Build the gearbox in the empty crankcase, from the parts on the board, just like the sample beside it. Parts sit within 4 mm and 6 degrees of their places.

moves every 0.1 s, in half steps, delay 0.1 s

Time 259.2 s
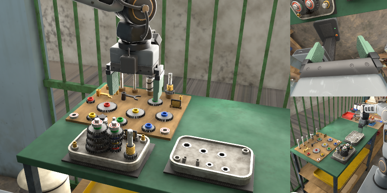C525 R497575412500600500596500471094e427501371

hold
B500500497
B499500489
B498500477
B498500465
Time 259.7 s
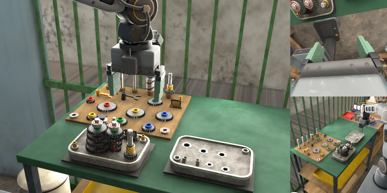C525 R498575410500600500595500469094e427501370

R502500498 B497500455
B496500445
B496500437
R500500498 B496500431
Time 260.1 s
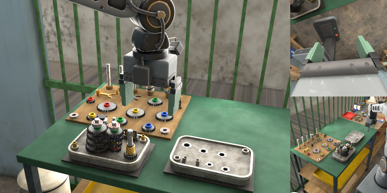C525 R506575394500600500590500456094e430501365

B495500426
B494500421
R500498498 B494500418
B494500418
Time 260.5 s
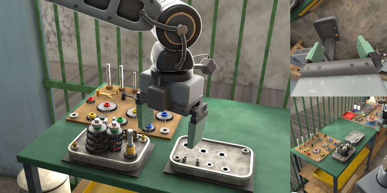C525 R514575367500600500578500437094e434501356

B494500419
B495500422
B495500426
B495500432
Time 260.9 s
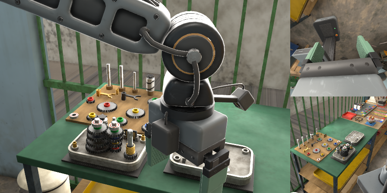C525 R516575337500600501561500421094e435501345

B495500440
B496500448
B497500458
R500500502 B498500469
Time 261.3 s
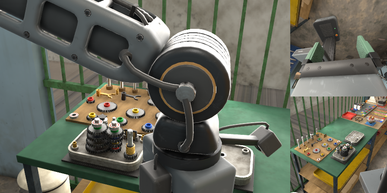C525 R513575316500600501547501412094e434501337

B499500481
R500500502 B500500492
R500500502 B502500504
R500500502 B506500516
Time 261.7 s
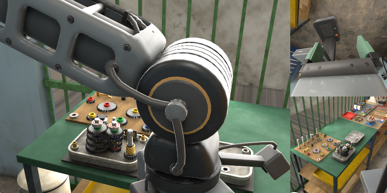C525 R511575310500600501543501410094e434501334

B511500529
R502500504 B516501541
B521501551
B525502560
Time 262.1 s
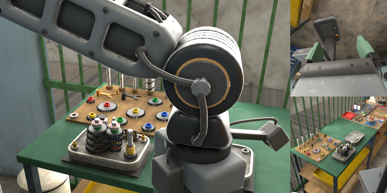C525 R518575323500600501551501414094e438501339

R502502502 B528502566
B531502573
R500500502 B533503576
B534503581
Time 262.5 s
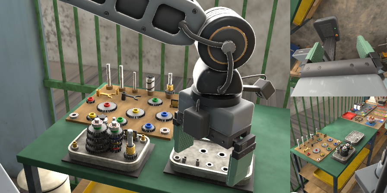C525 R528575355500600501566500425094e446501353

B534503581
B534503578
B533503576
B531503571
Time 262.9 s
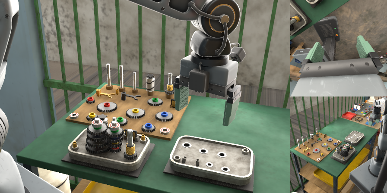C525 R532575394500600500582500443094e453501373

B528502565
B525502556
B521502548
R500500498 B516501538
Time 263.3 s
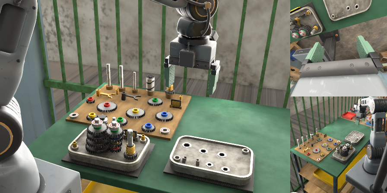C525 R529575425500600500592500460094e455501390

B511501527
B507501516
R502500498
hold
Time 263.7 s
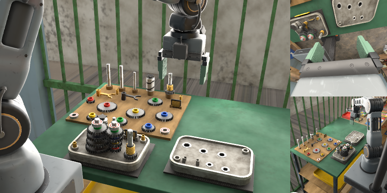C525 R526575436500600500594500466094e454501398

hold
hold
hold
R491508513500500500460 B500500500
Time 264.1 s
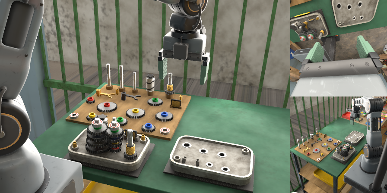C525 R526575436500600500594500466094e455501398

R479516530500500500460
R463528552500500500460
R452536567500500500460
R443542578500500500460
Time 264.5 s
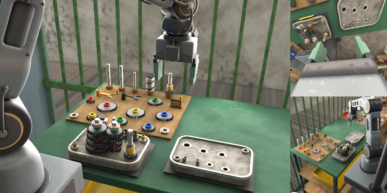C525 R521579443500600500594500466077e454501400

R439544582500498500467
R440546584
R440546584
R440546584
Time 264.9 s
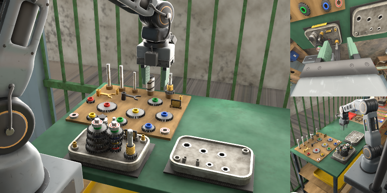C525 R508589461500600500594500467041e453502406

R439546582
R439544582
R440544584
R440546584
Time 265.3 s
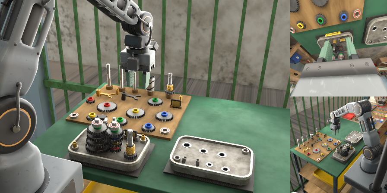C525 R495598478500600499594500467039e453506416

R442546584
R441544582
R439544582502498500500
R439546582
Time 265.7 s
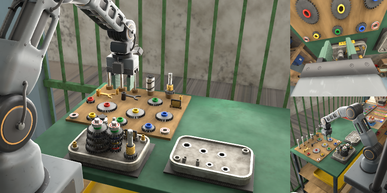C525 R482608495500600499594500467039e451513429

R440546584
R441544582
R447544575
R463546552
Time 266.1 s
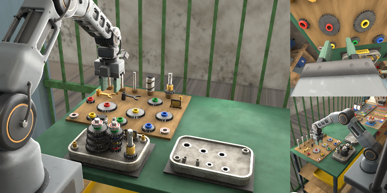C525 R469618512500600500595500467039e448523441

R481544530
R493530513
R498514504
hold
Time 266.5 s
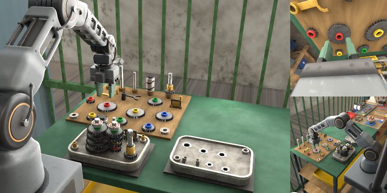C525 R465626518500600500595500467039e446531448

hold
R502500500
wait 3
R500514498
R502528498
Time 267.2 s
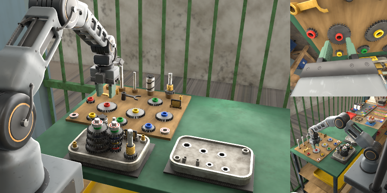C525 R465626518500600500595500467039e446531448

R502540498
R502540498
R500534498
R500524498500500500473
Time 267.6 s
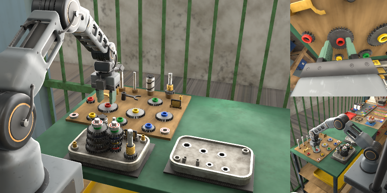C525 R465633518500600500595500467039e447535450

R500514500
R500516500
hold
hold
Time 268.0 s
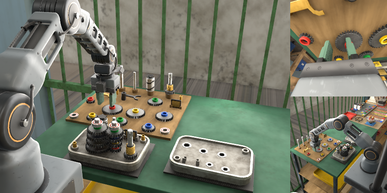C525 R465634517501600500595499467039e447536451

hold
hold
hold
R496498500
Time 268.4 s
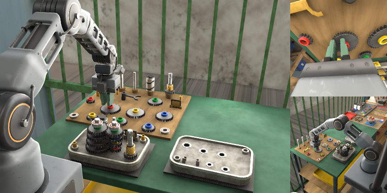C525 R466634517501600500595499468013e447536451

R498482498500500502527
R511464487
R526458473
R526474475
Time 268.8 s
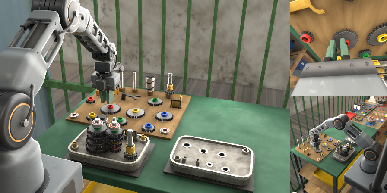C525 R466631517500600500595500468018e447533449

R517492486
R507502493
hold
hold
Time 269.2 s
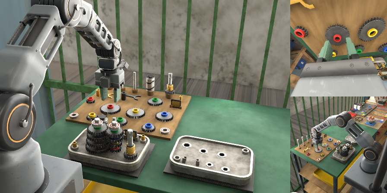C525 R470628513500600500595500468040e449530446

hold
hold
R496510502
R494522503
R494532503
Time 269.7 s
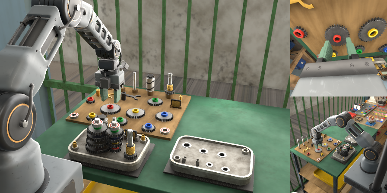C525 R470629513500600500595500468040e449530447

R496532502
R498526500
R500518500500500500473
R500510500
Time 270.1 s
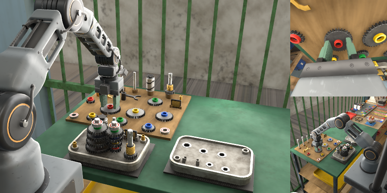C525 R469635513500600500595500468040e449533449

hold
R500502500
hold
hold
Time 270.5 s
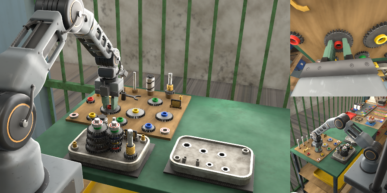C525 R469636513500600500595500468023e449534449

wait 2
R500484500
R504464498
R515436487
R530420473
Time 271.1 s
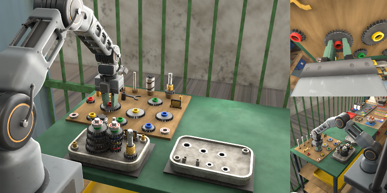C525 R469632513500600500595500468023e449532448

R550428455
R567446440
R578462432
R580466430
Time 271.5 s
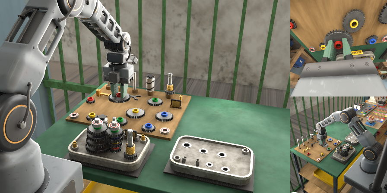C525 R481618503500600500595500468023e452522439

R578468430
R578466430
R580466430
R580468428500498500500
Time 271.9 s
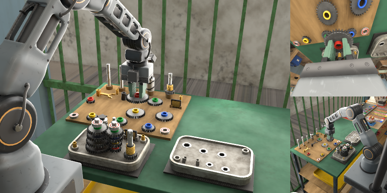C525 R498612488500600500595500468023e458516430

R578468428
R578468430
R578468430
R580468430
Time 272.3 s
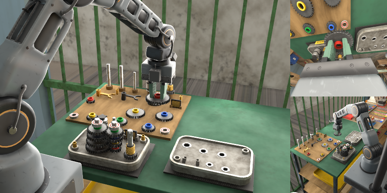C525 R514605473499600500595501469023e463513421

R580466430
R578466430498500498500
R578468430
R578468430
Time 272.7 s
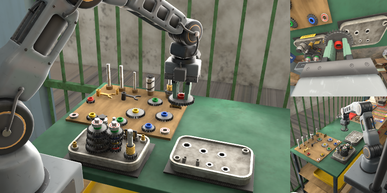C525 R531599459500600500595500469023e468513414

R578468430500498500500
R578470430
R576478431
R572494433
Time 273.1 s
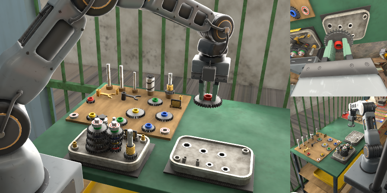C525 R548593444500600500595500470023e475515409

R554530451
R535564471
R515584489
R504586498
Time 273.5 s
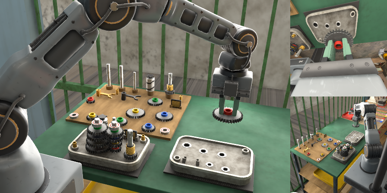C525 R558601435500600500595500470023e483521406

R498586502
R498584502
R500570500
R500552500
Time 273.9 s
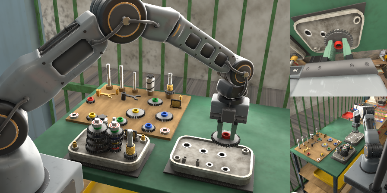C525 R559618435500600500595500470023e489528408

R500530500
R498514500
hold
hold
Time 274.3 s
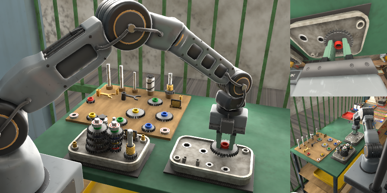C525 R558626435500600500595500470023e491532409

hold
R500498500
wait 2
R496510502
R494520505
R494524505
R498516502
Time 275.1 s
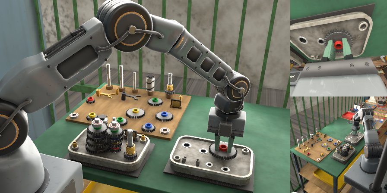C525 R558629436500600500595500469023e491533409

R500508500
hold
hold
R500502500500500500511
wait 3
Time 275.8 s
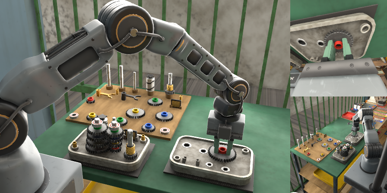C525 R558631436500600500595500470023e492534410

hold
hold
hold
hold
R500480500
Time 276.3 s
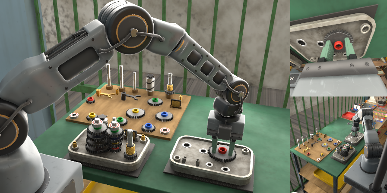C525 R558631436500600500595500469034e492534410

R496460502500500500506
R476446520
R454448541
R431466561
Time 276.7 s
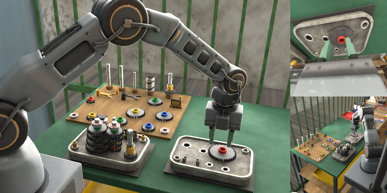C525 R554623438500600500595500470040e489529410

R418490570
R415502576
R415504576
R413502576
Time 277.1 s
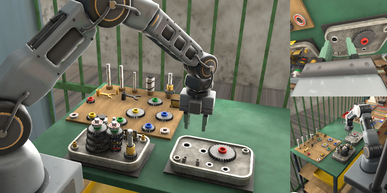C525 R537620453500600500595500469040e480522415

R413502576
R413502576
R413504576
R413502576
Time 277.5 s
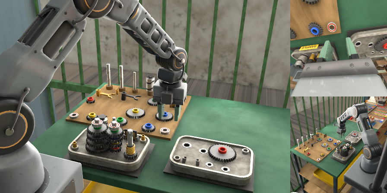C525 R519621469500600500595500469040e471519422

R413502574500502502500
R413502574
R413504576
R415504576502500500500
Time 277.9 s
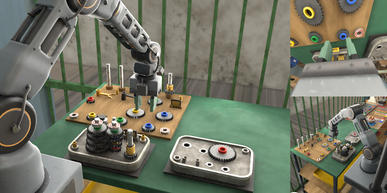C525 R500621485500600499595500469040e463519430

R415502576
R413502576
R413502574
R413502574
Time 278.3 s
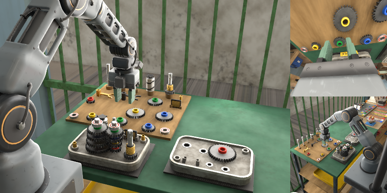C525 R482622501500600500595500469040e454522437

R413502574
R413502576500502500500
R415502576
R417502574
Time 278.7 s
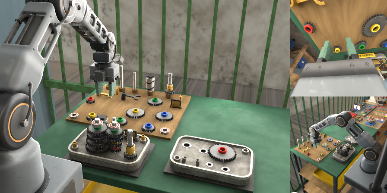C525 R463622517500600499595499468040e446527446

R420506570
R439518552
R463530532
R485526513
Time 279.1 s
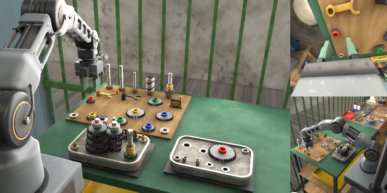C525 R448625529500600499595499468040e438537453

R496514504
R502504500
hold
hold
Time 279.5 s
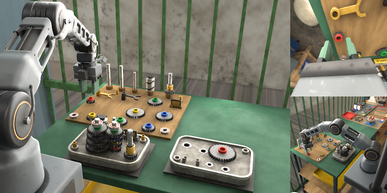C525 R447628530500600500595500468040e438541455

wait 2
R500512500
R500524500
R500532500
R502530500502500500500
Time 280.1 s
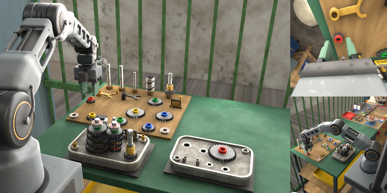C525 R447630530500600500595500468040e438542456

R502524500
R500518500500500500473
R500510500
R500506500
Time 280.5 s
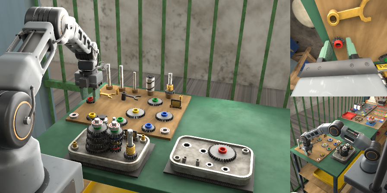C525 R447636530500600500595500468040e438544457

R500502500
hold
hold
hold
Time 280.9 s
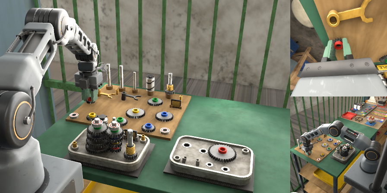C525 R447636530500600500595500468023e438545457

hold
R502482498
R507464493500502500500
R528456473
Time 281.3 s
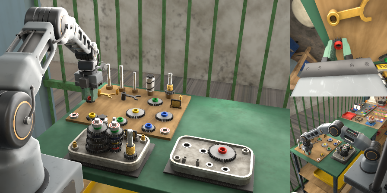C525 R447634530500600500595500468023e438544457

R552460451500504500500
R568466435
R576470431500504500500
R578474428498504500500
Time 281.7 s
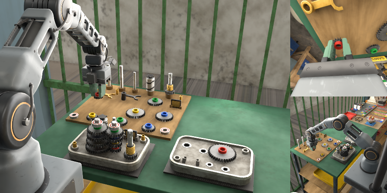C525 R459626519500600501594500465023e442533450

R577474426498506500500
R577474426500506500500
R577472426500504500500
R580472428498504500500
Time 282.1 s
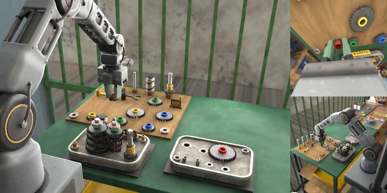C525 R475621504500600501592500462023e449523441

R580474428498504500500
R578474428500506500500
R577474426
R577474426498504498500
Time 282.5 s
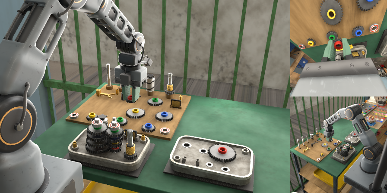C525 R492615489499600501591501458023e456516431

R577474426498506498500
R578472428
R577474426500504500500
R577474426500506500500
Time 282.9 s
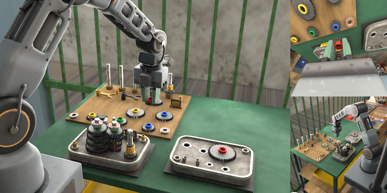C525 R509609474500600500590500456023e461513422

R577474426498506500500
R578474428498504500500
R578474428500504500500
R577474426500506498500
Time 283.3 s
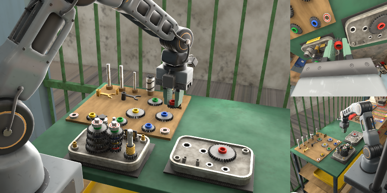C525 R525604459499600500588501453023e466512415

R575476427
R572498433498504500500
R563526442498504500500
R543556462
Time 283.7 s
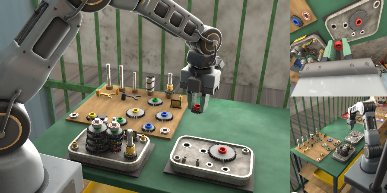C525 R541602444499600500586500450023e473513409

R520576482
R506588495
R502588500
R500574500
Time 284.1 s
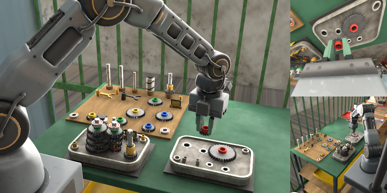C525 R545618440500600499586500449023e481520409

R498556500
R498532500
R500514500
R500504500
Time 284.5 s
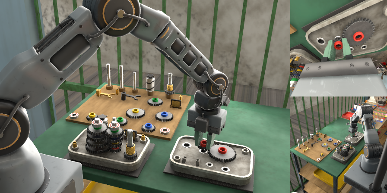C525 R545628440500600500586500449023e485525412

hold
hold
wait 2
R498502500502504500500
R498506500502506502500
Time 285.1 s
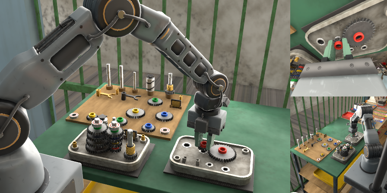C525 R545629440500600500586500449023e485526412

R498510500
R500512500
R500508500
hold
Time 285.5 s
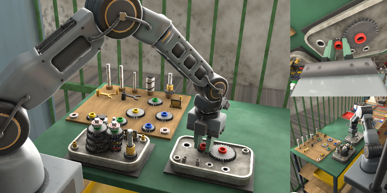C525 R545631440499600500585501447023e486527412

hold
R500502500500500500511
hold
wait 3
R500500500
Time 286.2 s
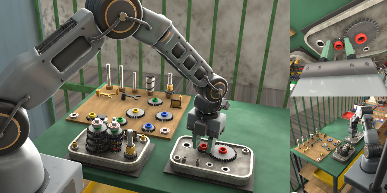C525 R545631440499600500585501447034e486527412

hold
hold
R500482500
R499466508502500498494
R498466540508498495500
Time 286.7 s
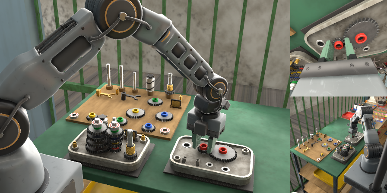C525 R545630440499600500585501447034e486526412

R497478575513494491500
R497488601517492488500
R494492609521492488500
R495494613523492488500
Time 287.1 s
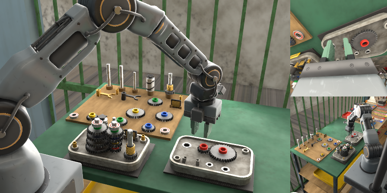C525 R544625453505600509586500450028e482525415

R497494613523492488500
R495494615523492488500
R495494615523492488500
R495492613523492490500
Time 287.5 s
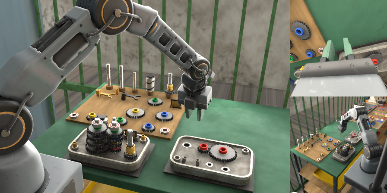C525 R543623477512596525589500455028e480528423

R495492613523492490500
R495494613523492490500
R495494615523492490500
R495492613523492490500
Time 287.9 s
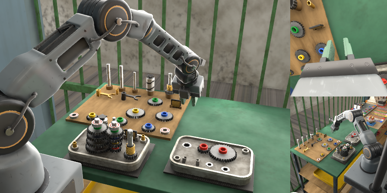C525 R541622501518590540592500460028e479535431

R495492613523492490500
R492492609523492490500
R493496601523492492500
R497510573518494494500
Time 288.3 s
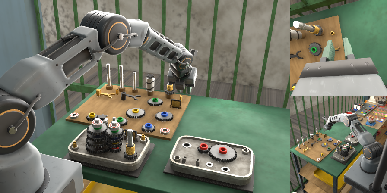C525 R540620525521581555594500465028e478546439

R498526542510498497500
R500524518
R501514506
hold
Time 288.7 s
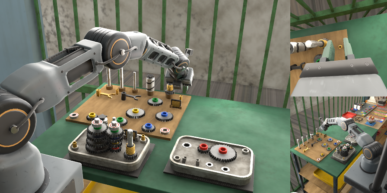C525 R539624535521576562594500467028e478556444

hold
hold
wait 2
R500512498
R498524498
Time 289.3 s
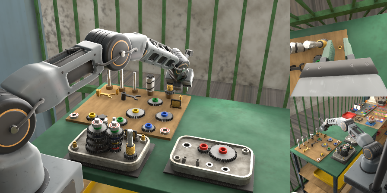C525 R539625535521575562594500467028e478556444

R498532498500498500500
R498530500
R500526498
R500520500500500500472
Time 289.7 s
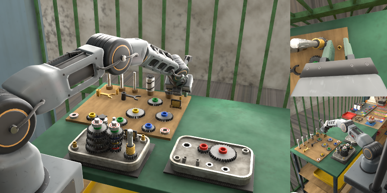C525 R539631535521575562595500468028e478560444

R500510500
R500504500
hold
hold
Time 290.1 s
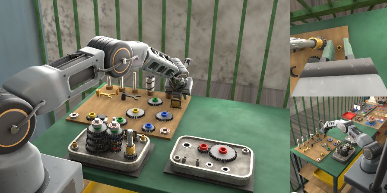C525 R539633535521575562595500468024e479561444

hold
hold
hold
R502482498
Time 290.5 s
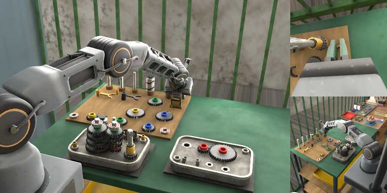C525 R539633535521575562595500468011e479562444

R503466492
R513462465
R524472433
R536482410
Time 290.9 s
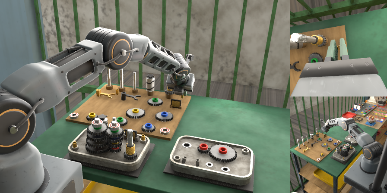C525 R541627530521575562595500468011e479555442

R537488402500500500500
R537492402
R537490400500500500500
R539492400
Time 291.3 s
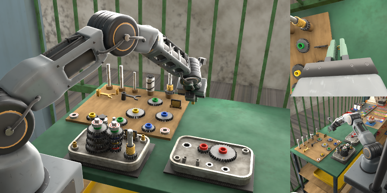C525 R549625510522575562595500467011e483543433

R539492400
R539492400
R537490400
R537490400
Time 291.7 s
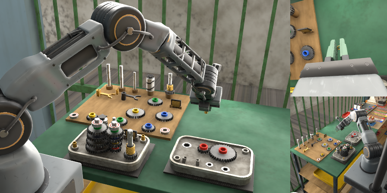C525 R557623488521575562595500467011e487536422

R537492400
R539492400
R539492400
R537492400
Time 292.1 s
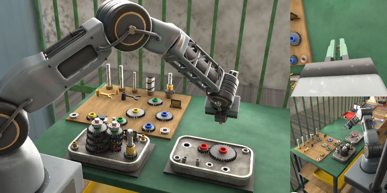C525 R565621467521575562595500468011e491533412

R537492400
R537492404
R534498410
R524512435
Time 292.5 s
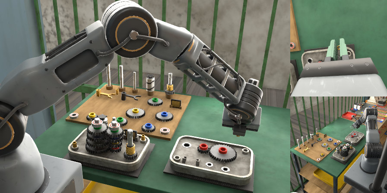C525 R573619447521575563595500468011e494533401

R513524465
R505524487
R502514498
hold
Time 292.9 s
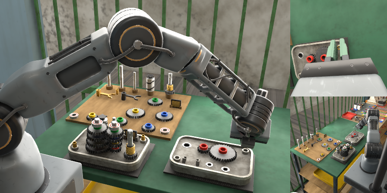C525 R576623440521575562595500468011e497536397

R500502500
R500500500
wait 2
R500500500
R502502498
hold
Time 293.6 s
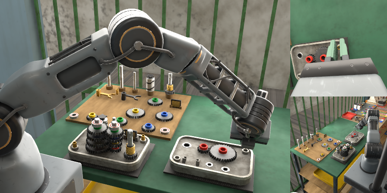C525 R576623440521575562595500468011e497536397

hold
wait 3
R500506502498500502500
R500512502
R498516502
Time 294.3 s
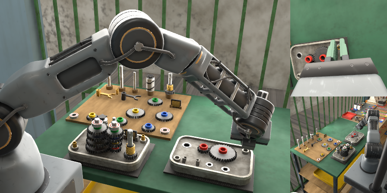C525 R576624439521576562595501468011e498537397

R500514502
hold
hold
R500506500
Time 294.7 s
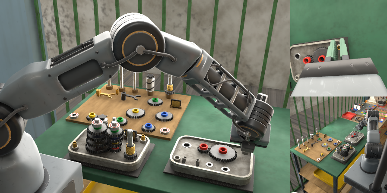C525 R576626440521576562595501467011e498538397

hold
R500500500
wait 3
R500500500500500500510
R500500500500500500509
hold
hold
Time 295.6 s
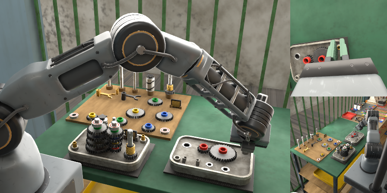C525 R576626440521576562595501467011e498538397

hold
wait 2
R500490500
R498480500498500500500
R498482498490500503500
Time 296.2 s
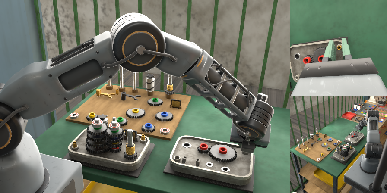C525 R576626440520576562595501468020e498538397

R500494498482500506500
R500502500479500508500
R500504498479500508500
R500502498478502506500
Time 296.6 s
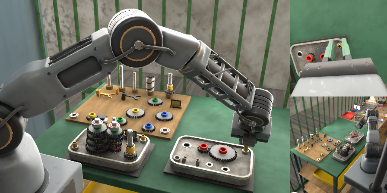C525 R576624439518581555595501468020e497537399

R500502498478502506500
R500502498479500508500
R500504496479500508500
R500502498478500506500
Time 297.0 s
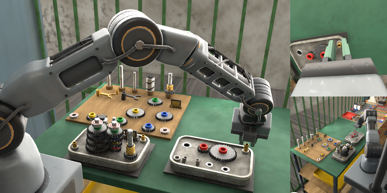C525 R576624439513591540594501467020e497538401

R498502498478500506500
R498502498479500508500
R500502498479502508500
R500502498479502508500
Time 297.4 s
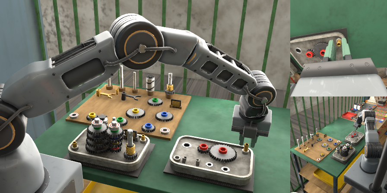C525 R576625439509596526594500467020e498540405

R500502496478500506500
R500500498478500506500
R498500498481500508500
R498500498483500508500
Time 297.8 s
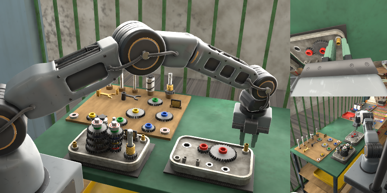C525 R576625438504599510594500467020e499545408

R500500498486500505500
R500500500492500503500
R500500500496500500500
hold
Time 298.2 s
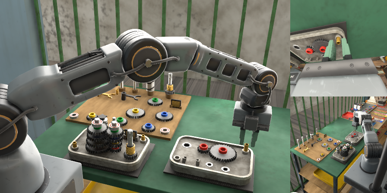C525 R575625438500600500594500467020e499550410

R498500500500500500486
hold
R500500500
hold
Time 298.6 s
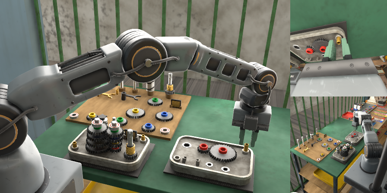C525 R575625438500600500594500467020e499549410

hold
hold
hold
R500508500
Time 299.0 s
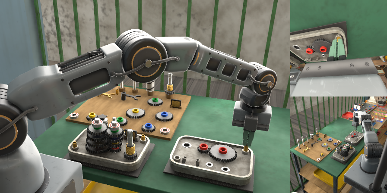C525 R575625438500600500594500467001e499549410

R500518500
R500524500
R500526500
R500534500
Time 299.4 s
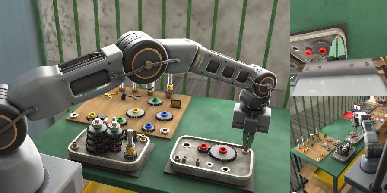C525 R575627438500600500594500467001e500551411

R500536500
R500538500
hold
hold
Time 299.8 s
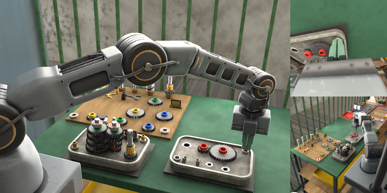C525 R575628438501600500594499467002e500552411

R500516500
R496496502500500502531
R484470520502500500500
R466448541506500497500
R448454565508500495500
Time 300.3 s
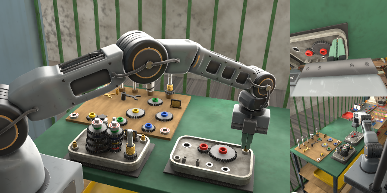C525 R574626439500600501594501467001e499549411

R435474580510500497500
R428484587512498497500
R426482589512498497500
R428484589512500497500
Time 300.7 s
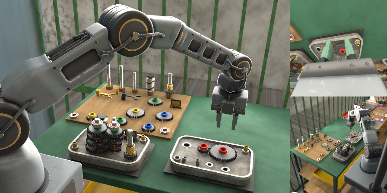C525 R561619455503600508594500467033e490536416

R428484589512500497500
R428484589512500497500
R428484589512500497500
R428486589512500497500
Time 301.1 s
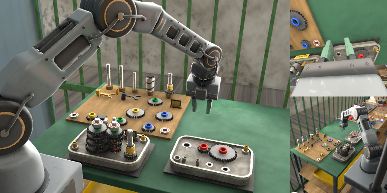C525 R546615473505599516594500467033e481528422

R426484587512500495500
R426482587512500495500
R428484589512500497500
R428484589512498497500
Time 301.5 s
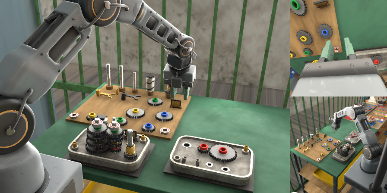C525 R530612492509597524594499467033e472524427

R428484589512498497500
R426484587512500497500
R428484587512500497500
R428484587512500497500
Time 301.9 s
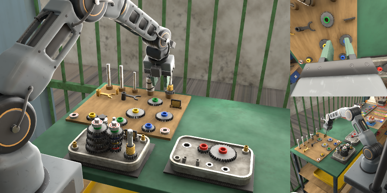C525 R514609511511594532594500467033e464524434

R428484587512500497500
R428484589512500495500
R428482589512500495500
R428482587512500497500
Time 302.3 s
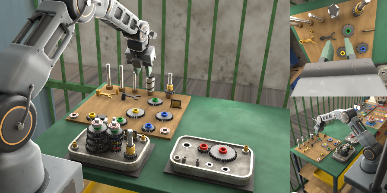C525 R499605529514591539594500467033e457526440

R428484587512500497500
R430484585512500497500
R433488581512500497500
R452504563510500497500
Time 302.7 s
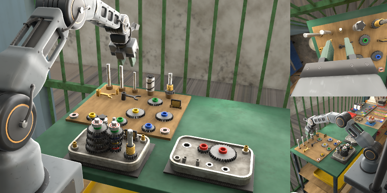C525 R483602548516587546594500467033e450532448

R472520543
R490520523
R499512510
R502504502
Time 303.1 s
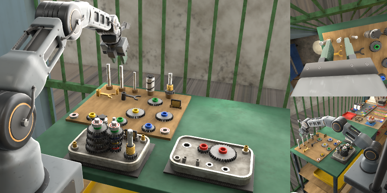C525 R476604558517585550594500467033e447541453

hold
hold
R500500500
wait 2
R503516506502498498500
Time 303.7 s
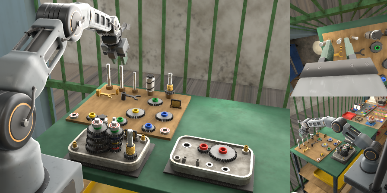C525 R476605558517585550594500467033e447541454

R503532512
R505544514
R505546514
R503538510
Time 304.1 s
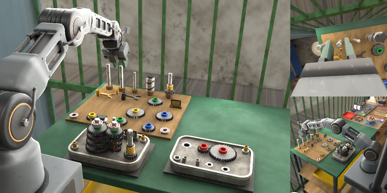C525 R477610560517584551595500468033e447546455

R503526508500500500474
R500512504
R500506502
R500502500
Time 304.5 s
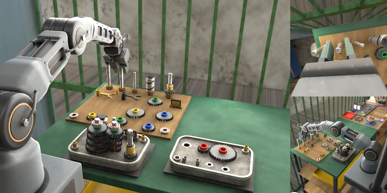C525 R478616562517585550595500468033e448552457

hold
hold
hold
hold
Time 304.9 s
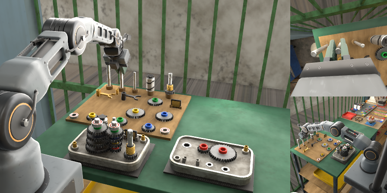C525 R477617562517584551595500468014e448552457

R500482500
R504466496
R518456474
R535464446
R549474425
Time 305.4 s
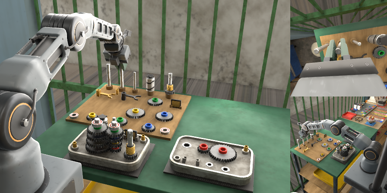C525 R479612560517584551595500468014e448547456

R556486412
R558492408
R560492408
R560492410
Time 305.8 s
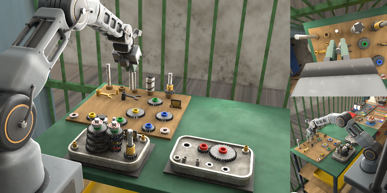C525 R490608542518584551595500468014e453530445

R560492410
R558492408
R558492408
R558492410
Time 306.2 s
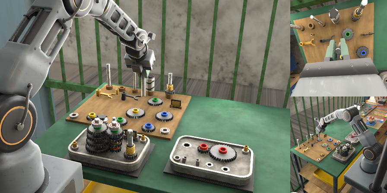C525 R503606523518584551595500468014e458520435

R560492410
R560492408
R558492408
R558492410
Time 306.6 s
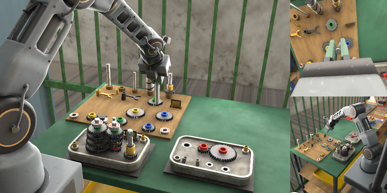C525 R515605504518584551594500467014e462515424

R560492410
R560492408
R558492408
R558492408
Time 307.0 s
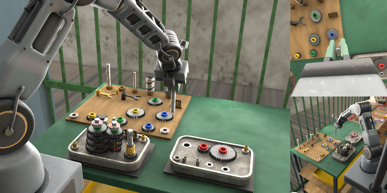C525 R528603485518584550594500467014e466512415

R558490410
R560492408
R560492408
R560492408
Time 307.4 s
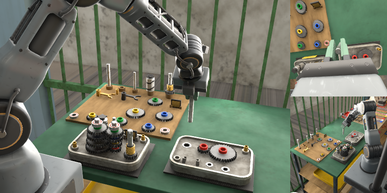C525 R540601465518585550595500467014e470511407

R558492410
R556492410
R552496417
R539512440
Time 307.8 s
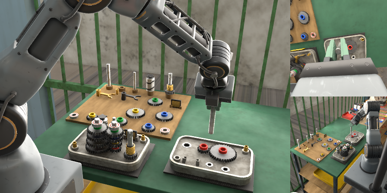C525 R553600446518584551594500467014e476512399

R521524468
R507524487
R504512496
hold
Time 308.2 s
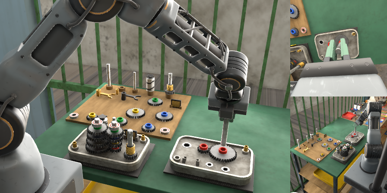C525 R559603438518585550595500467014e480515396

hold
hold
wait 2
R498506502
R496514504
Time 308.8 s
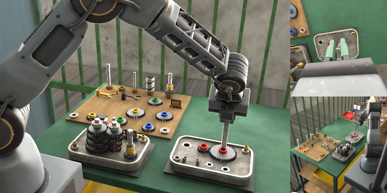C525 R559604438518585550594500467014e481515397

R496520504
R500520502
R500522500
R498530502
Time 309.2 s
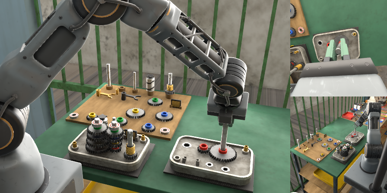C525 R559607438518585550594499467014e482517397

R498530502
R500528500
R500526500
R500520500
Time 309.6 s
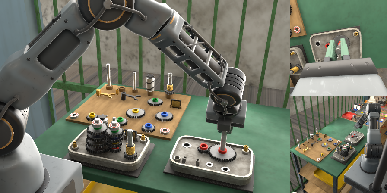C525 R558614438518585550594499467014e484519398

R500510500
hold
hold
R500500500500500500513
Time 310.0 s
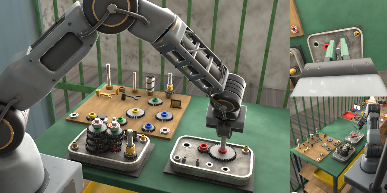C525 R558616438518585550594500467014e486521398

hold
hold
hold
hold
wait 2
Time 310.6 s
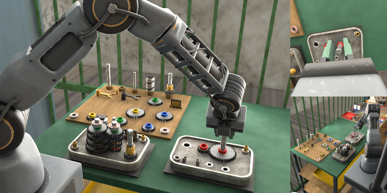C525 R558616438518585550594500467027e486521398

hold
R500482500
R498462500
R498442500
R495436507
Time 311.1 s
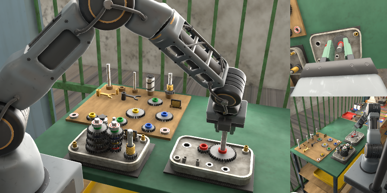C525 R558611438518585550594500467027e484519398

R473458537498500502500
R450490569496500502500
R438510588496500502500
R436512588496500502500
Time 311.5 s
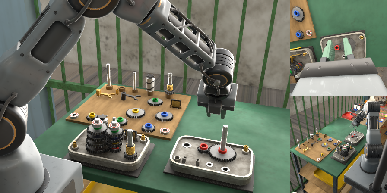C525 R551605448517586549594500467027e478514400

R434512589496500502500
R436512590496500500500
R436514590496500500500
R434514589494500503500
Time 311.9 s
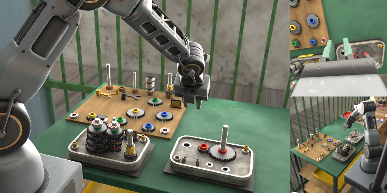C525 R538607467516587546594500467027e472512408

R434514589494500503500
R436512588496500502500
R436512588496500502500
R436512588496500502500
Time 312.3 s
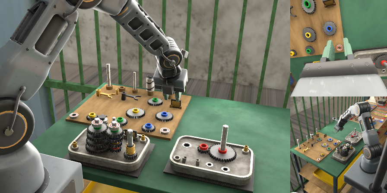C525 R524610485515589543594500467027e467513418

R434514589496500502500
R434512589496500502500
R434512589496500500500
R436512588496500500500
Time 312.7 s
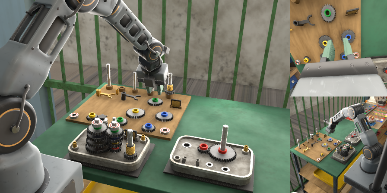C525 R510613504514591540594500467027e462517428

R436514588496500502500
R436514588496500502500
R436512588496500502500
R434512589496500502500
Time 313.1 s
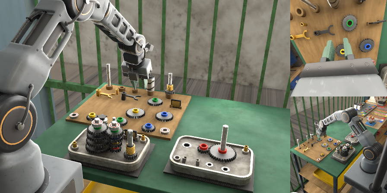C525 R496616523513592537594500467027e457524439

R434512589496500502500
R436512588496500500500
R438512586496500500500
R441516580496500502500
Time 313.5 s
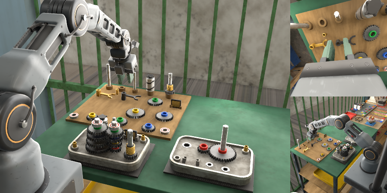C525 R482619541512594533594500467027e452536450

R457524558
R475532534
R491524515
R498514504500500500500
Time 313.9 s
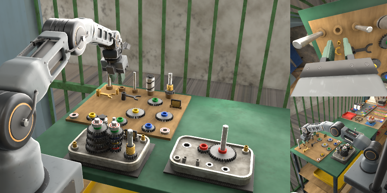C525 R474624552511594531594500467027e448552457

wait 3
R500500500
hold
hold
R500510500
R498522500
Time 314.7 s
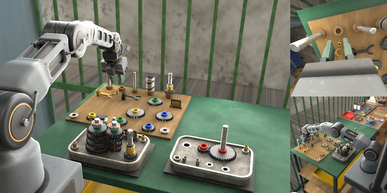C525 R474625552511594531594500467027e448554458

R498532500500498500500
R498532500
R500526500
R500518500500500500473
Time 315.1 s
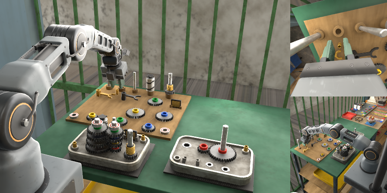C525 R473631552511594532595500468027e448557459

R500510500
hold
R500500500
hold
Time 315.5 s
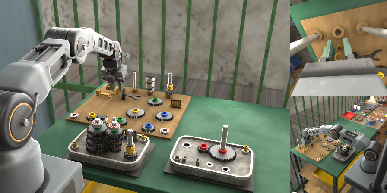C525 R473634552511594531595500468027e448558459

hold
hold
hold
R502482500
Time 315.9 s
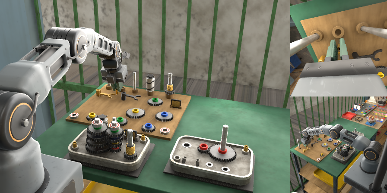C525 R473634552511594531595500468011e448558459

R504462496
R508438479500502500500
R516430458
R528436433500504500500
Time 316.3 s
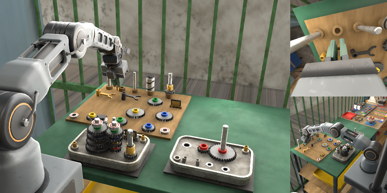C525 R474627551511594532595500467010e448552457

R538458414500506500500
R543470404498506500500
R543476400498506500500
R543478400498508500500
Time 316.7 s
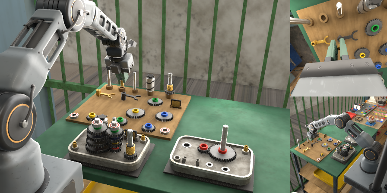C525 R480617537512594532594500465010e451531447

R543478400498506500500
R543478400498506500500
R543478400500506500500
R545478399500506500500
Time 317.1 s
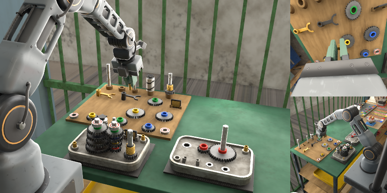C525 R491611513514594531592500460010e453517434

R545478401498508500500
R545478401498508500500
R543478402498506500500
R543476400498506500500
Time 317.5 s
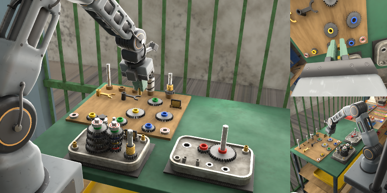C525 R500606492515594530589500455010e454509421

R543476400500506500500
R545476399500506500500
R545478399498506500500
R545478401498506502500
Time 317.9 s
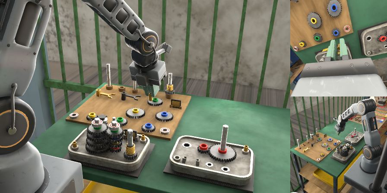C525 R509601471517594530587500451010e453503408

R545478401498508500500
R545476399500508500500
R543480400500506500500
R541500406498506500500
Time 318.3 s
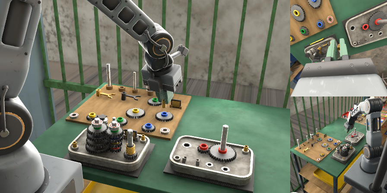C525 R518596450518594528585500447010e451500398

R539524418
R527556447498504500500
R514580475500502500500
R505592493
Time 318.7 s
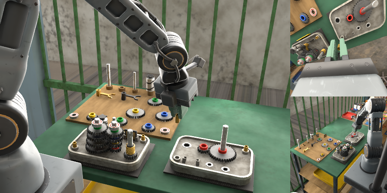C525 R526601433518594527583500444010e455500395

R502588498
R500574500
R500556500
R500534502
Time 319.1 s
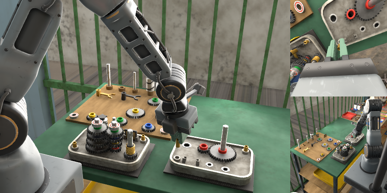C525 R526619432518595527583500444010e467506399

R500516500
hold
R500500500
hold
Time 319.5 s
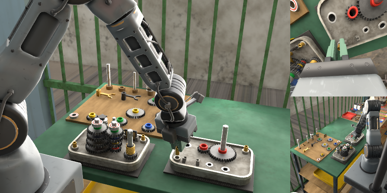C525 R526624432518595527583500444010e470508400

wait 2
R500506498502500500500
R500514496
R500518496
R500516500
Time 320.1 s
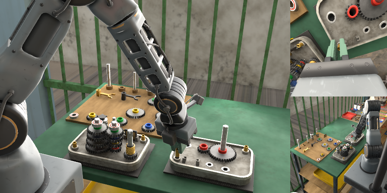C525 R526625431519594528583500444010e471509400

R498510500
hold
hold
hold
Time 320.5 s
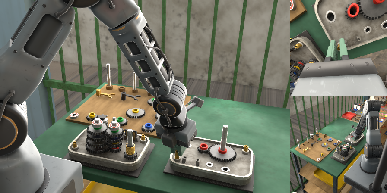C525 R526627431519594528583500444010e472510401

R500500500
hold
hold
hold
R500500500500500500510
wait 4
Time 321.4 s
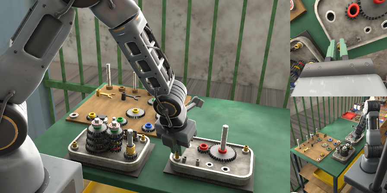C525 R526627431518594528583500444013e472510401

hold
hold
R500492500498500502500
R498484500496500504500
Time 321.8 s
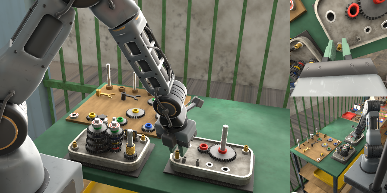C525 R526627431518594528583500444020e472510401

R498486498491500507500
R497496494483500512500
R497502492479500514500
R495502492479500512500
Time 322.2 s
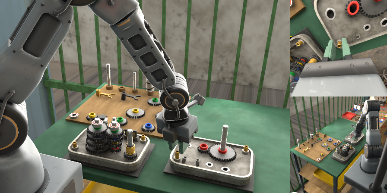C525 R525625431512597520583501444020e471509401

R495502492479500512500
R495502494479502512500
R498502496483502512500
R498502496487500509500
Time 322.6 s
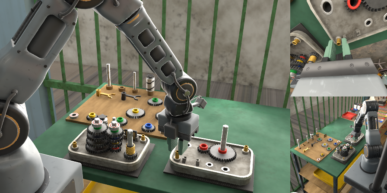C525 R524625429503600505582500443020e472511404

R500500496492500505500
R500500498496500502500
hold
R500500500500500500485
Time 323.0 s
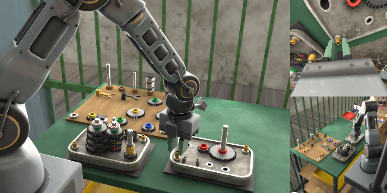C525 R524625429500600500582500443020e473512405

hold
hold
hold
hold
hold
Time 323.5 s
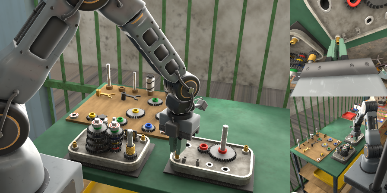C525 R524625429500600500582500443004e473512405

hold
R500508502
R500516502
R500522500
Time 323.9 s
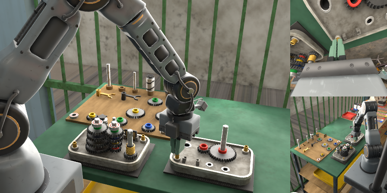C525 R524626429500600500582500443001e473512405

R498524498
R500530500
R500534500
R500532500
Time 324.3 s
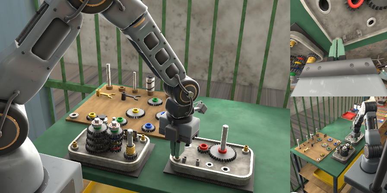C525 R524628429500600500582500443001e475513406

hold
hold
R498514500
R498490500
R496452504
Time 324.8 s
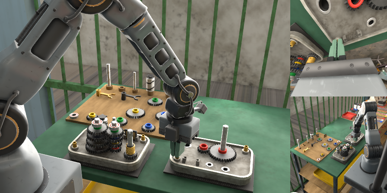C525 R524628429500600500582500443001e475513406

R493414513502498498532
R485402534504498496500
R475412555506498495500
R463436578508496495500
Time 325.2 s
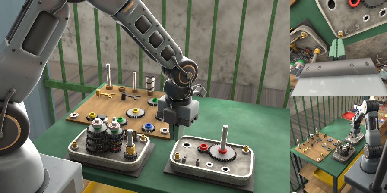C525 R523614432501600501583500444001e466507403

R456460592510494495500
R453480603511494493500
R454492607513494493500
R452498607514494495500
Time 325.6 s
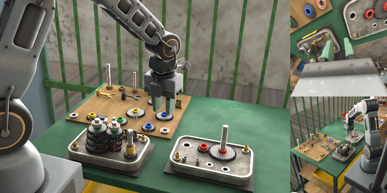C525 R514604451506600508585499447033e457503406

R452498607514494495500
R452498607513494493500
R452498607513494493500
R452498607513492493500
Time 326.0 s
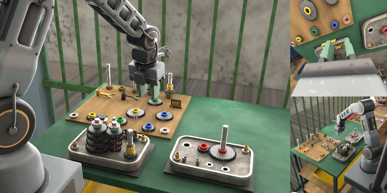C525 R504603473510598517587500451033e454505412

R452498607514492495500
R452498607514494495500
R452498607513494493500
R452498607513494493500
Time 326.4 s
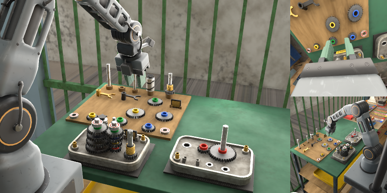C525 R493602495513596526589500455033e451508421

R452496607514494495500
R452496607514494495500
R452498607514494495500
R452498607514494495500
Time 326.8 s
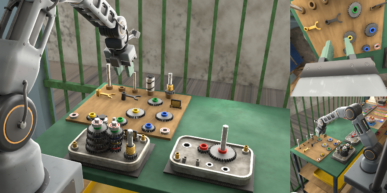C525 R483601517516592535591500459033e448513431

R452498607514494495500
R452496607514494495500
R452496605514494495500
R454498605514494495500
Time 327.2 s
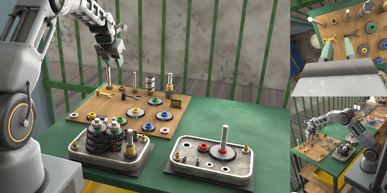C525 R472601540517588544593500463033e444523442

R457502598514494495500
R471514577510496495500
R487526549506498497500
R496524526504498500500
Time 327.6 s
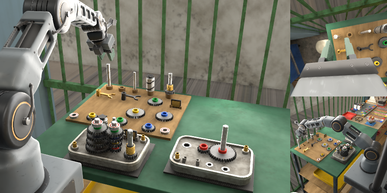C525 R463601559519584552594500466033e440537453

R501516510
R502506502
hold
hold
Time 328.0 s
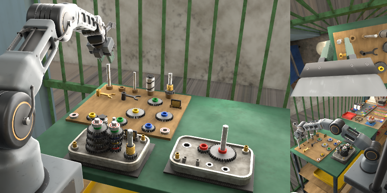C525 R462605563518583553594500467033e440542455

hold
hold
R503516506
R503532510
R503546514
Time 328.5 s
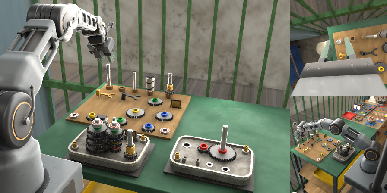C525 R463606563518583553595500467033e440543456

R505544514
R505538510
R503526508502500498474
R500514504
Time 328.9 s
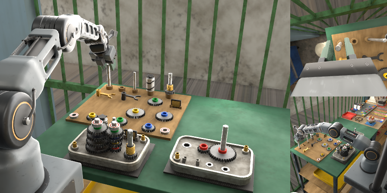C525 R463615566518583553594500467033e441551459

R500506502500500500500
hold
hold
hold
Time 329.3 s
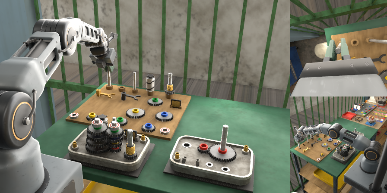C525 R464617566519582553594500467015e441553459

hold
hold
R500482500
R502460498
R510436483
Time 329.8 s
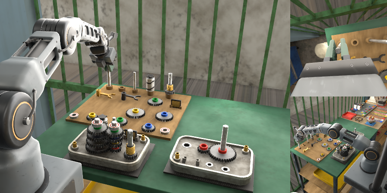C525 R464615567519583553594500467014e441552459

R525432462
R540448438
R554476417
R562494408
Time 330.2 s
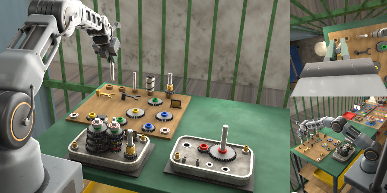C525 R470603557519582554594500467014e443538453

R561496406
R560496406
R560496406
R561498406
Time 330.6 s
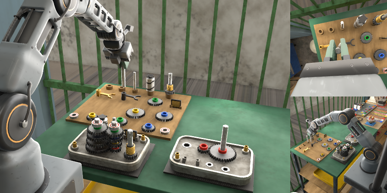C525 R483602537519582554594500467014e448523441

R562496408
R560496408
R560496408500498502500
R561496406
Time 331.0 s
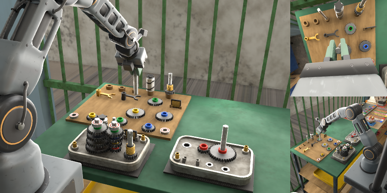C525 R496602517519582554594500467014e452514430

R561496406
R560496406
R560496408
R562496408
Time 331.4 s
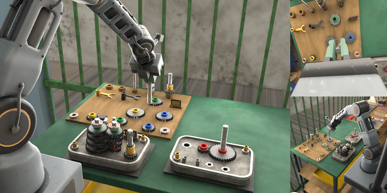C525 R509601497518582554594501467014e456509420

R562496408
R561496406
R561496406
R561496406
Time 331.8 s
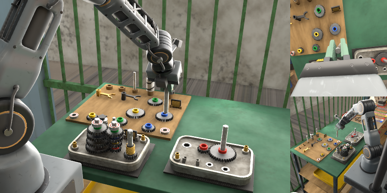C525 R522600478518582554594501467014e460507411

R560496406
R560496406
R560496408
R560496408
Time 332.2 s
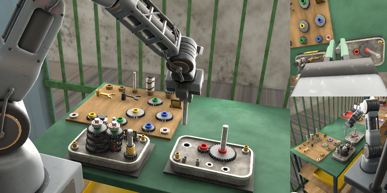C525 R535599458518582554595501467014e465506403

R556500414
R540514438
R523526464
R511524485
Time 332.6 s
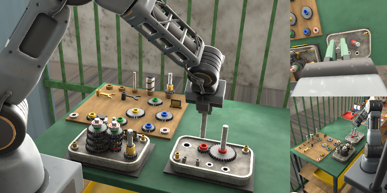C525 R545601443518583554595501467014e471508397

R504512496
hold
R498500502
hold
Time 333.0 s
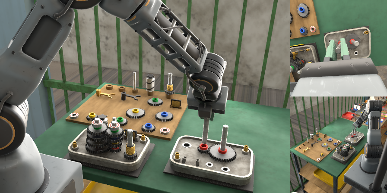C525 R546604441518583553594501467014e473510397

R500500500
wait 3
R500506504500500498500
R501514506
R501520506
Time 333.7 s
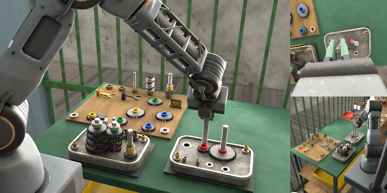C525 R546604442518583553594500467014e473510397

R500520502
R500524500
R500528500
R500530500
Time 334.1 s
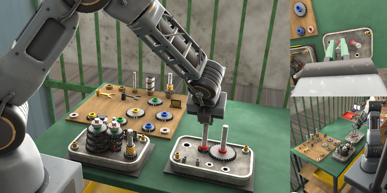C525 R546609442519583553594500467014e475512398

R500530500
R500528500
R500520500
R500508500
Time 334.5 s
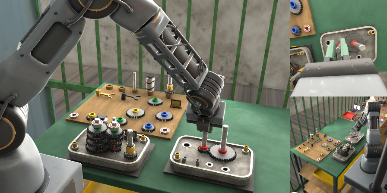C525 R546615442518583553594500467014e479514399

hold
hold
R500502500500500500513
hold
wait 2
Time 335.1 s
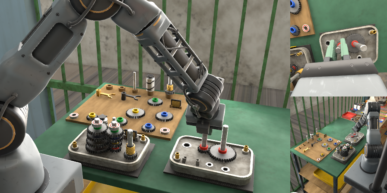C525 R546616442519583553594500467017e479515399

hold
hold
hold
hold
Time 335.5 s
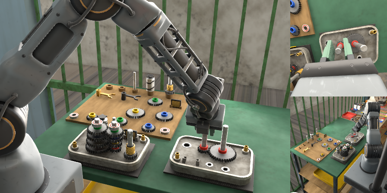C525 R546617442519583553594500467027e479515399

hold
R500496500
R500480500
R500462500
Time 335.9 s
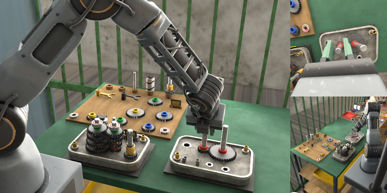C525 R546616442519583553594500467027e479515399

R500440500
R497432506
R481444538
R463468574
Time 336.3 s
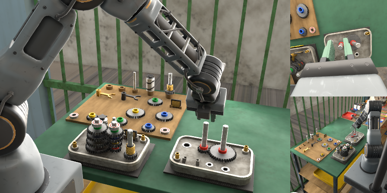C525 R545604444519582553594500467027e474510398

R453490597498500500500
R449500601
R449504603
R449504603500500502500
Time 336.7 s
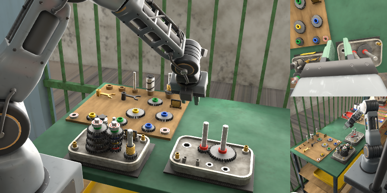C525 R535602463519583552594499467027e468508404

R449504603
R449504603
R449506603498500500500
R449504603
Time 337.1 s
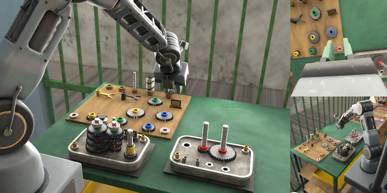C525 R524603485518583552594500467027e464510413

R449504601
R449504601500500502500
R449504603
R449504603
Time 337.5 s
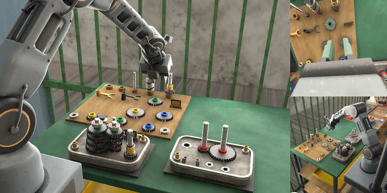C525 R514604507518584551594500467027e462514424

R449504601500500500500
R449504601
R449504601498500500500
R451504601
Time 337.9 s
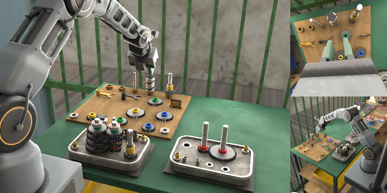C525 R503605529517584551595500468027e458522436

R451504599
R455506595
R467518571
R482528546500502500500
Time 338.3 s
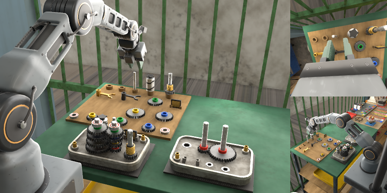C525 R493606549517585550595500468027e455535448

R496524522
R501514510
hold
hold
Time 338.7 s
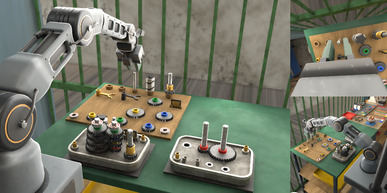C525 R491611554518585550594500467027e454544453

hold
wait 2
R500514504
R501530510500498500500
R501544512
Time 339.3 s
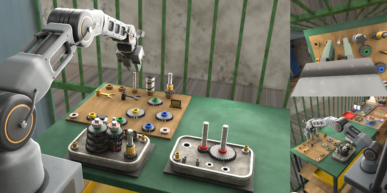C525 R491612554518585550594500467027e454545453

R503544512
R503534510
R503524506502500500473
R500514504
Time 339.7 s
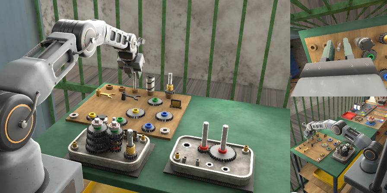C525 R492620557517585550595500468027e455552455

hold
hold
hold
hold
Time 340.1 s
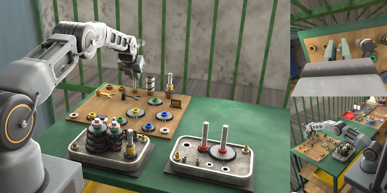C525 R492622557517584551595500468014e455554456

hold
hold
R502480500
R503462494
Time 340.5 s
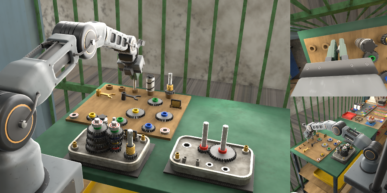C525 R492622557517585551595500468009e455554456

R515452466
R528458433498500500500
R538464410
R541472400
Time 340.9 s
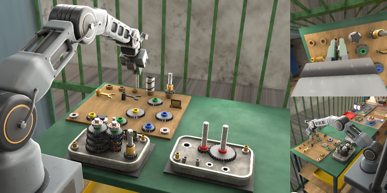C525 R496612548517585551595500468009e456542451

R542476396
R542474396
R544474395
R544476395
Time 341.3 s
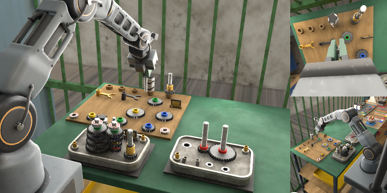C525 R505607526517585551595500468009e459525438

R544476395
R544474395
R544474395
R544476395
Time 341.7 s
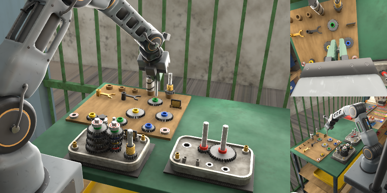C525 R514601504517585550595500467009e460514425

R543476398
R545474397
R544474395
R544476395
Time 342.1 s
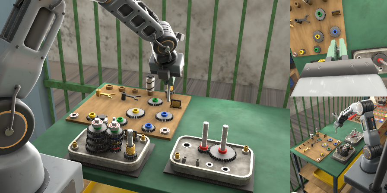C525 R524596482517585550595500467009e461508413

R544476395
R544474395500500500500
R544474395
R544474395
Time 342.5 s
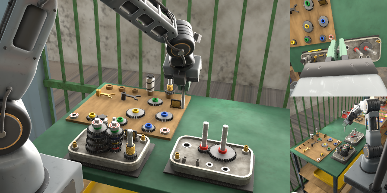C525 R533591460517585550595500467009e460504402

R544474395
R544478395
R545490397
R541510406
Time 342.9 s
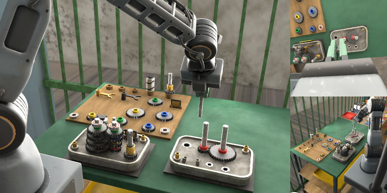C525 R542586438517585551595500467009e461503394

R528546435
R517576466
R507592487
R502592498
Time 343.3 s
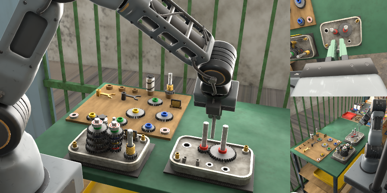C525 R547597426517585550595500467009e468506390

R500580500
R500562502
R500538500
R498518500
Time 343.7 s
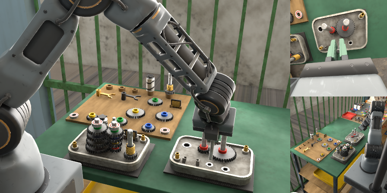C525 R547612426517585550595500467009e477512392

hold
R500500500
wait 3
R500506502502500500500
R500514504
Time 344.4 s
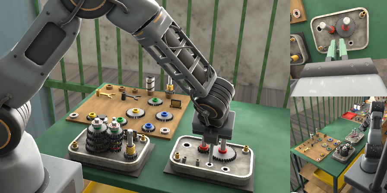C525 R547614426517585550594500467009e478513392

R500518504
R500518502
R500518500
R500518500
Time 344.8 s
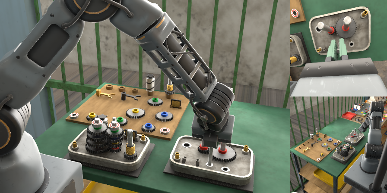C525 R547617426517584551594501467009e480514392

R500516500
R500514500
R500510500
hold
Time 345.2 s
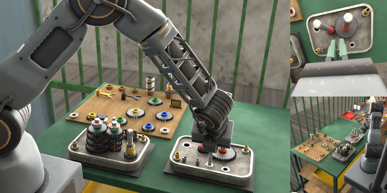C525 R547621426517585551594501467009e482516393

hold
hold
R500500500500500500513
hold
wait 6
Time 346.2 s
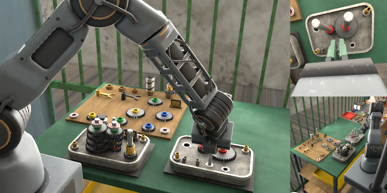C525 R547621426517585551594501467010e482516393

hold
hold
hold
hold
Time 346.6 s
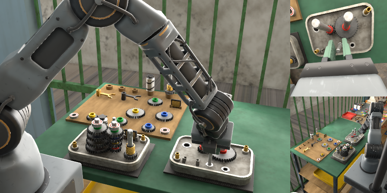C525 R547621426517585551594501467022e482516393

hold
hold
hold
hold
R500480500
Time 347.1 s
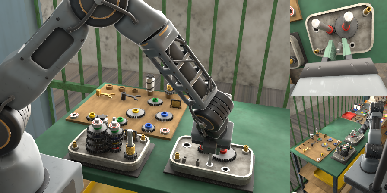C525 R547621426517585551594501467022e482516393

R500458500
R498436500
R496424502500500500514
R486414519498500500500
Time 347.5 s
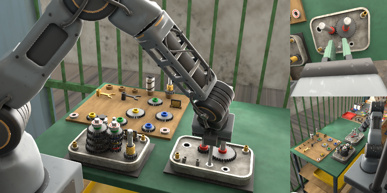C525 R547613426517584551594500467022e478513392

R470416539
R452444565496500502500
R439478582496500502500
R434504593496498502500
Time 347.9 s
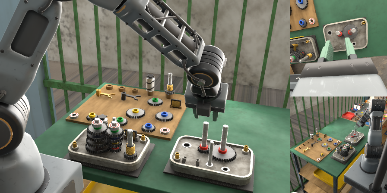C525 R541597434517585549594500467036e466505393

R432514593496498502500
R430520591496500502500
R432518591496500500500
R432518591496500500500
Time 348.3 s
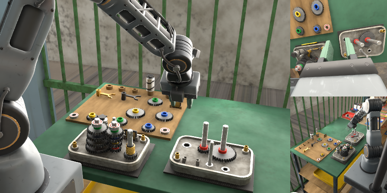C525 R527600453516587546595501467036e460503400

R432518591496500502500
R430520591494500503500
R432518591494500503500
R432518591496500502500
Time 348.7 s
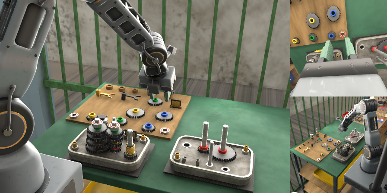C525 R512604472515589543594500467036e456504408

R432518591496500502500
R432518591496500502500
R432518591496500502500
R432518591496500502500
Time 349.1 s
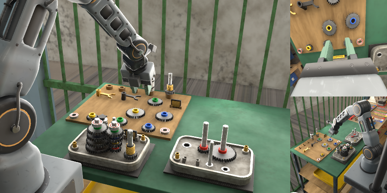C525 R498608491514591540595500468036e453507419

R432518591496500502500
R432516591496500502500
R432516591496500502500
R432518591496500502500
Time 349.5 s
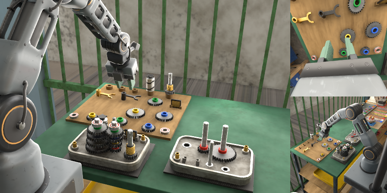C525 R483611511512592537595500468036e450514431

R432518591496500500500
R432518589496500500500
R434518589496500502500
R434518589496500502500
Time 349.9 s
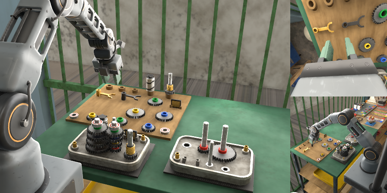C525 R469615530512593534595500468036e444524443

R438518584496500502500
R453528561
R473534537
R489528515
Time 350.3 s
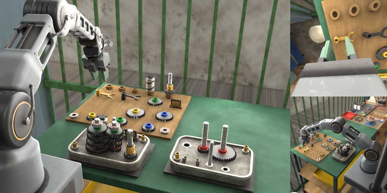C525 R456620546510595530595500468036e439539454

R496514504
R500504500
hold
hold
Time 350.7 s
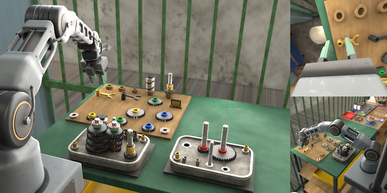C525 R454624548510595531595500468036e439543456

hold
hold
R500512500
R500526500
R500534498
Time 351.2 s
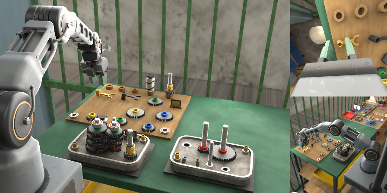C525 R454626548510595531595500468036e439543456

R500532498498502500500
R500528498
R498520502500500500474
R500510500
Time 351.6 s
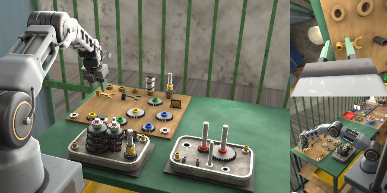C525 R454632548510595530594500467036e439547458

R500504500
R500502500
hold
hold
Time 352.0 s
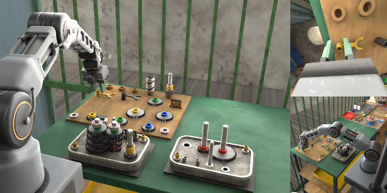C525 R454633548510595530595500467023e439548458

hold
hold
R500482500
R504466496
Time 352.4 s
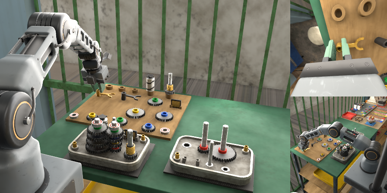C525 R454633548510595530595500467019e439548458

R520456474500494500500
R539458446500486500500
R559464424498480498500
R561472418500478500500
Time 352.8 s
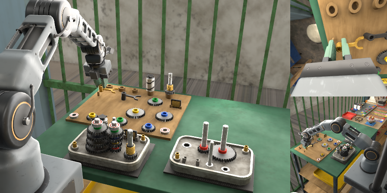C525 R459624541508595532596500474019e441538454

R560476416500478500500
R562476414498478500500
R564476414498478500500
R562476416500478500500
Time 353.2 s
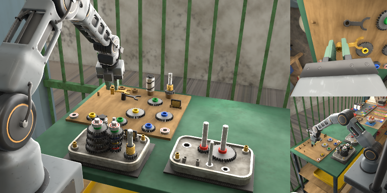C525 R473619523503595532599500490019e448525443

R562476416500476500500
R562476416498476500500
R564476414498478500500
R562476414500478500500
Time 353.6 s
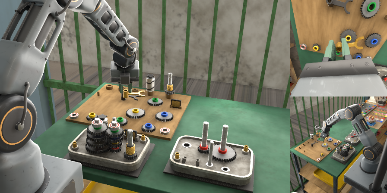C525 R486614505498595532600500506019e454516432

R562476414500476500500
R562476416498476500500
R564476414498478500500
R564476414500478500500
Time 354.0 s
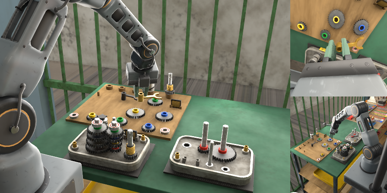C525 R499609487492595532597501523019e459511421

R562478414500478500500
R562476414498478498500
R562476414498476498500
R564476414500476500500
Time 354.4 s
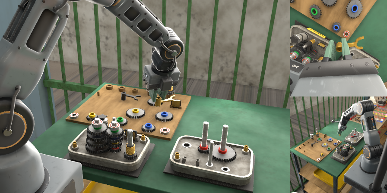C525 R513604469487595530592500538019e463509412

R564476414500478500500
R562476414498478500500
R562476414498478500500
R562478414498478500500
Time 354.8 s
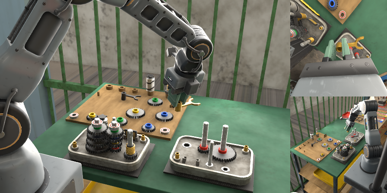C525 R526599451482594527585501553019e469509405

R562478414500478500500
R560480416500478500500
R557502422500480498500
R548528435498484498500
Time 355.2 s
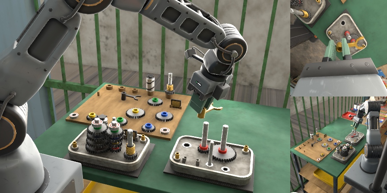C525 R539595433478594524575501566019e476512399

R529546461498490500500
R513546485500496500500
R502532498
R500516500
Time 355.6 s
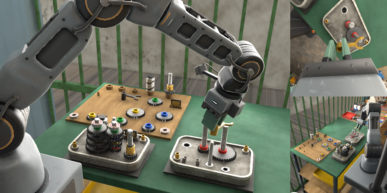C525 R545603426476594523571501571019e483518397

hold
hold
hold
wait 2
R498500502497500494500
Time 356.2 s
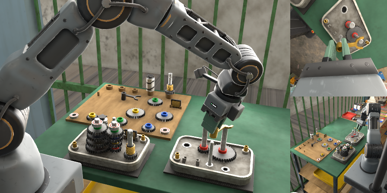C525 R545605426476594523571501571019e483518397

R498498502495502490500
R498498504495502490500
R500500502497502492500
R500504502498500496500
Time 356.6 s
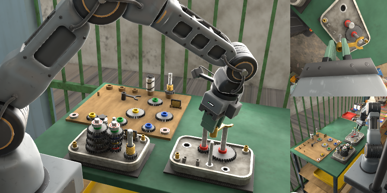C525 R545605426482596520571498570019e481516398

R500500500
hold
hold
hold
R500508500500500498500
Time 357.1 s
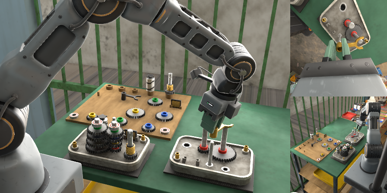C525 R545605426483597520571498570019e481516398

R498516500
R498520500
R500520500
R500520500
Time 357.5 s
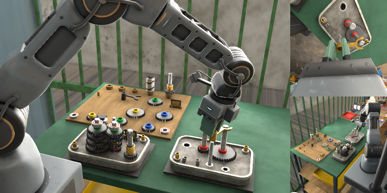C525 R544608426484597519571498570019e481517398

R500524500
R500528500
R500530500
R500532500
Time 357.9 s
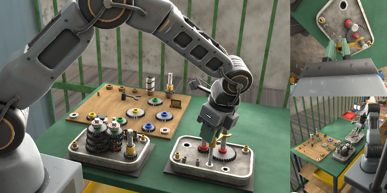C525 R544614426484597519571498570019e483519399

R500532500
R500532500
R500532500
R500532500
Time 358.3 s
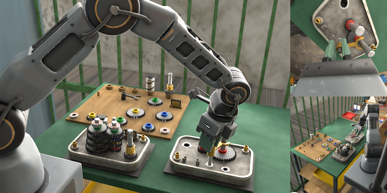C525 R544621426484597519571498570019e486522400

R500532500
R500528500
R500522500
R500512500
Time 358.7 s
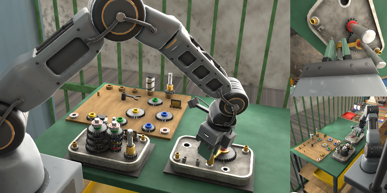C525 R544627426484597519571498570019e489525400

hold
hold
R500502500500500500510
R500502500500500500508
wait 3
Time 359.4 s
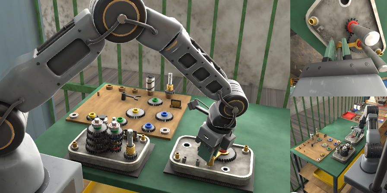C525 R544628426484597519571498570021e489525400

hold
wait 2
R500482500
R500462500
R500444500
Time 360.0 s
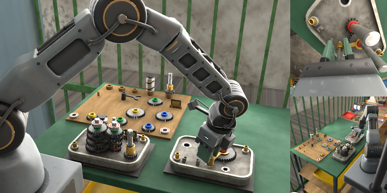C525 R544627426484597519571498570027e489525400

R500434500
R500426502
R499422506500502500527
R496420526500508500500
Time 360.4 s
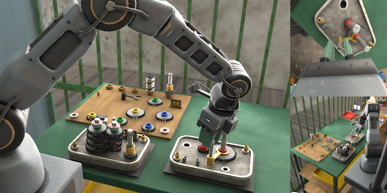C525 R544614427484597519571498570027e484519399

R495424551500516502500
R491452579502526502500
R489484599502534502500
R488508608502536502500
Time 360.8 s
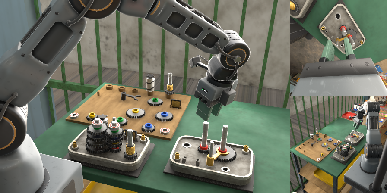C525 R543599436486597522579498561035e478514401

R488518608502536502500
R490520607504536502500
R490520607504536502500
R488520606504536502500
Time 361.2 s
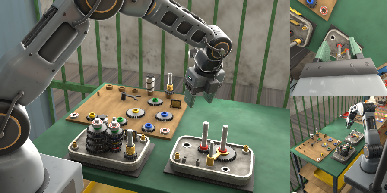C525 R541602459491596526592499538054e478517410

R488522606504536502500
R490520605504536502500
R490520605502536502500
R490520605502536500500
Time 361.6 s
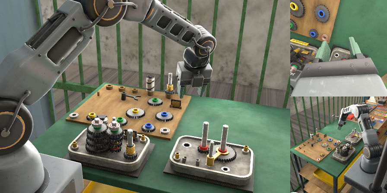C525 R538606481497595530599500513054e478523421

R490522605504536500500
R492522605504536500500
R492522603504534500500
R491530595504532500500
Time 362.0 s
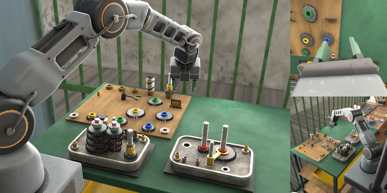C525 R536610504504595531599500487054e477534432

R492540581504528500500
R497546553502518500500
R500546524502508498500
R501532506
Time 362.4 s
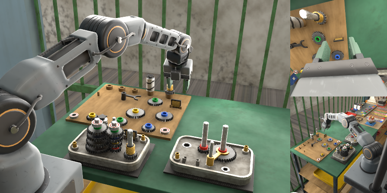C525 R534618521510595531595501468054e476549442

R500516500500500500500
R502504498
hold
hold
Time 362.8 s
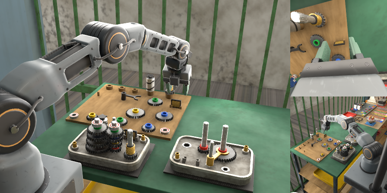C525 R534623521511594531594500467054e477552443

hold
hold
R498512500
R496524500498500500500
R496534500
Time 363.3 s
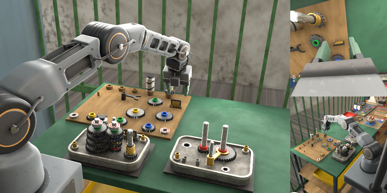C525 R534624521511594531594500467054e477552443

R498534500498502500500
R500528500
R500520500500500500475
R500512500
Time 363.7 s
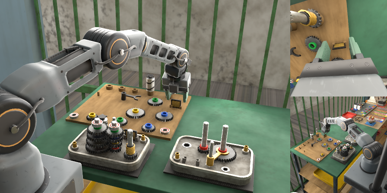C525 R533630521511595530594500466054e477556444

hold
hold
R500500500
hold
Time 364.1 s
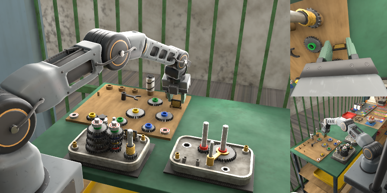C525 R533631521511595530594500467039e477557444

hold
hold
R500482500
R501464494
R503456466
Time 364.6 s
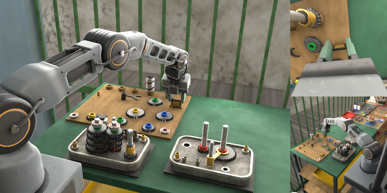C525 R533631521510595530594500467039e477556444

R502460432
R501464405
R500468396
R500472394
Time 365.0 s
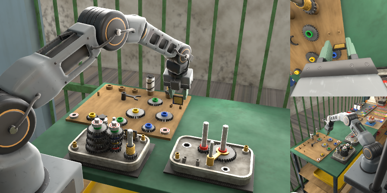C525 R534622509511595531594500466039e476539437

R500472394
R502472391
R502474391
R502474391
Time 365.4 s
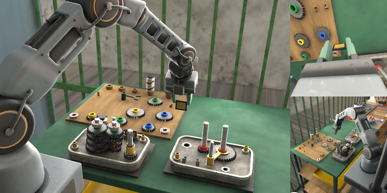C525 R534616486511595530594500466039e474523424

R502472391
R502472391
R502472393
R502472393
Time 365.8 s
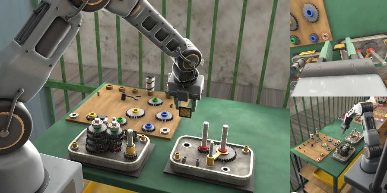C525 R534610463511595530594500466039e471513411

R504474391
R504482393
R503496399
R503532423
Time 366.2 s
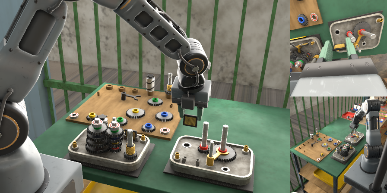C525 R535605440511595530594500466039e467506400

R501564452
R502572480
R501558494
R500534498500500500500
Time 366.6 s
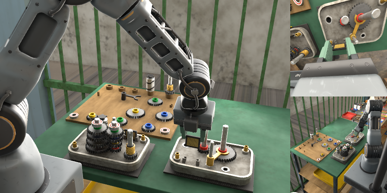C525 R535615429510595530594500466039e471509397

R500516500
hold
R500502502
hold
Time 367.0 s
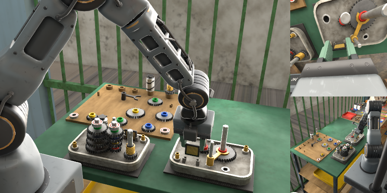C525 R535620429511595530594500466039e474511398

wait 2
R500502500
R498506498
R498510498
R498512498
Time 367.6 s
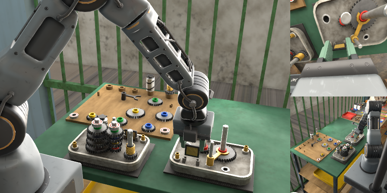C525 R535621429510595530594500466039e474511398

R500512500
R500512500
R500510500
R500512500
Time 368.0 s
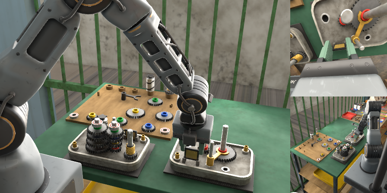C525 R535623429510595530594500466039e476512398

R500512500
R500512500
R500510500
R500508500
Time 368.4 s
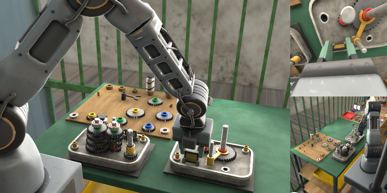C525 R535626428510595530594500466039e477513399

hold
hold
R500502500500500500510
R500502500500500500507
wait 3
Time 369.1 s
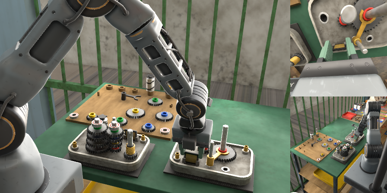C525 R535626428511595530594500466039e478513399

hold
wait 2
R500482500
R498462500
R496436504
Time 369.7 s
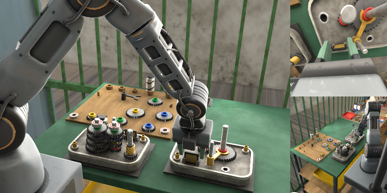C525 R535625428511595530594500466046e477513398

R493418513498500500494
R483414532496500502500
R473422553494500503500
R463448574492500503500
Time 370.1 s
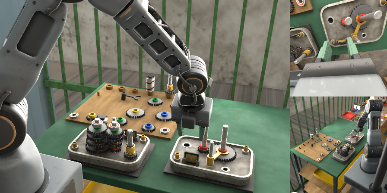C525 R533610432510595529594500466041e467506397

R456474586490500505500
R450496593488500505500
R450506593488500503500
R450510593490500505500
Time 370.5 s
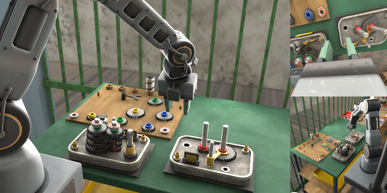C525 R524603449508597522594500466040e461504403

R452510593490500505500
R452512593490500505500
R450512593490500503500
R450510593490498503500
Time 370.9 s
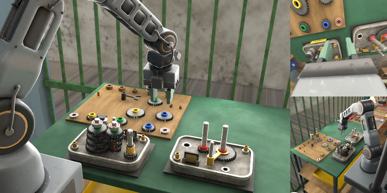C525 R514605468505599514594500466040e460508413

R450510593490498505500
R450510593490500505500
R452512593490500505500
R456524586492500503500
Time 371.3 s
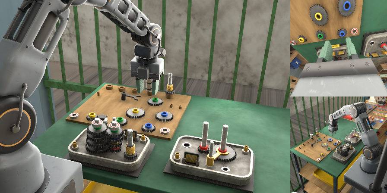C525 R503607488502600506594500467040e459514426

R461542576492500503500
R473562553
R485576530498500502500
R493570511
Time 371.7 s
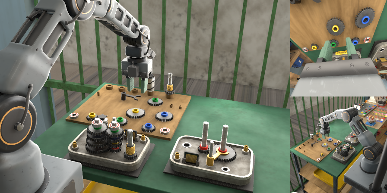C525 R495615504500600500594500467040e459525438

R498552502
R500530500
R502516500
hold
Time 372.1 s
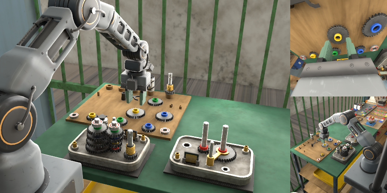C525 R494627505500600500594500467040e460531442

hold
hold
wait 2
R498510500
R496522498
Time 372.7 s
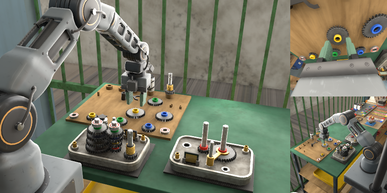C525 R494628505500600500594500467040e460531443

R496530498
R498530500498498500500
R498524500
R498516500500500498473
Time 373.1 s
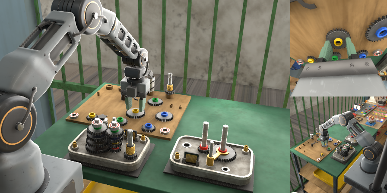C525 R493634505500600499595500468040e461534444

R500510500
hold
R500502500
hold
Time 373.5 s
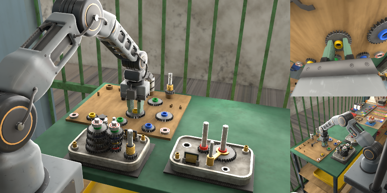C525 R493636505500600500595500467024e461535445

hold
R500500500
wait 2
R502482498
R505466493
R526452473
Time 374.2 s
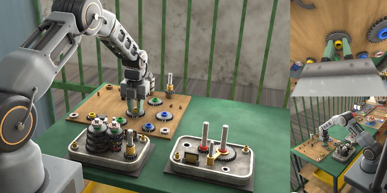C525 R493634505500600500595500468023e461534445

R546450452500498500500
R560452434
R566458428500498500500
R567462425500498500500
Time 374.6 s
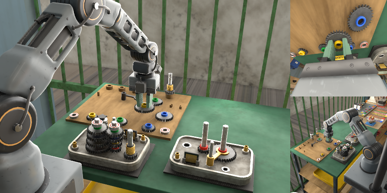C525 R503624494500600500595500469023e463527438

R569462423500496500500
R569462423
R569462423498498500500
R569462425
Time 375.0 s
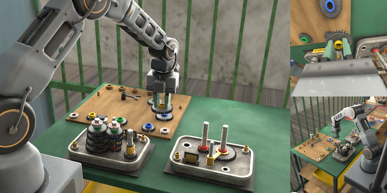C525 R518616478500600500596500471023e468521428

R567462425500498500500
R567460425500498500500
R567462423500498500500
R569462425500498500500
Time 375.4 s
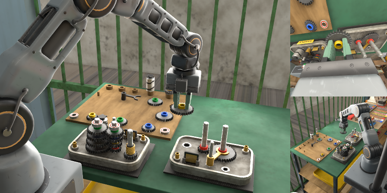C525 R532608463500600500596500472023e473518419

R569462425
R567462425498498498500
R567464425498496498500
R565472426
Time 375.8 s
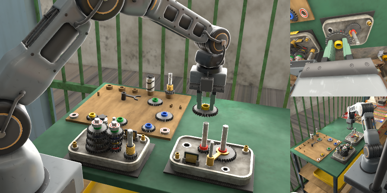C525 R545602449500600500596500473023e477518411

R560488432500498500500
R540514456
R518530480
R504528496
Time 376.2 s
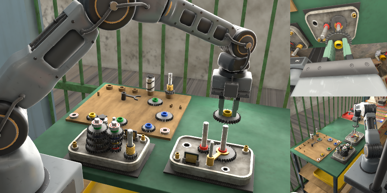C525 R558601435500600500597500475023e483521406

R500514500
hold
hold
hold
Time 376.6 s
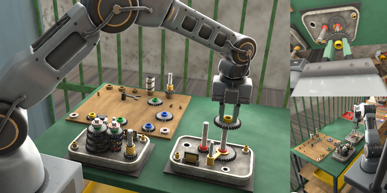C525 R558604435500600500597500475023e485522406

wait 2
R498506504
R497512508500498500500
R497518508
R498520504
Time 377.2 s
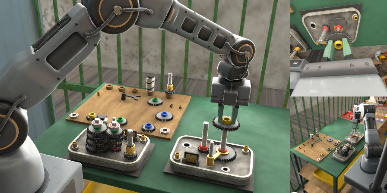C525 R558606436500600500597500476023e485523407

R500526500
R500530498
R500532498
R500532500
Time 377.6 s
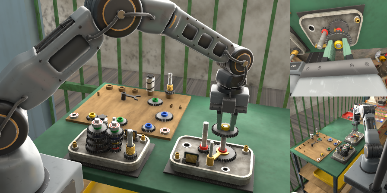C525 R558612436500600500597500476023e486525408

R500532500
R500532500
R500532500
R500532500
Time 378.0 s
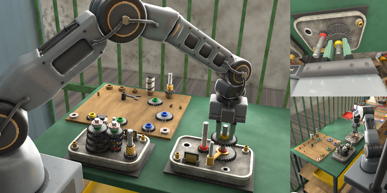C525 R558619436500600500597500476023e488528408

R498528500
R498520500
R498510500
R500502500
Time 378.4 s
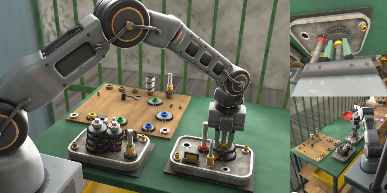C525 R557625436500600500597500476023e490530409

hold
hold
R500498500500500500511
hold
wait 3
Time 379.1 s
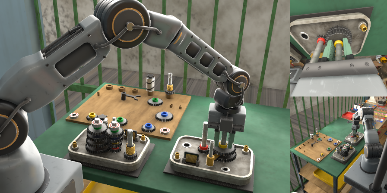C525 R558625436500600500597500476030e490531409

hold
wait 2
R500482500
R500462500
R500442500
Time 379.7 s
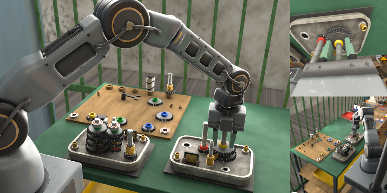C525 R558624436500600500597500476034e490530409

R500430500
R498422500
R490420505500500500506
R464428519
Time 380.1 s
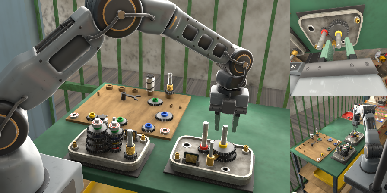C525 R558610436500600500597500476034e486524407

R437442538500502500500
R416472552
R407498557500502502500
R405512557500502502500
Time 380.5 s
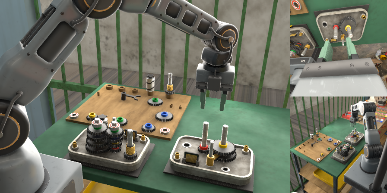C525 R546598443501600500597499475040e476515408

R403512559500504500500
R403512559
R403512559500502502500
R403512557500502502500
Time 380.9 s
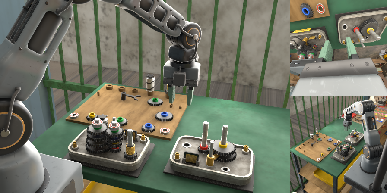C525 R525600455501600500596499473040e465509411

R403512559
R403510559502502500500
R405510559
R405512557500502502500
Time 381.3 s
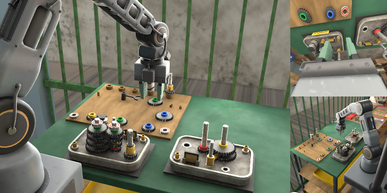C525 R505603467501600500596499472040e456507415

R403514559500502502500
R403512559500504502500
R403512559
R403512559
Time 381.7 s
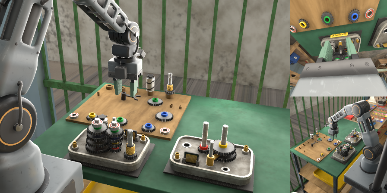C525 R484605479500600500595500470040e449506419

R405514559502502500500
R409520557
R416534550500502502500
R437558538500502502500
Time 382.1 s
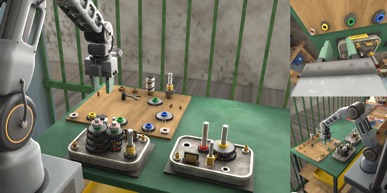C525 R464608491501600500595499468040e443508426

R462576526
R483576512
R496560502
R500536500
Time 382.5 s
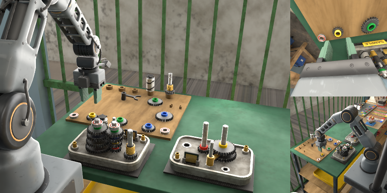C525 R454622497500600500595500467040e440515436

R502518500
hold
hold
hold
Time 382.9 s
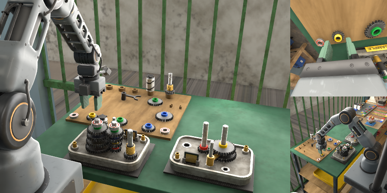C525 R454628497500600500595500467040e441518438

R500500500
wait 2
R498510500
R498522500
R498530500
R500530500
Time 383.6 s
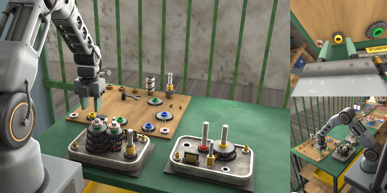C525 R454630497500600500595500467040e441519439

R500524500
R500518500500500500473
hold
R500504500
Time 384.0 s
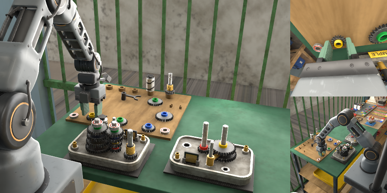C525 R454635497500600500595500467040e442522442

hold
hold
hold
hold
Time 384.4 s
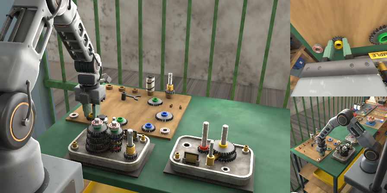C525 R454636497500600500595500467023e442522442

hold
R500480500
R502458498
R508428495
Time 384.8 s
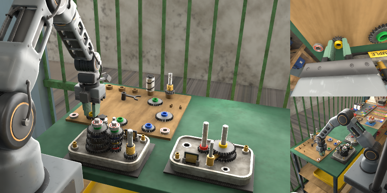C525 R454633497500600500595500467023e442521441

R517410488
R532400479
R549406467
R568424457
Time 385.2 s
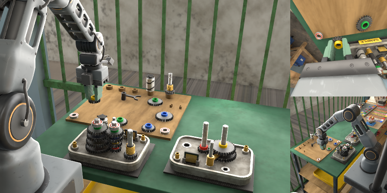C525 R459614494500600500595500467023e441512432

R582444450
R589464443498498500500
R595478441
R597488439
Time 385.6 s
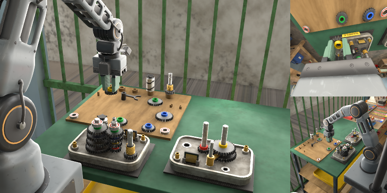C525 R476604483499600500595501468023e445506421

R599492439
R597494437
R597494439500498498500
R597494439
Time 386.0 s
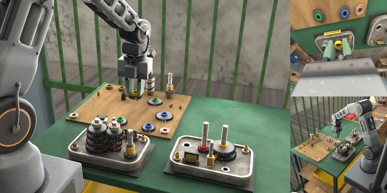C525 R497602470499600500595501468023e452505415

R599496439
R599496439
R599494439500500500500
R597492439
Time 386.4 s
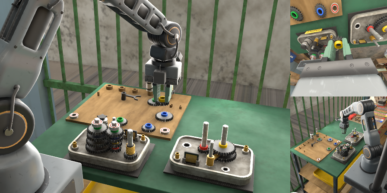C525 R517601457499600500595501469023e460507411

R597494439
R595494441500498498500
R589498443
R566510458
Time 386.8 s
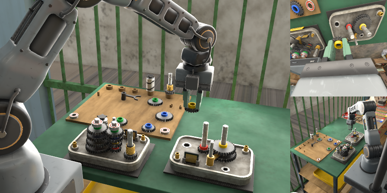C525 R538599445499600501595501470023e470511408

R540526474
R517524490
R506514497
R500504500500500500500
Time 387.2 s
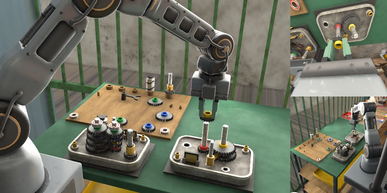C525 R545603440500600500595500470023e477515407

hold
hold
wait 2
R498508502
R496516502498500500500
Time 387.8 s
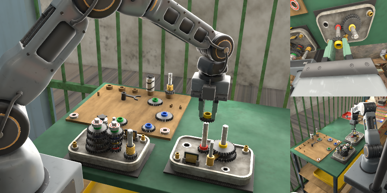C525 R545604440500600500595500470023e477516407

R496522502
R498524500
R500528500
R500532500
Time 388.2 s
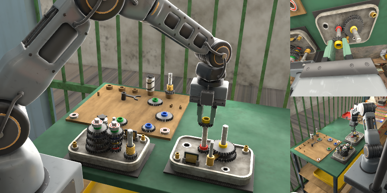C525 R545609440500600499595500470023e478517408

R500532500
R500532500
R500532500
R500532500
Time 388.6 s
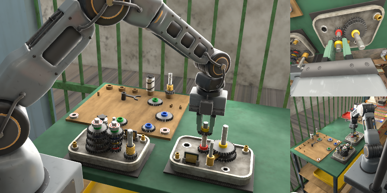C525 R545616440499600499595500470023e480520409

R500534500
R500532500
R500528500
R498522500
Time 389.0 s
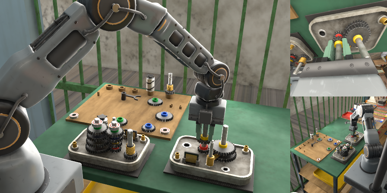C525 R545623440499600499595500470023e483523411

R500512500
hold
hold
hold
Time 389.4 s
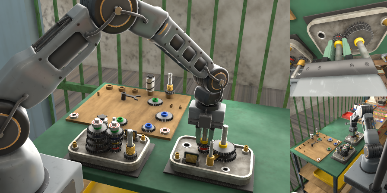C525 R545625440500600500595500470023e484524411

R498500500500498500511
hold
R500498500500500500500
hold
R500500500
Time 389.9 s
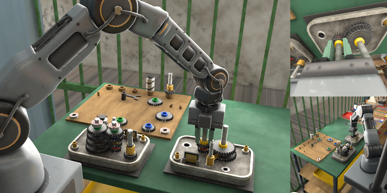C525 R545625440500600499596500471029e484524411

hold
hold
hold
R500482500
R500464500
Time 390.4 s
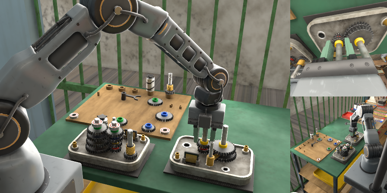C525 R545625440499600499596500471034e484524411

R500446500
R500436500
R500428502
R497430506500500500506
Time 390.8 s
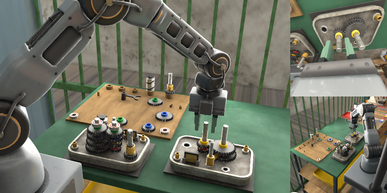C525 R545613440500600500596500471034e480519409

R485450534
R474474565500502500500
R466504586
R464524592
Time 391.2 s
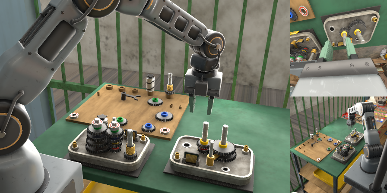C525 R541604449500600500595500470040e476516411

R463536594
R463538594502502500500
R460536592
R462534592500502500500
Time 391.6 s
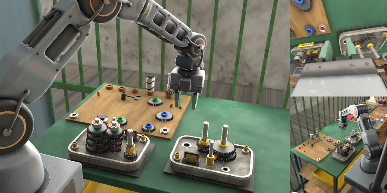C525 R533611469500600500595500469040e475521421

R463536594500502500500
R462536592
R464536588
R467536579502502500500
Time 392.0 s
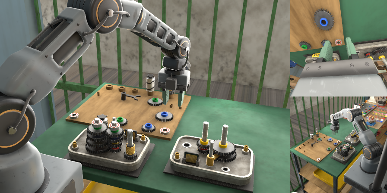C525 R525619488500600499595500468040e474529432

R477538556
R489538529
R497528510
R500514502
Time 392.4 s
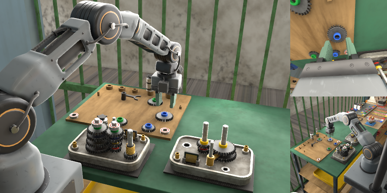C525 R520627499500600500594500467040e473538439

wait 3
R500500500
hold
hold
R498512500
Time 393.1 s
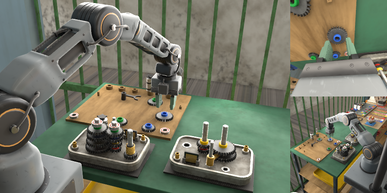C525 R520628499500600500594500467040e473539440

R496524500
R496532502
R496532502
R498528500500498500500
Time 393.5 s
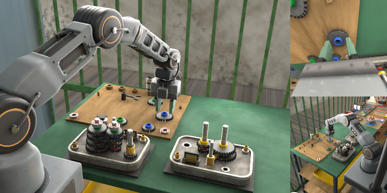C525 R520633499500600500594500467040e474541441

R498518500500498500473
R500510500
hold
R500502500
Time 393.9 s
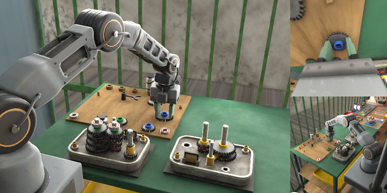C525 R520636499500600500595500468039e474544442

hold
R500500500
hold
hold
R502482500
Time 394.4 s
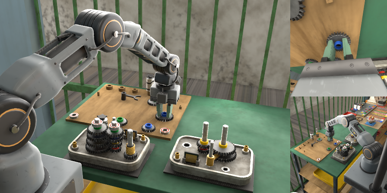C525 R520636499500600500595500468023e474544442

R503462494
R514440475
R528430451500502500500
R542434432
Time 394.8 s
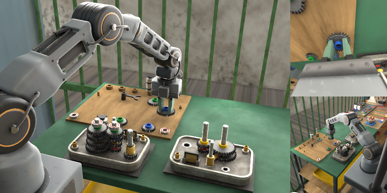C525 R522628496500600500595500468023e474539439

R548448417
R552456411
R554454411
R554454411498502500500
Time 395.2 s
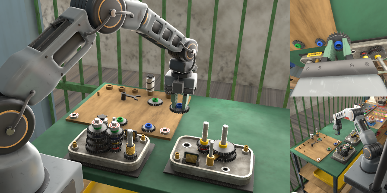C525 R532617478500600500594500467023e476529429

R552456409
R552456409
R552454411500502500500
R552456411
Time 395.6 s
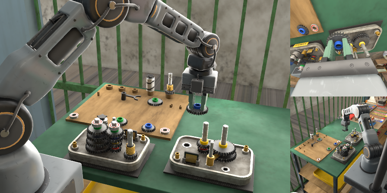C525 R543607459500600500594500466023e479523418

R552458411
R552462413
R549474419
R533506445
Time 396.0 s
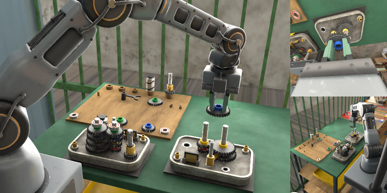C525 R555599441500600500594500466023e481520409

R515532472
R505532491
R502516498
R500504500
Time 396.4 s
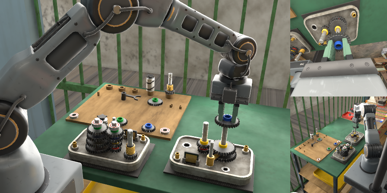C525 R558604435500600500594500466023e485523406

hold
hold
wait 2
R496506504500502500500
R495512507
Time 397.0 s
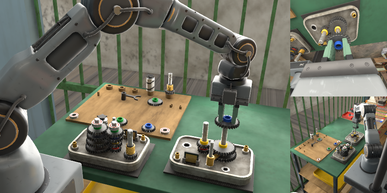C525 R558605435500600500594500465023e485523407

R496518504
R500520502
R500526500
R500530500
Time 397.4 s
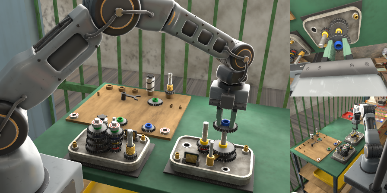C525 R558609436500600500594500465023e486524407

R500532500
R500532500
R500532500
R500530500
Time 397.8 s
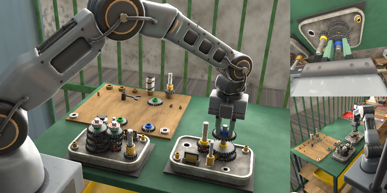C525 R557616436500600500594500465023e487527408

R500526498
R500522498
hold
hold
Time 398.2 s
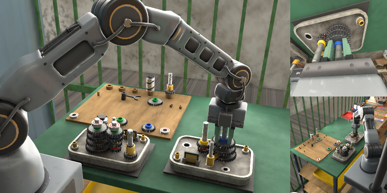C525 R557621436500600500594500465023e489529409

R500500502
hold
R500500500500500500511
hold
hold
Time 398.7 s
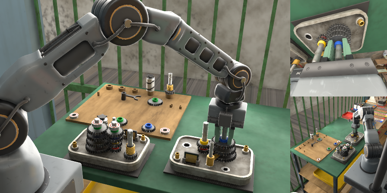C525 R558621436500600500594500465023e489529409

hold
hold
hold
R498482500
R498462500
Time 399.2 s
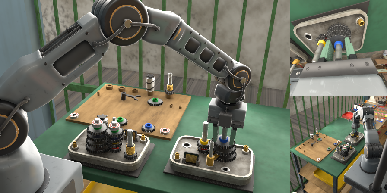C525 R558621436500600500594500465034e489529409

R500442500
R498434502500500500506
R487426511500506500500
R472432523500516500500
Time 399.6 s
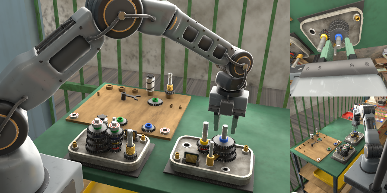C525 R557611436500600500594500465034e486525408

R455464536500526500500
R442500550500534500500
R433518556500538502500
R431520557500538500500
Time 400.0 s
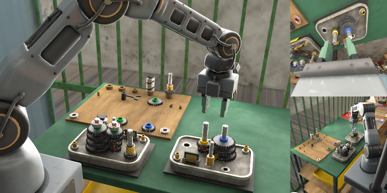C525 R549603443500600500586500449040e479518409

R433518556500538500500
R433520556500538500500
R433520556502538500500
R433520555502538500500
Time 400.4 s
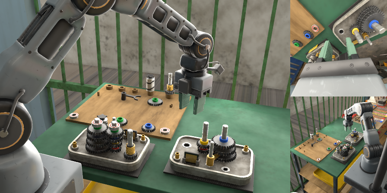C525 R534607455500600500569500427040e473515414

R433520556500538502500
R433520556500540502500
R433520556500540500500
R435522554500538500500
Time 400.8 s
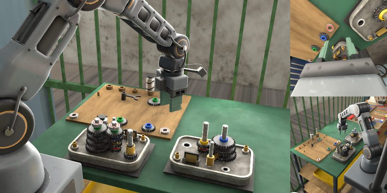C525 R520611467500600500545500411040e467515419

R440540550500534500500
R452560541502528500500
R470564525502516500500
R489552509
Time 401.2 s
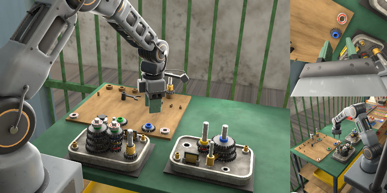C525 R507620477500600500522500402040e464517426

R498534502500502502500
R500516500
R500506500
hold
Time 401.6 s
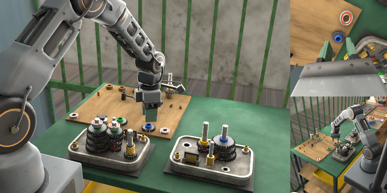C525 R506628478499600500519500402040e466521429

hold
hold
hold
R500510500
R498522500
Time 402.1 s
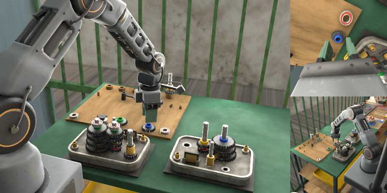C525 R506628478499600500519500402040e466521430

R498530500500498498500
R498532500
R498528500
R500518502500500500473
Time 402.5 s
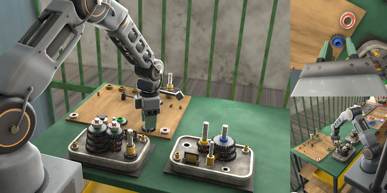C525 R505634478500600500520500402040e467524432

R500510500
R500504500
hold
R500500500
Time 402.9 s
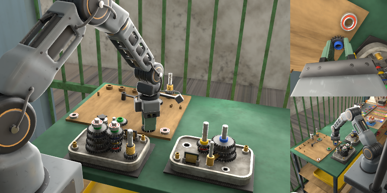C525 R505636478500600500520500402025e468525433

hold
hold
hold
R500480500
R500458500
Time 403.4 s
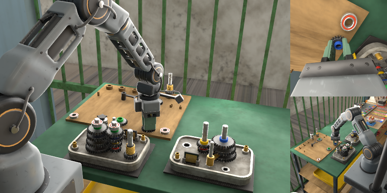C525 R505636478500600500520500402023e468525433

R502426498500498500500
R505406493500496500500
R513392487500490500500
R520392478500484500500
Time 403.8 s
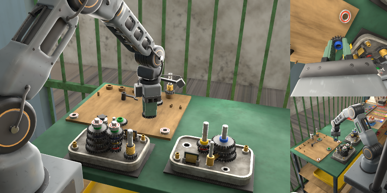C525 R506620477500600500522500402023e464518427

R531400469500474500500
R542416460500466500500
R548442455498462500500
R548466453498462500500
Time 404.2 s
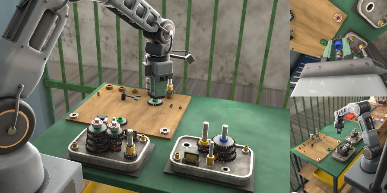C525 R513600470500600501541501409023e461510418

R548484455500462500500
R548494453500460500500
R548502453498460500500
R548504453498460500500
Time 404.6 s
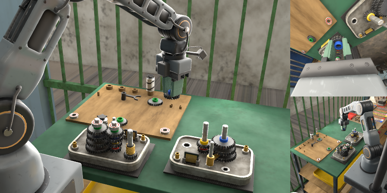C525 R523597461500600500566500425023e464509413

R550504455500460500500
R550504453500460500500
R548506453500462500500
R546504456500462498500
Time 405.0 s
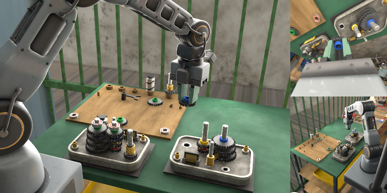C525 R534598451500600500585501447023e469511410

R546504456500460498500
R544506458500462500500
R535518467500472500500
R522530480500484500500
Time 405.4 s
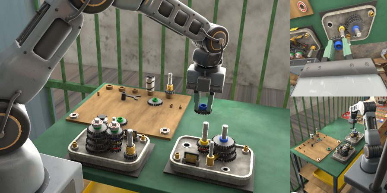C525 R544600442500600501596500472023e474514408

R509526491500492500500
R502514498
R500504500
hold
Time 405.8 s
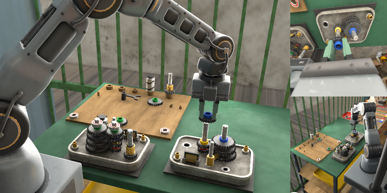C525 R546604440500600501597500477023e477516407

hold
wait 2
R496504500498496498500
R494508501498492498500
R496514500
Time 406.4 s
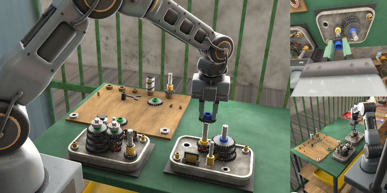C525 R545605440500600500597500478023e477516408

R500518500
R500526500
R500532500
R500536500
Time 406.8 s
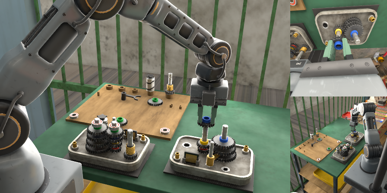C525 R545609440500600500598499480023e478517408

R500536500
R500534500
R500534500
R500530500
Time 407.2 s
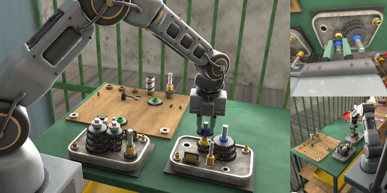C525 R545616440500600500598500480023e481520410

R498524500
R500512500
hold
hold
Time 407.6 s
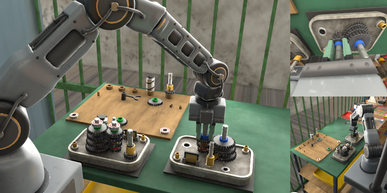C525 R545621440501600500598499480023e482522411

R500502500500500500511
hold
hold
hold
hold
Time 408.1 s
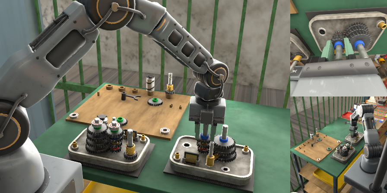C525 R545622440500600500598500480034e482522410

hold
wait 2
R500480500
R500460500
R500440500
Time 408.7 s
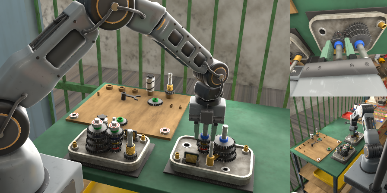C525 R545620440500600500598500480034e482522410

R496434502500502500503
R486440519500510500500
R473454539500520502500
R461480560500528502500
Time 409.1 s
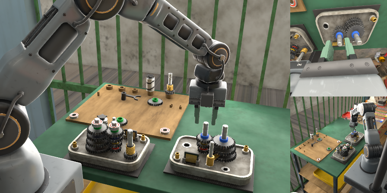C525 R544608442501600500597499477037e477516409

R452500571500536500500
R447514577500538500500
R447514577502538502500
R449514577502538502500
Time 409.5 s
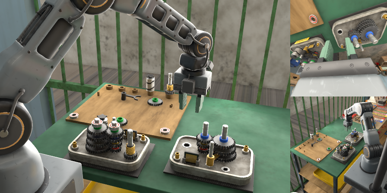C525 R534606456500600500589500455037e473515414

R449512577500540502500
R447514577500540500500
R447514577502540500500
R447514577502538500500
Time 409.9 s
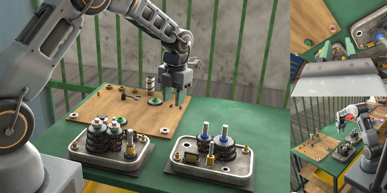C525 R523609472499600500573500431037e469517422

R449512577502538502500
R449514577502538502500
R449512577502540500500
R447514577502540500500
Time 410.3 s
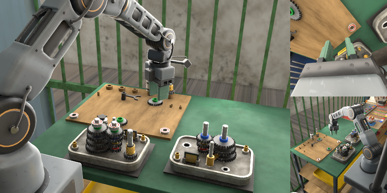C525 R512612488499600501550501414037e466521430

R447512577502538500500
R449512577502538502500
R449514577502540502500
R449514575502540500500
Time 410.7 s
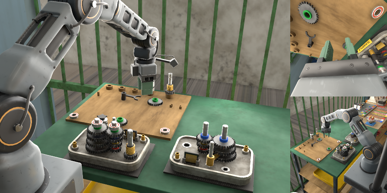C525 R501614505499600502524502403037e462527439

R447514575502538500500
R447512575502538500500
R449514577502538500500
R451512575502538500500
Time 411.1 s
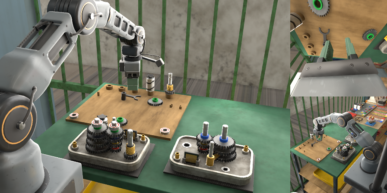C525 R489617521500600503495503400037e457536447

R452516569502536500500
R465524552502528500500
R479534532500516500500
R493528513
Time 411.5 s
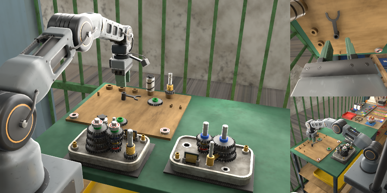C525 R480621535501600503471503404037e453550455

R498516504502502500500
hold
hold
hold
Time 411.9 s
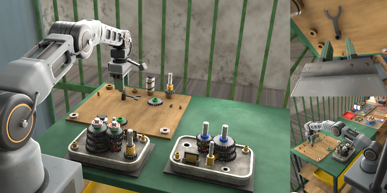C525 R479625536501600504468504405037e452554457

hold
R500500500
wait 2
R500512500
R500522500
R500530500
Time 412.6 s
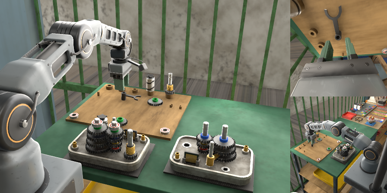C525 R479626536501600504468504405037e453554457

R500530502
R500526500
R500518500500500500472
R500510500
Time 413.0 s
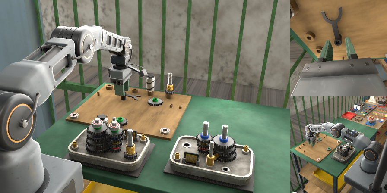C525 R479632537501600504468504405037e453558458

hold
hold
R500500500
hold
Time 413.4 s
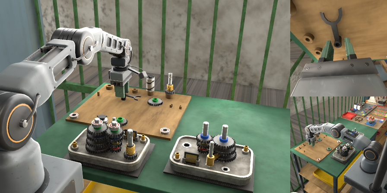C525 R479633537501600504468504405029e453559458

hold
hold
R500482500
R502464496
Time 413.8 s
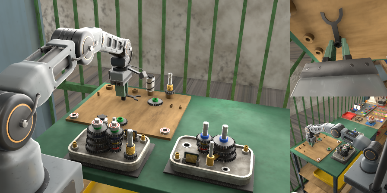C525 R479633537501600504468504405019e453559458

R514448479500490500500
R526450455498478500500
R538460436498468498500
R543476426498464498500
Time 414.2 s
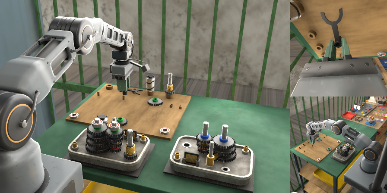C525 R481625532501600504475504403019e454548455

R545484421498462498500
R547486421498462498500
R547484423500462498500
R547484423500460498500
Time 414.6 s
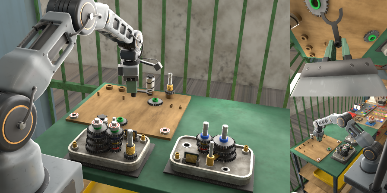C525 R491620516501600503502503400019e458533446

R545484421498460498500
R545484421498462498500
R547484423498462498500
R547486423500460498500
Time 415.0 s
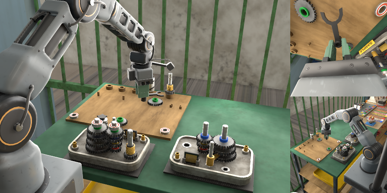C525 R501617500502600504531503405019e461524436

R547486423500460498500
R545484421500462498500
R545484423500462498500
R545484423498460498500
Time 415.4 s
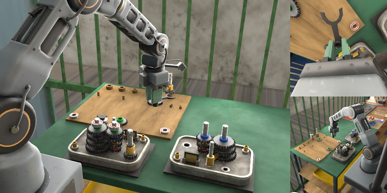C525 R511614483502600505556503417019e464518427

R547486421498460498500
R547484421500462498500
R545484423502462498500
R545484423500460498500
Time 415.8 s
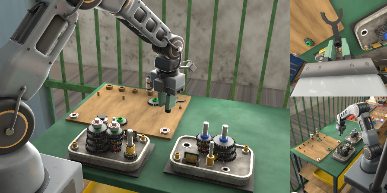C525 R521611467502600505577502437019e467514418

R545486423500460498500
R545486421500462498500
R545484421500462500500
R547484421500460500500
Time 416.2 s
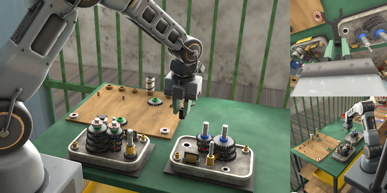C525 R530608451501600506592501461019e470511410

R547484423502460498500
R545486423502462498500
R543484424502462498500
R541488428500464500500
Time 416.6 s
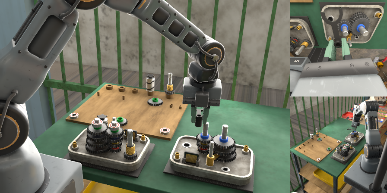C525 R540605434500600508599501489019e473511403

R531506447500472500500
R519522468500482500500
R509524487
R504512496
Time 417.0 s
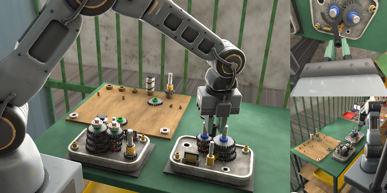C525 R547606423498600508600501509019e477513398

hold
hold
hold
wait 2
R496508502500498500500
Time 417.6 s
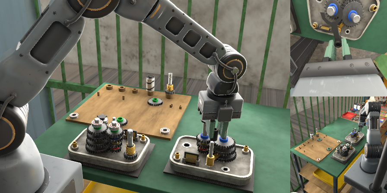C525 R547607422498600508599501510019e478514398

R494516503502496500500
R496522502
R498524500
R500528500
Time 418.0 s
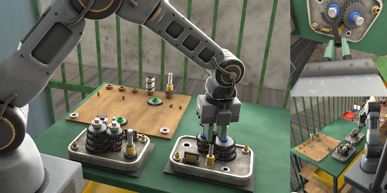C525 R547611423498600509599501512019e479514399

R500530500
R500532500
R500532500
R500528500
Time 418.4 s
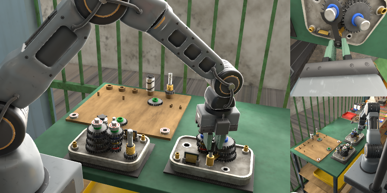C525 R547616423498600509599501512019e481517399

R500522502
hold
R498504500
hold
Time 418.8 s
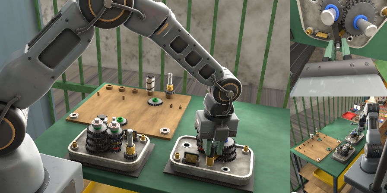C525 R546621423499600509599500512019e483519400

R500502500
R500502500498500500510
R500502500498500500508
hold
hold
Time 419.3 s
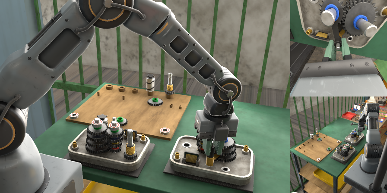C525 R546621423499600508599501512019e483519400

hold
hold
hold
hold
R500482500
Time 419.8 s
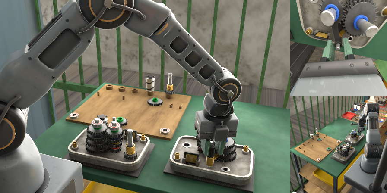C525 R546621423498600508599501512027e483519400

R500462500
R498438502
R497426510502502500513
R488432539502504502500
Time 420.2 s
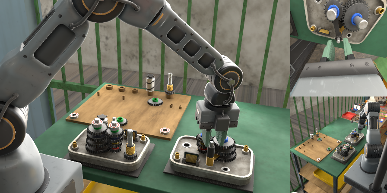C525 R546612423499600508599500511027e480516399

R478450570504508502500
R473480595504510500500
R469502603504512500500
R470516605504512502500
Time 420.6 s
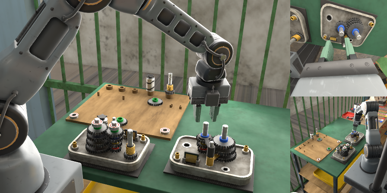C525 R542604439499599511600500505038e475512403

R470518605506514499500
R468518605506514499500
R468516605506512499500
R470516605506512499500
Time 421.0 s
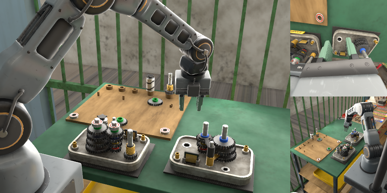C525 R535607461500599514600500496040e473515412

R469516603506512499500
R469516603506512499500
R470516605506512499500
R470516605506512499500
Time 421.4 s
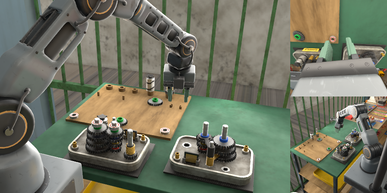C525 R528611483502598518599500487040e472520423

R470514605506512499500
R469514603506512497500
R469516603506512497500
R469516603506512499500
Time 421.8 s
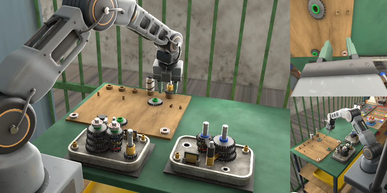C525 R521614505505598521598500478040e471529434

R469518603506512499500
R473526597504512498500
R476536585504510498500
R485544554504506498500
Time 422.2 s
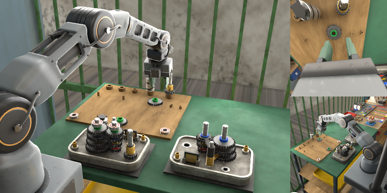C525 R515619526507597523595500469040e468543445

R494544525
R501530506502502500500
R500516500
hold
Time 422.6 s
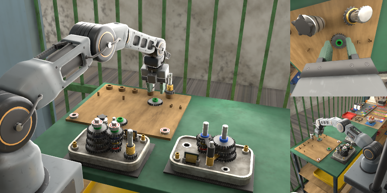C525 R513627531508597524594500467040e468553450

R502500500
hold
hold
hold
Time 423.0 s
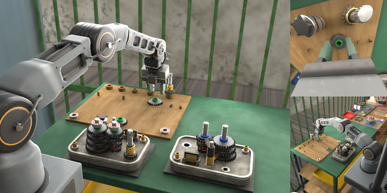C525 R514627531508597524594500467040e468553450

R500510500
R498522502500498500500
R498532502
R498532502
R500526500
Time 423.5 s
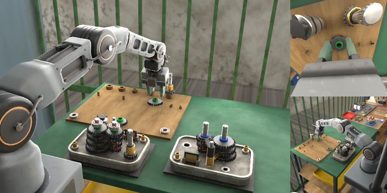C525 R513631532508597524595500468040e468556450

R500518500500500500473
R500512500
hold
hold
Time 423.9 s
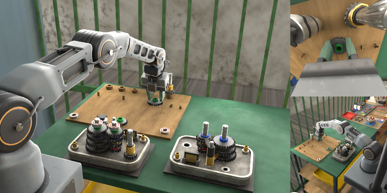C525 R513635532508597524595500468034e468559451

hold
hold
hold
hold
R502480496
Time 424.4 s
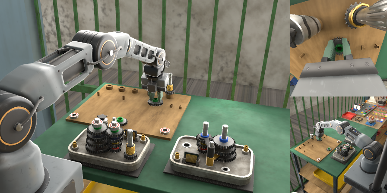C525 R513635532508597524595500468023e468559451

R505462489
R519450462
R532452433500502500500
R544454412
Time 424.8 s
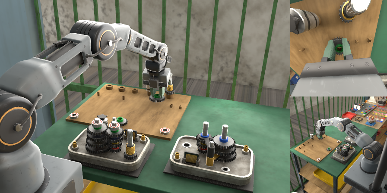C525 R516628526508597524595500468023e469552449

R547460403
R547464401
R547462401498502500500
R547462401
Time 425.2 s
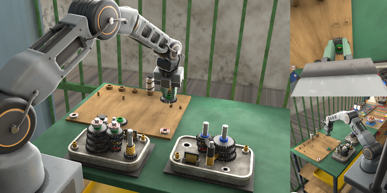C525 R526620506509597525594500467023e472535438

R547464403500502500500
R547464401500502500500
R547462401
R547462401498502502500
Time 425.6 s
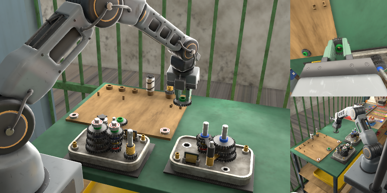C525 R536612486509596525594500465023e475525426

R549464403
R549464401500502500500
R547462401
R545462401500502500500
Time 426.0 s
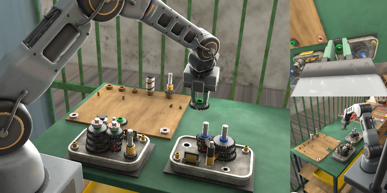C525 R546604465509596525593501464023e477519415

R547464403498502500500
R547470403498502500500
R544482410500502500500
R530508437500502500500
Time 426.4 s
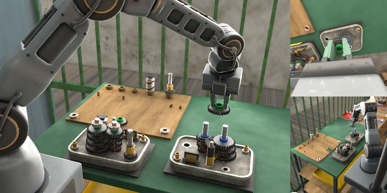C525 R556598444509597524593501463023e479516405

R515532468
R505534491
R500518498
R500504500
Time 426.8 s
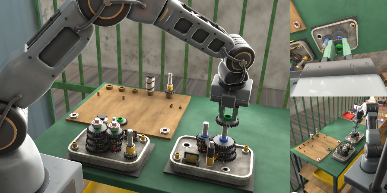C525 R560603438509597524593501462023e482518402

hold
hold
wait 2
R496506502
R495514507
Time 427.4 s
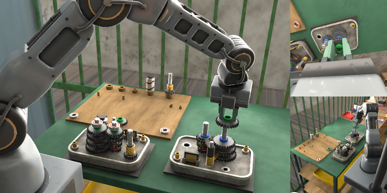C525 R559603438509597524593501462023e482518402

R497518506
R498518502
R500522498
R500528498
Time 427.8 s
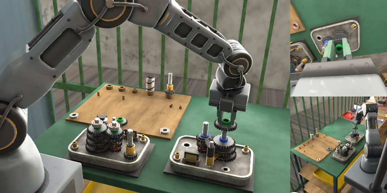C525 R559607439509597524593501462023e483519403

R500530500
R500530500
R500524500
R500518500
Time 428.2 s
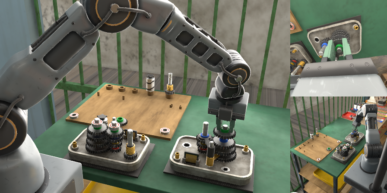C525 R559613439509597524593501462023e485522404

R500510498
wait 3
R500498500
hold
hold
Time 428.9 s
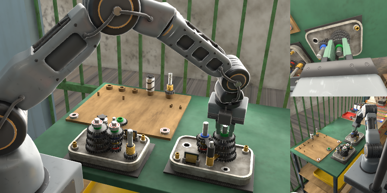C525 R559616439509597524593501462023e486523404

hold
R500500500500500500511
hold
hold
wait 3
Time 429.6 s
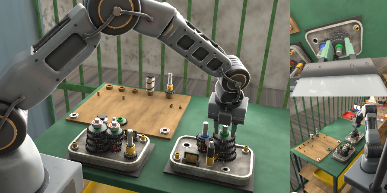C525 R559616439509597524593501462034e486523404

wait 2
R500482500
R500462500
R498440500
R492428505498502500506
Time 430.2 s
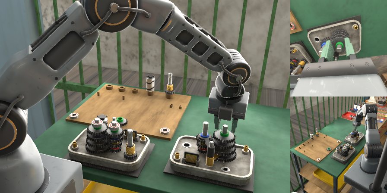C525 R559611439509597524593501462034e485521403

R468430521496512500500
R441446540494522503500
R420476552492528503500
R413502558492532505500
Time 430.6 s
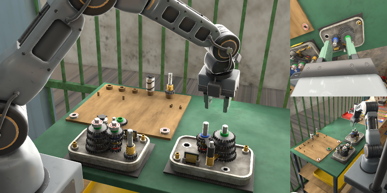C525 R550598444511597520588500452040e476514404

R409516561494534505500
R409516561495534507500
R407516559493534507500
R407516559493534507500
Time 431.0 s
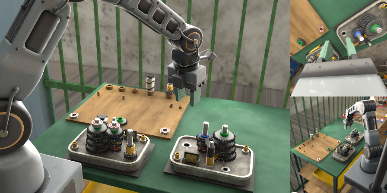C525 R531600457511599512574500432040e466509408

R407516561495536507500
R407516561497536508500
R407516561497534508500
R407518561497534508500
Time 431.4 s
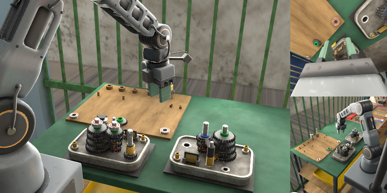C525 R511604469509599505554500416040e459507414

R407518561497534508500
R409518559497534510500
R413526556497532510500
R420540552499528508500
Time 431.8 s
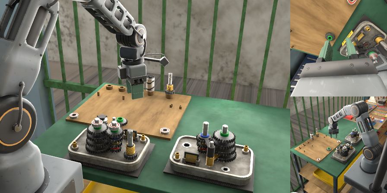C525 R491608481503600501532500405040e453509421

R443564539501522506500
R466578525500514504500
R487574511
R496558502
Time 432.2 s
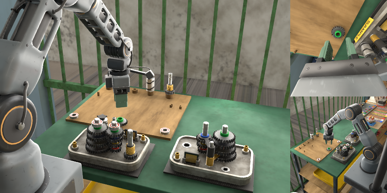C525 R481621489500600499519499402040e452514431

R500534498
R500516498
R502504500
hold
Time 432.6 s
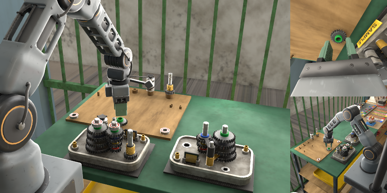C525 R480628488500600500519500402040e454518434

hold
R500500500
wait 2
R498512500
R496524500
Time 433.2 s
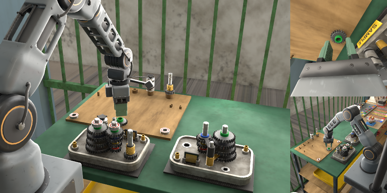C525 R481628489500600500519500402040e454518434

R496530500
R498528500
R498524500
R500518500500500500473
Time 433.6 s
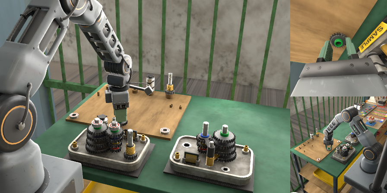C525 R480634488500600500519500402040e455521437

R500510500
R500506500
hold
hold
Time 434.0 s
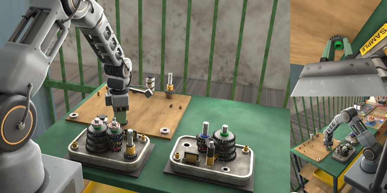C525 R480636489500600500519500402024e455523438

hold
hold
hold
R500480500
R502458498
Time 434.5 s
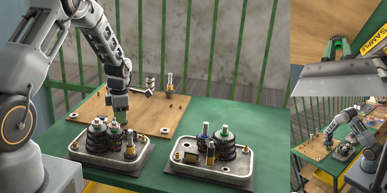C525 R480636488500600500519500402023e455523438

R507430493502496500500
R515410489500494500500
R530400479500488500500
R545406466500482500500
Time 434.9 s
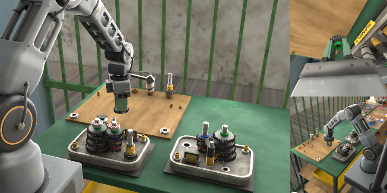C525 R482620487500600500522500402023e453516432

R562422452500476500500
R573440443498472500500
R583460438498468500500
R588476435498466500500
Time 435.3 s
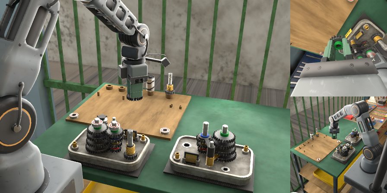C525 R496605477500600500540501408023e454508420

R590486433500464498500
R590490431500464498500
R590492431498464500500
R592492431498464500500
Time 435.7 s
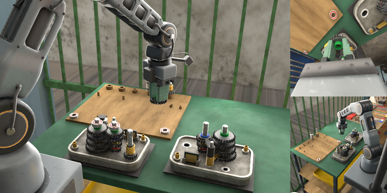C525 R515602463500600500562501422023e460508414

R592492433500464500500
R590492431500464498500
R588492433500464498500
R583496438498468500500
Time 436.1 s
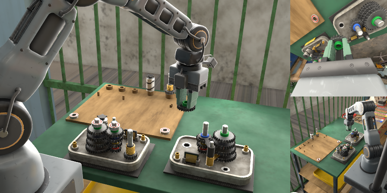C525 R534601449500600500581500441023e469511410

R562510454498476500500
R538526472500484498500
R515524489
R504514498
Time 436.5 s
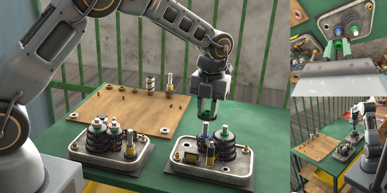C525 R546604440500600500589500454023e477515408

R500504500500500500500
hold
hold
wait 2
R496506502
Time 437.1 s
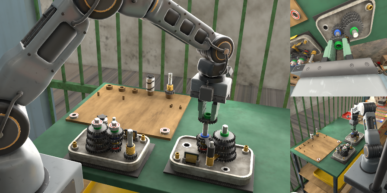C525 R546605440500600500589500454023e477516408

R492512503
R494518501
R498518500
R500522500
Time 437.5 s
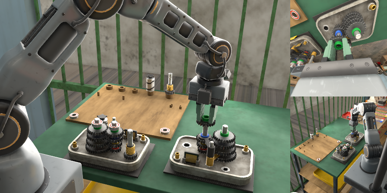C525 R545608440500600500589500454023e478516408

R500528500
R500530500
R500528500
R500524500
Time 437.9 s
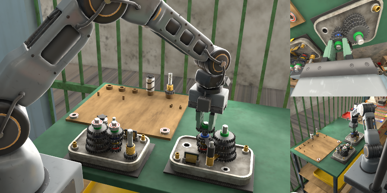C525 R545613440500600500589500454023e479519409

R500520500
R500510500
hold
hold
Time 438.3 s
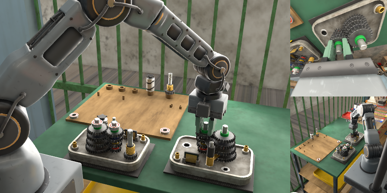C525 R545617440500600500589500454023e481520410

R500502500500500500511
hold
hold
hold
hold
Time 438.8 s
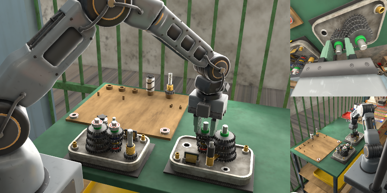C525 R545617440500600500589500454034e481520410

hold
R500484500
R500464500
R498442500
R494432505500498500512
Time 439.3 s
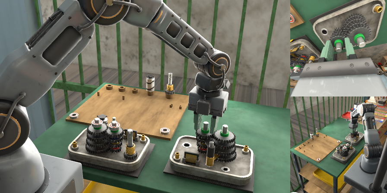C525 R545614440500600500589500454034e480519409

R482444524500486500500
R468468543500474500500
R457506558498468500500
R454536563500466500500
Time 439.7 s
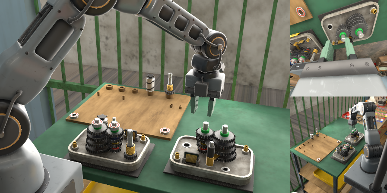C525 R541603445500600500593500463039e474514409

R454554565500464502500
R454556565500462502500
R452556565500462500500
R452554563502464500500
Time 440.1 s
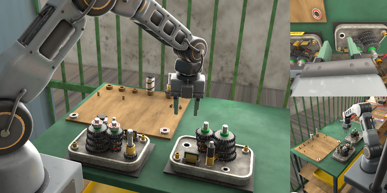C525 R531612458500600499599500488046e473517416

R453554561502466500500
R459554554500468500500
R471550539500478500500
R486542521502490500500
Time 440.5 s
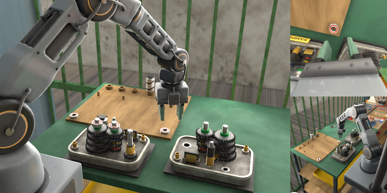C525 R521624471500600500599500514046e472522425

R497528506502496500500
R500514500
R500504500
hold
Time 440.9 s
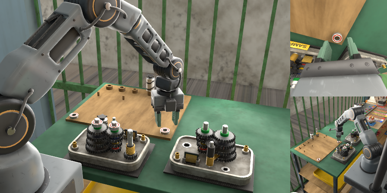C525 R520630473500600500598500519046e473525428

hold
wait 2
R498510500
R494522501498500500500
R494530503
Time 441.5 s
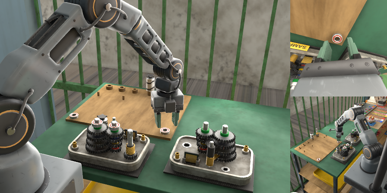C525 R519631473500600500598500519046e473526428

R496532502
R500526500
R500518500500500500475
R500510500
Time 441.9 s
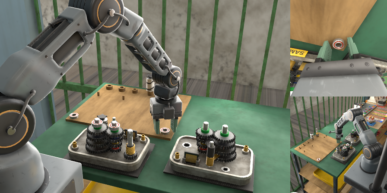C525 R519637474500600499598500519046e475529430

hold
hold
hold
hold
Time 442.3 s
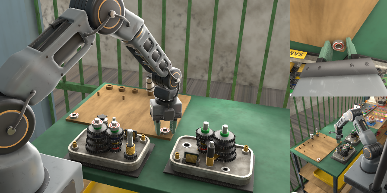C525 R519638474500600499598500519035e475530431

hold
hold
R500482500
R502462498
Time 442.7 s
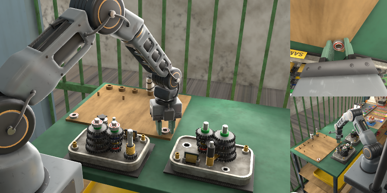C525 R518638473500600499598500519031e475530431

R509434491500504500500
R518418480500508500500
R535414465500512500500
R550422451500518500500
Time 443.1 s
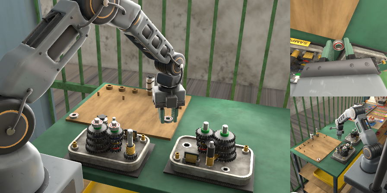C525 R521624471500600500599500515031e472523426

R563438440500524500500
R568450431500526500500
R572458429500528500500
R572460427498528500500
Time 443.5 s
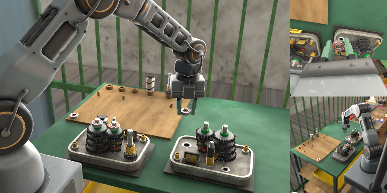C525 R535611458500600500600500498031e474518417

R572460429498528500500
R572460429500528500500
R570470429500528500500
R564484434500526500500
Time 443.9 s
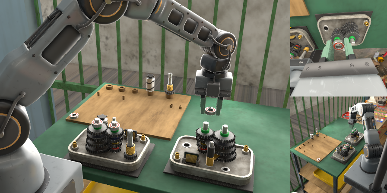C525 R550603443499600500597501477031e479519410

R544510458498516500500
R520532480498508500500
R506530495
R502516500
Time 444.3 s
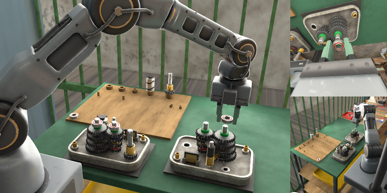C525 R558606435499600499594501467031e485523407

hold
hold
R498500500
hold
hold
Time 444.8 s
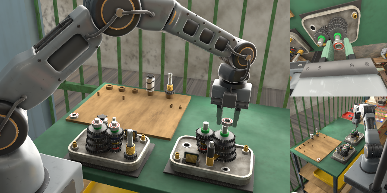C525 R558607435499600499594501467031e486524407

hold
R498508504502500498500
R497514506
R498518504
R500516502
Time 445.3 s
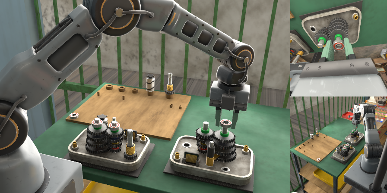C525 R558609436500600500594500467031e486524407

R500510500
hold
hold
R500500500
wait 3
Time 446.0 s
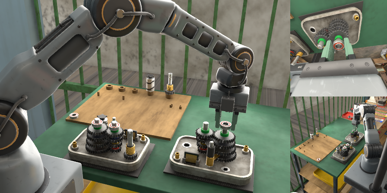C525 R558610436500600500594500467031e486525407

R500500500500500500510
hold
hold
hold
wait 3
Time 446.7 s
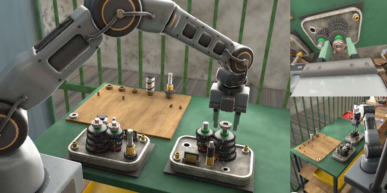C525 R558610436500600500594500467041e486525407

R500496500
R500490500
R500486500
R500486498
R500490498
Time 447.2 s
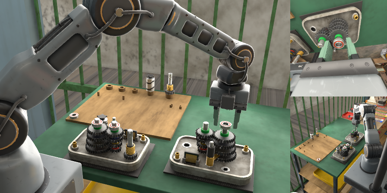C525 R558608436500600500594500467041e486524407

hold
hold
R500500502500500500478
hold
hold
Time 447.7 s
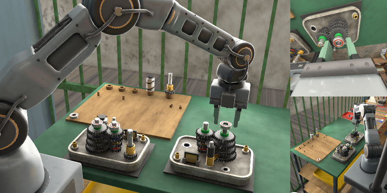C525 R558607436500600500594500467041e485523407

hold
hold
hold
hold
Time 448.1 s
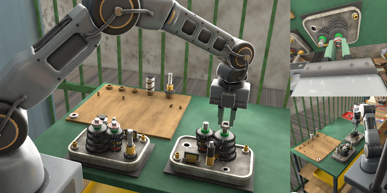C525 R558607436500600500594500467019e485524407

R500506500
R500516500
R500524500
R498528498
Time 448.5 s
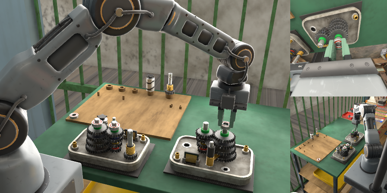C525 R558608436500600500594500467019e486524407

R498536500
R498542500
R498544500
R498544498
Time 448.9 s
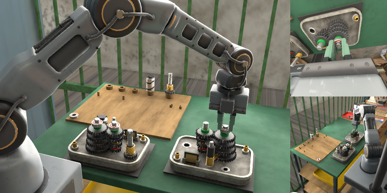C525 R558611436501600500594499467019e486525408

R498536498
hold
hold
R498518498
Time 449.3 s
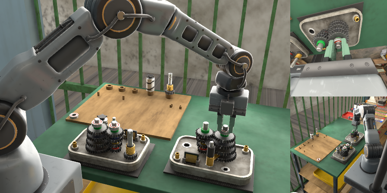C525 R558612436501600501594499467019e487526408

R498498498
R496468500
R490436503500500500527
R467426517
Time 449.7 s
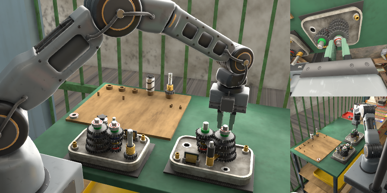C525 R557608436500600500594500467019e486525407

R441440532
R420470546
R408496551
R404510551
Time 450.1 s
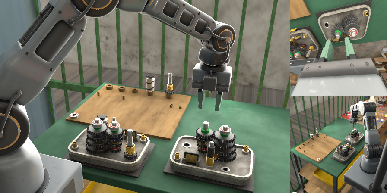C525 R544598443500600500594500467038e476515407

R404512551
R404512551
R407512553
R407512553
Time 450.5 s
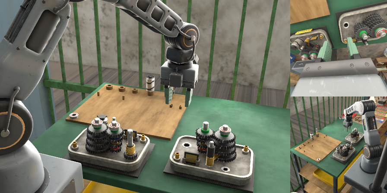C525 R523601454500600500594500467046e465509410

R404512551
R404512551
R404512551
R405512553
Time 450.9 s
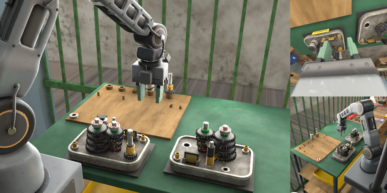C525 R503603464500600500594500467046e456506413

R405512553
R405512553
R406512551
R404512551
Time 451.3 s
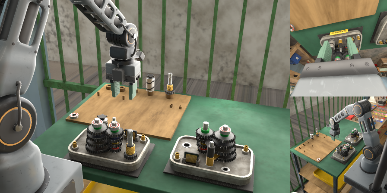C525 R483606475500600500594500467046e449505416

R405512553
R405512553
R404512551
R404510551
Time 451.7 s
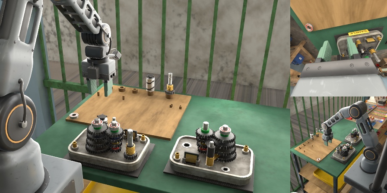C525 R462608486500600499594500467046e442506422

R407514553
R412526550
R422540543
R445560531
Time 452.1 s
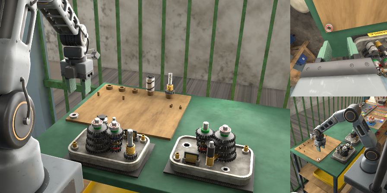C525 R443612496500600499594499467046e435509429

R468576519
R489572509
R496556502
R500532500
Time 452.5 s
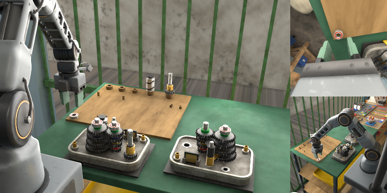C525 R437627499500600499594500467046e433517438

R500516500
hold
hold
R502500500
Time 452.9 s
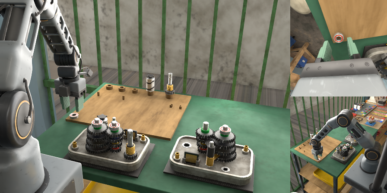C525 R437630499500600500594500467046e433519441

hold
hold
hold
R500510500502498500500
R500522500
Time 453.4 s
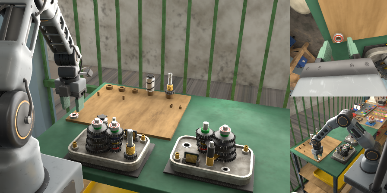C525 R437630499500600500594500467046e433519441

R502532500
R502532500
R502526500
R500518500500500500475
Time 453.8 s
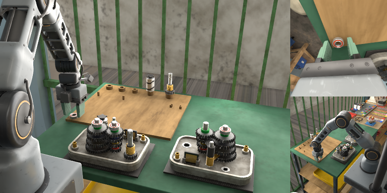C525 R437636499500600500595500468046e433522443

R500512500
hold
hold
hold
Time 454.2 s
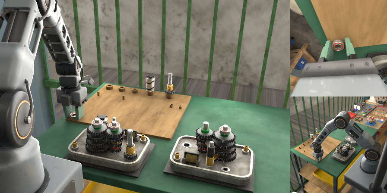C525 R437638499500600500595500468031e433524445

hold
hold
R500500500
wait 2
R500482500
R502462498
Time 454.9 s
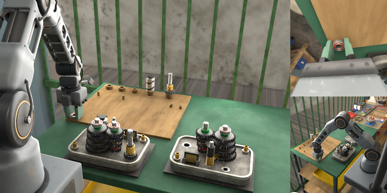C525 R437638499500600500595500468031e433524445

R506434495
R515414491
R531406483
R546410474
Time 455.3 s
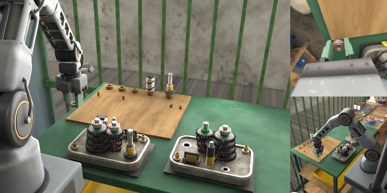C525 R439623498500600501595500468031e433516438

R563424464
R576440457
R586460452
R592476449
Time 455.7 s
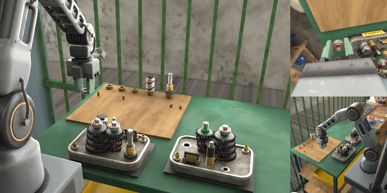C525 R453608490500600501595501468031e438507426

R595488447
R595492447
R595496447
R595496447
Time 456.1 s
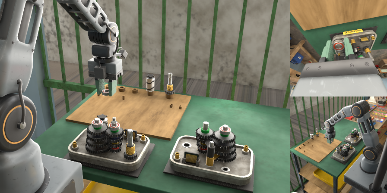C525 R473606479499600501595501468031e444505418

R597496447
R597496447
R595496447
R595494447
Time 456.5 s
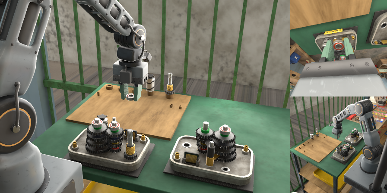C525 R493605468499600501595501468031e451504414

R595494447
R597496447
R597496447
R595496447
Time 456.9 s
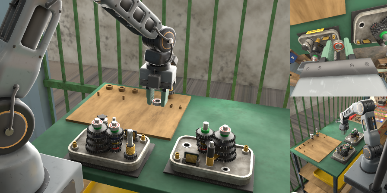C525 R514603457499600501595501468031e459506411

R595496447
R593496447
R591494447
R586498452498502498500
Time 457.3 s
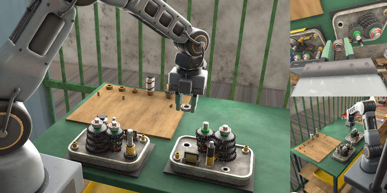C525 R534602446499600501595501468031e469510409

R563514466
R536528481
R513524493
R502512498
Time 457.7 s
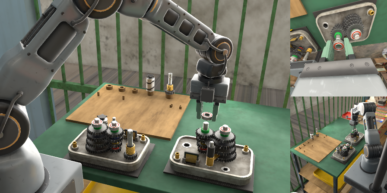C525 R545606440500600500594500467031e477516408

hold
R500502502
hold
hold
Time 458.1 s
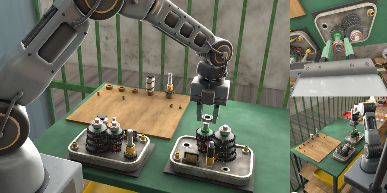C525 R546607440500600500594500467031e478517408

hold
R496508502
R494516505502500502500
R496520504
R500516500
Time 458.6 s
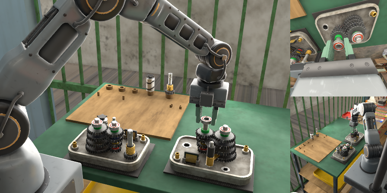C525 R545609440500600501594501467031e478517408

R500510500
R500508500
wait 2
R500500500
hold
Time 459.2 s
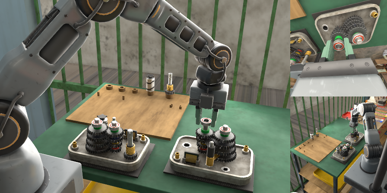C525 R545610440500600501594501467031e479518408

hold
hold
R500500500500500500510
hold
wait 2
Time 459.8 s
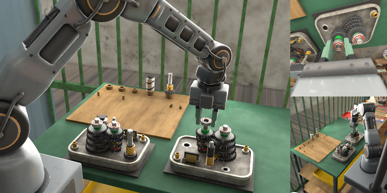C525 R545610440500600501594501467031e479518408

hold
hold
R500498500
R500494500
R500488500498500500500
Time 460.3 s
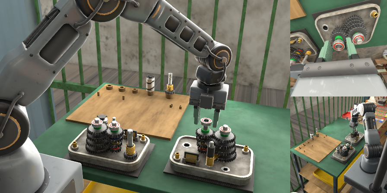C525 R545610440499600501594501467041e479518408

R500484500
R500486500
R500492500
hold
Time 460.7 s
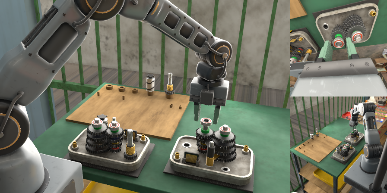C525 R545607440499600500594501467041e478517408

hold
R500500500500500500478
hold
hold
hold
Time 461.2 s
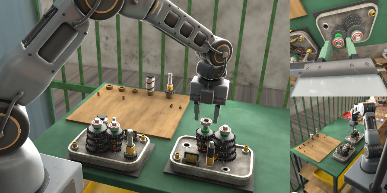C525 R545607440499600500594501467035e478517408

hold
hold
R500504500
R500512500
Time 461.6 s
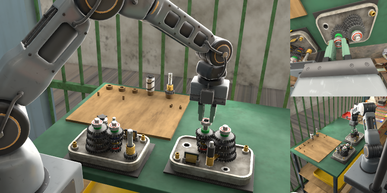C525 R545607440499600500594501467019e478517408

R500520500
R500524500
R498532498
R498542498
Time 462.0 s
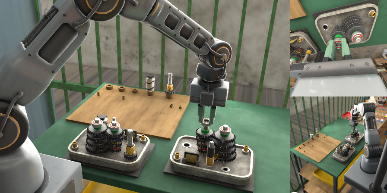C525 R545608440500600500594500467019e479517408

R498546498
R498550500
R498546500
hold
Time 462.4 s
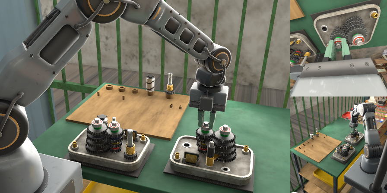C525 R545612440501600501594500467019e480519409

hold
R498520498
R498500498
R498470500
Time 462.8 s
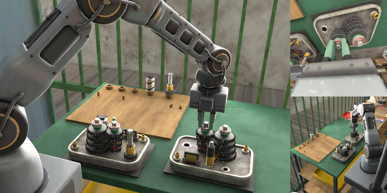C525 R545612440500600500594500467019e480519409

R495438507500500500531
R487424533506500497500
R478436562510500495500
R470466587512500495500
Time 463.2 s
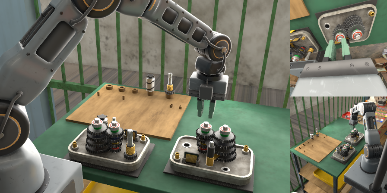C525 R544602443500600502594500467019e476515408

R465492600514500495500
R466506606516500495500
R464508606518500494500
R464508604518498494500
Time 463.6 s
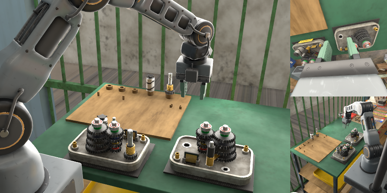C525 R537598463504599511594500467049e471514413

R464506604516498495500
R464506604516500495500
R464508604518500496500
R464508604518500494500
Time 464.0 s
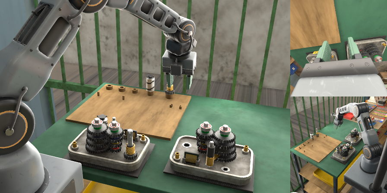C525 R529600485508597522595500467050e468516421

R464508604516500495500
R464506604516500495500
R466506604518500494500
R464506604518500494500
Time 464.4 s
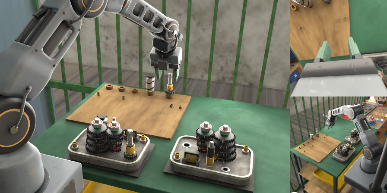C525 R522601504511594532594500467050e466521430

R464506604516500495500
R464506604516500495500
R465510602516500495500
R469518595516500495500
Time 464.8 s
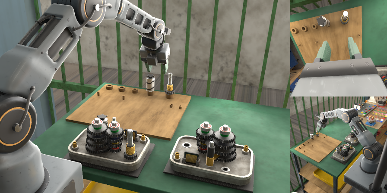C525 R513602529515589543594500467050e463529439

R476528585514500495500
R487536559
R499540532504500498500
R503530514
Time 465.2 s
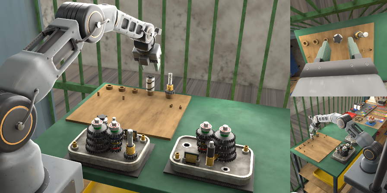C525 R508608546518584551594500467050e462541448

R503514506502500500500
hold
R502502498
hold
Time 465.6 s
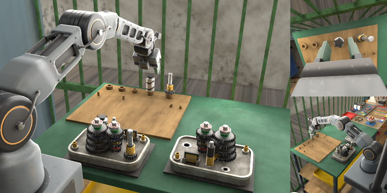C525 R508612548518584552594500467050e462545450

hold
hold
R500512504500498500500
R501526508
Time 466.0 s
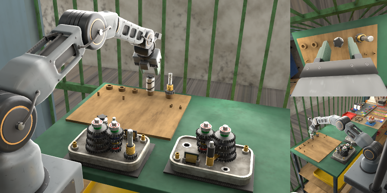C525 R508612548518584552594500467050e462545450

R501538510
R503536510
R503530508
R503522506500500500473
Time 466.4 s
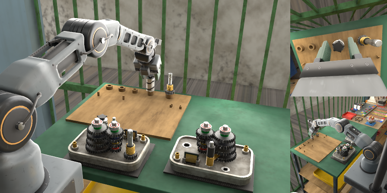C525 R508618550518584552595500468050e463551452

R500512504
R500504502
hold
hold
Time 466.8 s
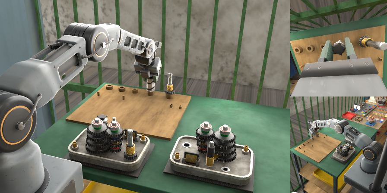C525 R508622551518584552595500468034e463554453

hold
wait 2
R502482500
R502460498
R505430491
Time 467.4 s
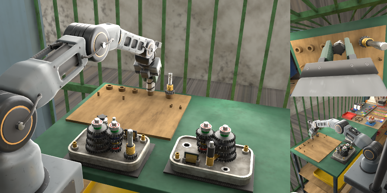C525 R508621551517584552595500468033e463554452

R508416481
R518422454
R525438427
R533458406
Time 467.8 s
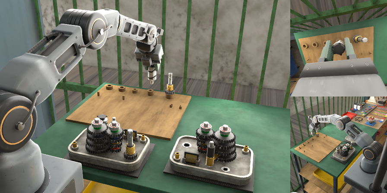C525 R510606546518584552595500468033e463542448

R537472400
R539482398
R538482396
R538484396
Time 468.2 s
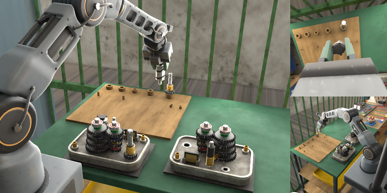C525 R518600526518584552595500468033e464525435

R539484398
R539482398
R539482398
R538482396
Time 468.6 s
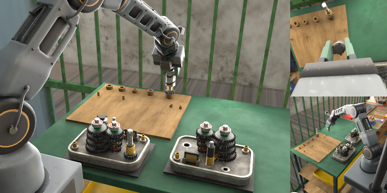C525 R526596504518584552595500467033e465516423

R539482398
R539482398
R539482398500502500500
R538484396
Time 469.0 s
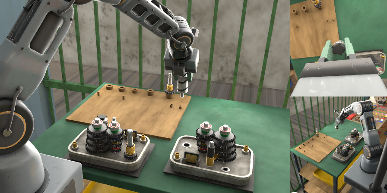C525 R535592482518584552594500467033e466510412

R538484396
R538482396
R539482398
R539482398
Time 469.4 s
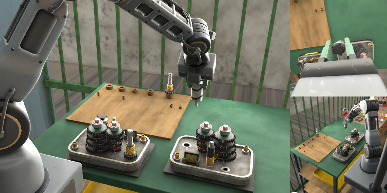C525 R543589460518584552594500466033e466507402

R539484398
R540482396
R539486398
R535506404
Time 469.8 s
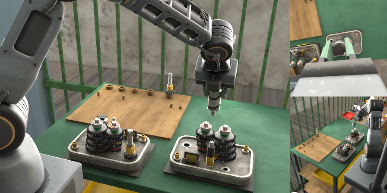C525 R551586439518584552594500467033e468506394

R531530419
R521558448500502500500
R512580475
R503590494
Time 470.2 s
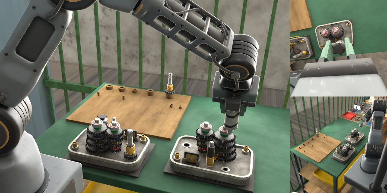C525 R558591422518584552594500466033e474509389

R500588498
R500572500
R500554500
R498532500
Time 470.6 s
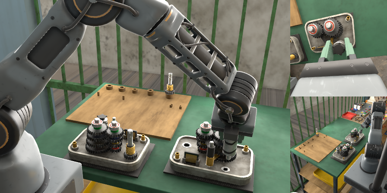C525 R558609421519584552594500466033e482516389

R498514500
hold
R500498500
hold
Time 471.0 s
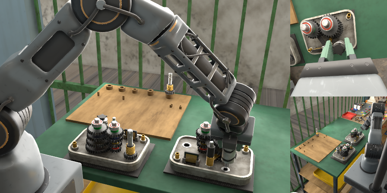C525 R558614421519584551594500466033e484518390

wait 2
R496506498
R494514499
R496518498
R498516498
R500516498
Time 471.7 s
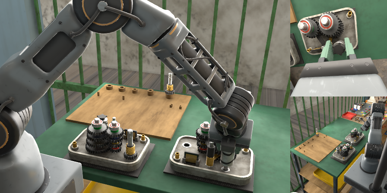C525 R557617421519584551594500466033e485518390

R500518500
R500516500
R500512500
R500508500
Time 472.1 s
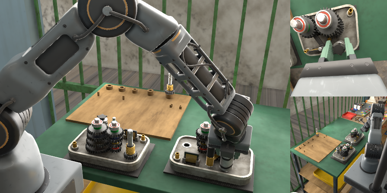C525 R557620421519584551594500466033e487520390

hold
hold
R500502500500500500510
R500502500500500500507
hold
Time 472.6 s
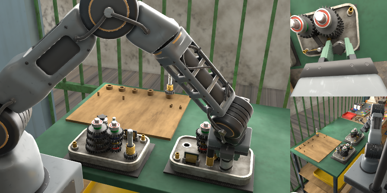C525 R557621421518584551594500466033e487521390

hold
hold
hold
hold
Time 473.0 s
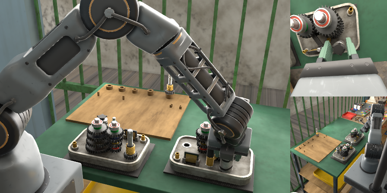C525 R557622421518584551594500466040e487521390

hold
R500480500
R500460500
R498436502
R495424511500500500492
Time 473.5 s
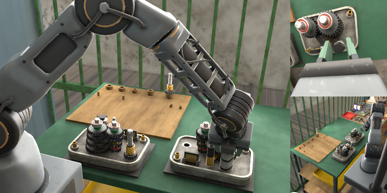C525 R557616421519584551594500466040e485519390

R489424537
R482438570500502500500
R477464595502504500500
R474488607
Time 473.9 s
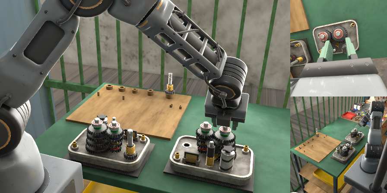C525 R555602431520584551593500465033e477512392

R472500611502502500500
R472502613504504500500
R472500611
R472500611502502498500
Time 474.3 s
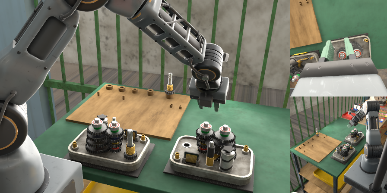C525 R548602454521583552593501462032e474511401

R472502611502502498500
R472502611504504500500
R472500611504504500500
R472500611
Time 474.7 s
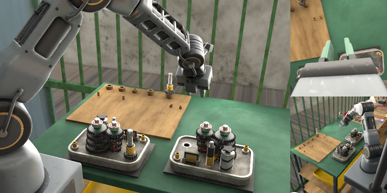C525 R543602475522582553592500460032e472514411

R472500611502504498500
R474500609
R472500609502504500500
R472502609504504500500
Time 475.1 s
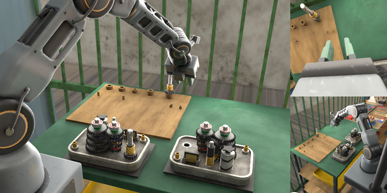C525 R537602501525581553591500458032e471519423

R472502609
R474500609502504498500
R474500607502504498500
R475504601504504498500
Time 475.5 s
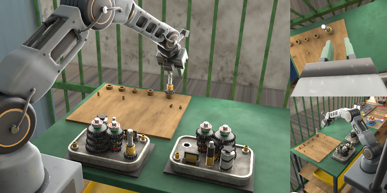C525 R531602525527580554590500456032e469528434

R485516578
R495526551
R500524524
R503514508
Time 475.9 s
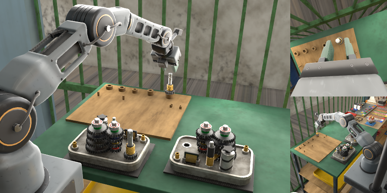C525 R528606539528579554589500455032e469541444

hold
hold
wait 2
R500500500
hold
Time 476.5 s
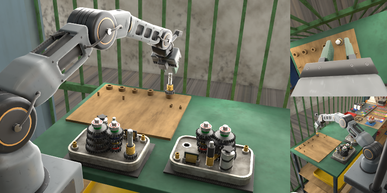C525 R528607540528579555589500455032e469543445

hold
R499514506
R499530510
R503542514
R505540514
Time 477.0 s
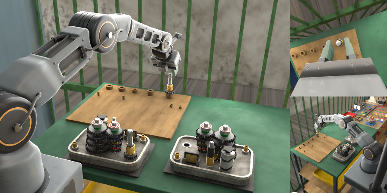C525 R528611541528579555589500455032e469546446

R505534512
R503524508500500500474
R502512504
R500504502
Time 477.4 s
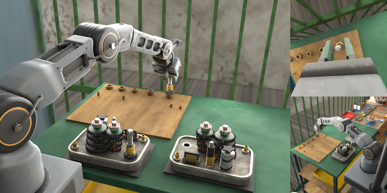C525 R529618543528579555589500455032e470553448

hold
hold
hold
hold
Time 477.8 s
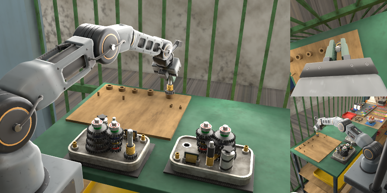C525 R529618544528579555589500455014e470554448

hold
R500482498
R502462498
R501434492
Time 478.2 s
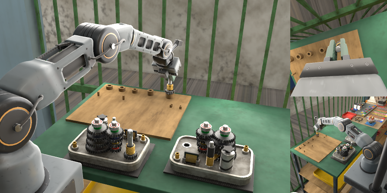C525 R529616544528579554589500455013e470553448

R502420480
R503430449
R506454419
R507482399
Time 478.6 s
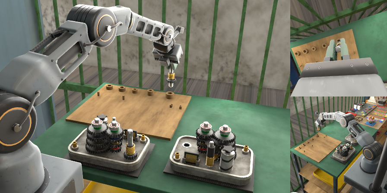C525 R529602536528579555589500455013e469541444

R506496393
R506506393
R508506393
R508506391
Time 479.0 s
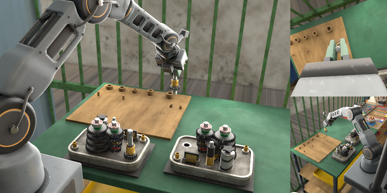C525 R531601514528579555589500454013e468524431

R508506391
R508506393
R508506393
R508506393500502500500
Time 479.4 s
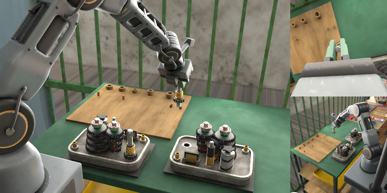C525 R533603491528579554589500454013e467514419

R508506391
R508508393
R508508393
R508508395
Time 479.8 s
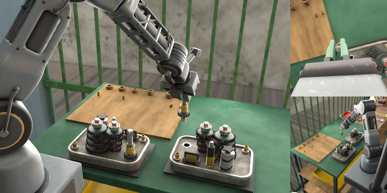C525 R534604471529579554588500453013e466509409

R509508403
R508520431
R504530461
R503526486500500500500
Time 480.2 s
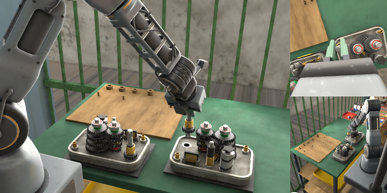C525 R535606451529579554588500453013e466506401

R502512496
R500504500
hold
hold
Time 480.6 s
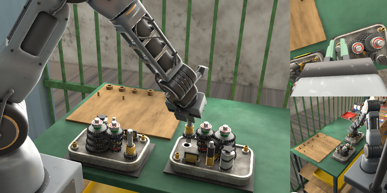C525 R536610449528579554588500453013e469508401

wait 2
R494506497
R489512495
R492516497
R498518498
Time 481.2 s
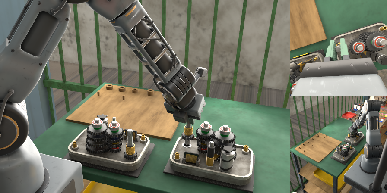C525 R535612449528579554588500453013e469508401

R500518500
R500518500
R500516500
R500514500
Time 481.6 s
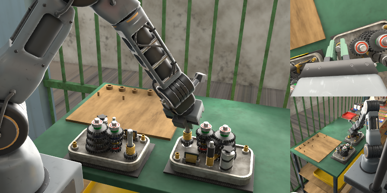C525 R534616449528580554588500453013e471510402

R500508500
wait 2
R500502500500500500510
R500502500500500500509
hold
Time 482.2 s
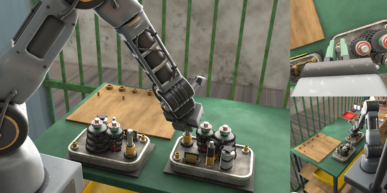C525 R534618449528579554588500453013e473511402

hold
hold
hold
hold
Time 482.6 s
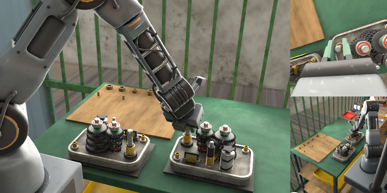C525 R534618449528580554588500453022e473511403

hold
R498482500
R498464500
R498438498
R499424494498498502540
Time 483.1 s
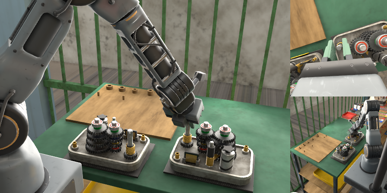C525 R534613449528579554588500453022e470509402

R502428478489496507540
R504444459479494512540
R507462447471494515540
R507474441467494515540
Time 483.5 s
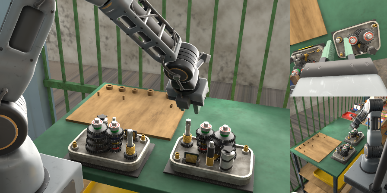C525 R535599443522585547590501456034e462504397

R506480439465494515540
R506480437465492515540
R508480437465492513538
R508480439467492513500
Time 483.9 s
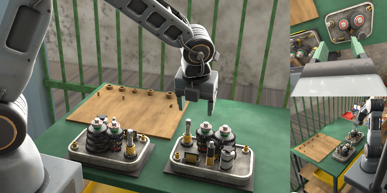C525 R536594431511596526592500461070e461503395

R507482443469492513500
R505482449471494513500
R504486459477496508500
R504490474484496505500
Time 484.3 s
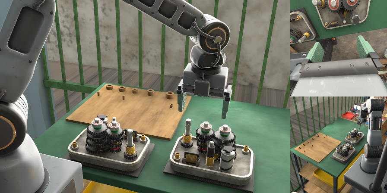C525 R538590419502600505594500466094e463504395

R501496486492498503500
R500498496
R500500500
hold
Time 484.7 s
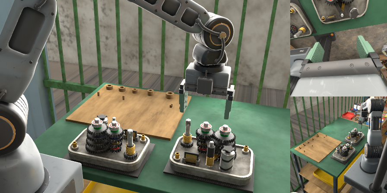C525 R538589417500600500594500467094e464504395

hold
hold
hold
hold
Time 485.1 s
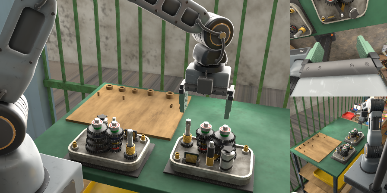C525 R538589417500600500594500467094e464504395

hold
hold
hold
hold
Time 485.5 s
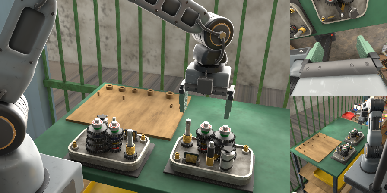C525 R538589417500600500594500467094e464504395

done
